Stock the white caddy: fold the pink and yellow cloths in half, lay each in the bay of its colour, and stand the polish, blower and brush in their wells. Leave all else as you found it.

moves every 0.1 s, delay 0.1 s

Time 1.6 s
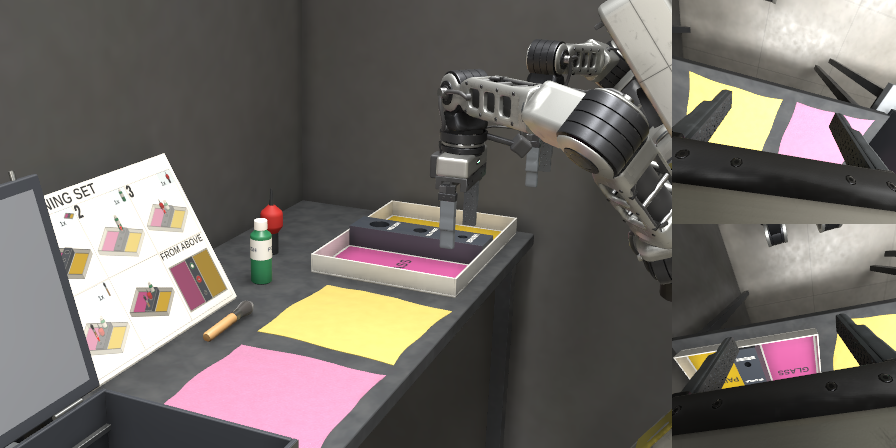C517 R598610671500600500461500408110e644567726 L553611592500600500461500408110e586557528

hold
R500497500 L500497500
R500491500e500491500 L500491500e500491500
R500483500e500482500 L500483500e500482500
R500477500e500478500 L500477500e500478500
R500474500e500478499 L500474500e501478501
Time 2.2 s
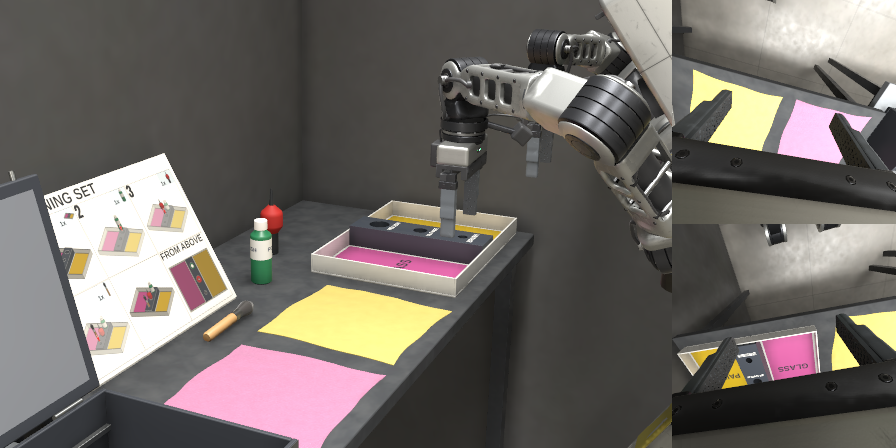C517 R598604671500600500461500408110e644563726 L553606592500600500461500408110e586553528

R500478500e500479499 L500477500e501479501
R500480500e500480500 L500480500e500480500
R500480500e500480500 L500481500e500480500
R500482500e500481501 L500482500e499481500
R500488500e500483501 L500488500e498483499
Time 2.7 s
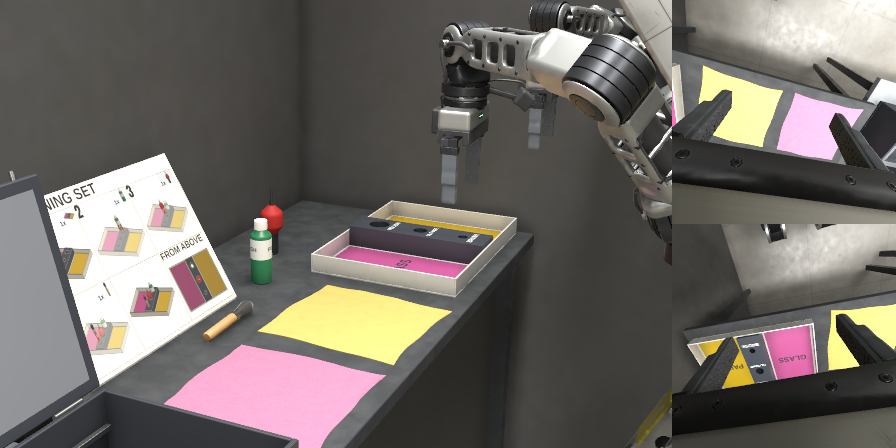C517 R598592671500600500461500408110e644551726 L553593592500600500461500408110e586541528

hold
L500500500
hold
hold
hold
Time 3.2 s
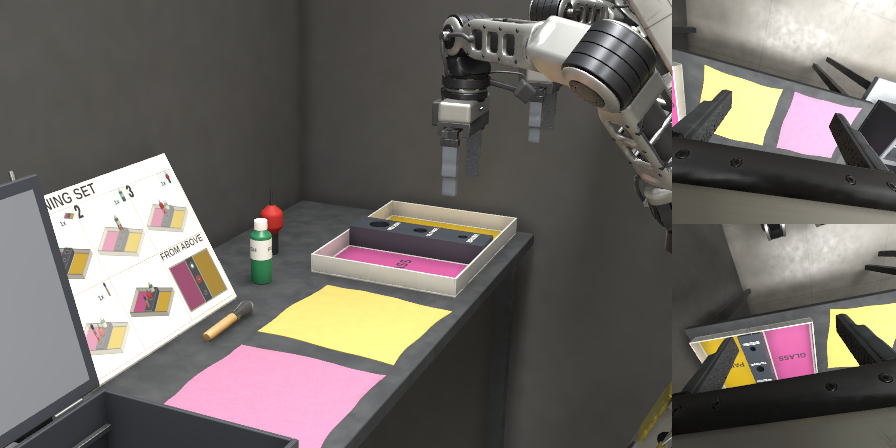C517 R598590671500600500461500408110e644547726 L553591592500600500461500408110e585537528

hold
L499500499
L499499497501500500500
L498499495502501501500
L496499493503501501500
L495500491504501501500e505505488
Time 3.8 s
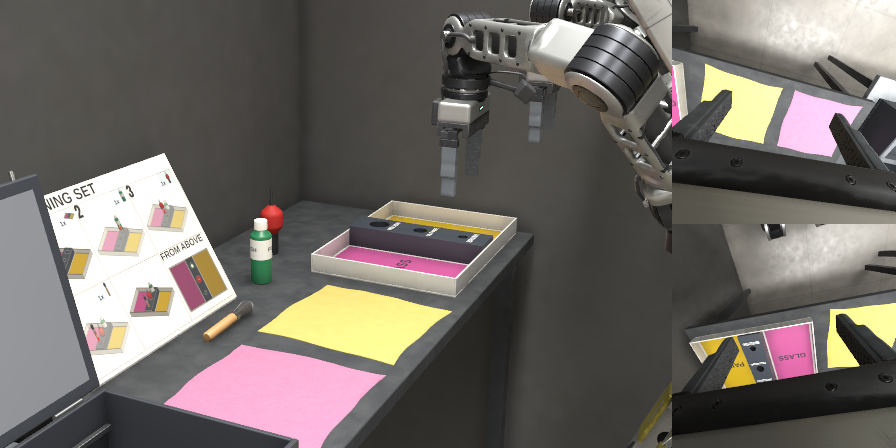C517 R598590671500600500461500408110e644547726 L552591591499600502461501408110e586538526

L494500489505502501500e507506486
L494500487505502502500e507510483
L494501485506502502500e507514481
L494502485508504502500e508517479
L493503485508505502500e508520479
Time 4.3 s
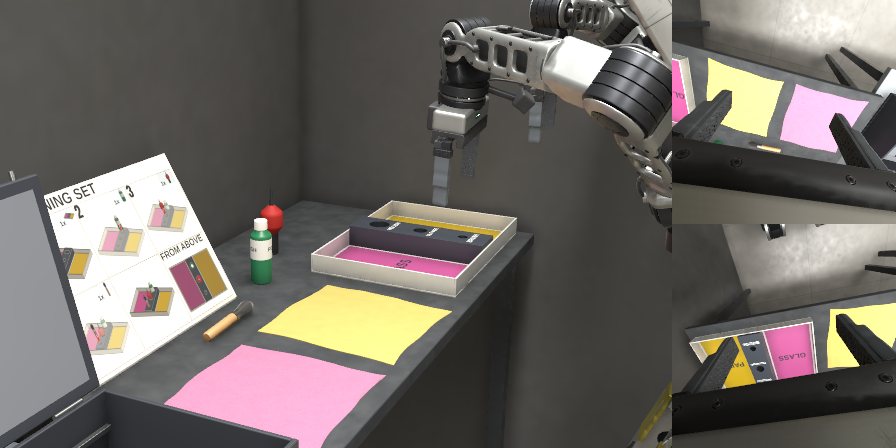C517 R598590671500600500461500408110e644547726 L549591584496599513457510410110e589544517

L493505485509505502500e508523479
L494507487510506503500e508527478
L495509489511507504500e507531479
L496511492511509504500e506534481
L496512496512510505500e504538484
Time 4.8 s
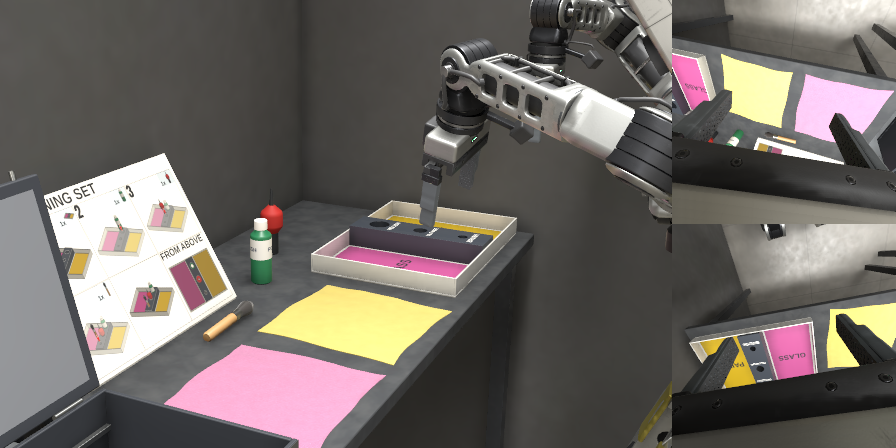C517 R598590671500600500461500408110e644547726 L546595576493594533445524420110e594558505

L497513501513511506500e502541487
L498514506514513506500e499545491
L500514513514515507500e496546495
L501513520514515508500e494544500
L504509521512509503500e493538504
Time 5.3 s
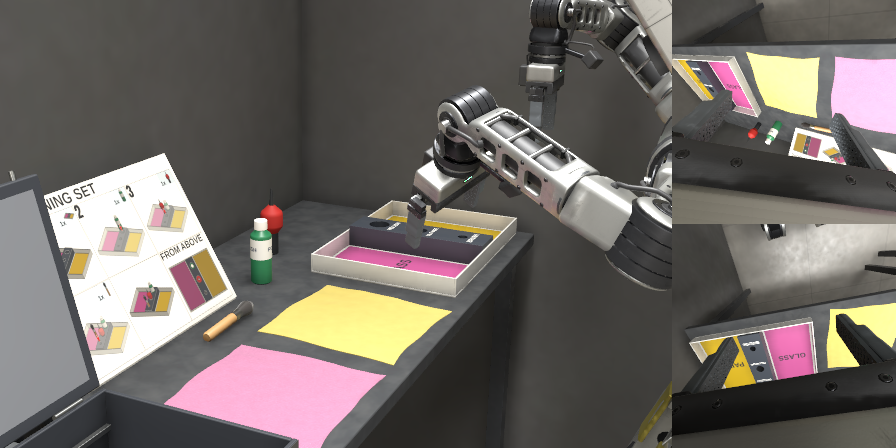C517 R598590671500600500461500408110e644547726 L545602580494581558424534444110e594582499

L507506518508500493500e489529508
L509504518505496487500e487522510
L510503520504496486500e485518512
L511502522503497487500e484515513
L513500524501499487500e480512517
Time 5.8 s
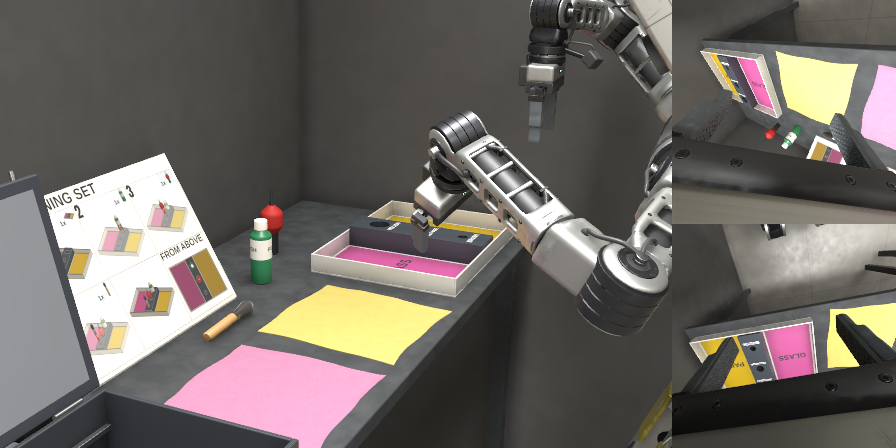C517 R598590671500600500461500408110e644547726 L549605591505573568431552450110e588597503

L514498526499500488500e478508519
L515498527498501489500e478505520
L517498526496501490500e479501519
L518497525495501491500e478497522
L519497524493502493500e478493523
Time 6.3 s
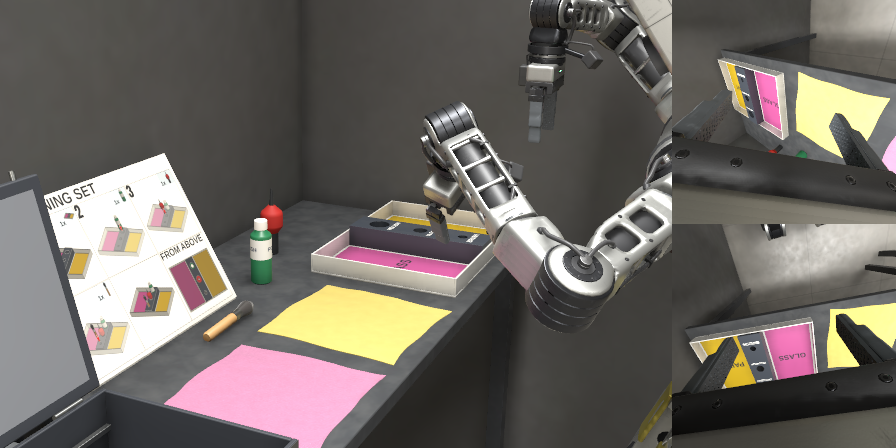C517 R598590671500600500461500408110e644547726 L557605606521573565443563447110e576601514

L518497522491502495500e478489524
L518498520490501496500e480485523
L517498517489501497500e482482522
L516498515489500499500e484480523
L515500512488499501500e487477520
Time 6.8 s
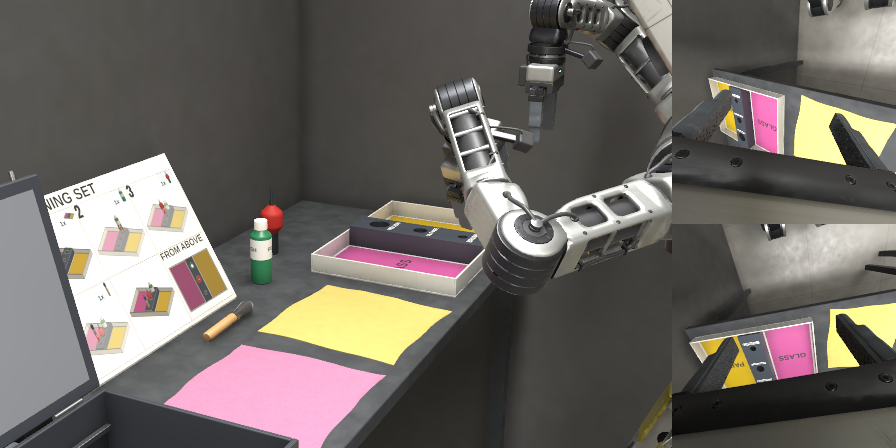C517 R598590671500600500461500408110e644547726 L567603617529582550447557437110e564594526

L513501509487499502500e488475519
L511501507487498503500e491475519
L509501505487496504500e493475518
L507501503488496505500e495476516
L505501501489496505500e498474514
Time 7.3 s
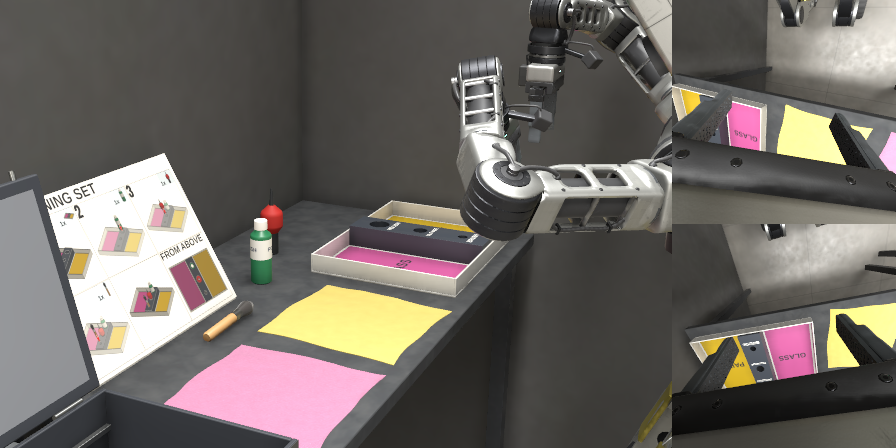C517 R598590671500600500461500408110e644547726 L573604621523593529449537422110e558581537

L503502499489495505500e500475512
L501501498490494506500e501477512
L500500498491495506500e502478511
L499500497492495506500
L499500497493495506500e503483508
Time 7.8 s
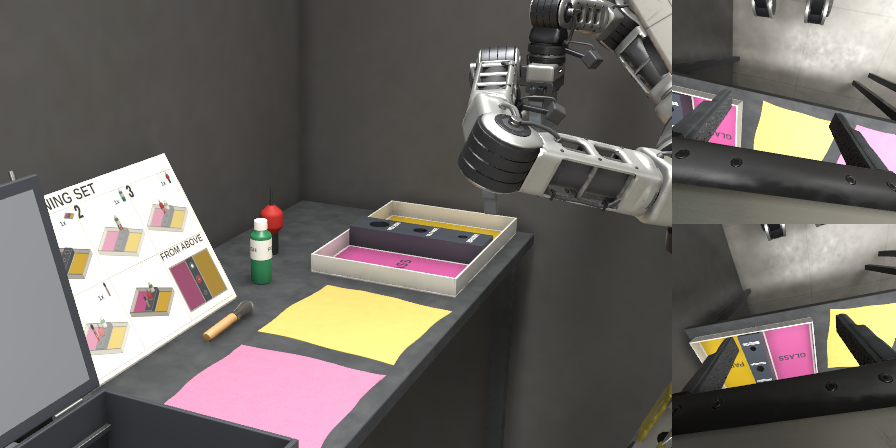C517 R598590671500600500461500408110e644547726 L574605621510599511454515413110e558568544

L499500497494496505500e504482507
L498500497495496504500
L498500497496496504500e503489505
L498500498496497503500
L499499499498499502500
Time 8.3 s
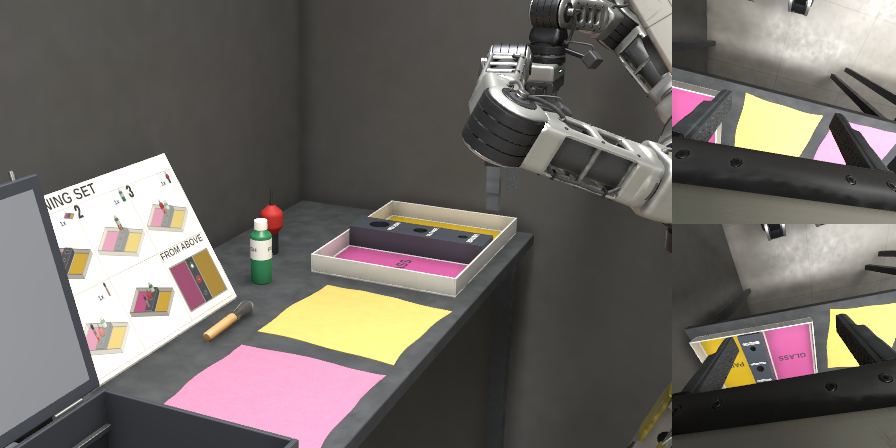C517 R598590671500600500461500408110e644547726 L574605619501600502461502408110e560560548

hold
L500500500500500500500
hold
hold
R499510499 L500506500
R498522498 L500512500
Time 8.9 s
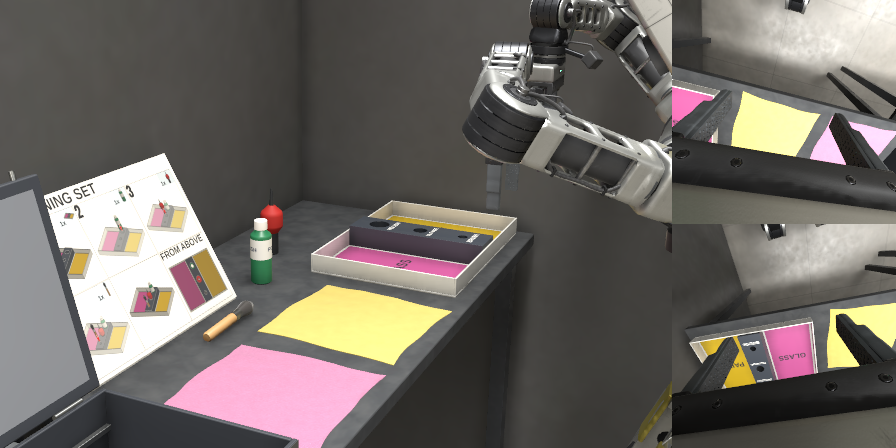C517 R598590671500600500461500408110e644547726 L573605619500600500461500408110e560559549

R495536498 L500520500
R494546498 L500525499e498507499
R494549498 L500527499
R495547497e488516502 L500526500
R496537497e490511500 L500520500
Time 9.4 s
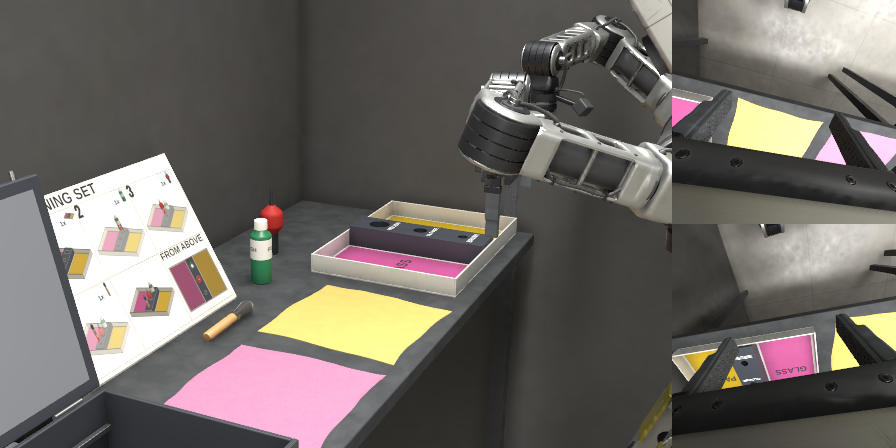C517 R596613670500600500461500408110e639554728 L573617619500600500461500408110e558563548

R497524499 L500513500
R499511500 L500506500
R500503500 L500502500499500501500
hold
hold
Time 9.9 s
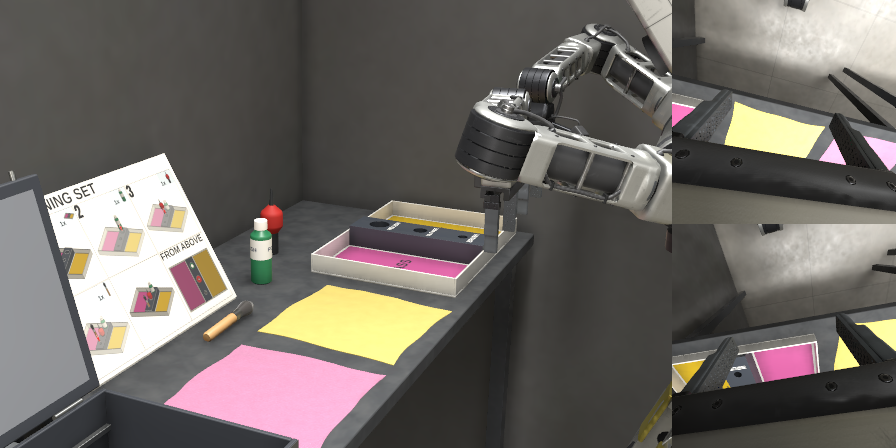C517 R595622670500600500461500408110e635558729 L573622619500600499461499408110e557566549

B501500501
B505500507
B513500520
R498500500 B523501534
L498501499500499499500 B531501547
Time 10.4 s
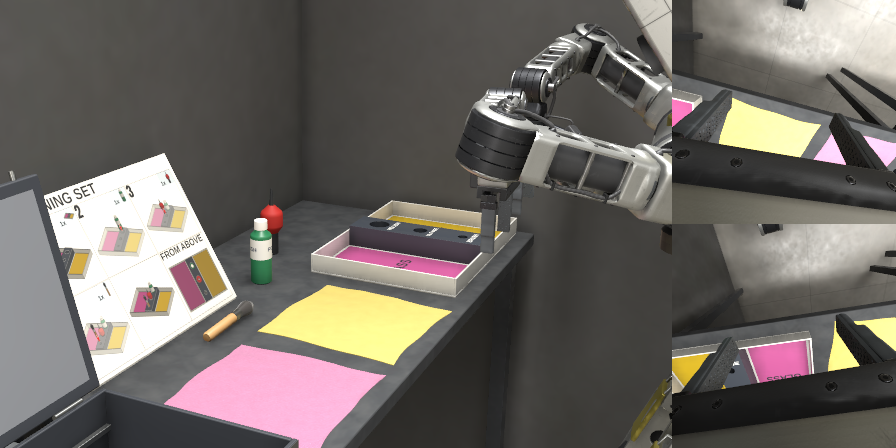C517 R589622668500600500465500406110e630558729 L570622617499600499465499406110e557565547

B538502557
R500500499 B543503565
B546503570
B547503572
B547503571
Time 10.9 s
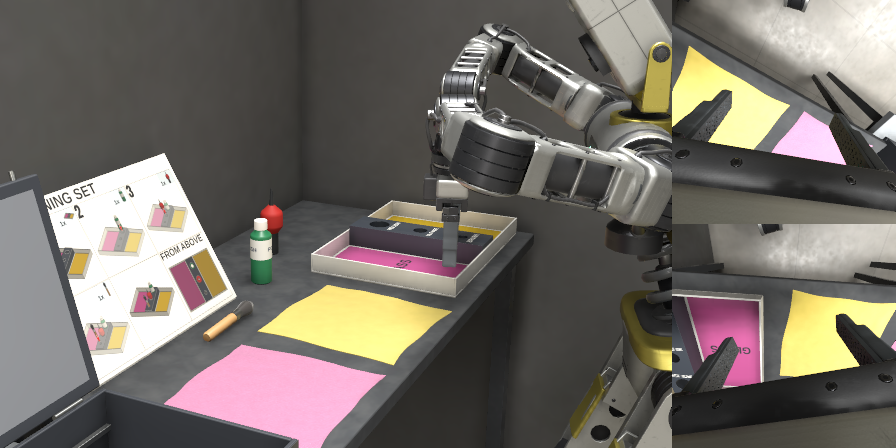C517 R556622656500600500489500401110e584558725 L549622601500600499489499401110e554566531

B544503567
B539502560
B533502550
B525501539
B516501526
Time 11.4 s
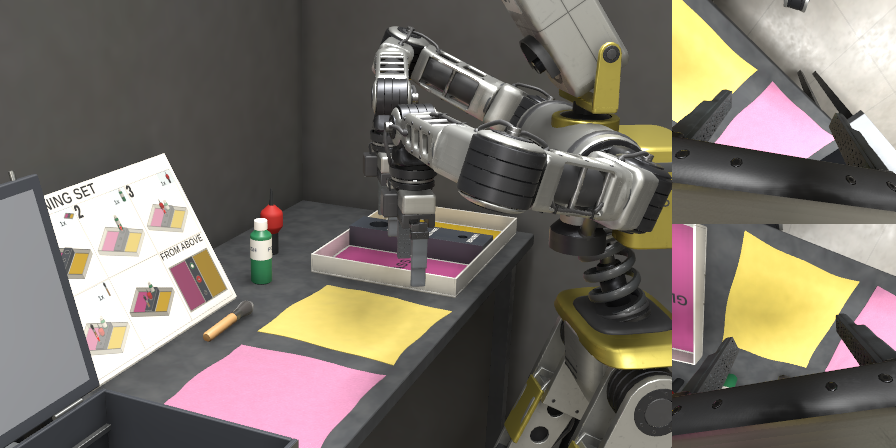C517 R527622637500600500512500401110e537558709 L534622582501600500512499401110e554566514

R501500501 L501499501 B507500512
B501500509
B499500520
B500500537
B501500551
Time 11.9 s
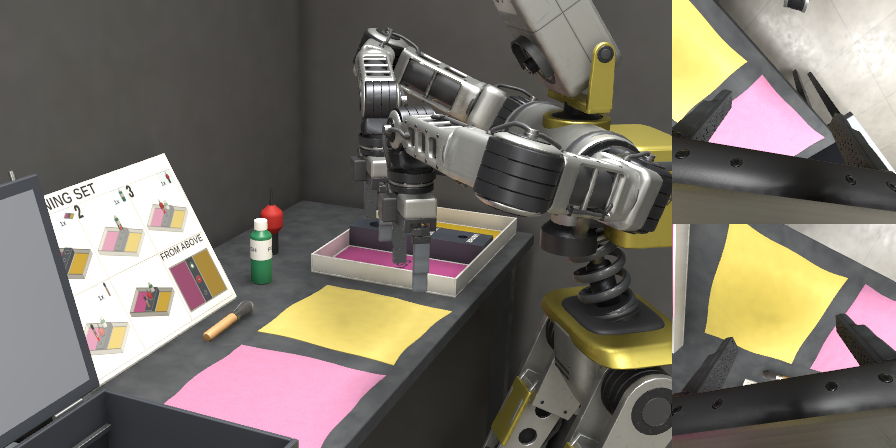C517 R524622630500600500519500402110e526558703 L534622576500600499520499402110e558566509

R500500499 B501500561
B500500566
L501500499 B500500566
B500500560
B500500549
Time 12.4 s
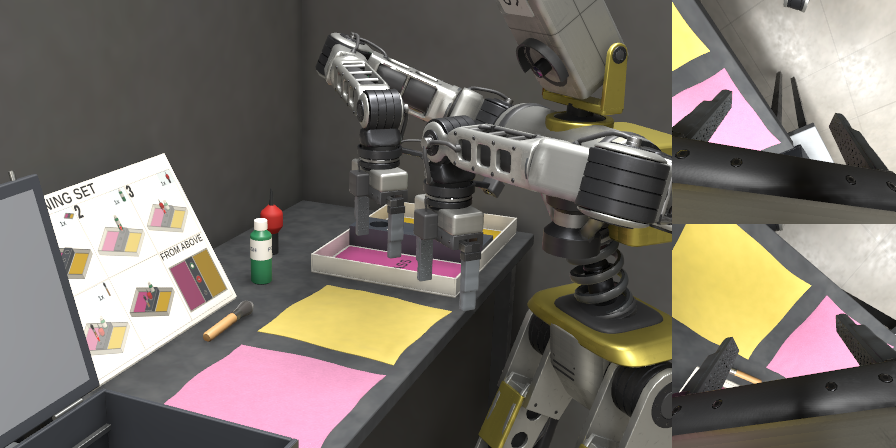C517 R523622609500600500542500409110e509558681 L547622559500600500542499409110e584566500

L499500501 B500500535
B500499519
hold
R499500501 L499500501
hold
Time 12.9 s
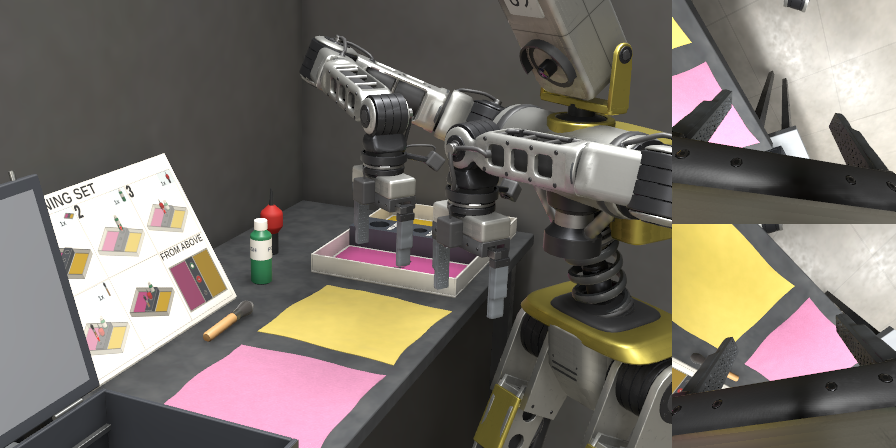C517 R524622601500600500550500413110e502558669 L552622554501600500550499414110e598566498

hold
hold
hold
R491503498500504500495 L493503501500504500495
R480507494500509500484 L485507503500509500484
R468512490500514500500 L476512505500514500500
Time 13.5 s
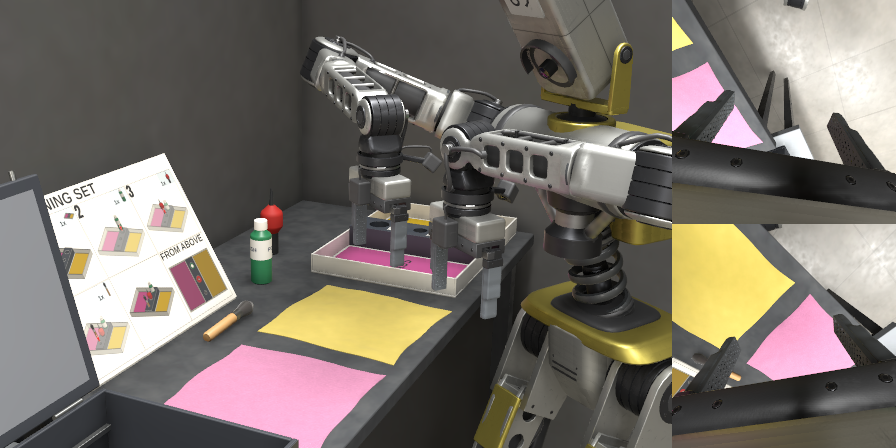C517 R522623601500600500546500411094e502559670 L550623554501600500546499411094e597566499

R458515487500518500487 L469515506500518500487
R452517486500520500500e496509490 L464517507500521500500
R449518485500522500487 L462518507500522501487
R449518485500522501500 L462518507501522501500
R449519485500522501487 L462518508501522501487
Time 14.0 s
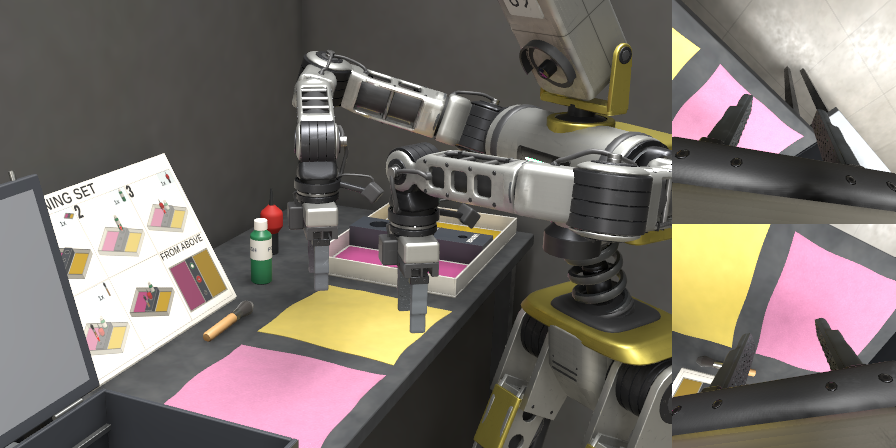C517 R497632593501600500511500401068e500564665 L531632557501600500511500401068e583572505

R448518485500523501500 L461518508500523501500
R449518485499522501489 L462518507500522501489e476509523
R452517485499521501500 L464517507500521501500
R456516486500519501496 L467515507500519501496
R467512490500514501500 L475512505500515500500
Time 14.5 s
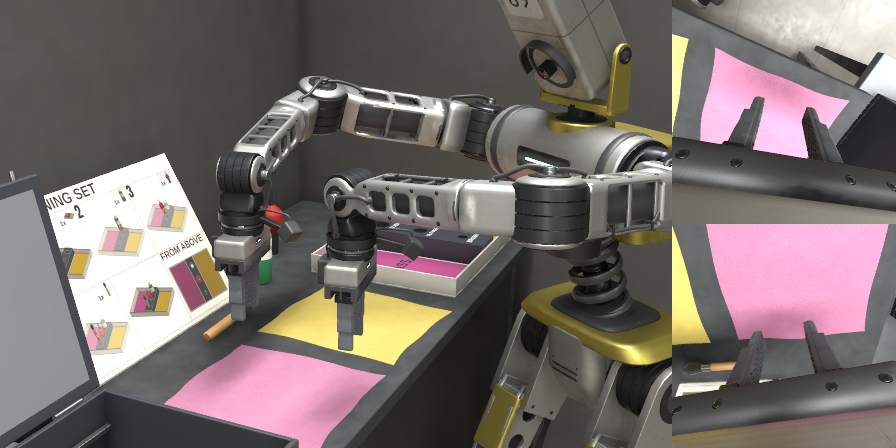C517 R470642585500600500469500405040e498573651 L511642561500600500470500405040e569578517

R479507493499510501500 L484508503500510501500
R490502496 L492503501
R497500498500501500500
L500499500500500500500
hold
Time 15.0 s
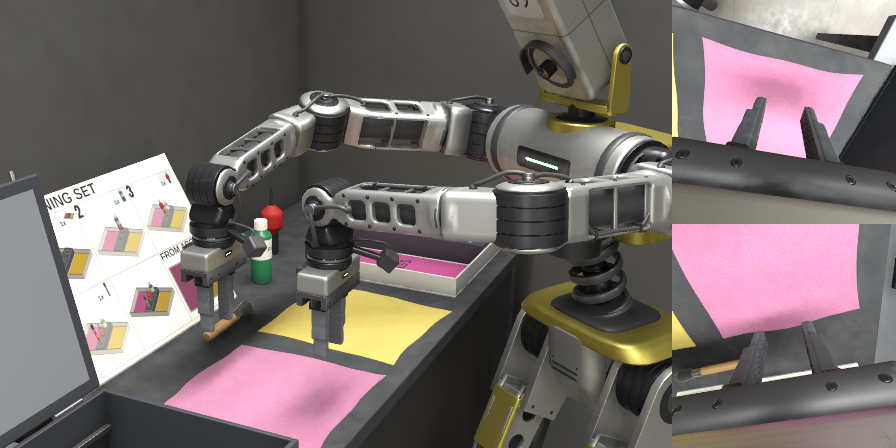C517 R462644582500600500458500409040e499578643 L504645562500600500458500409040e565582523

hold
R499509500 L500509501
R500518500 L500519501
R501528501 L501528501
R501534501500500501500e500513498 L501534501
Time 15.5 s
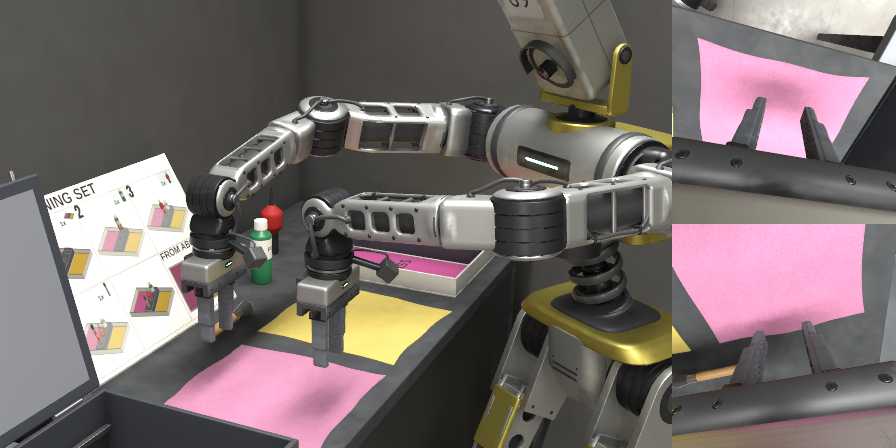C517 R462650582500600500458500409040e499580642 L504650562500600500458500409040e564584523

R500535500 L501535501
R500532500 L501531501
R501526500 L500525500
R500518500 L500518500
R500509500 L501510500
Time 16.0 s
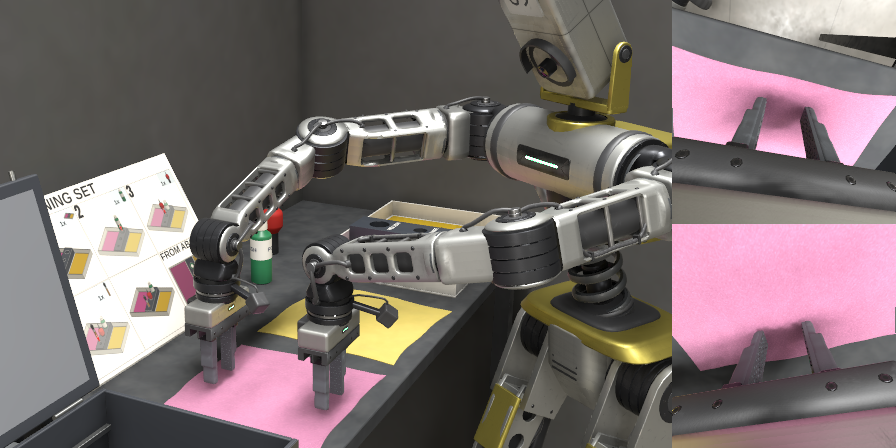C517 R462667582500600500458500409040e500589640 L505667563500600500458500409040e564593525

hold
L500501500
hold
hold
R500502500 L500502500
R500503500 L500503500
hold
R500504500 L500504500
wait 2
R500505500
R500505500500500500490 L500504500500499500490
R500504500500500500490 L500504500500500500490
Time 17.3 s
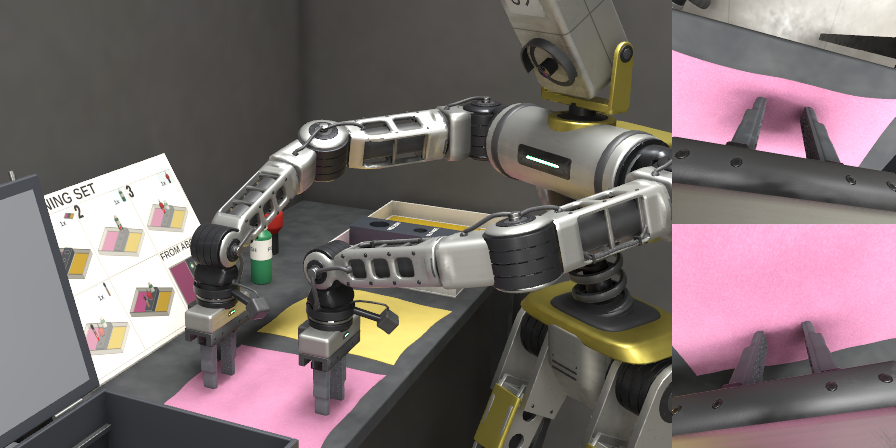C517 R462668582499600500458500409040e500590639 L505668563500600500458500409040e564595525

R500504500499500500490 L500504500500500500490
L500504499500500500490
R499505499500500500490 L500503499500500499490
R499504499500500500490 L500503499500500499492
R499504499500500500490 L500504499500500500491
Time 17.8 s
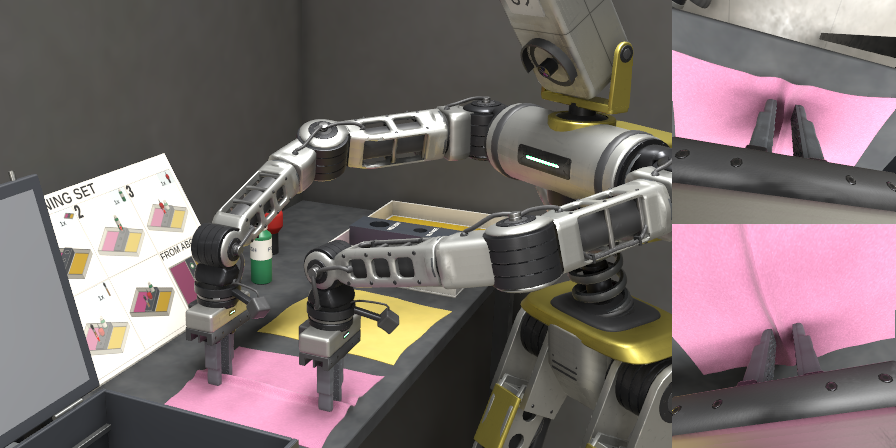C517 R462668583499600500458500409021e500590639 L505668563500600500458500409018e564595525

R500504499500500500492
R500504499500500500494 L500503499500500500495
L500503499500500499495
L500504499
R500505500
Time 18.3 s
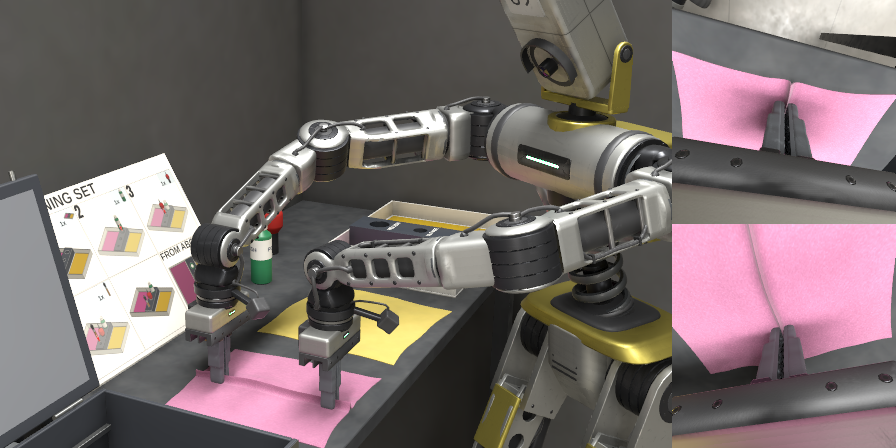C517 R462668582499600500458500409003e500590639 L505668563500600500458500409003e564595525

hold
hold
hold
R500504500
hold
hold
R500505500
hold
hold
hold
hold
hold
hold
R500504500
hold
R499505500
hold
hold
R500504500
hold
hold
R500505500
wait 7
R500504500
hold
R499505500
hold
hold
R500504500
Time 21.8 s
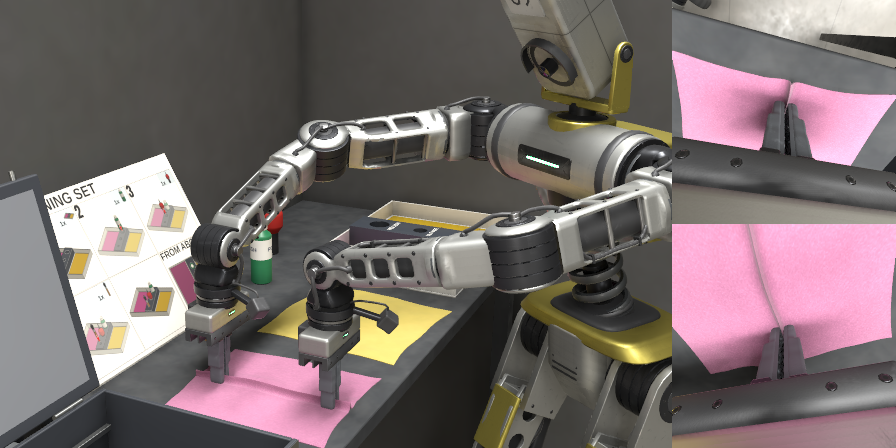C517 R462668582499600500458500409003e500590639 L505668563500600500458500409003e564595525

hold
hold
R500505500
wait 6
R500504500
hold
hold
R500505500
hold
hold
R500493500 L500492499
R500479500 L500478499
R499461499 L500461500
R500451499 L501451500
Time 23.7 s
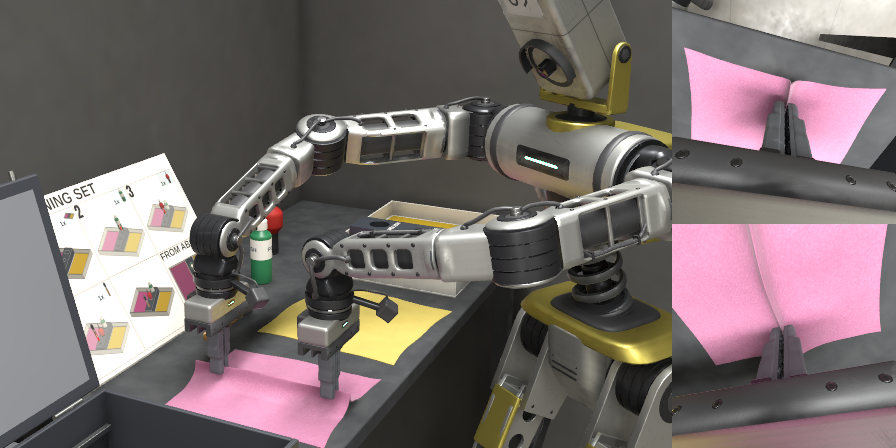C517 R462662582499600500458500409003e499588640 L505661563500600500458500409003e564593524

R500447499 L501447500500499500500
R500448500 L501448500e502471498
R500448500 L501448500e503469500
R500448500500499500500 L500448500
R500447500 L500448500
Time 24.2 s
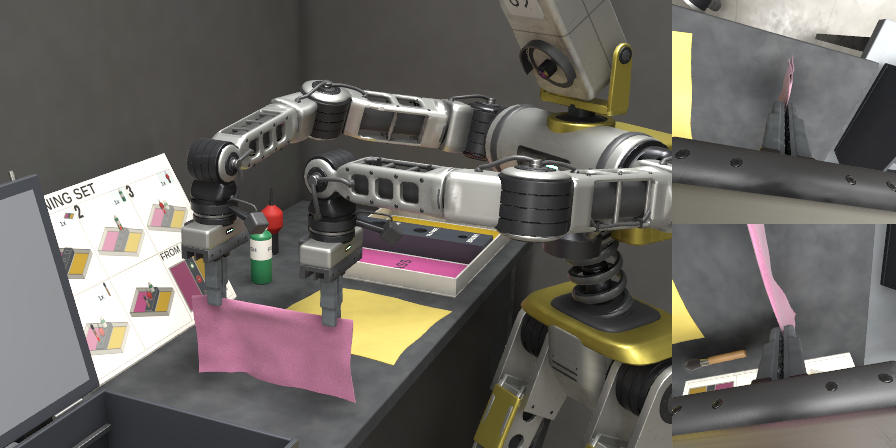C517 R462633582499600500458500409003e500574644 L505632563500600500459500409003e565578522

R500448500 L500448500
R500449500 L500448500
R499451500 L500451500
R500461500 L500461500e501479509
R500473500 L500473500e501484507
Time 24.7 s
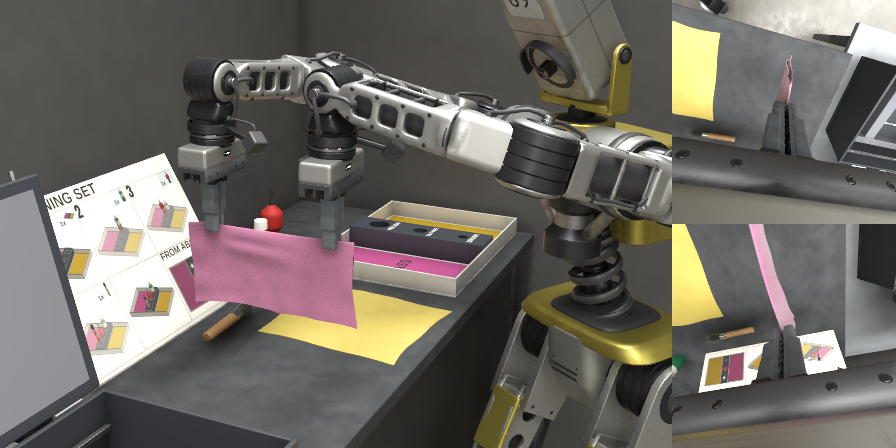C517 R462604582499600500459499409003e503562641 L505604563500600500459500409003e566565526

R499486500 L500487500e501492504
L500497500
hold
hold
L500500500
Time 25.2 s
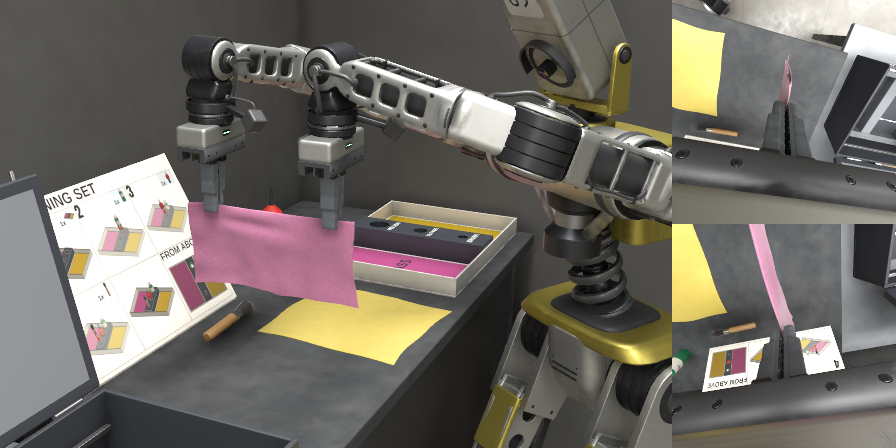C517 R462599582499600500459500409003e505559638 L505599563500600500459500409003e566560528

hold
hold
R499501501
hold
hold
hold
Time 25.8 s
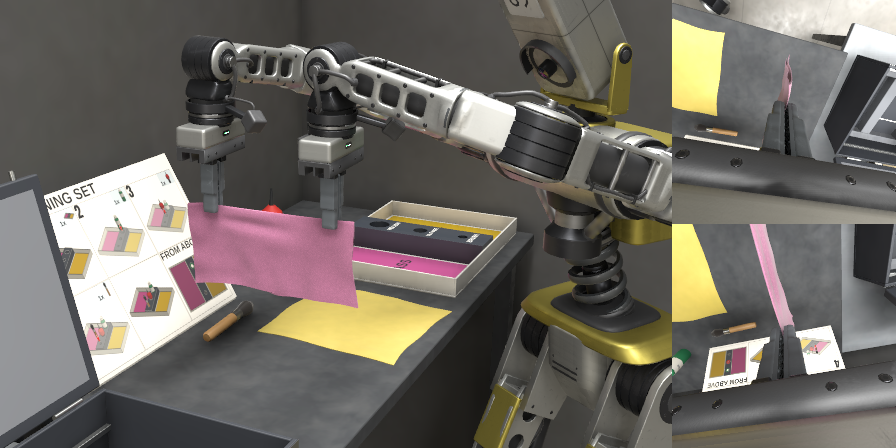C517 R462599582499600500459500409003e505559638 L505599563500600500459500409003e566560528

B500500498
B500500492
B500500483
B500500474
R499500501 L500500501 B500500466
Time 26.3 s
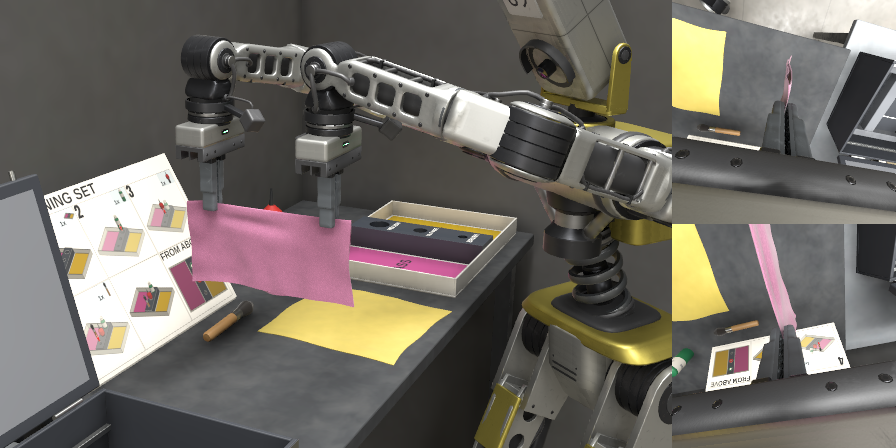C517 R461599586499600500457500410003e506559641 L504599565500600500457500410003e564560529

B500500458
R500500501 B500500451
L500500501500501500500 B500500445
R500500501500501500500 B500500439
R500500501 B500500433
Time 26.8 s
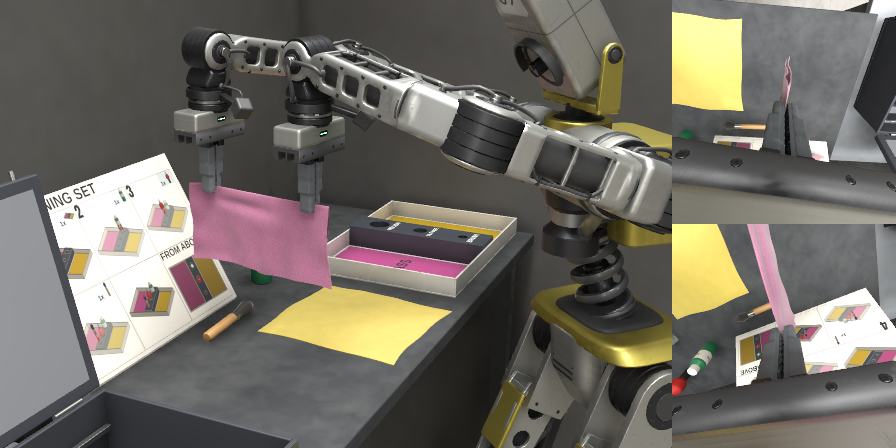C517 R457599612499600500442500419003e511559658 L496599585500600500441500419003e549560538

B500500428
R500500501 B500500425
L500500500 B500500423
B500500421
B500500420
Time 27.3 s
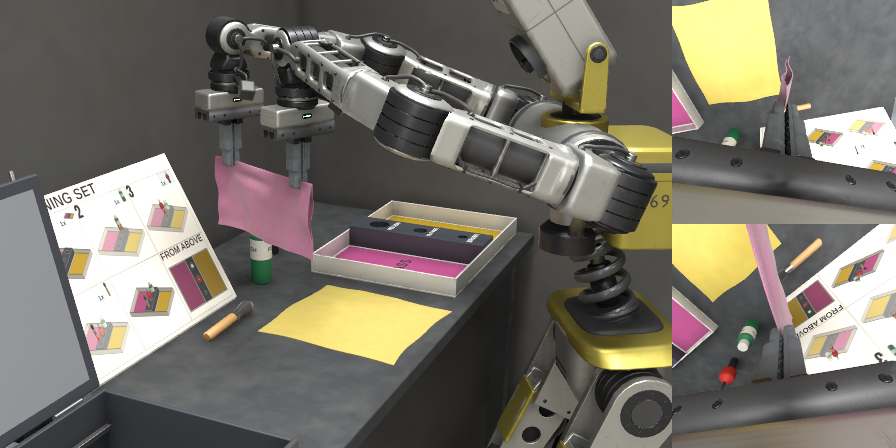C517 R462599654499600500421500439003e526559685 L491599617500600500421500438003e530560558

B500500420
B500500421
B500500424
B500500427
B500500431
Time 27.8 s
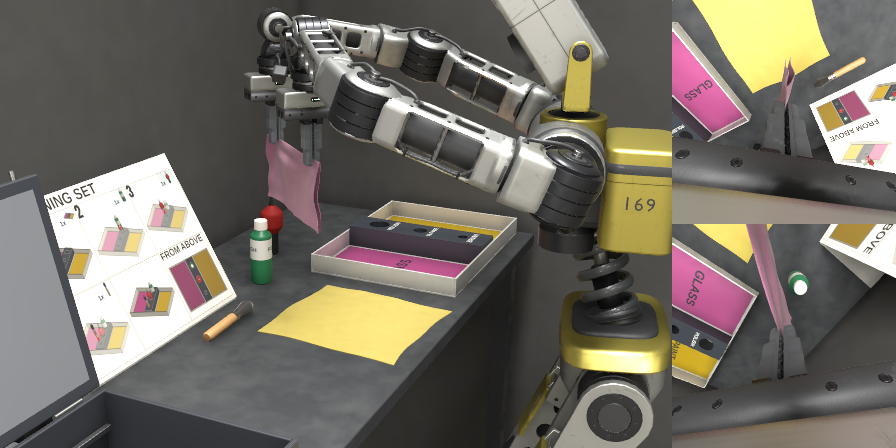C517 R479599698499600500406499465003e550559707 L496599653500600500406500465003e515560586

B500500436
B500500442
B500500448
B500500455
R499500499 B500500463
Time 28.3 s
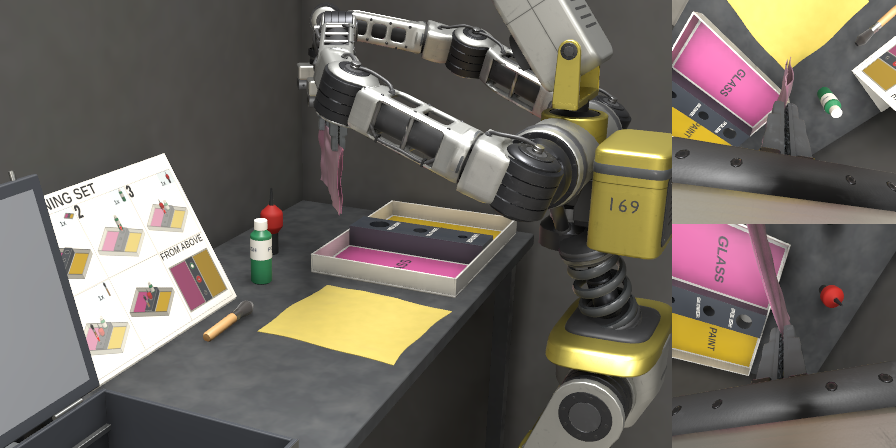C517 R502599726499600500401499489003e572559719 L508599679500600500401500488003e510560609

L499500499 B500500471
B500500479
B500500487
R499500499500499500500 L500500499
hold
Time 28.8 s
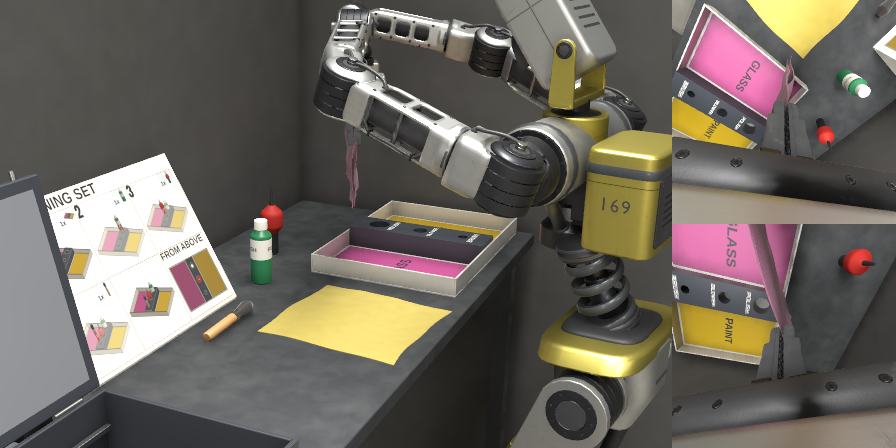C517 R513599737499600500400499499003e582559722 L514599689500600500400500499003e509560619

hold
hold
L500500500
hold
hold
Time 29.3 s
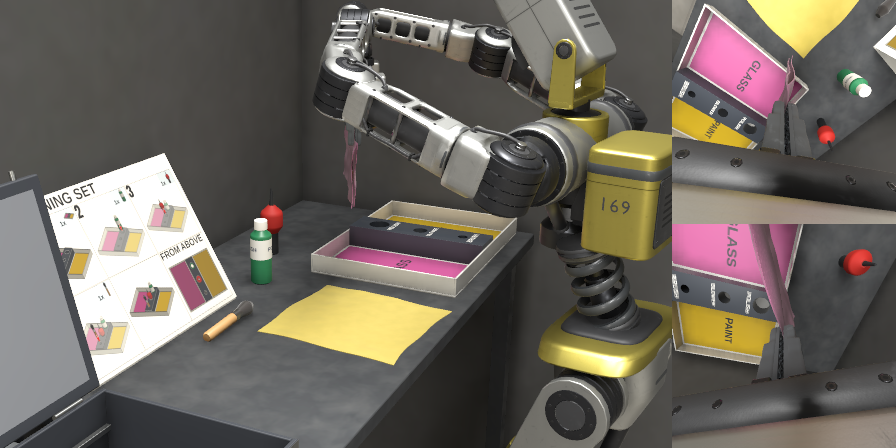C517 R513599736499600500400499498003e582559721 L514599689500600500400500499003e509560619

R500500500
R500500500500499500500 L501500500
R500504500500495500500 L509504501500495500500
R501509499500490500500 L518509503500489500500
R502515498500483500500 L529514505500483500500
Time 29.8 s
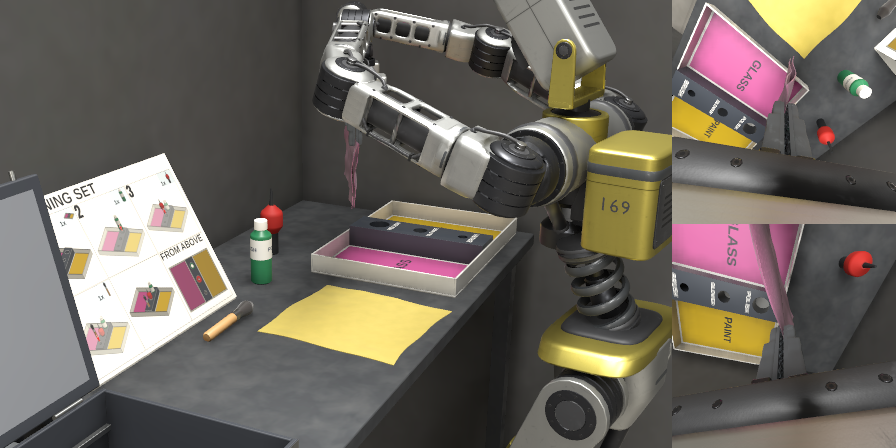C517 R513600736500600500400500495003e582559722 L516599689500600500400500496003e509561619

R502518498500477500500 L537517506500478500500
R503520497500475500500 L541520507500476500500
R504520495500475500500 L541520509500475500500
R505520493500476499500 L540520512501475499500e514501517
R506519492501476498500 L540520514502475498500e515501517
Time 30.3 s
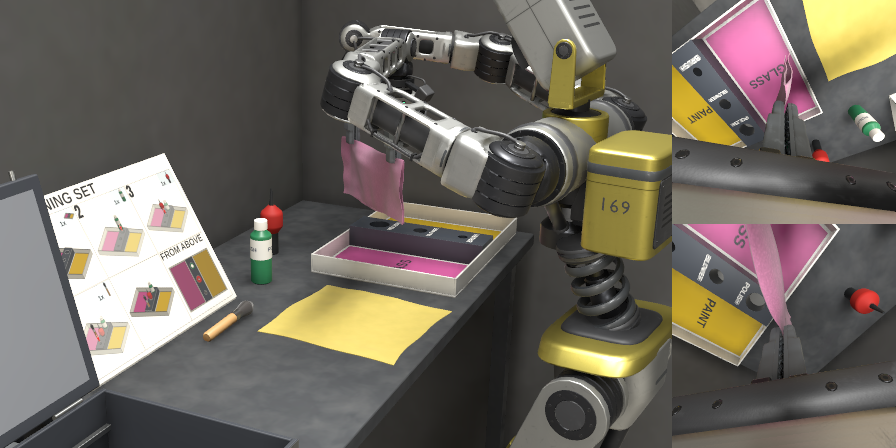C517 R514610735500600500411500455003e586564727 L535609693500600500410500456003e513563625

R507518493505477495500 L537518515505476495500
R508517494509479493500 L534517515509478492500
R509514494512482490500 L529515515513482489500
R509511495515485488500 L524512516515484488500
R508509496516486488500 L521510517516485488500
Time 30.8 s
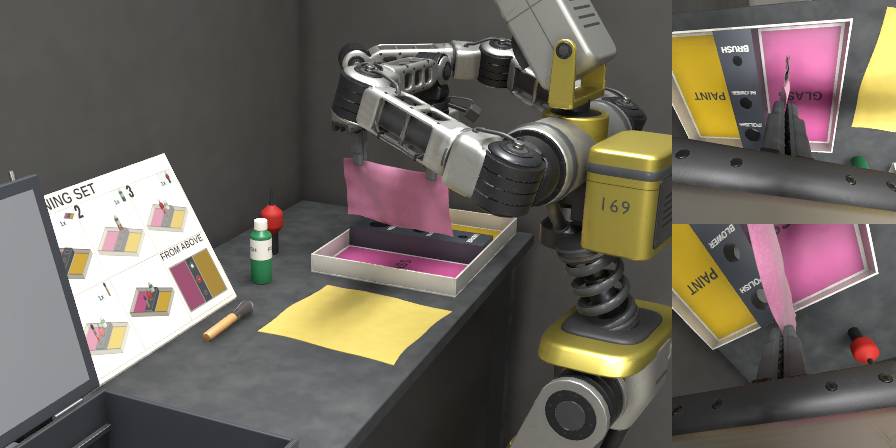C517 R519620731509599514438516424003e586565727 L555619702509599514437517424003e516566630

R508509497516486488500 L520510516516486488500
R507507497513489491500 L517508512513489490500e493508495
R505505498509492493500 L512505508509492493500e496502496
R503502499505496496500 L507502504505495496500e498501498
hold
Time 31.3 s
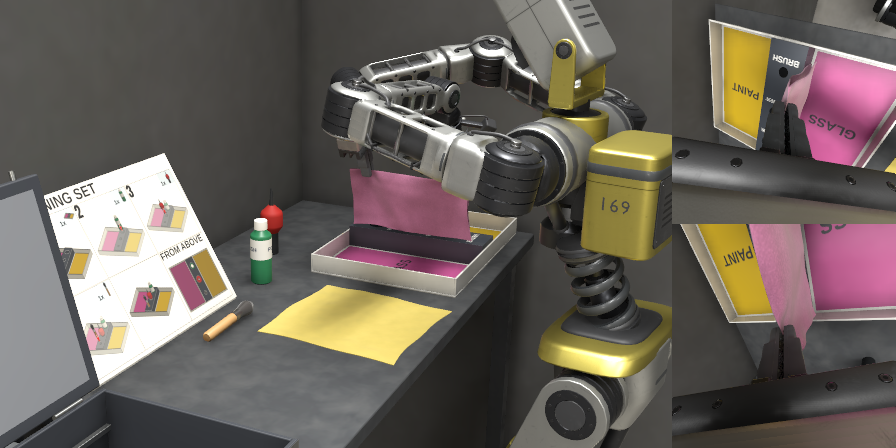C517 R523624729520588542462547420003e581564723 L565624709520589542461546420003e512571628

hold
hold
hold
hold
hold
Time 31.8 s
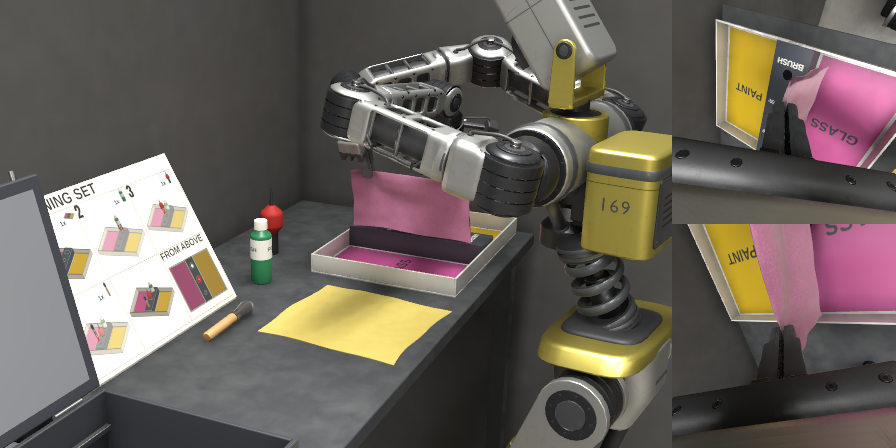C517 R523624729520588544463548421003e581564722 L565624709520588543463548420003e512571627

hold
R500501500 L500502501
R500510500 L500511501
R500521501 L500522501
R500529501 L500528501
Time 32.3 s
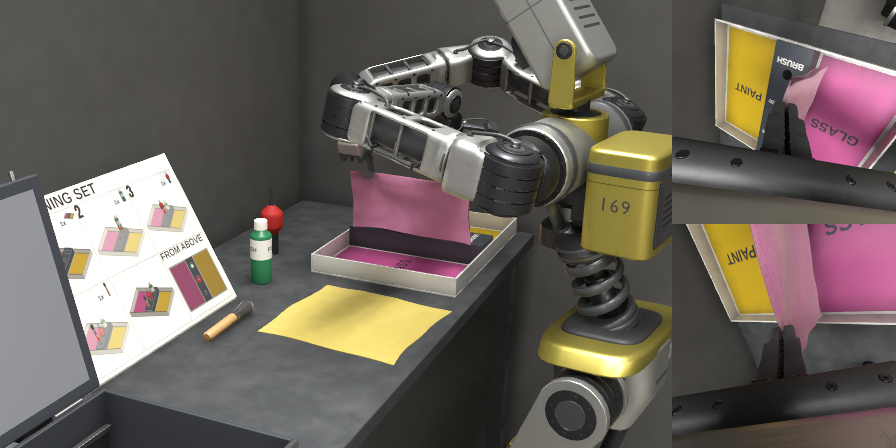C517 R523626729520588544463548421003e580565722 L565626710520588543463548420003e512572628

R499531498499499501500 L499530499500500501500
R495528489497499502500e493510497 L495528490498500502500
R491524481496500502500e490510493 L491524481496500502500
R488521477495500502500 L488522477495500502500
R488522476494500503500 L488522476494500503500
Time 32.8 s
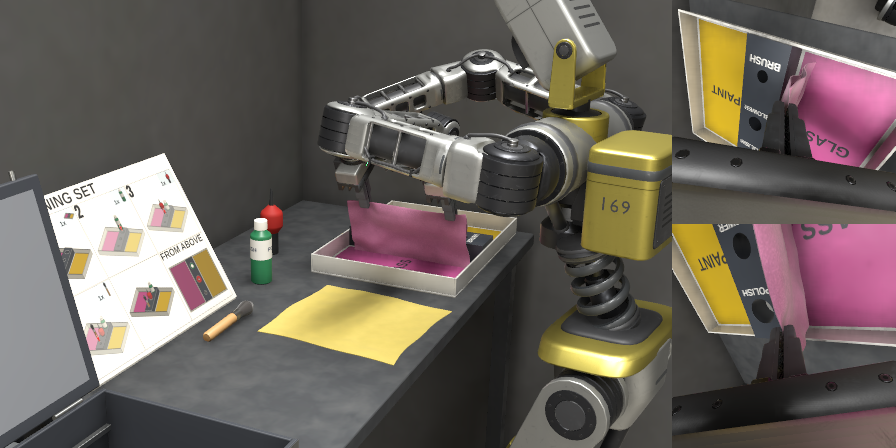C517 R521641725519589541462545419003e577572721 L563641706519590541462545419003e510579627

R489522477493500504500 L489523477493500503500e494500492
R490523478493500504500 L489523478493500503500
R490523479493500503500 L490523479493500503500
R490523480493500503500 L490523480493500504500
R491523482493500503500 L491523482493500504500
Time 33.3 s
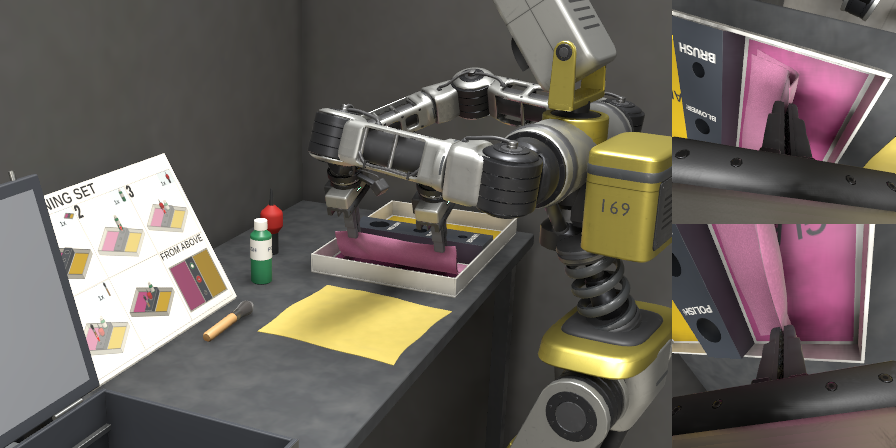C517 R515653712513595529460532414003e573580718 L557654693514595529460532414003e507581623

R492521484494500503500 L493521485494500503500
R493519487495500503500 L494519487495500502500
R495516490496500503500 L494516489496500502500
R498509494 L497509494497500501500
L499503498
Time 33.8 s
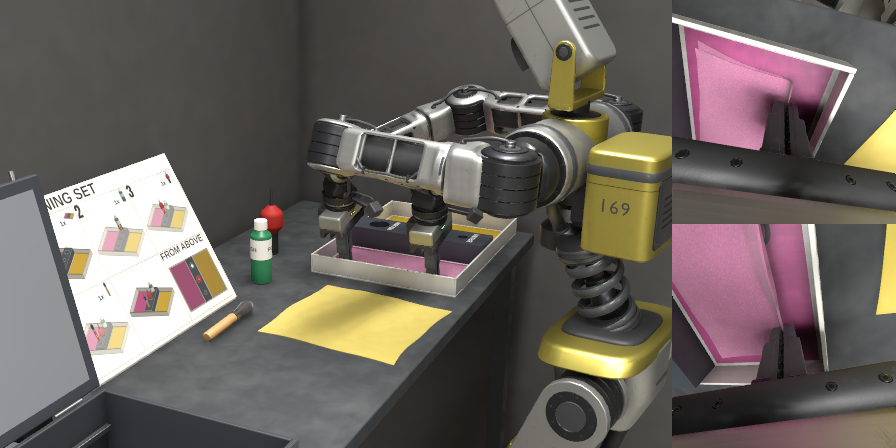C517 R511665704509598519459520411003e571588716 L553665685509598519459521411003e506585622

R500500499
L500500500
R500500500500500500513 L500500500500500500513
L500499500
R500499500
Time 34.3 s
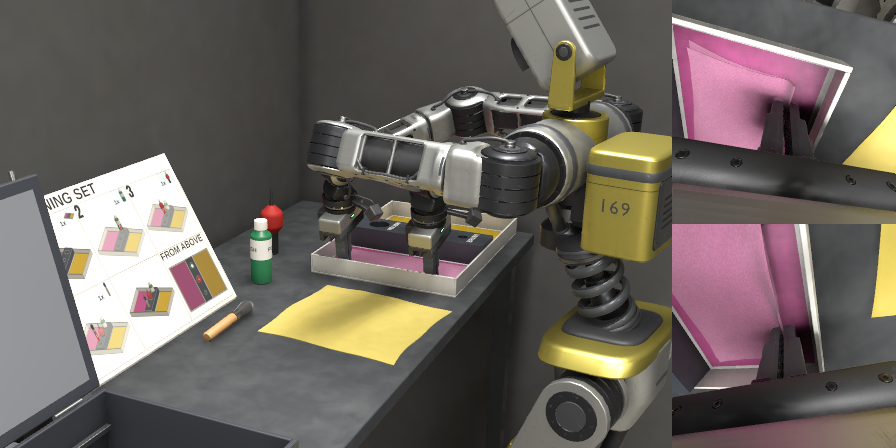C517 R511665704508598518459520411011e571588716 L553666684509598518459520411016e506585622

L500498500
R500497500 L500497500
R500489500 L500489500
R500480500499500500500 L501480499500500501503e500485499
R500468502497500501503 L501467500499500502500e501477499
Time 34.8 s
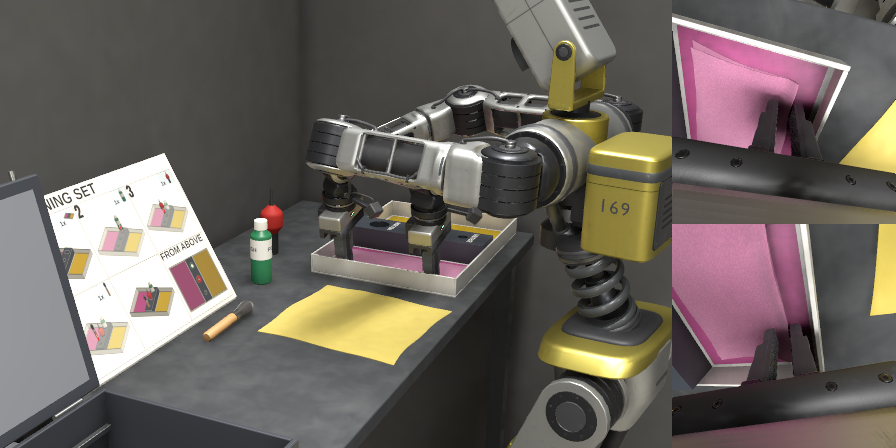C517 R511663704508598518459520411016e571587716 L553663684509598518459520411016e506584622

R501458504496500501508 L502457502496500502505e505475503
R503452506494500502500 L503451505493500503500e510472507
R504449508492500504505 L504449507492500503505e515471511
R504450508492500504500 L505450508492500504500
R503454507493500503500 L504454507493500504500
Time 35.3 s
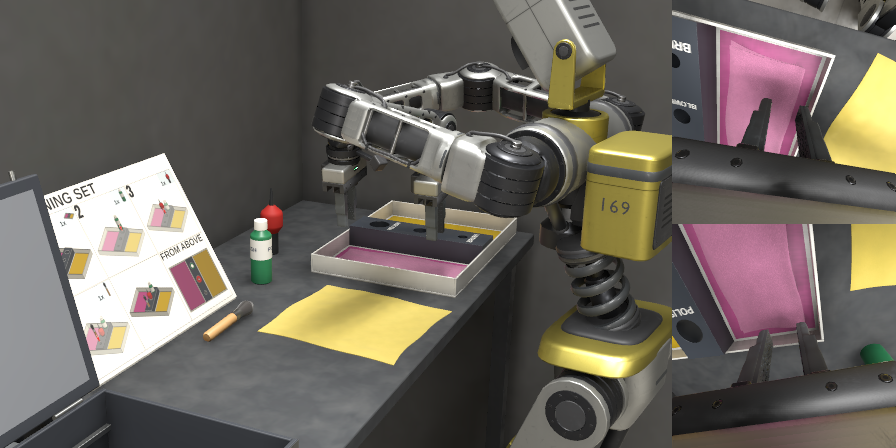C517 R512640706504600509458510410029e578575723 L554640686504599510458510410029e510570624

R502465505494500502500 L503466505494500502500
R501477504496500501500 L502478504496500501500
R500490502 L500489502
hold
hold
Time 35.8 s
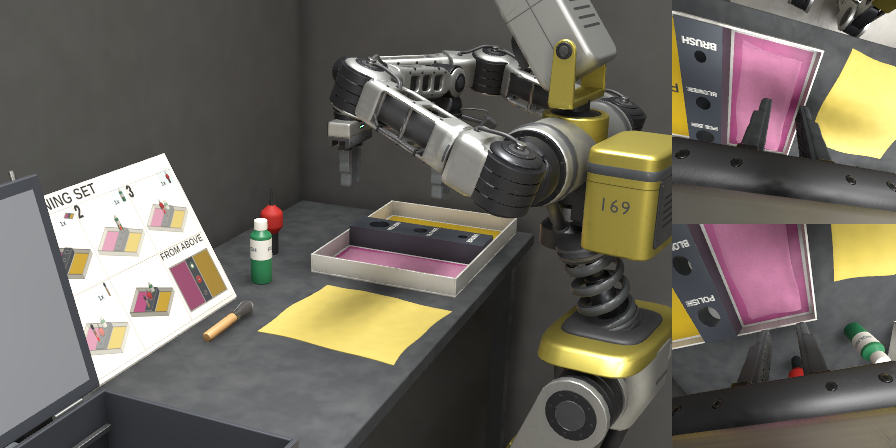C517 R513623709500600499458500409029e583569726 L556623689500600500458500409029e516562628

hold
R504502499500505501503 L493503491500504501503
R508504498500510501505 L484505479500509501505
R513507496500515500500 L474507466500515500500e474502468
R516509494500520499500 L467509457500520499507e469505457
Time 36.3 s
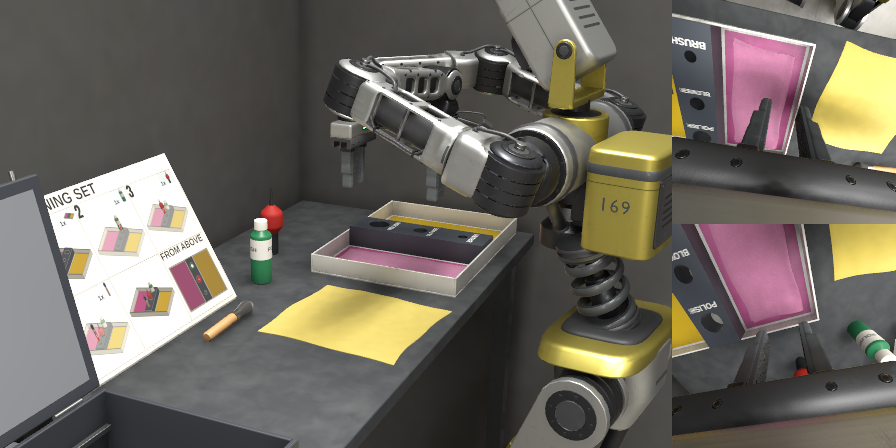C517 R515624708500600500451499413034e584569727 L552624684499600501452500412029e512562624

R518510494500522500500 L464510452499522500500e469508450
R518510494500523500504 L463510450499523500509e473510445
R519511494500523500500e512497507 L462510449499523500500e477511440
R518511492500523500500 L462511449499523500500e483513438
R516511485499526500500 L462512450499526500500e489514437
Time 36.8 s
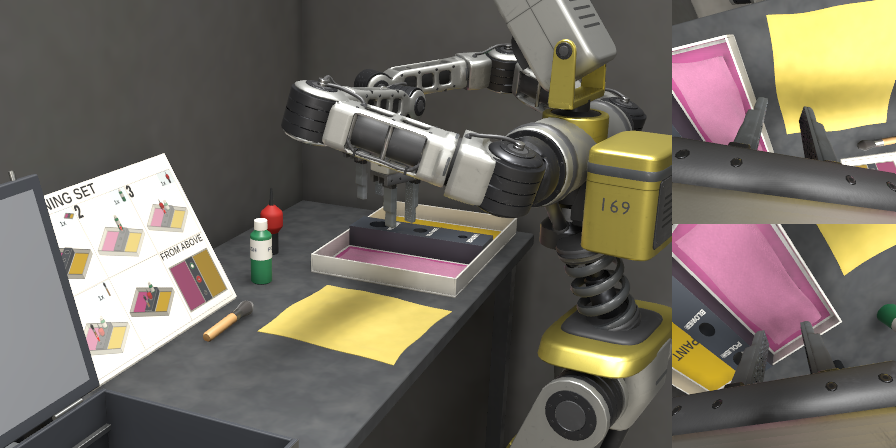C517 R524630705500600500420500439038e591569732 L533629658500600501421500439038e497567595

R512512478499529500500 L463513453500529500500e496515438
R507514468500530499500 L468514458500530501500
R502514459500531499503 L473514464499531501503
R497514452500532500500 L476514471499532500500
R494514448500532500500 L480514477499531500500
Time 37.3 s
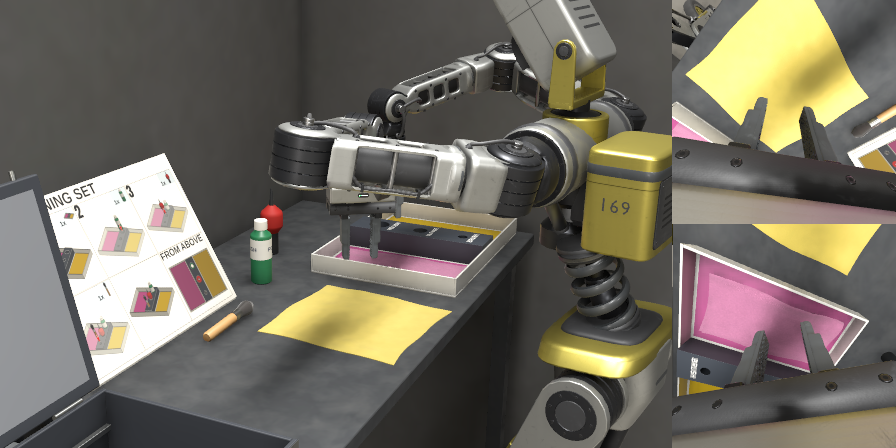C517 R530637690500600500401500490041e589568730 L515636633500600501401500489040e496575564

R492514446500531500500 L483514480499530501500
R492513449500528500500e470499469 L485513482500528501500
R494510461499522500500e478498474 L488510486500522500500
R496506474499515501500e487499483 L492506491500515500500
R498503488500508501500e494501492 L496503497500508501500
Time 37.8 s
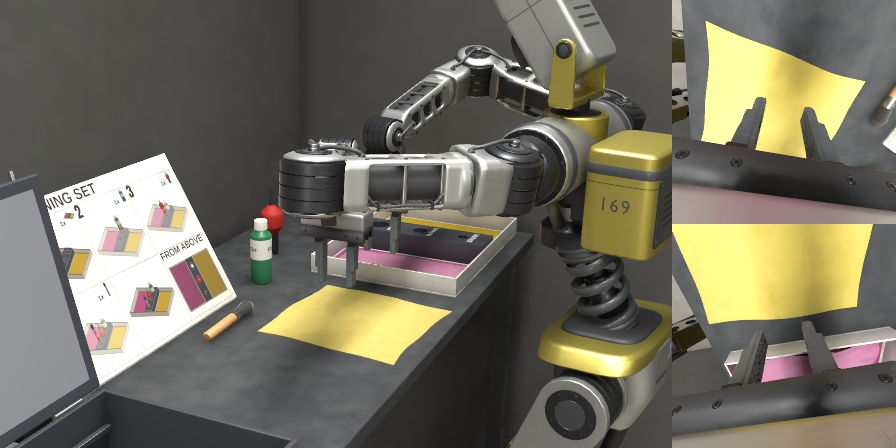C517 R527644663500600500409500542041e573568715 L506644622500600500409500541041e499580551

L499501499
hold
hold
R500508500 L500508501
R500518500 L500518501
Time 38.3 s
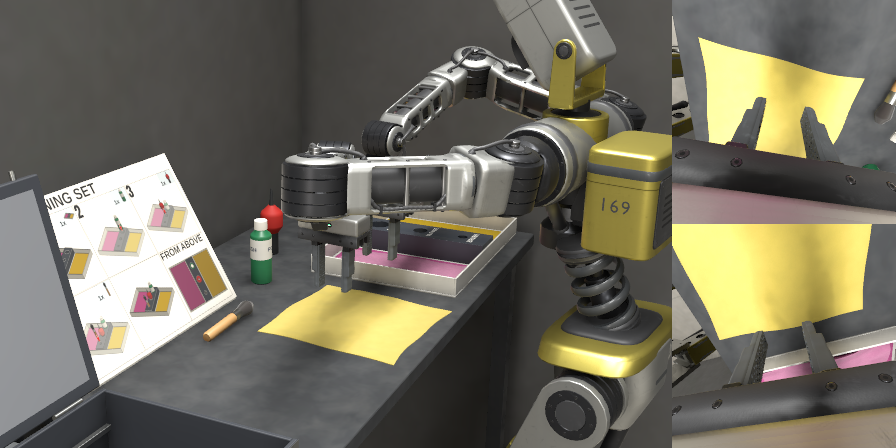C517 R526645660499600500412499548041e571568713 L505644621499600500412499548041e500581549

R500528500500499499500 L501528500499500499500
R500533500 L501534500e497509507
R501534500e497513499 L501534500e497509507
R501531500e496516498 L500530500500499500500e498510505
R500524499e497516499 L501525499e498509504
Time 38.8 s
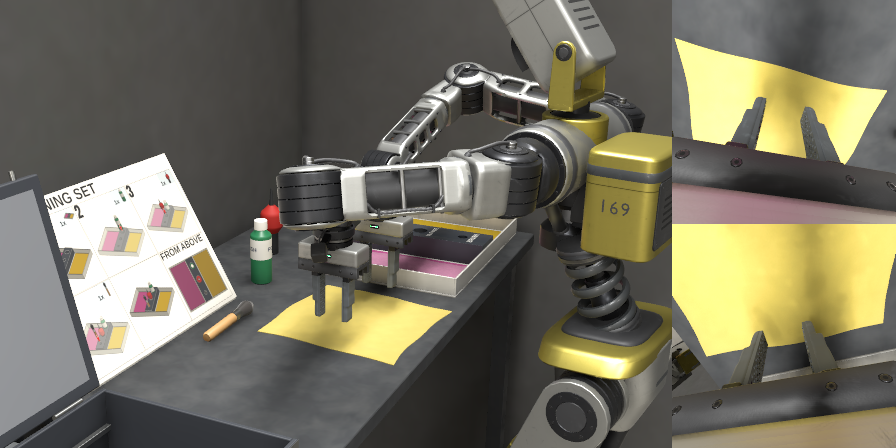C517 R526660660500600500412500547041e569576711 L505660621500600499412500548041e498586552

R500518499499499500500e499512500 L500519500
R500509500 L500509500
hold
R500500500
R500500500500500500497 L500500500500500500497
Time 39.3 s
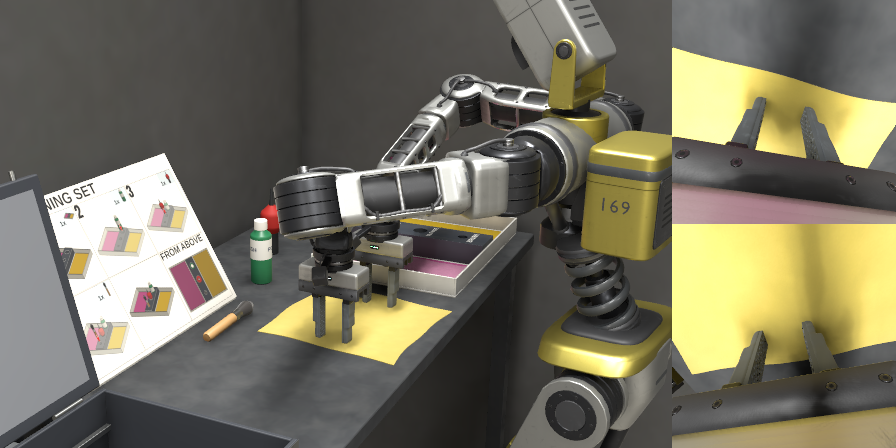C517 R527668660500600499412501547041e568581711 L506668621500600499412501547041e498589554

R500500500500500500509 L500501500500500500509
R500501500 L500502500
R500503500 L500503500
R499504500 L500505500
R499505500
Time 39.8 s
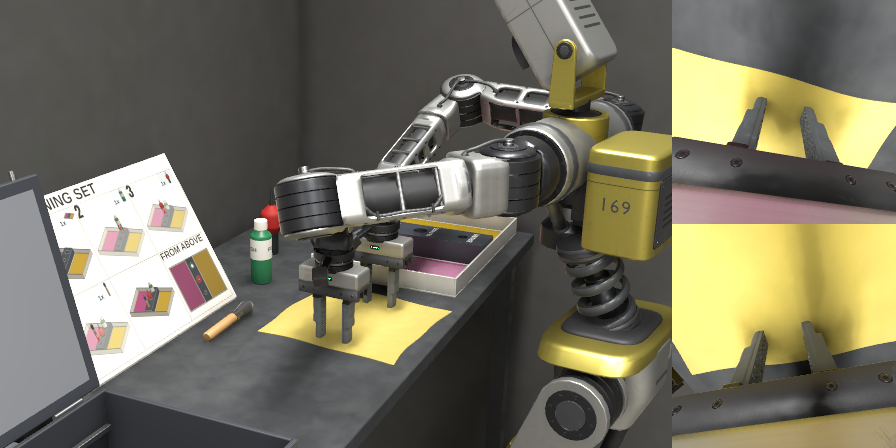C517 R527668660500600500412500547040e568582711 L506668621500600500412500547039e498589554

R500504500500500500500
hold
hold
R499504500500500500490 L500505500500500499490
R499504500500500500490 L500504500500500499490
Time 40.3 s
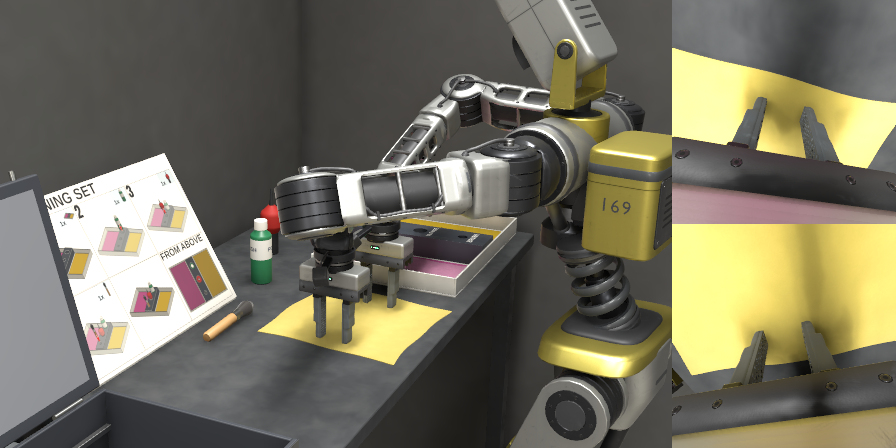C517 R527668660500600500412500547040e568582711 L506668621500600500412500547039e498589554

R500503500500501500490 L500504499500501499490
hold
R499504501500500500490 L501504499499500500490
R499503501500500500490 L501505499499500500490
R500503501500500500492 L501505499499500499490
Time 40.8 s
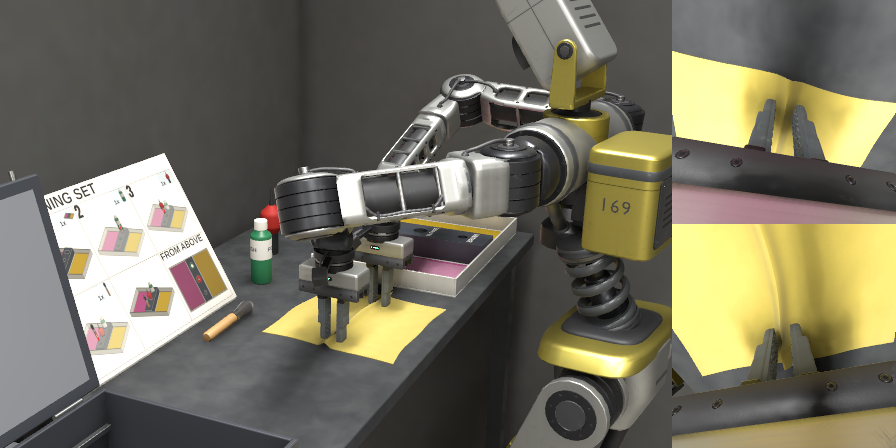C517 R527668660500600500412500547015e568582711 L506668621499600500412500547016e498589554

L500504499
R500504500 L500504499500500499494
L500504499500500500495
L500504499500499500495
hold
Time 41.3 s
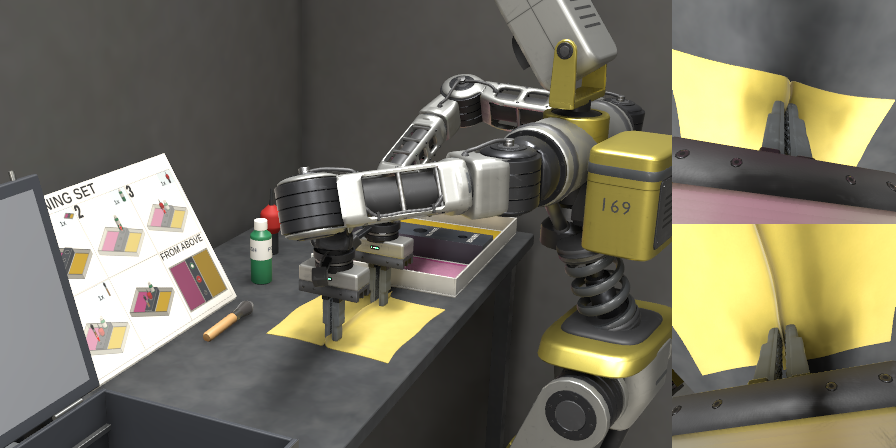C517 R527668660500600500412500547006e568582711 L506668621499600500412499547003e498589554

L500504499499500499500
hold
hold
hold
R500503501
hold
R500504500
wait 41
R500502501 L500502499
R500500501 L500500499
R500499500500500500495 L500499499
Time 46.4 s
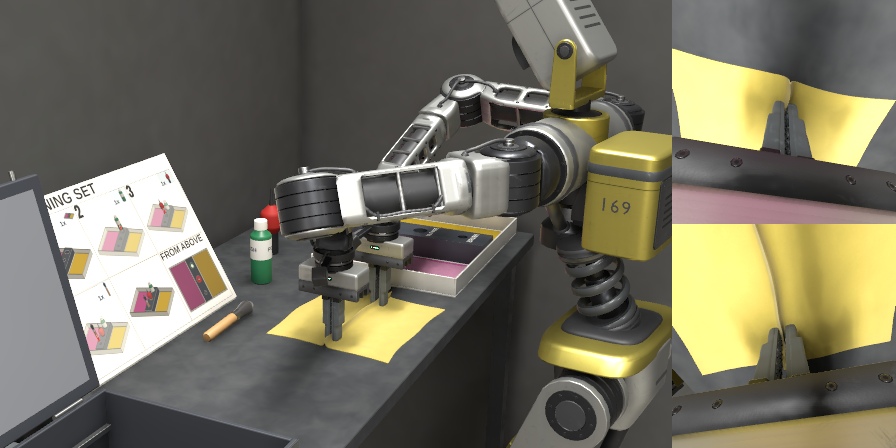C517 R527668660500600500412500547006e568582711 L506668621500600500412500547002e498589554

R500498500
L500498500
hold
R500500500
hold
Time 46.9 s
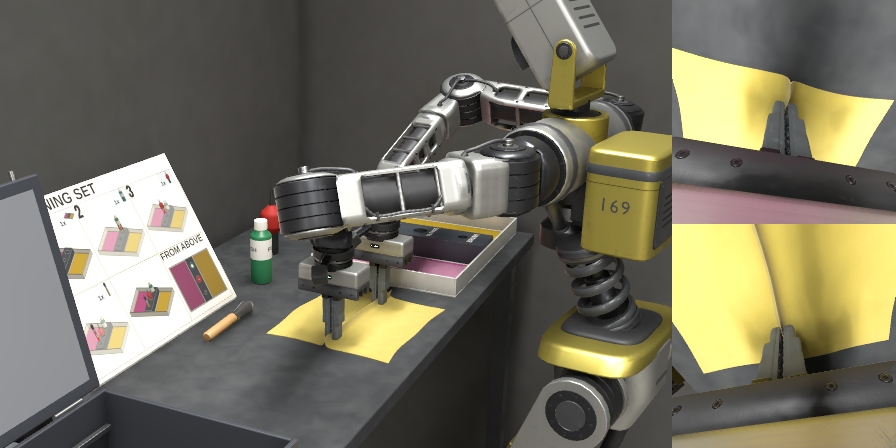C517 R527667660500600500412500547002e568581711 L506667621500600499412501547002e498589554

hold
R500488500 L500488500
R500473500 L500473500
R500460500 L500460499
R499452499500499499500 L500452499
R499448499 L500448499
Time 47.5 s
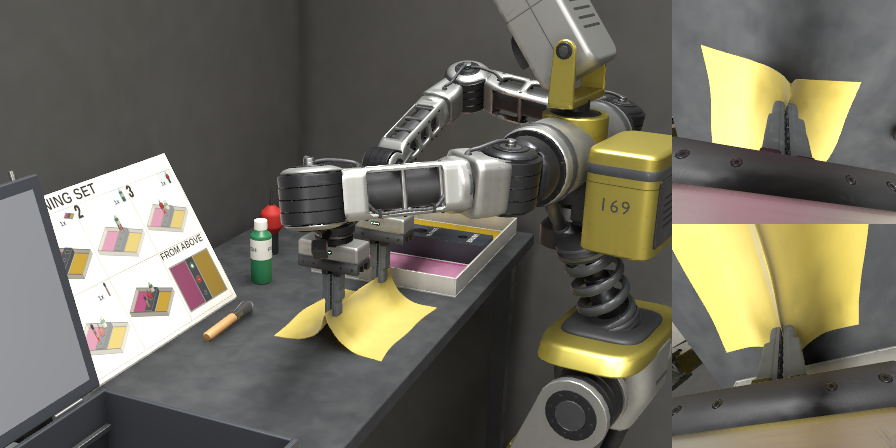C517 R526654660499600500412500547002e569575712 L506654621500600500412500547002e499585551

R500447500 L500447500e503479496
R500447500 L500447500e503478498
R500450500 L500449500
R500460500 L500460500
R500472500 L500472500
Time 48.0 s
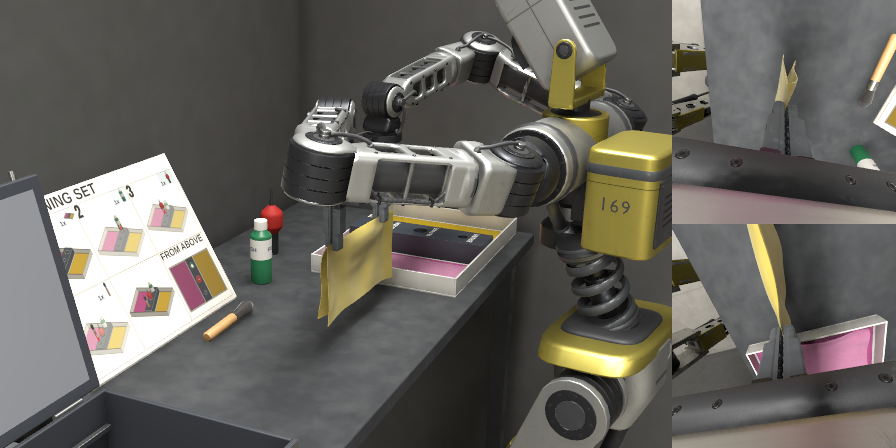C517 R526625660500600500411500547002e574561713 L506625621500600500412500547002e501574549

R499486500 L500486500
R500496500 L500496500
hold
hold
hold
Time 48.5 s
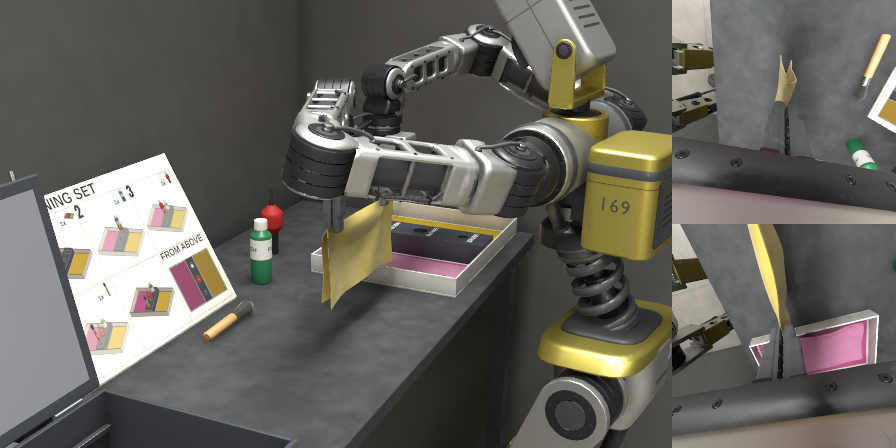C517 R526619660500600500412500547002e575558712 L506619621500600499412501547002e501572550

B500500495
B500500485
B500500474
L500500501 B500500463
B500500453
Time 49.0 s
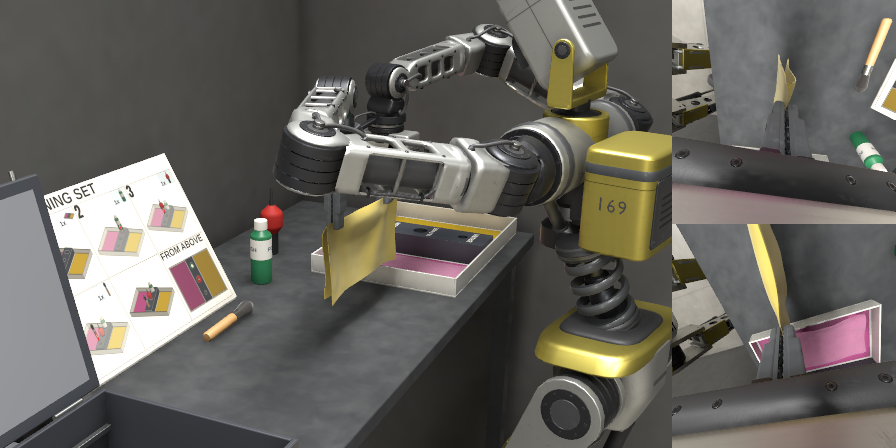C517 R529620665500600500414500552002e579558714 L506619627500600499415501552002e498572554

R500500501 L500500501 B500500445
B500500438
B500500431
B500500427
B500500424
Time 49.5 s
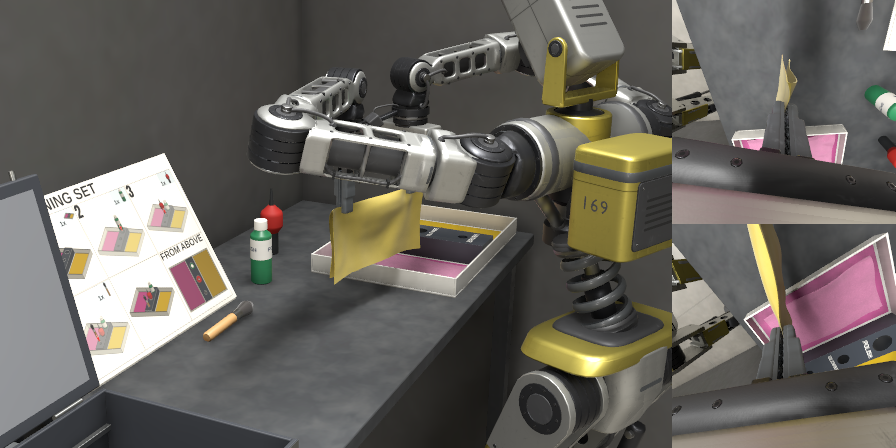C517 R542620683500600500429500570002e601558718 L511619651500600499429501570002e487572581

R501500500 B500500423
B500500424
B500500427
L500500500 B500500430
B500500436
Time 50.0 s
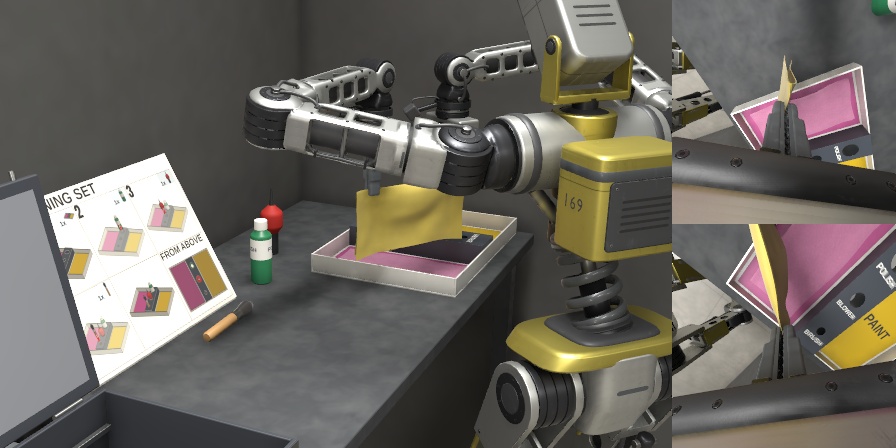C517 R563620699500600499452500588002e630558717 L524619678500600499452501588002e481572618

B500500443
B500500451
R499500500 B500500461
B500500471
L499500499 B500500482
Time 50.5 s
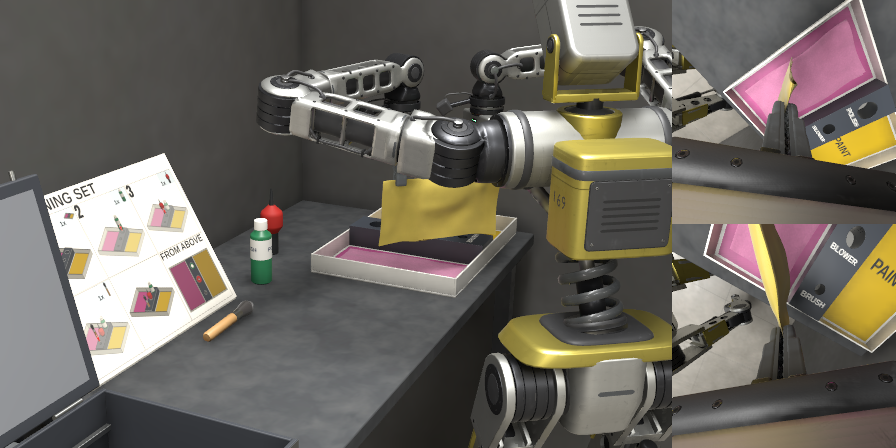C517 R579620707500600500470500595002e650558710 L537619693500600499470501595002e484572645

hold
R499500499
hold
hold
L500500500
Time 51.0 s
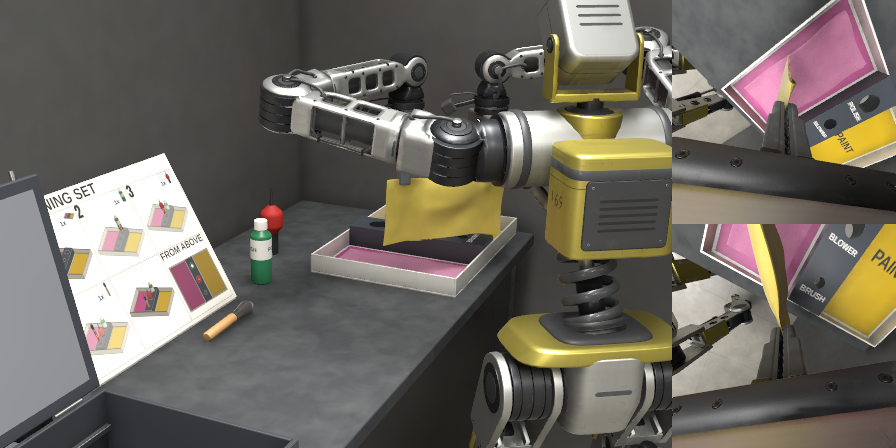C517 R581620707500600500471500596002e653558709 L538619695500600499472501596002e484572648

hold
hold
R502494506500502500500 L501493510500502500500
R503486513500505500500 L502486521500505500500
R505479520500508500500 L504480531500508500500
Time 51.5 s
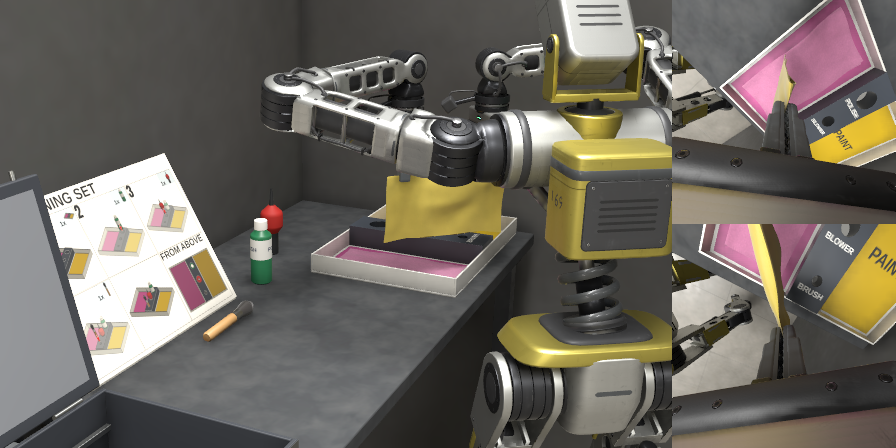C517 R581618709500600500474500596002e653557709 L539617698500600499474501597002e485572649

R507475524500509500500 L504475538500509500500
R507474528500510500500 L504474543500510500500
R507476529500511500500 L505476545501511500500e524486529
R506481530500511500500 L505481547501511501500e527487529
R506485531500511500500 L506485548501511501500e530491530
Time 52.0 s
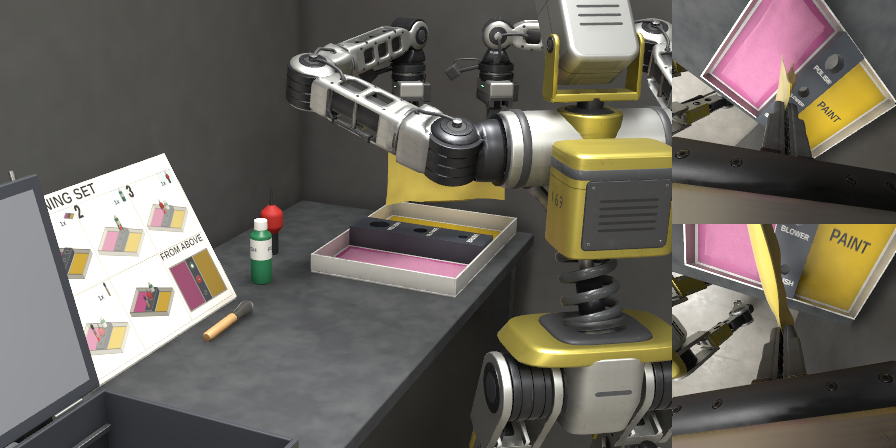C517 R585604723500600499492501600002e655554707 L541604720500600499493501600002e495565664

R506491531500512500500 L506491549501512500500e533495531
R505498532501512500500 L506497551501512500500e536498529
R504505532501511499500 L506506551501512500500
R505511532501511499500 L507513550502512500500
R505517532505511499500 L507518549505511499500
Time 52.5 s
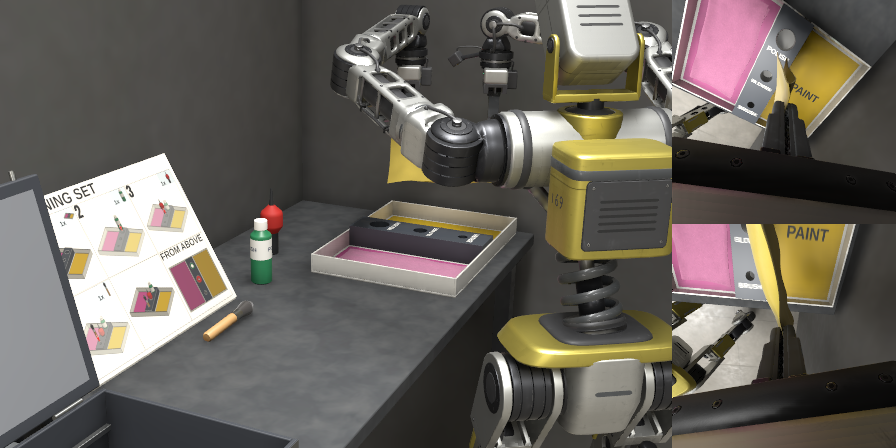C517 R587603741500600499514501599002e651555707 L544602747500600499515501599002e514563682

R504521531509511498500 L508522548509511498500
R504524531514510495500 L508525547515510496500
R504526530519510493500 L508527546520509494500
R504526529522509493500 L508527543522509492500e491519501
R504523527521508493500 L508525540522508492500e489520500
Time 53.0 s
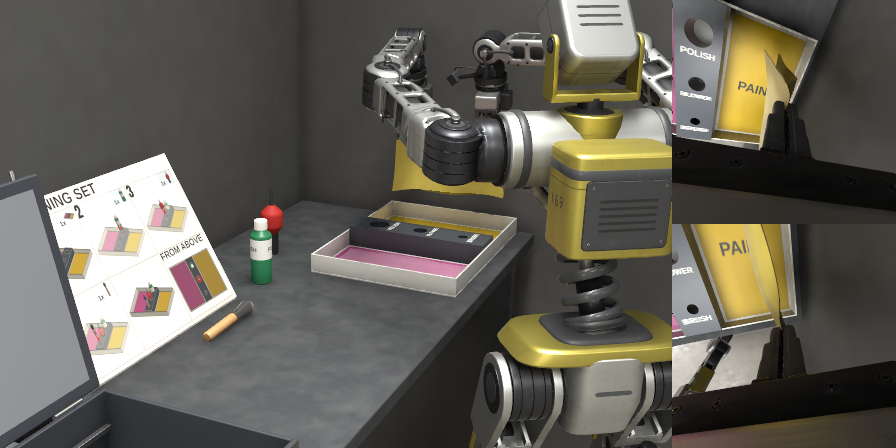C517 R590616758510597523533475591002e646560708 L548615773509597522533476591002e529572691

R504518521517506494500 L506520532518506493500e491518499
R503513514512504495500 L504514522513504495500
R501506507506502498500 L502507511508502498500
hold
hold
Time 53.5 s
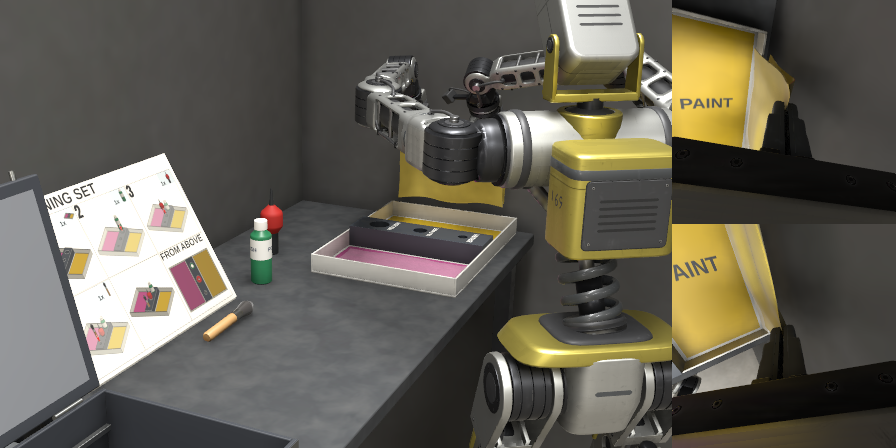C517 R591623767520588543537452580002e642562708 L551623785520588543537452580002e525580691

hold
hold
R501511500500501499500 L501511502500500499500
R502523501 L502523503
R501530500 L501530503500501500500
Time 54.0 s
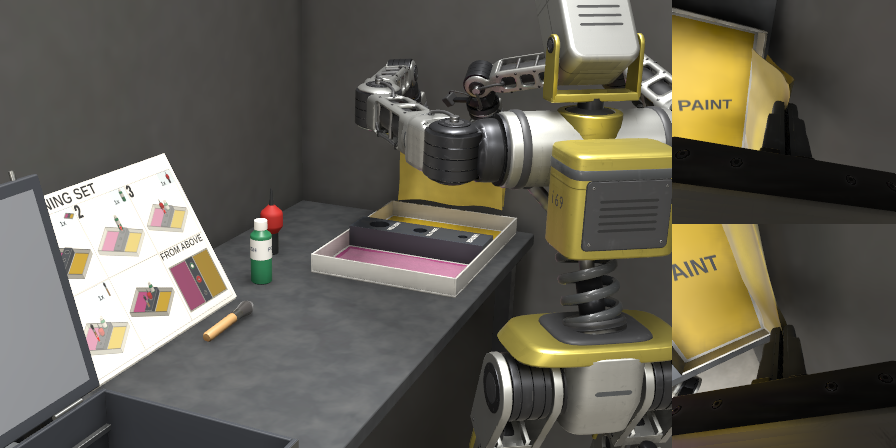C517 R591626767521588543537452580002e642563708 L551626785521588543537452580002e525581691

R500531497500501500500 L499531500499501500500
R495528488498501501500 L495528490498501501500
R491525480496501502500 L490524481496500502500
R488522476495501503500 L487522476495500503500
R488523476494500503500 L488523475494500503500
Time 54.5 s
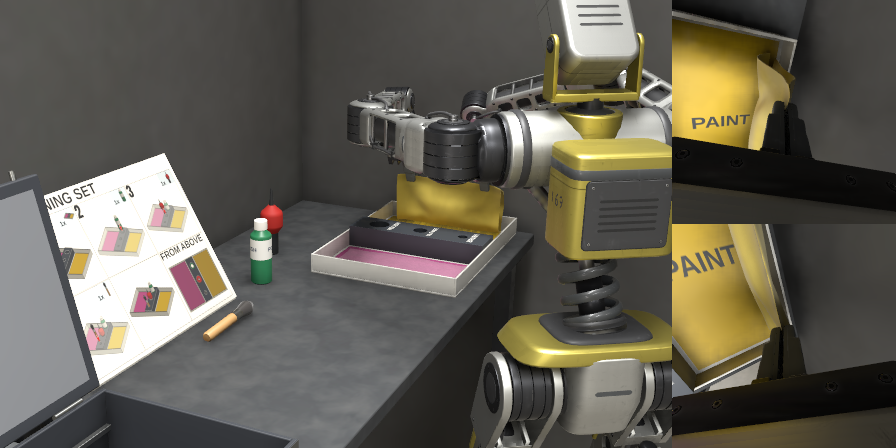C517 R588642761519590539539456581002e640570710 L549641780519590539539456581002e522588690

R489524477493500503500 L488524476493500503500
R489524477493500503500e495509500 L488525477493500503500e488503493
R489524478494500503500 L489524479493500504500
R490524480494500503500 L490523480494500504500
R491523482493500503500 L490523481494500503500
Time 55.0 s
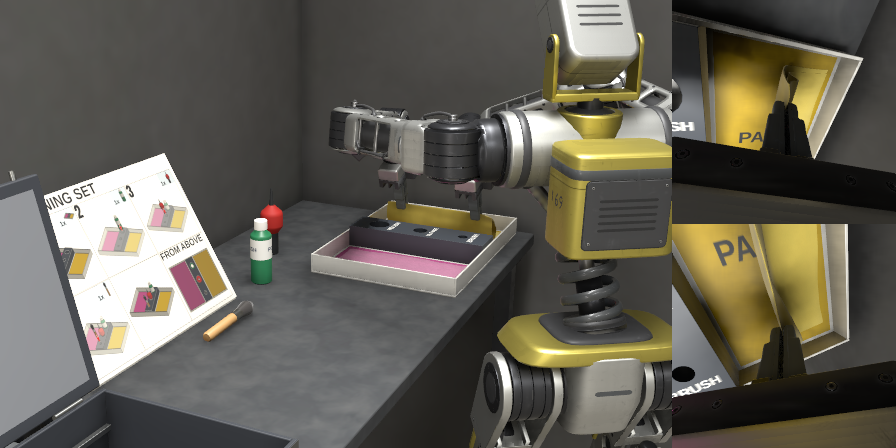C517 R583653749515594529541467585002e638576710 L543653769514595529541468585002e513591685

R492522484494500503500 L491522484494500502500
R493520486495500503500 L493520486494500503500
R495517489496500503500 L494517489495500503500
R497509494497500502500 L497510494
R499503498 L499503498
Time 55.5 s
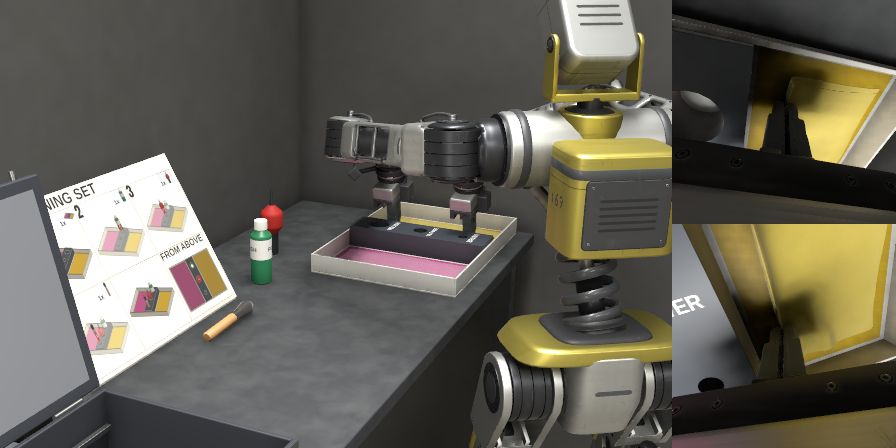C517 R579666741509598519543479588002e637583710 L539665760509598518542480588002e512595683

hold
hold
R501499500500500500513 L500499500500500500513
hold
R500498500 L500498501
R499497500 L500497501
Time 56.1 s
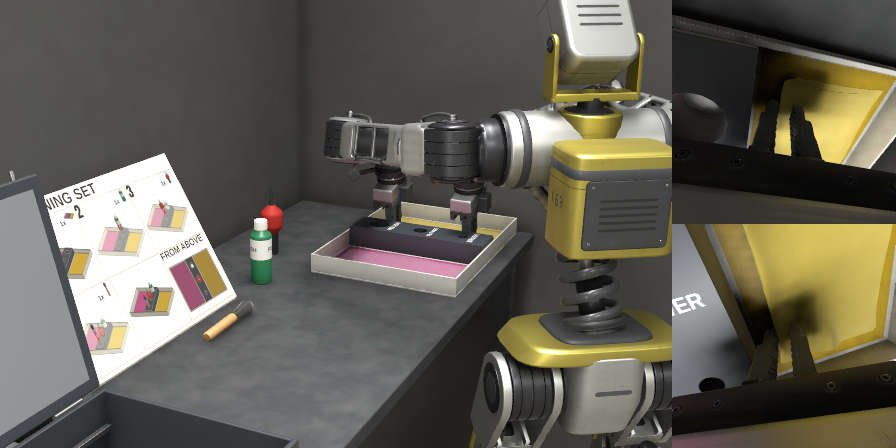C517 R579666740509598518543480588015e637583711 L539665760509598518542480588015e511595683

R499489500 L500489500
R499479500 L500480499499501501500
R500467501498500501500 L500467500498501501500
R502458503496500502508 L501458503496500502508e507476506
R503451505494500503500 L503451506494500503500
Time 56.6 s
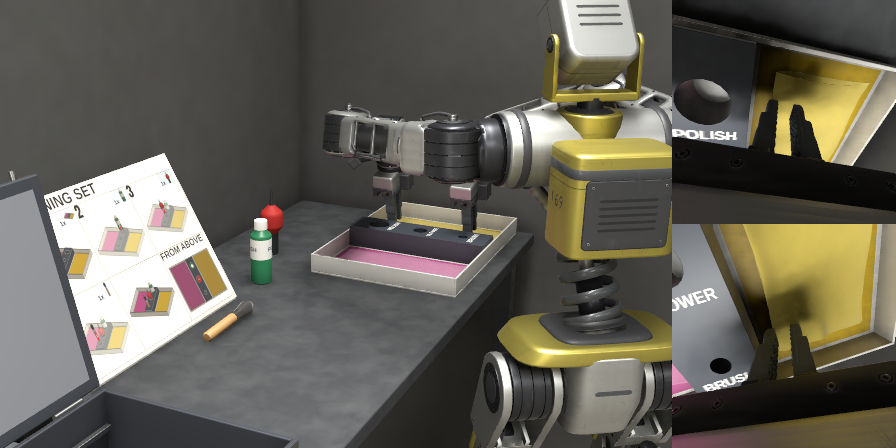C517 R578656740508598517543481588015e639578711 L539656760508598517543481588015e511591683

R504448507492500504505 L504448508492500504508
R504449508492500504500 L504450507492500504500
R503454507493500503500 L504454507492500504500
R502466505494500502500 L503465505494500504500
R502478504496500502500 L503478503497500502500
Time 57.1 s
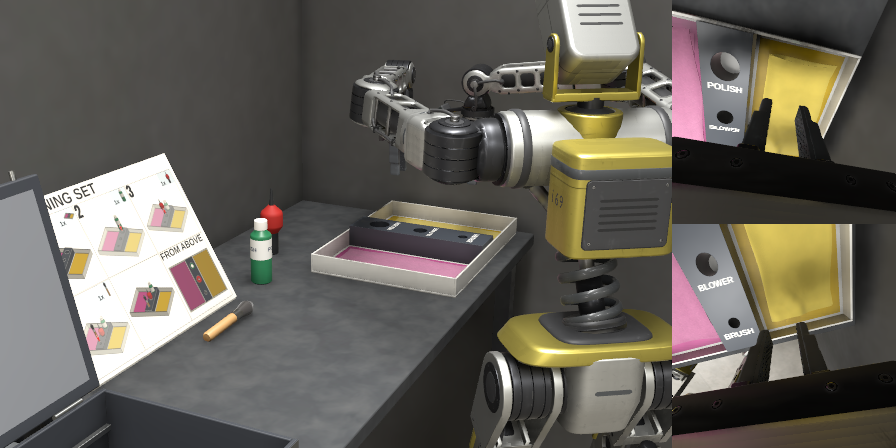C517 R580629744502600504544496590028e644568710 L540629764502600503544496590028e526578691

R501490502 L500490502498500501500
L499497501499500501503
R500500500
hold
hold
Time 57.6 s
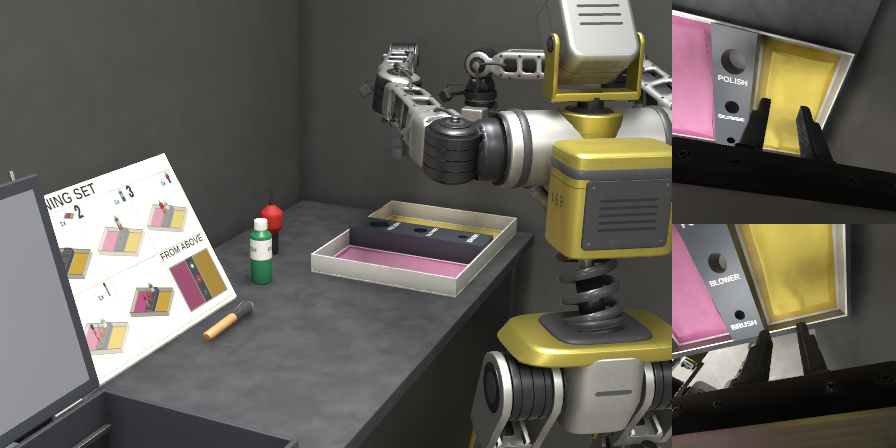C517 R581623745500600500544500590028e644567710 L541623764500600499544501590031e534576693

hold
L495499493502495498504
L488497484503490495513
L481494475505485493500e440494473
L478492469506481491510e437494463
L475492464506478490500
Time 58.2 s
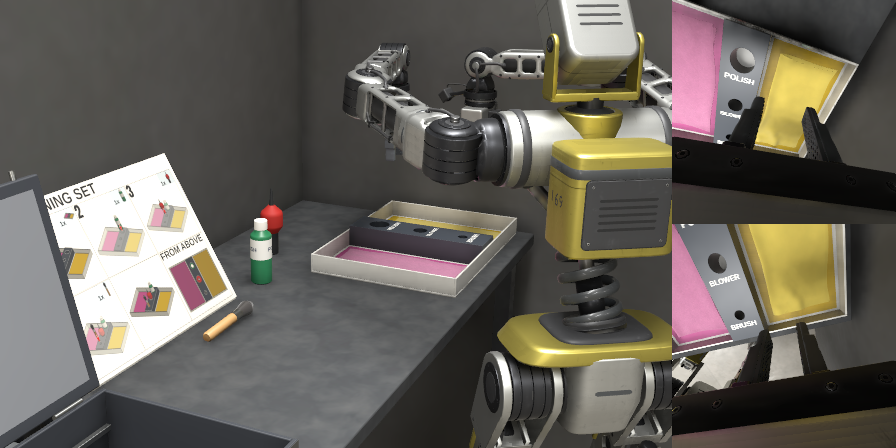C517 R581623745500600500544500590028e644567710 L536622758505600505531494595044e516574686

L471490460506475488510
L470490458507474487500
L469489457507474488508
L469491458507473488500
R500500500 L468494458507473488504
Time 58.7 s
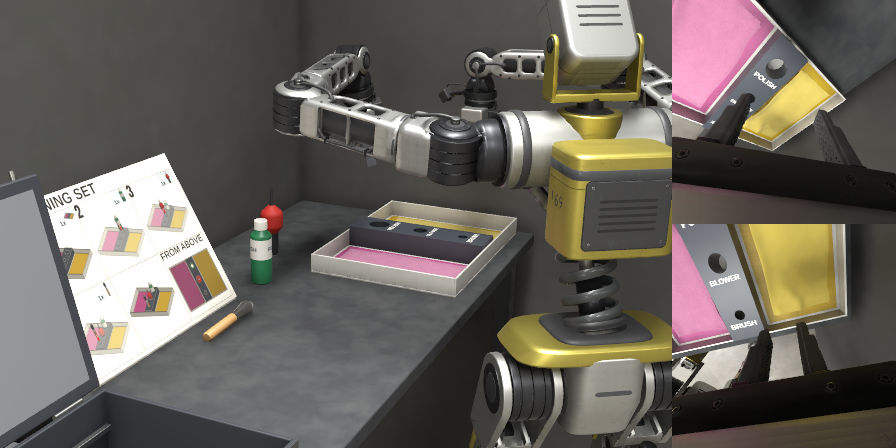C517 R581623745500600500544500590028e644567710 L521617736519595524483479596072e487576656

L467499458507474488500
L467503458507474488500
L466508458507473488500
L466513459507474488500
L466517459507474488500e513515429
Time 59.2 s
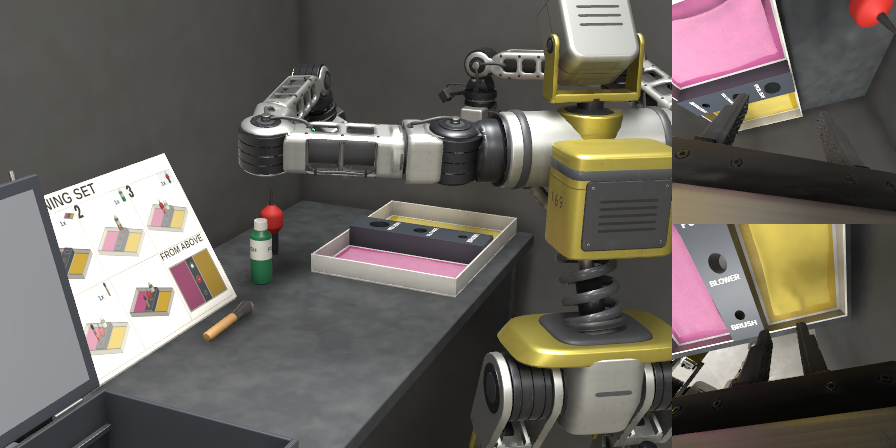C517 R581623745500600500544500590028e644567710 L503617713520585549433476570076e478584617

L465520458507474489503e520516433
L465521458507474489500
L465521458507474488500
L465521458507474489500
L467520460507475490500e534511458
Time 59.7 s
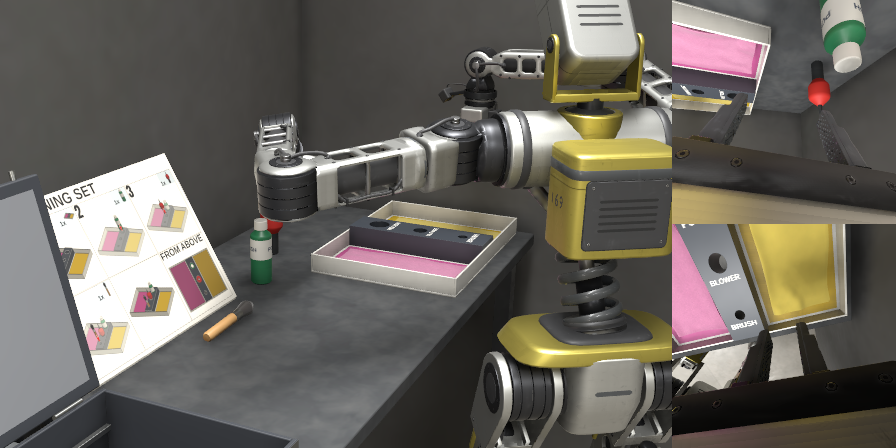C517 R581623745500600500544500590028e644567710 L484627689508573568404487525079e491592581

L473517467505480491500e528512470
L480512477504486494500
L488507487502492497500
hold
L499501499
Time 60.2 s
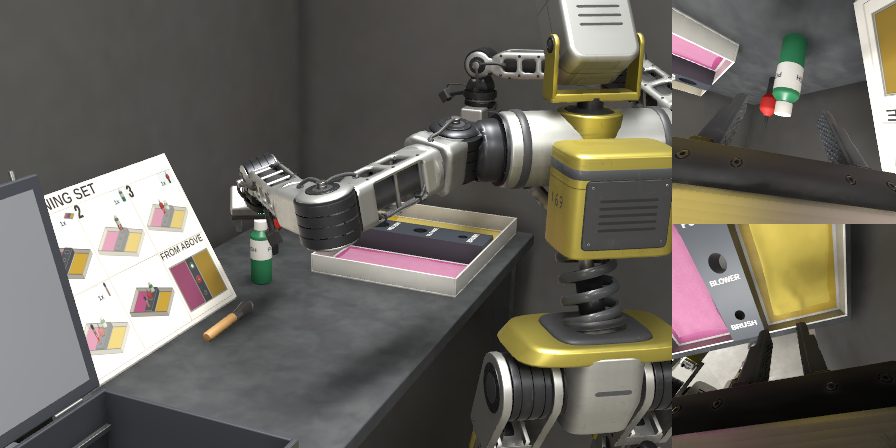C517 R581623745500600500544500590028e644567710 L472635674493566575400500491079e504596566

hold
hold
L500504505
L499510513
L498516521
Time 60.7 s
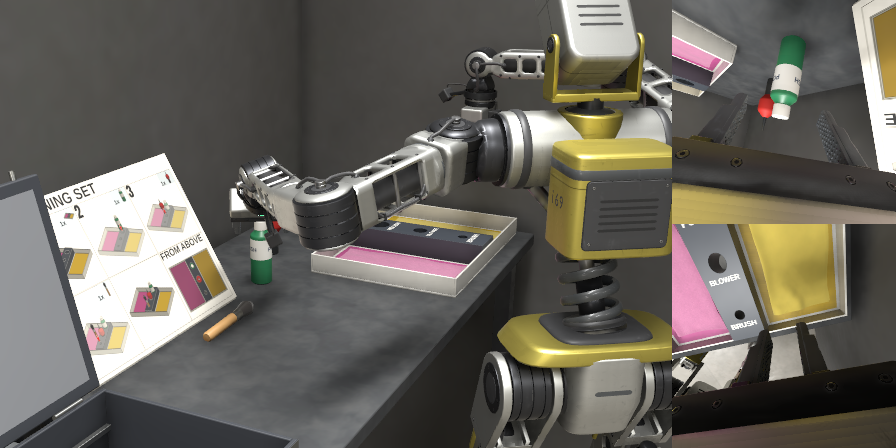C517 R581623745500600501544500590028e644567710 L471637675493566575400500491079e503596567

L497521527
L496523529
L497524529e478499530
L498520525e482499527
L498515519e487499521
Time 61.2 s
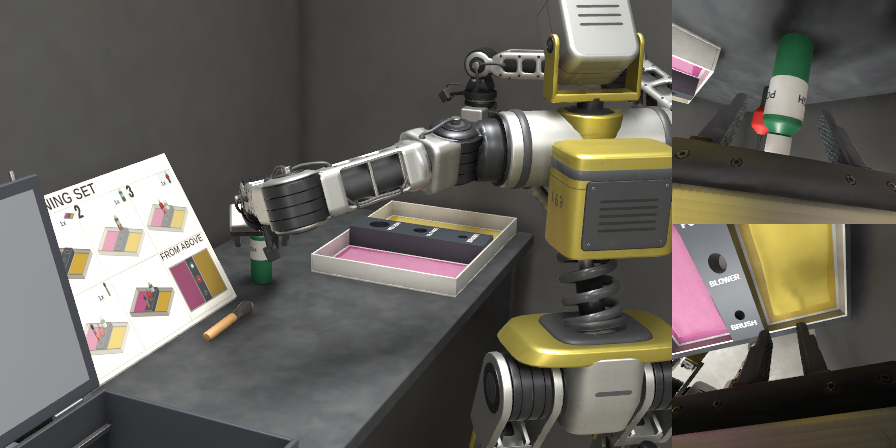C517 R581623745500600501544499590028e644567710 L469649690494566575400500491079e492595580

L499509511e493500512
L500504504
hold
hold
L500500500500500500460
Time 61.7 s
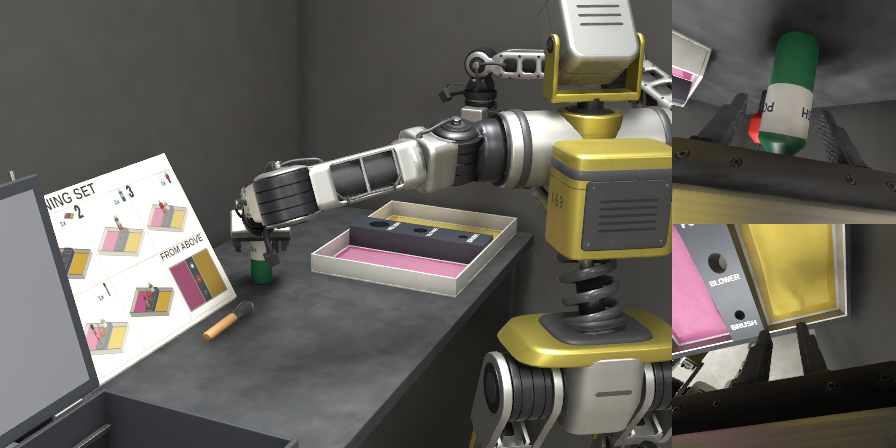C517 R581623745500600501544500590028e644567710 L469652694493566575400500491079e488595586

L500499500500500500460
L500499500500500500466
hold
hold
L500493500
L501482501500500500490
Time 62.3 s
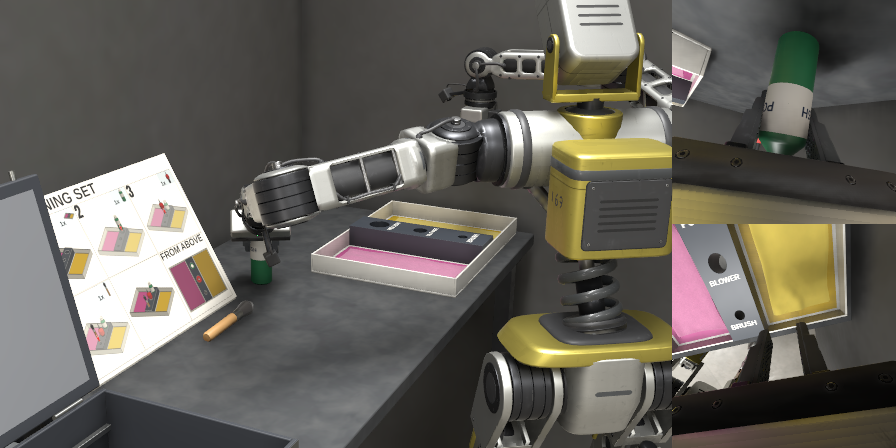C517 R581623745500600500544500590028e644567710 L469652694493566575400500491041e488595586

L506468501
L513455500500501500500e505500492
L523460511500506500500e498499504
L535477529500511500500e487496523
L542491542500514500500e481493538
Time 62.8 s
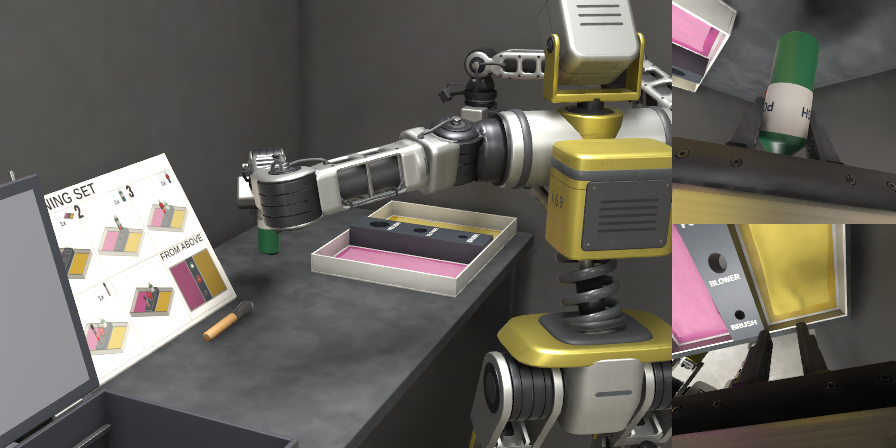C517 R581623745500600501544499590028e644567710 L475635696496566575400500495041e489594584

L544498545500515500500
L543500545500515500500
L543502544500516500500
L542502544500515500500
L540502541500514500500
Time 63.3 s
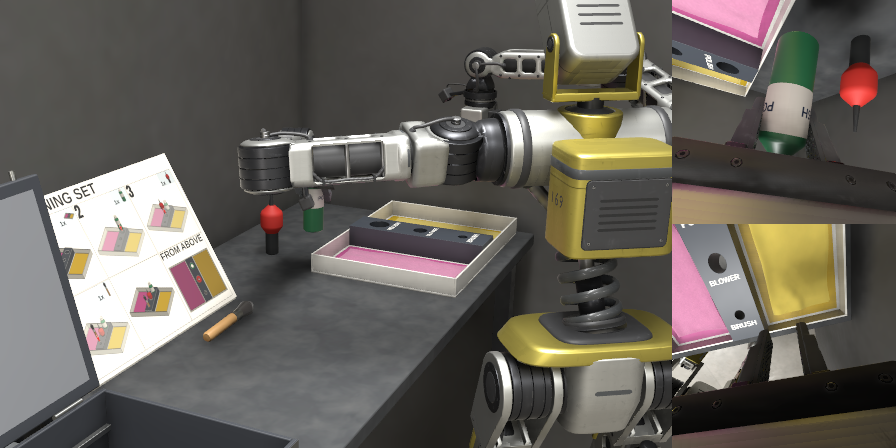C517 R581623745500600501544499590028e644567710 L498633721517566573403500523041e479587610

L533501534500512500500
L523500524501508500500
L513500513501505500500
L505499505
hold
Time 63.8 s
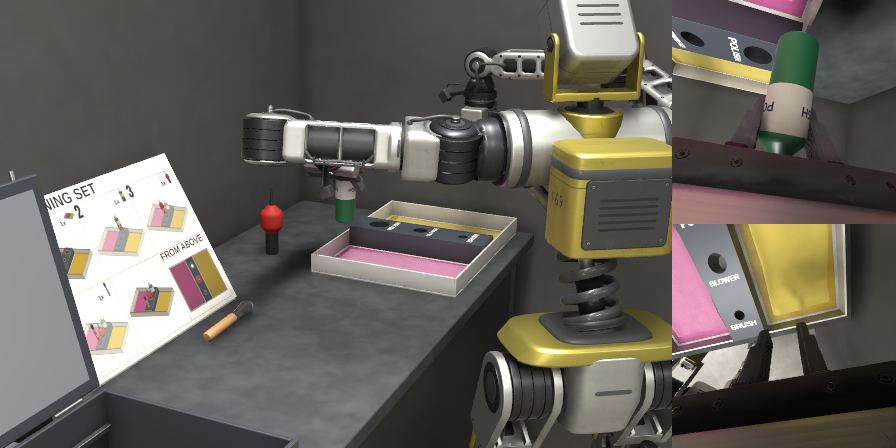C517 R581623745500600501544499590028e644567710 L513634737531566568409500541041e479583631

hold
hold
hold
L509501505
L519502511499500500500
L525502515
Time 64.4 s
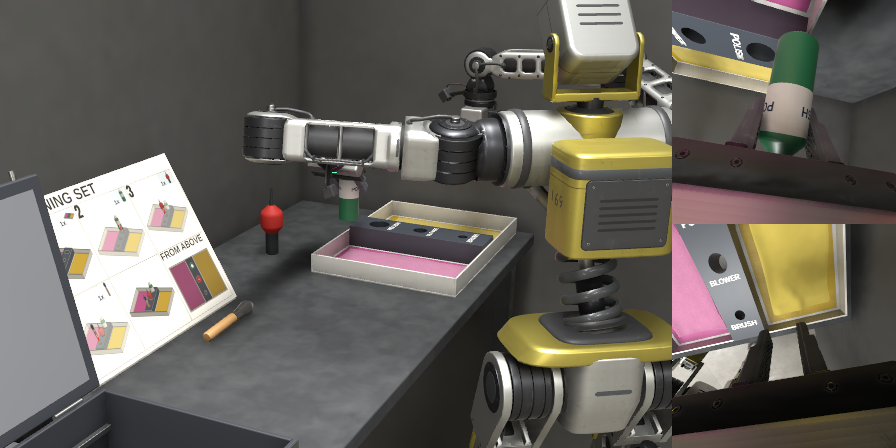C517 R581623745500600501544499590028e644567710 L516634739531566568409500542041e479583633

L527501517e507493527
L528502517499500500500e509492529
L526503515e509494526
L518509510
L508514505
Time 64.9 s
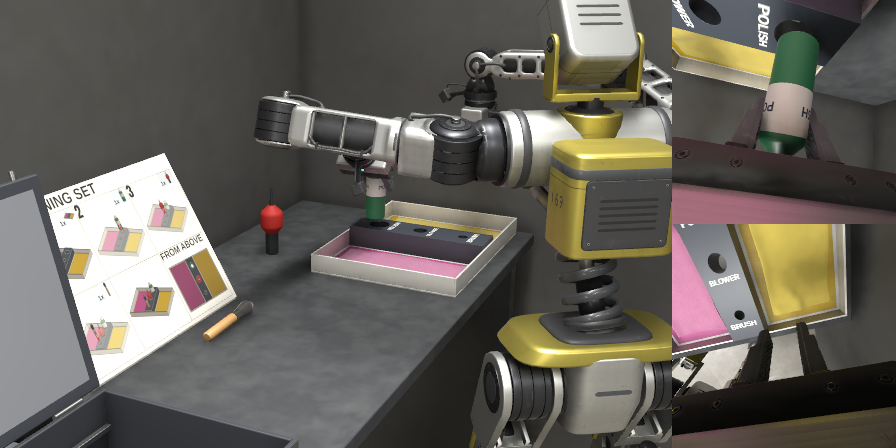C517 R581623745500600500544500590028e644567710 L531636748531567567409501542041e483580647

L502515501
L501512499
L501507499
hold
hold
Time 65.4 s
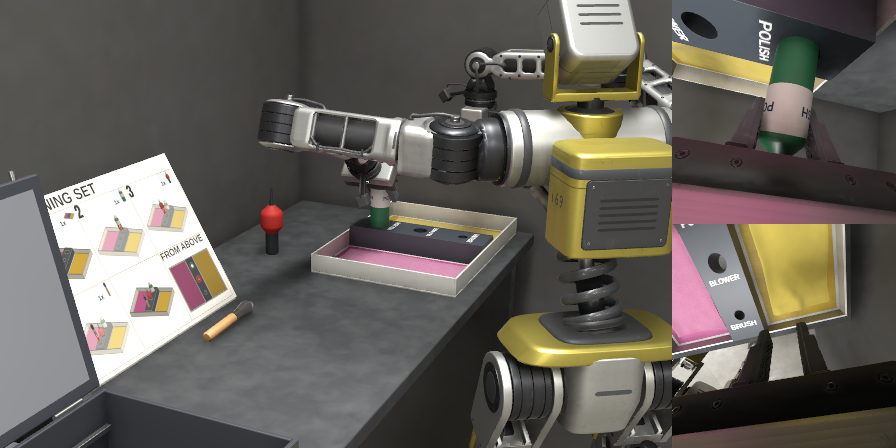C517 R581623745500600500544500590028e644567710 L532642749531567567409501542041e484582651

L499500499499500501500
hold
L499501499
L499509499
L499518499
L499520498
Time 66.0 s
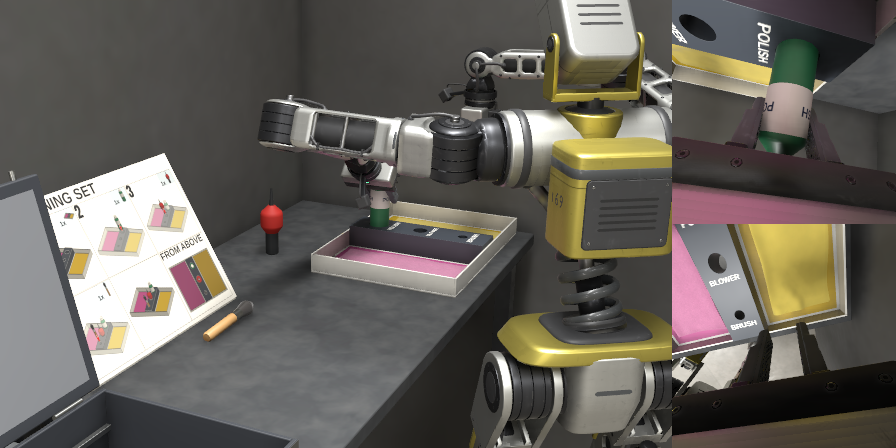C517 R581623745500600500544500590028e644567710 L532643749531567567409501542041e484583651

L499518498
L499511498
hold
hold
L499501499499500500525
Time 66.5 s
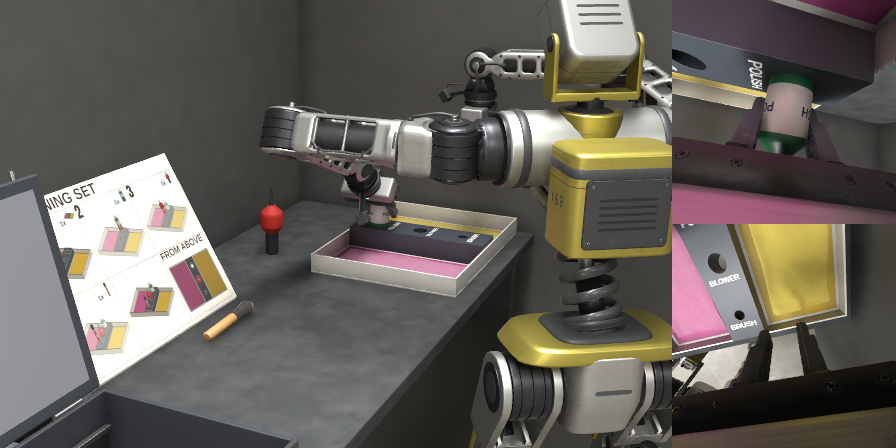C517 R581623745500600500544500590028e644567710 L532651749531567567409501542041e485586652

hold
hold
hold
L500498499
L497492493
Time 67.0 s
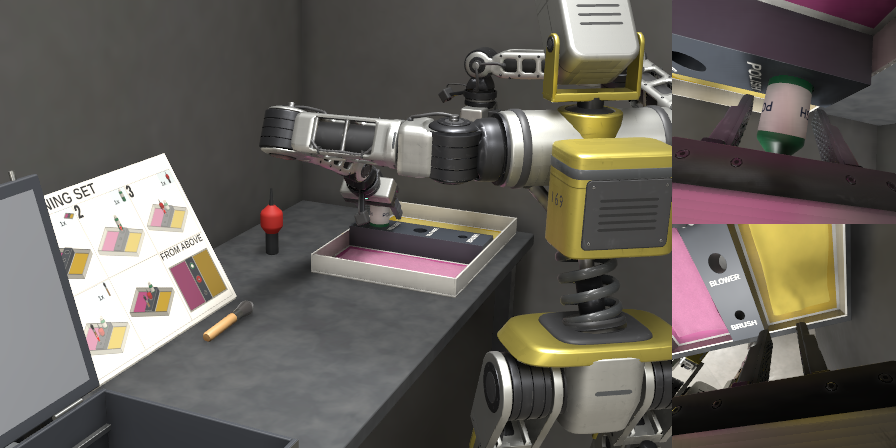C517 R581623745500600500544500590028e644567710 L532651748531567567409501542066e485585652

L493485486
L489478478
L487472473
L487466473
L487461476500499500503
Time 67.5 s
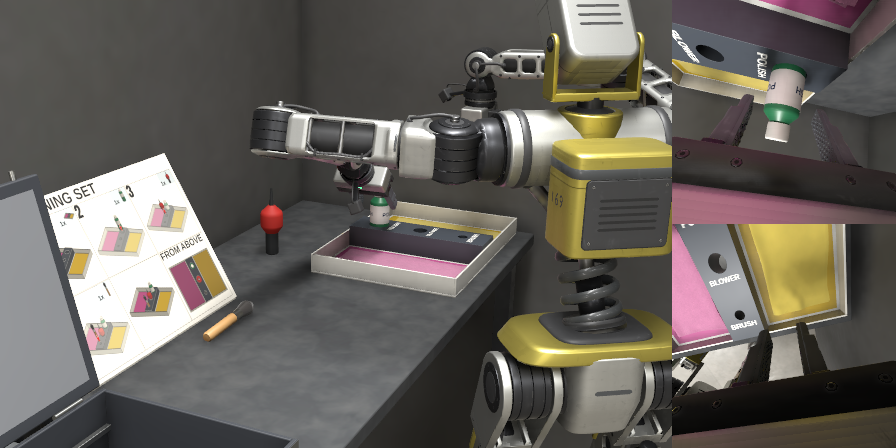C517 R581623745500600500544500590028e644567710 L527641739531567567409501541066e480583640

L483459480500494500500
L476464482499488500503
L468484486500480501500
L462504489500474501504
L459513490500472500500
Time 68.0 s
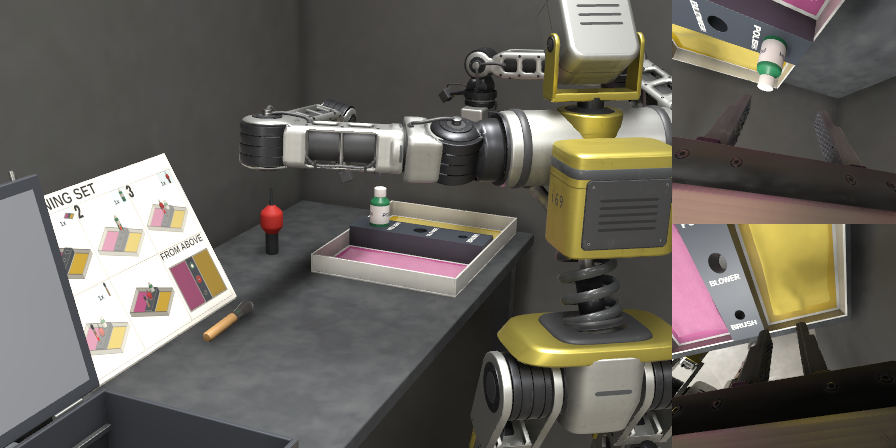C517 R581623745500600500544500590028e644567710 L516624728518567572403500524071e478583622

L458513489500471500504
L458513488501471501500
L459513487501472501503
L461513487500473500500
L464511488500475500500
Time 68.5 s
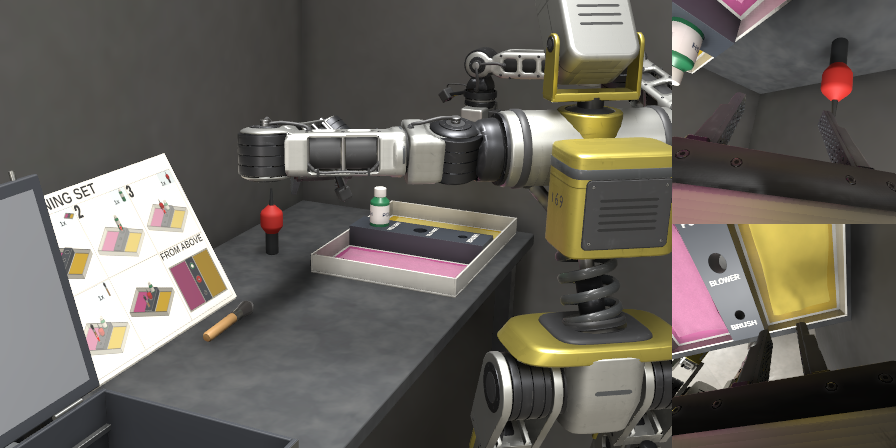C517 R581623745500600500544500590028e644567710 L493631721478567571404499471082e478586616

L473509491500480501500
L482506494500487501500
L492503497500494500500
hold
L500500500
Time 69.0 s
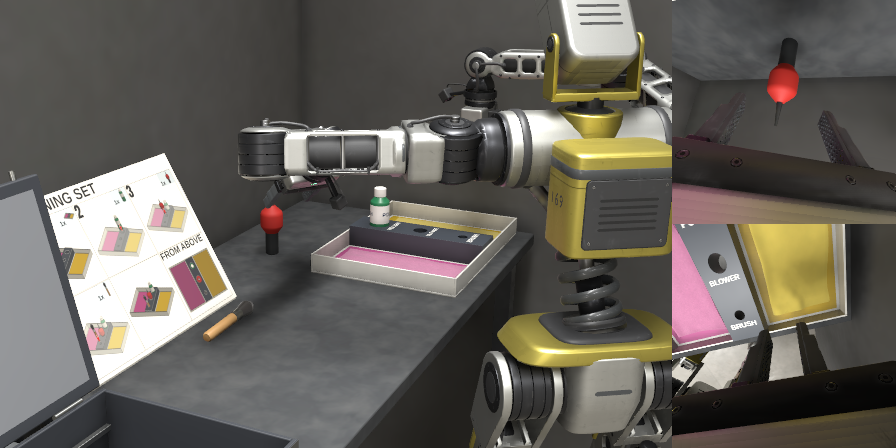C517 R581623745500600500544500590028e644567710 L480635717456566561418499442082e478586617

hold
L499501501
L496506507
L491513514
L487520520
L485524524
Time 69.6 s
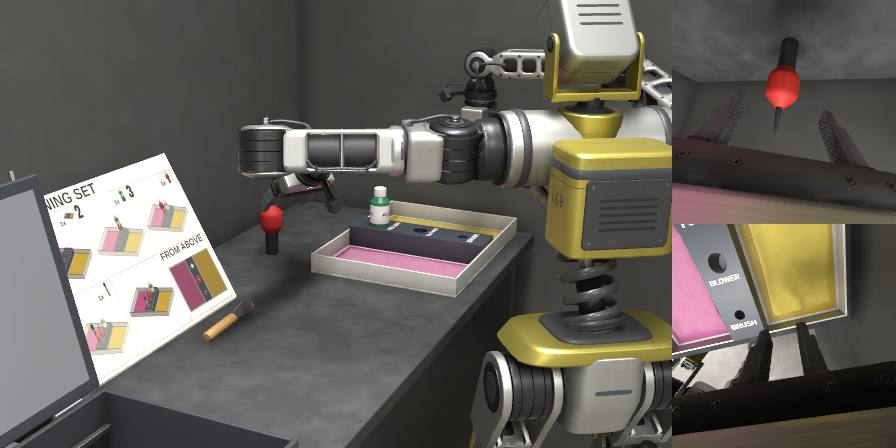C517 R581623745500600501544500590028e644567710 L477639721456567561418499442082e478586620

L484525525501500500500
L485524524
L488519519
L491513514
L495507507
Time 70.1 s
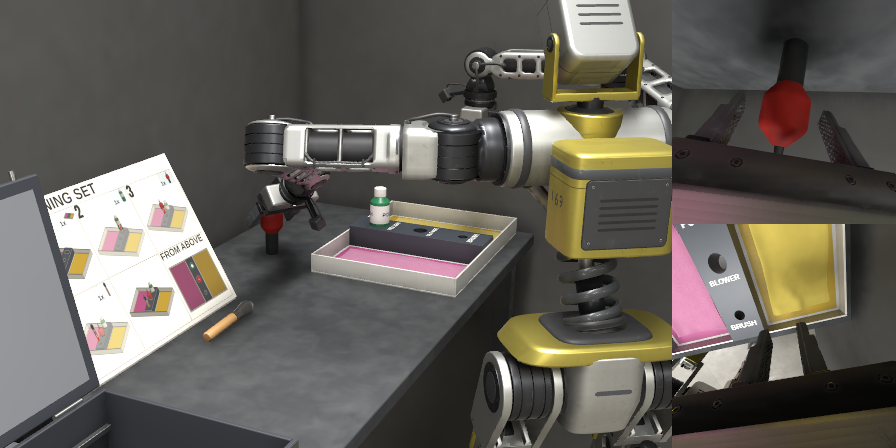C517 R581623745500600501544499590028e644567710 L469651733456566561418500442082e479587634

hold
hold
hold
L500500500500500500460
L500500500500500500460
L500500500500500500460
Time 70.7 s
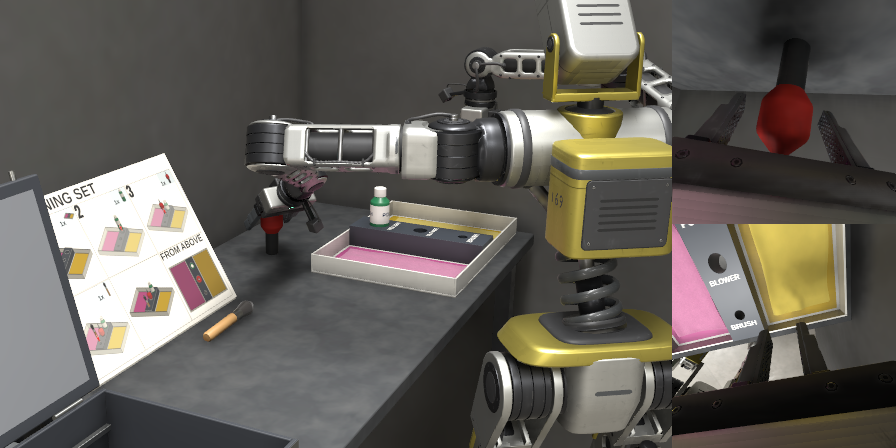C517 R581623745500600500544500590028e644567710 L468652734456566561418500442078e479588635

L500500500500500500486
L500498500
L502488501
L504475501
L510460497
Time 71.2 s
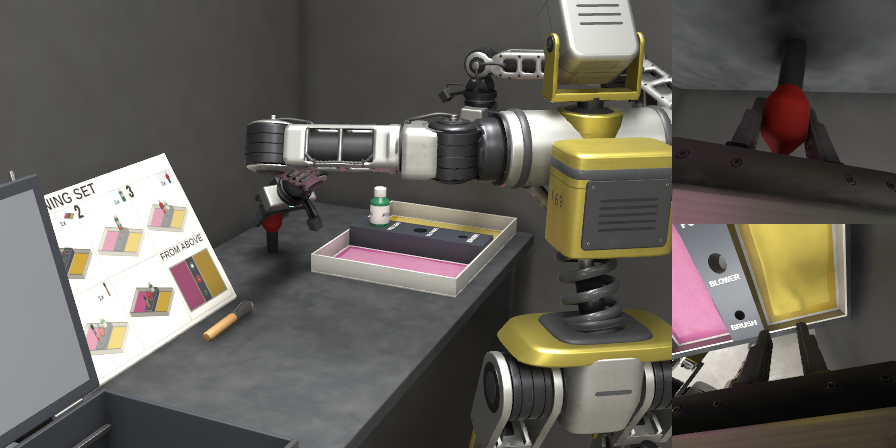C517 R581623745500600500544500590028e644567710 L468650734456566561418500442040e479587635

L519453492
L537466490500500500490e500491495
L554486489e502492508
L562497489
L563501489
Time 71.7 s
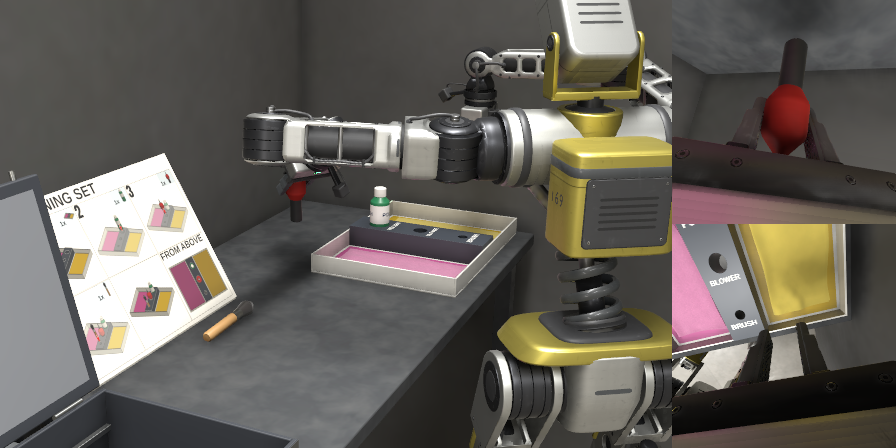C517 R581623745500600501544499590028e644566710 L485633730457566561418500442040e479583632

L564502489
L564502489
L563502489e520496548
L562502489e526495552
L561502489
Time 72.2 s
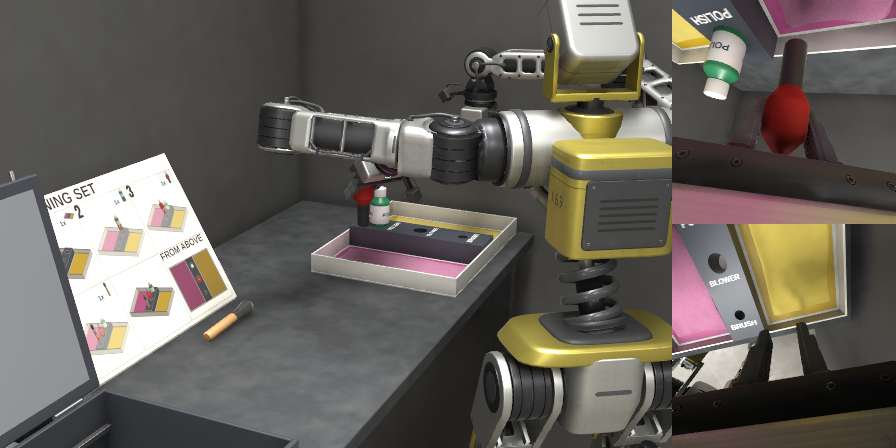C517 R581623745500600501544499590028e644567710 L520633725456566561418500442040e485582652

L557502489
L544502492
L529501495e523502524
L514501498e513499512
hold
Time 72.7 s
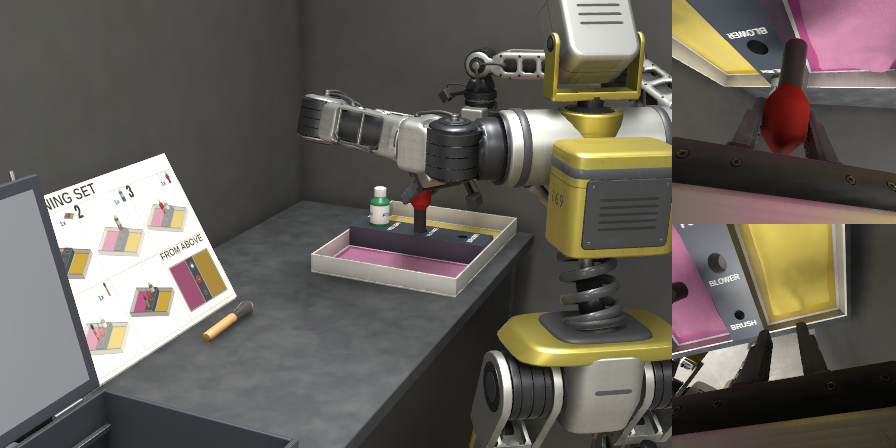C517 R581623745500600500544500590028e644566710 L546634720456566561418500442040e501584675

L500500500
hold
L500499502
L500500510
L500500519
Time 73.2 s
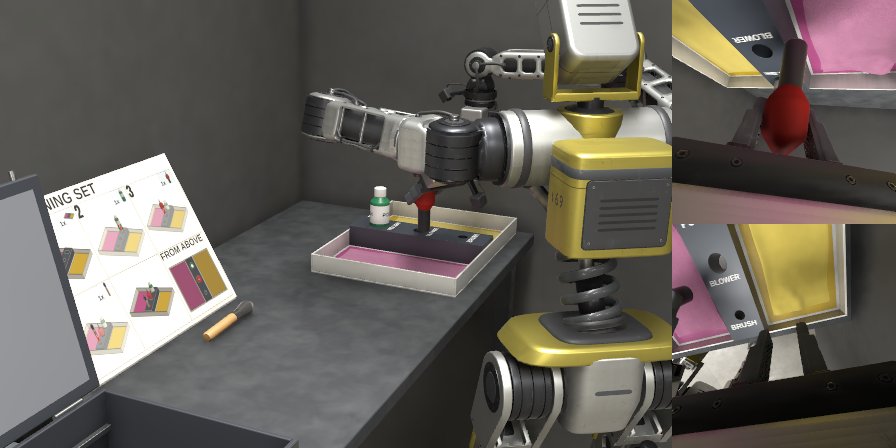C517 R581623745500600501544500590028e644567710 L547634721456566561418500442039e501583676

L501501525499500500500
L501501528
L501503528499500500500
L501505524e507499506
L501509515
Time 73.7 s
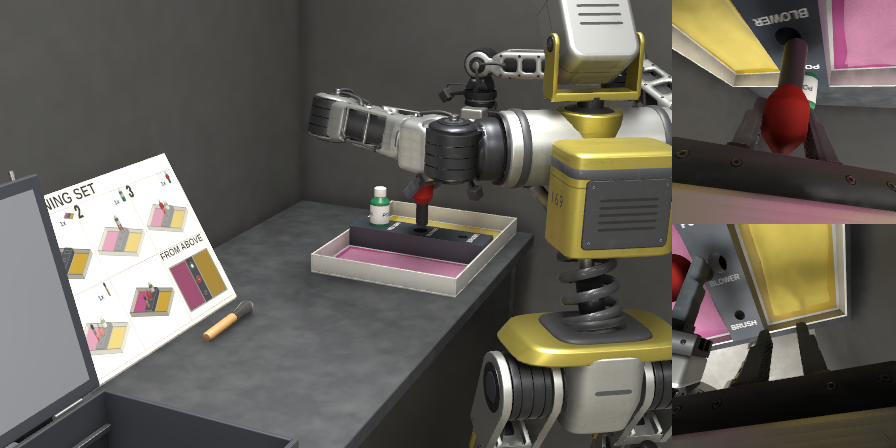C517 R581623745500600501544499590028e644567710 L547635735456567560419499442039e504584679

L500512506
L500514501
L500511500
L500506500
hold
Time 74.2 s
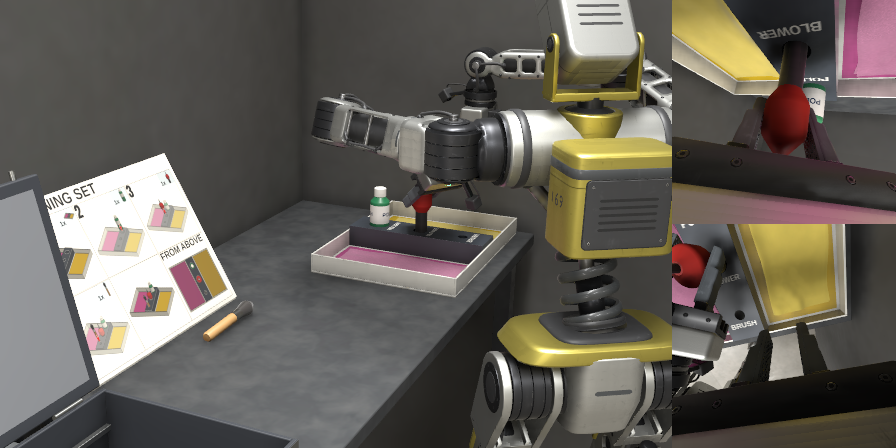C517 R581623745500600500544500590028e644567710 L548641738456567560419499442039e506586680

hold
hold
L500509500
L500518500
L500521500
L500519499e504508502
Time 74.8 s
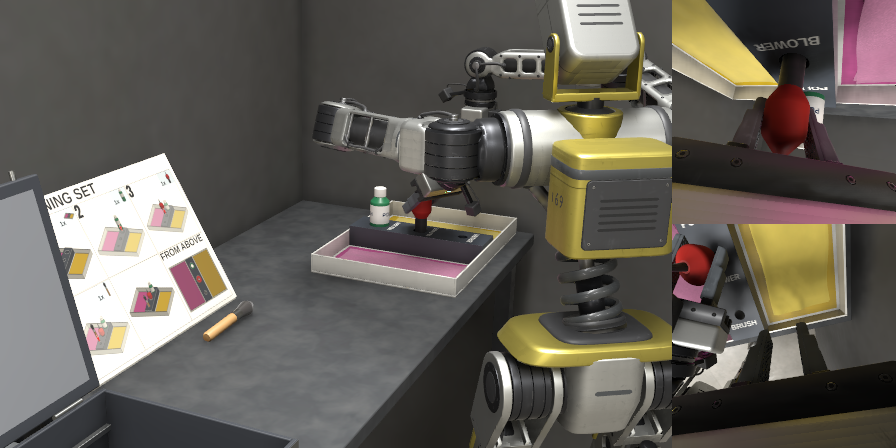C517 R581623745500600501544500590028e644567710 L547646738456567560419499442039e507589681

L500511499
hold
L500500500499500500500
hold
hold
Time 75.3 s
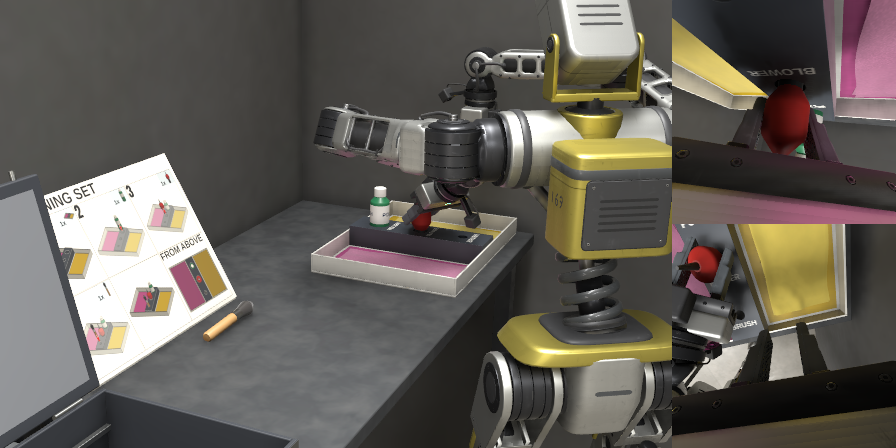C517 R581623745500600500544500590028e644567710 L547651738456567560419498442039e508591681

L500500500500500500533
hold
hold
hold
L501498499
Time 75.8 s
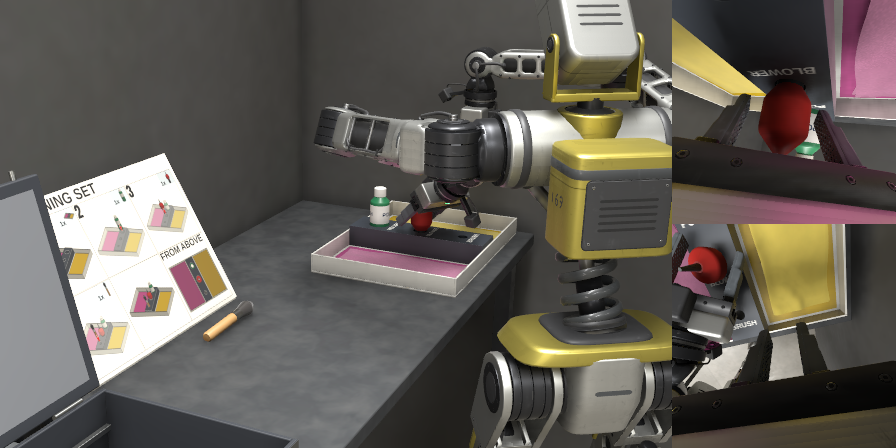C517 R581623745500600501544500590028e644567710 L547651738456567559419498442072e508591681

L505492493
L510484486
L515476479501500500500
L519469474e507485506
Re501500500 L518460475e510473507
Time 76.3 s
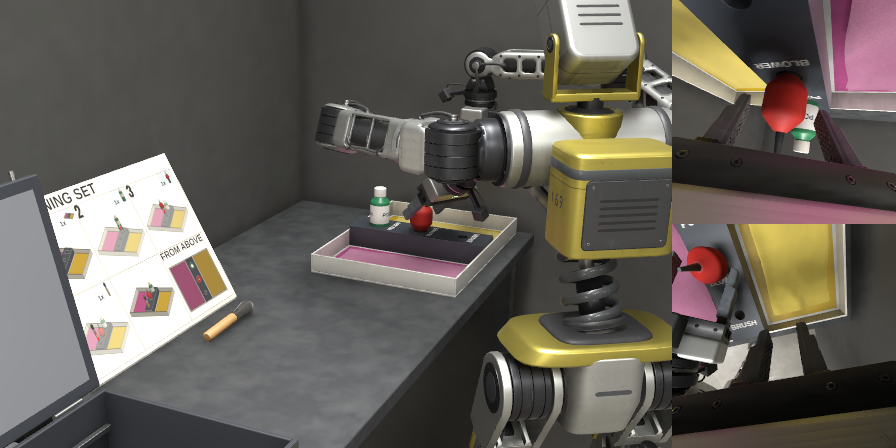C517 R581623745500600500544500590028e644567710 L552644732456567560418499442072e508589682

R503500498 L515455478499500500500e509458504
R517500491 L507459477495500497500e501453495
R533499483 L499467475490499494500e489460485
R546498475 L492481476486499491500e478477478
R552499471499500500500 L488495476484500489500e472495475
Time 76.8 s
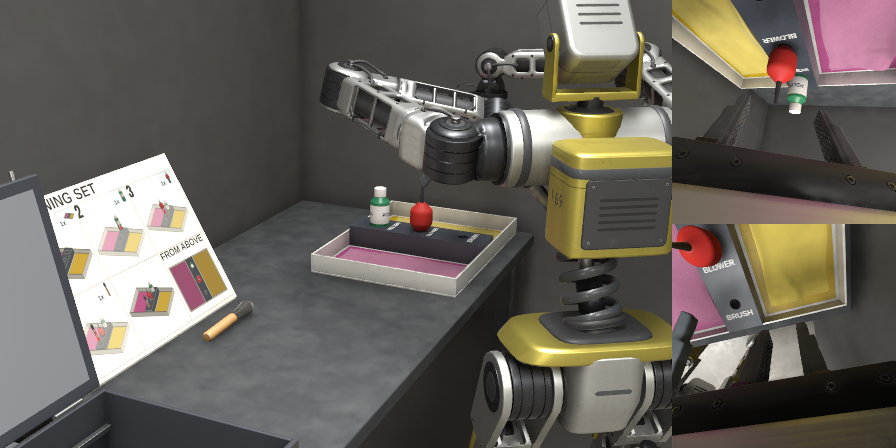C517 R588623741500600501544499590028e654564711 L558623719460573555418499442072e509569680

R554499470 L486501476484500488500e470503473
R555499470 L486502477484500489500
R556499470 L486501477484500489500
R556499469 L487501476484500489500
R556499469499501499500 L486500475484500489500
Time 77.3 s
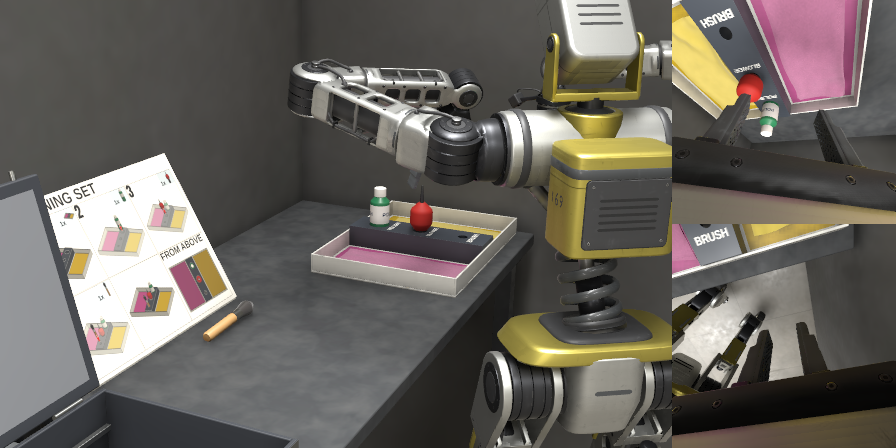C517 R618622725499600501544500590028e688561706 L551622705478593531418500443072e494570665

R555499470e552505467 L484501474483501489497
R551499473e546507465 L475504470482504490500
R543499477 L464508466482509492495
R527499485 L456512464484513495500
R512500494 L451516465487517498496
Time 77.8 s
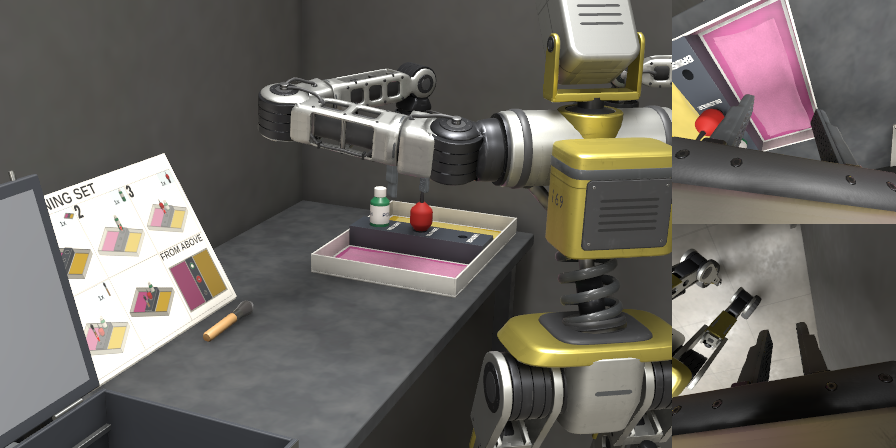C517 R646622710499600501545500589028e715565689 L538624689499600500414499449065e482577645

R503500499 L448518467488519500500
L447518467489519500495
L447517467489519500500
L446517467489519501496
L446518467489520501500
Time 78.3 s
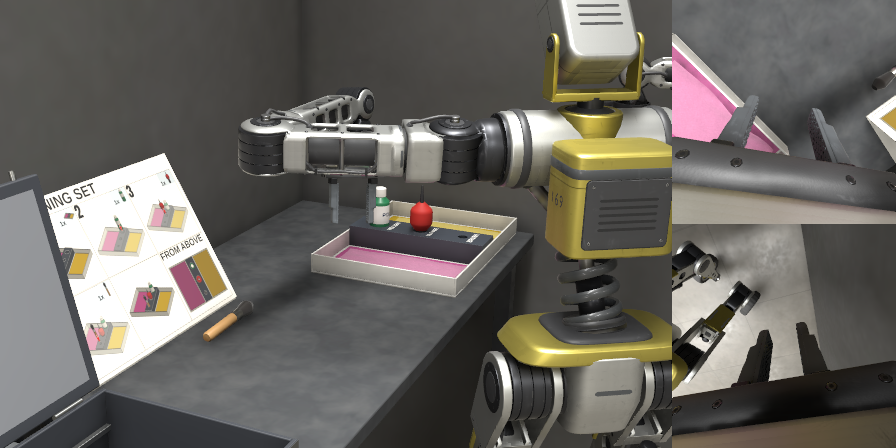C517 R649622709500600500545500590028e718566686 L511633670499597477402495482056e478585618

L446517467489520501496
L446517468489519501500e506504472
L446517468489519501496e507504476
L447516469490519500500e507503479
L451515472491518500500
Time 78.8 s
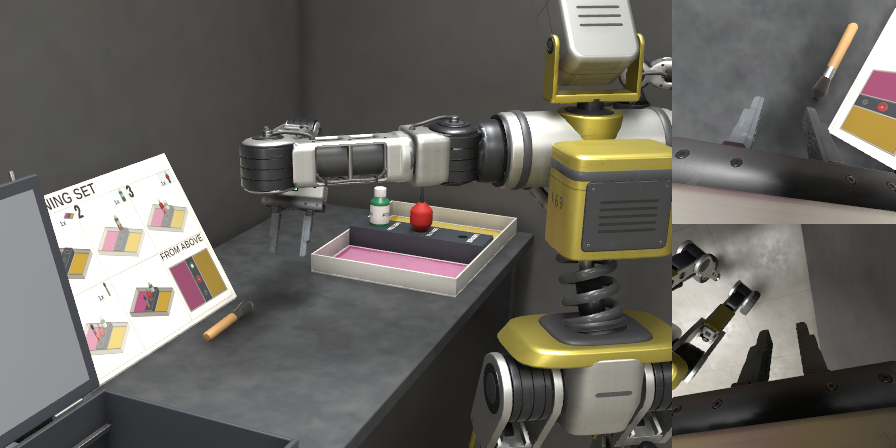C517 R649622709500600500545500590028e718566686 L482643651488591460402496520044e481587601

L462511479493514501500
L474507486495510502500
L486504494497505502500
L495501498499501501497
L499500501500501500497
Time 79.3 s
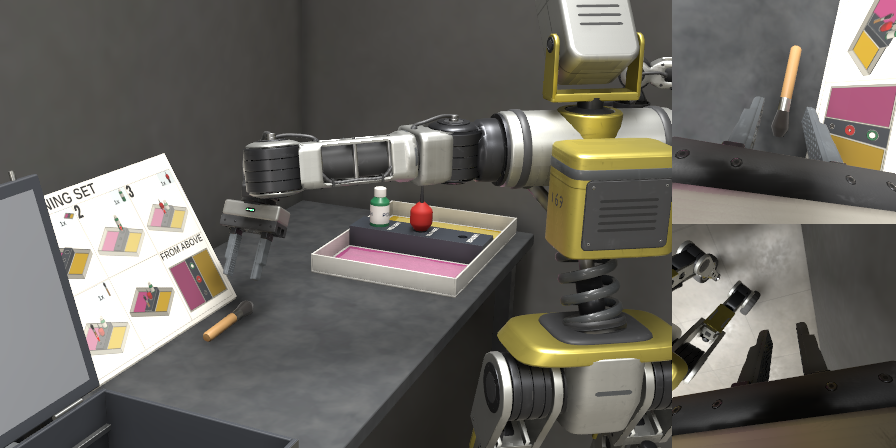C517 R649622709500600500545500590028e718566686 L464648640479586453409500541044e483587595

hold
L500500500500500501500
L500500500
hold
hold
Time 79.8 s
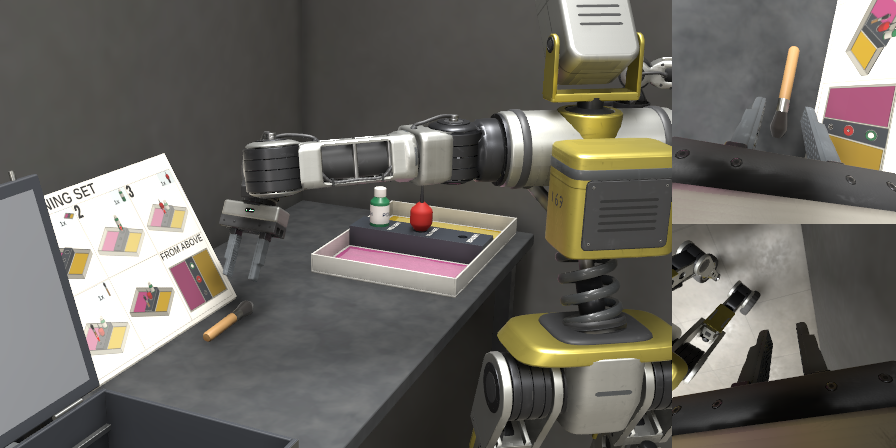C517 R649622709500600500545500590028e718566686 L464648640479586454409500541041e483586595

L497511497
L494522492
L492531489
L491536487
Re500499500 L492531488e500502500
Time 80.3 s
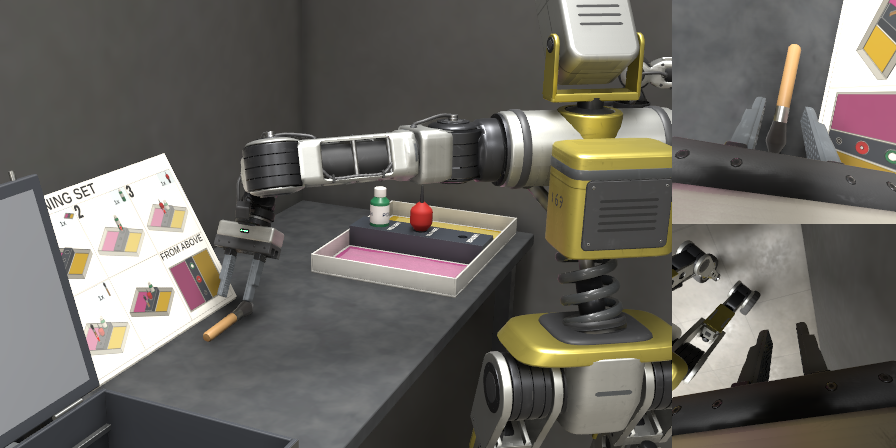C517 R649622709500600500545500590028e718566686 L461659637479586453409500541041e483586595

L495521491
L498511495
hold
hold
hold
L500500500500500499468
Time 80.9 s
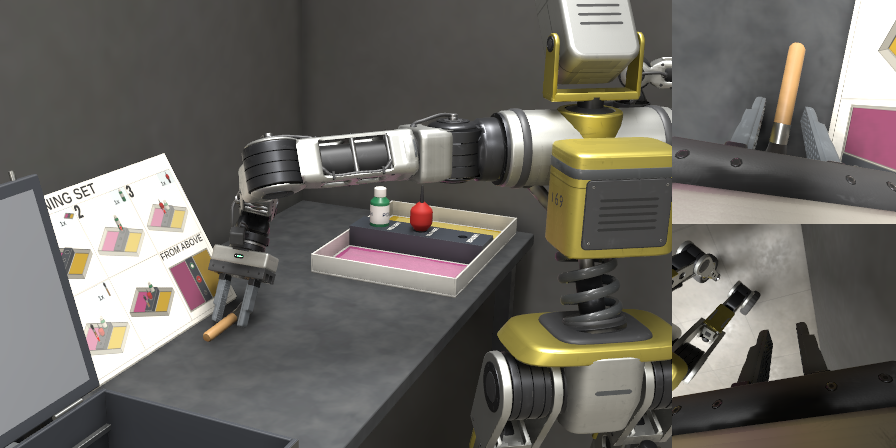C517 R649622709500600500545500590028e718566686 L460667633479586453409500541041e483586596

hold
hold
hold
L500493501
L500481502501501500500
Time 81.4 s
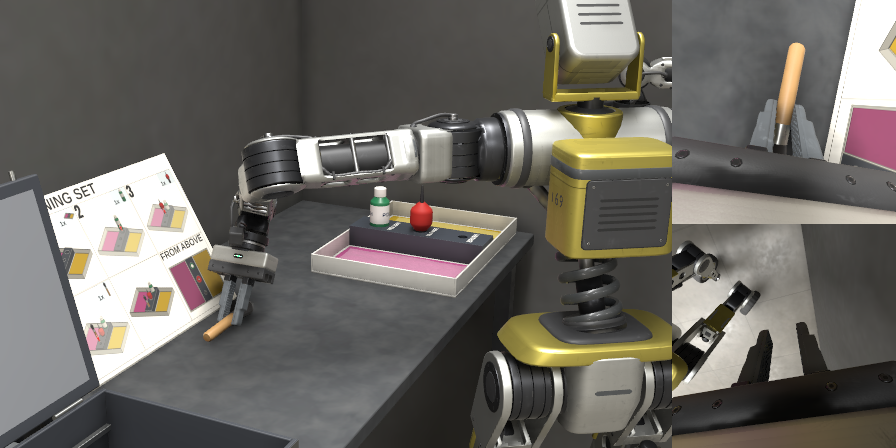C517 R649622709500600500545500590028e718566686 L460667633479586453409500541018e483586596

L506466503
L514453503501501499500
L526452511505502495500
Re500501500 L539462524511504490500e503494493
L548471534514505487500
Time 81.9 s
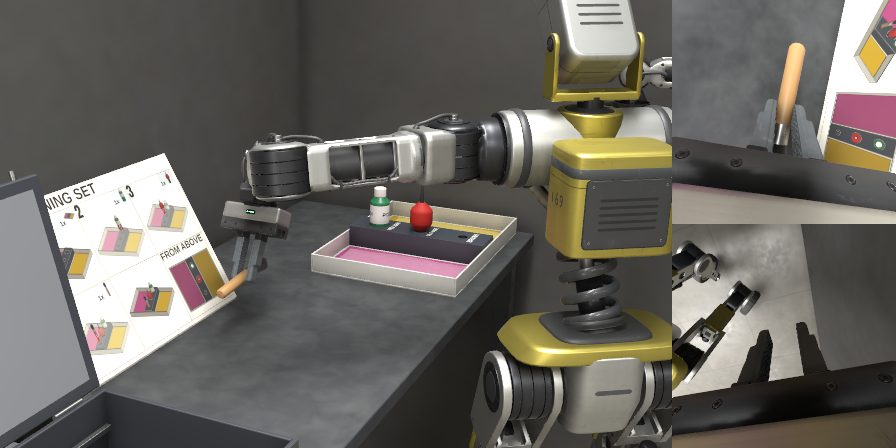C517 R649622709500600500545500590028e718566686 L468645638482590461410501544018e486586589

L552476538516505485500
L553477540518506484500
L554477540518506483500
L555478541518506483500
L556481542518507483500
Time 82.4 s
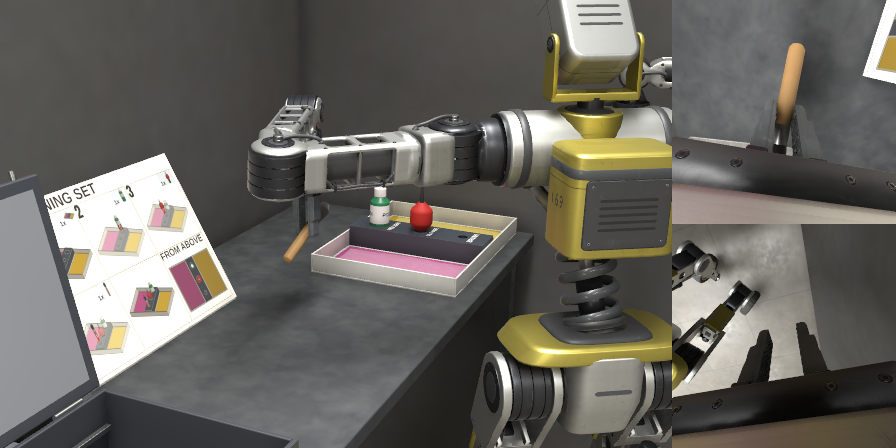C517 R649622709500600500545500590028e718566686 L496632659506600493418509556018e485586591

L557486543519507483500
L558490543519506483500
L559496542519506483500
L559502542520507482500
L558506542520507482500
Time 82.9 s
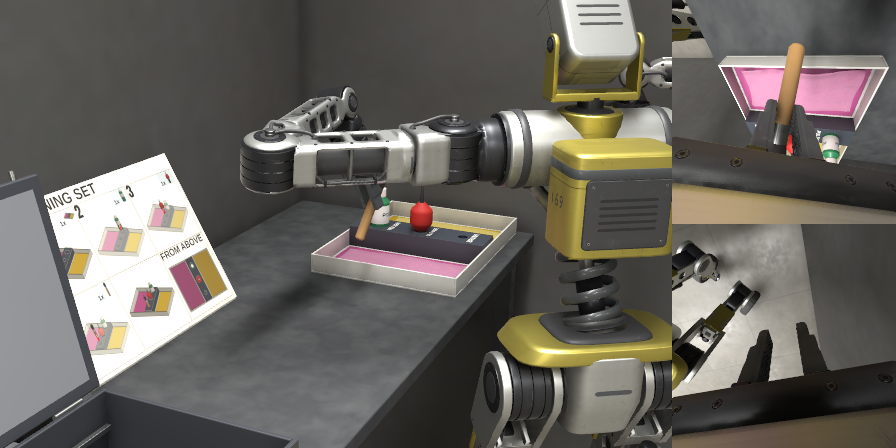C517 R649622709500600500545500590028e718566686 L527627683536590524429509570018e481586602

L557507541519506483500
L556508540519506483500
L555507538519506484500
L546506532516505486500e500504542
L533505523511504490500e501502533
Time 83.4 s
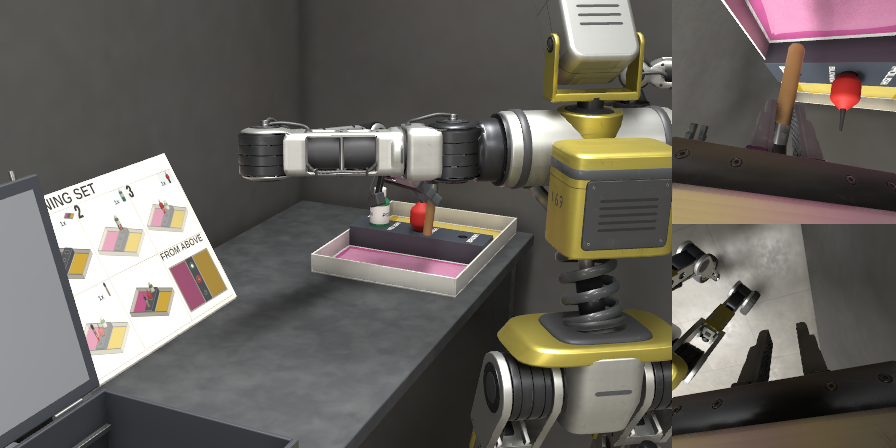C517 R649622709500600500545500590028e718566686 L557631704563563545440503580018e478587621

L519503514507502494500
L508501506
hold
hold
hold
L506501508
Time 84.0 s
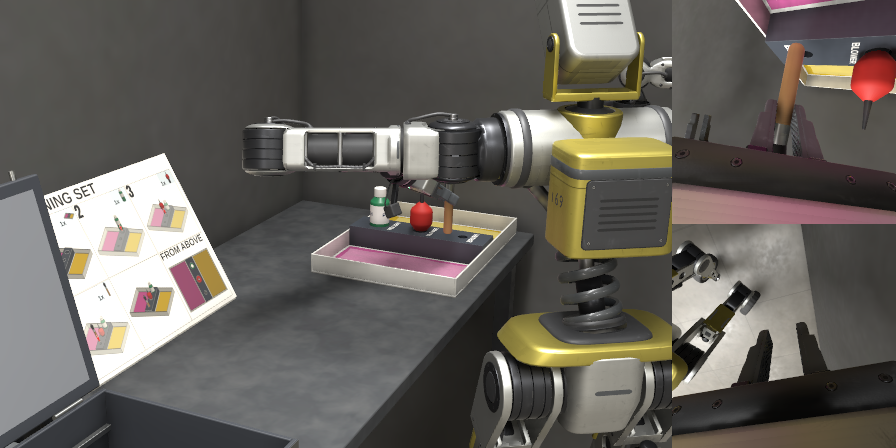C517 R649622709500600500545500590028e718566686 L564631710569554549442500582018e479588630

L511502516
L514503521
L515503522
L515505521
L513508518500499501500
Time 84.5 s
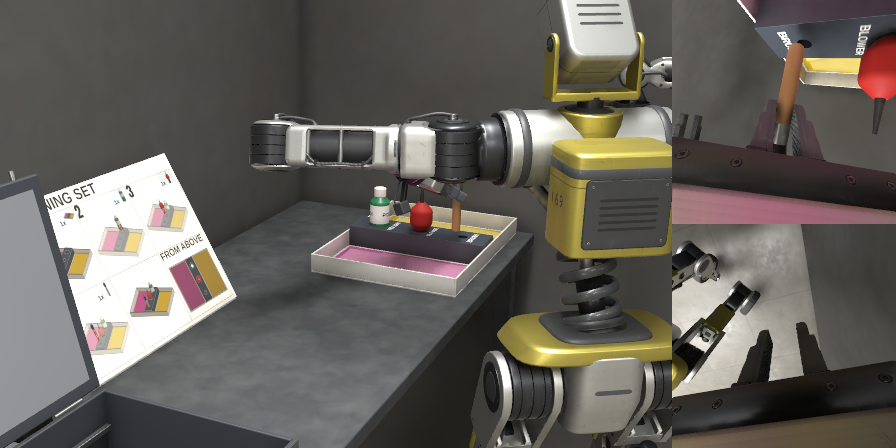C517 R649622709500600500545500590028e718566686 L570633718569554548443500582018e481588642

L507511511
L502513504
L500513500
L500510500
L500506500
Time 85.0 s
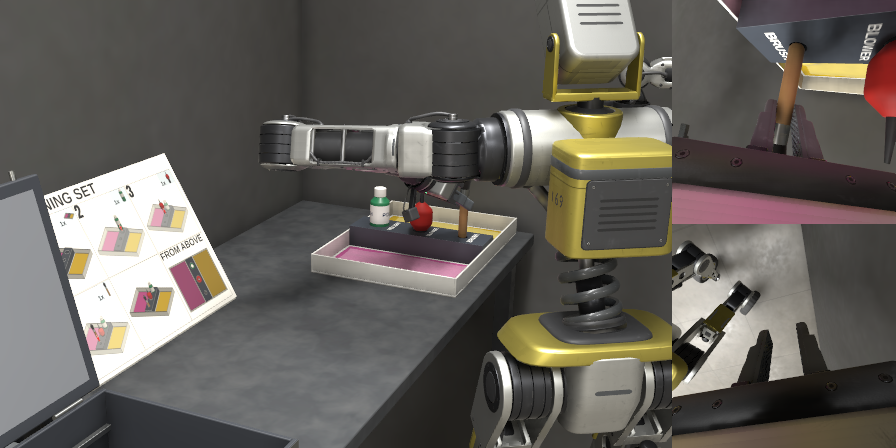C517 R649622709500600500545500590028e718566686 L573638723568554549442500581018e484591650

hold
hold
L500510499
L500519499
L500521499
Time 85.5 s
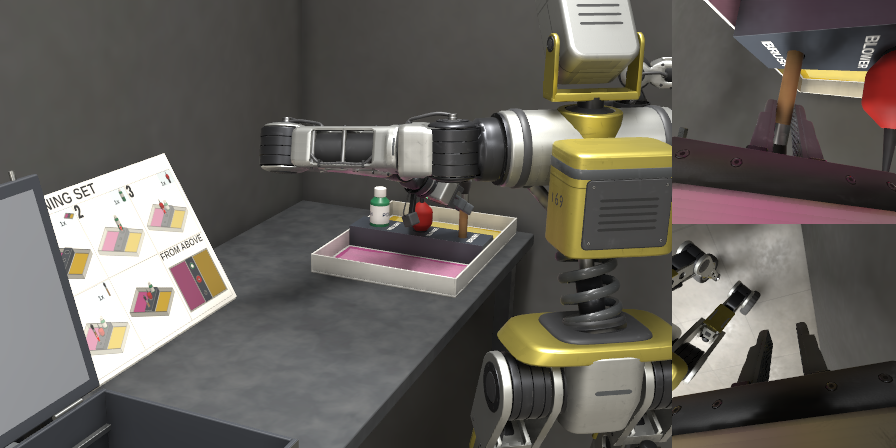C517 R649622709500600500545500590028e718566686 L573642724568554549442499581018e484592650

L499518500
L499511500
hold
L500500499
hold
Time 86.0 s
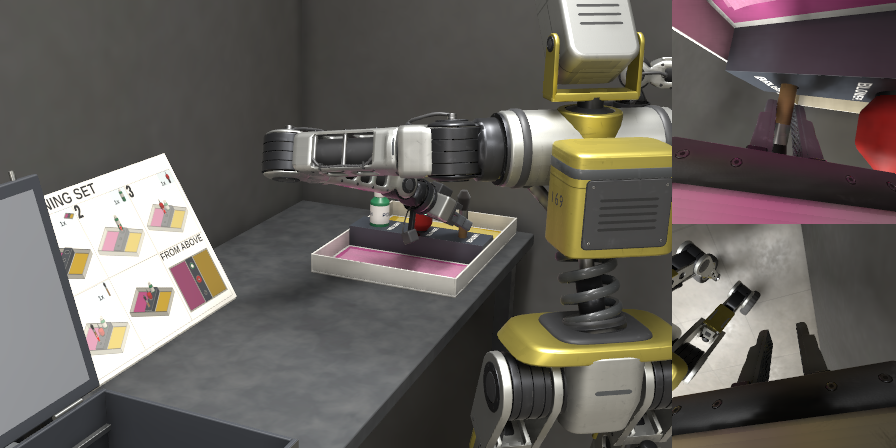C517 R649622709500600500545500590028e718566686 L573649724568554549442500581018e485595651

hold
L500500499499501500522
hold
L500500499500500500500
hold
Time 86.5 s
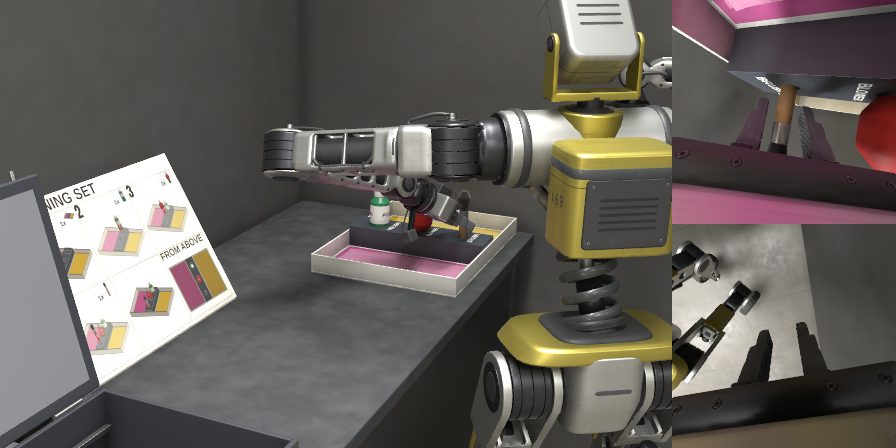C517 R649622709500600500545500590028e718566686 L573649723569555548443500582040e485595652

L499498500
L493494496
L486488491
L479479486
R500500500500500500504 L476470483
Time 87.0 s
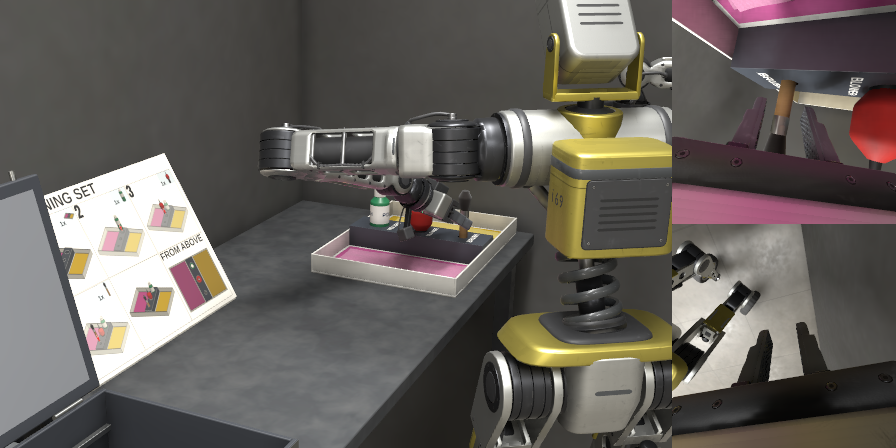C517 R649622709500600500545500590028e718566686 L570646721568555549442500582040e483593647

L479459485500500500500
R501500500500500500515 L484451489500500500511
L490446493
R501500499500500500514e499500500 L495445497500500500509e499485490
L499447500
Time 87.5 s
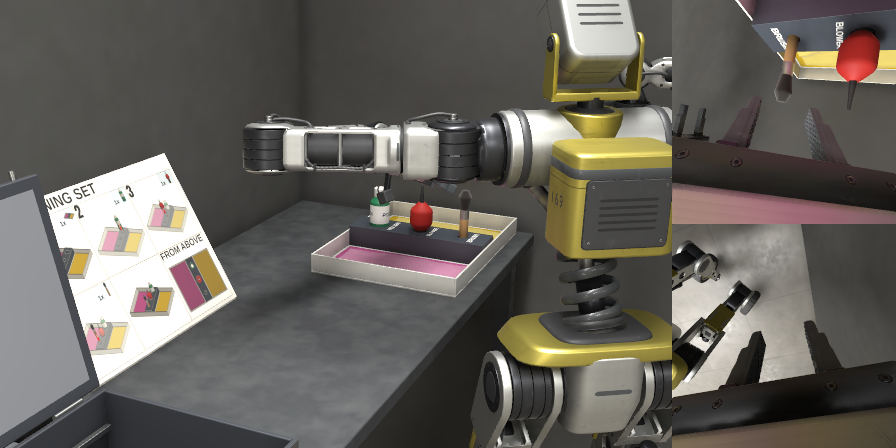C517 R649622709500600500545500590045e718566686 L560623714568554549442499581051e479587630

R501500500500500500505 L500451501500500500504
L500463501
L500475500
L501488500
hold
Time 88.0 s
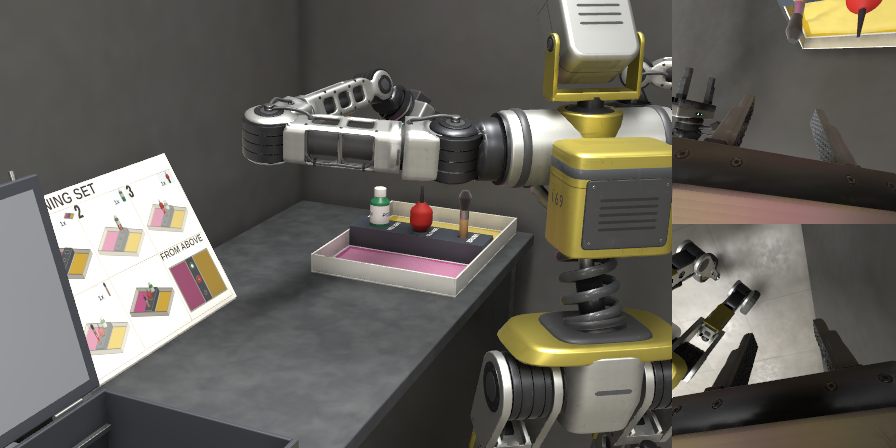C517 R650622709500600500544500590064e718566686 L559600714568555549442500581064e479581630

hold
L500500500
hold
hold
hold
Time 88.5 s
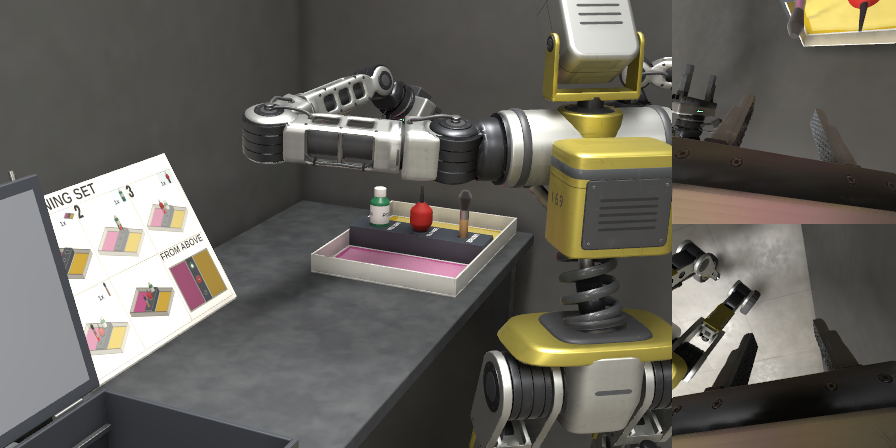C517 R650622709500600500545500590064e718566686 L560599714568555549442500581064e479581631

hold
hold
hold
hold
hold
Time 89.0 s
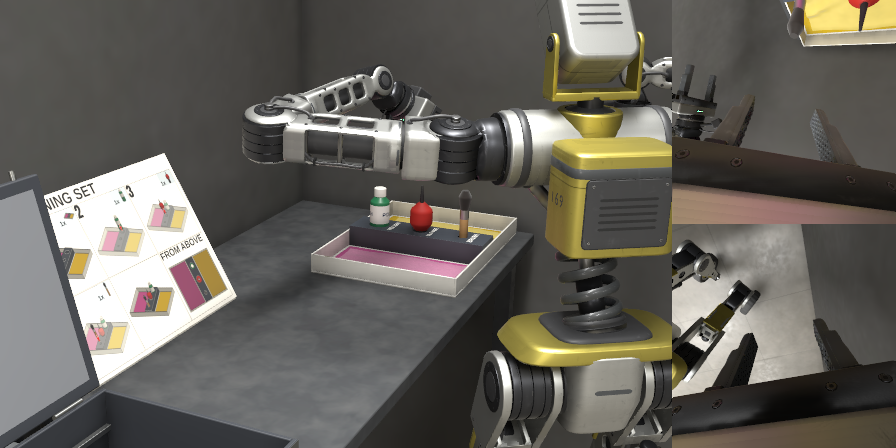C517 R650622709500600500545500590064e718566686 L560599714568555549442500581064e479581631

done
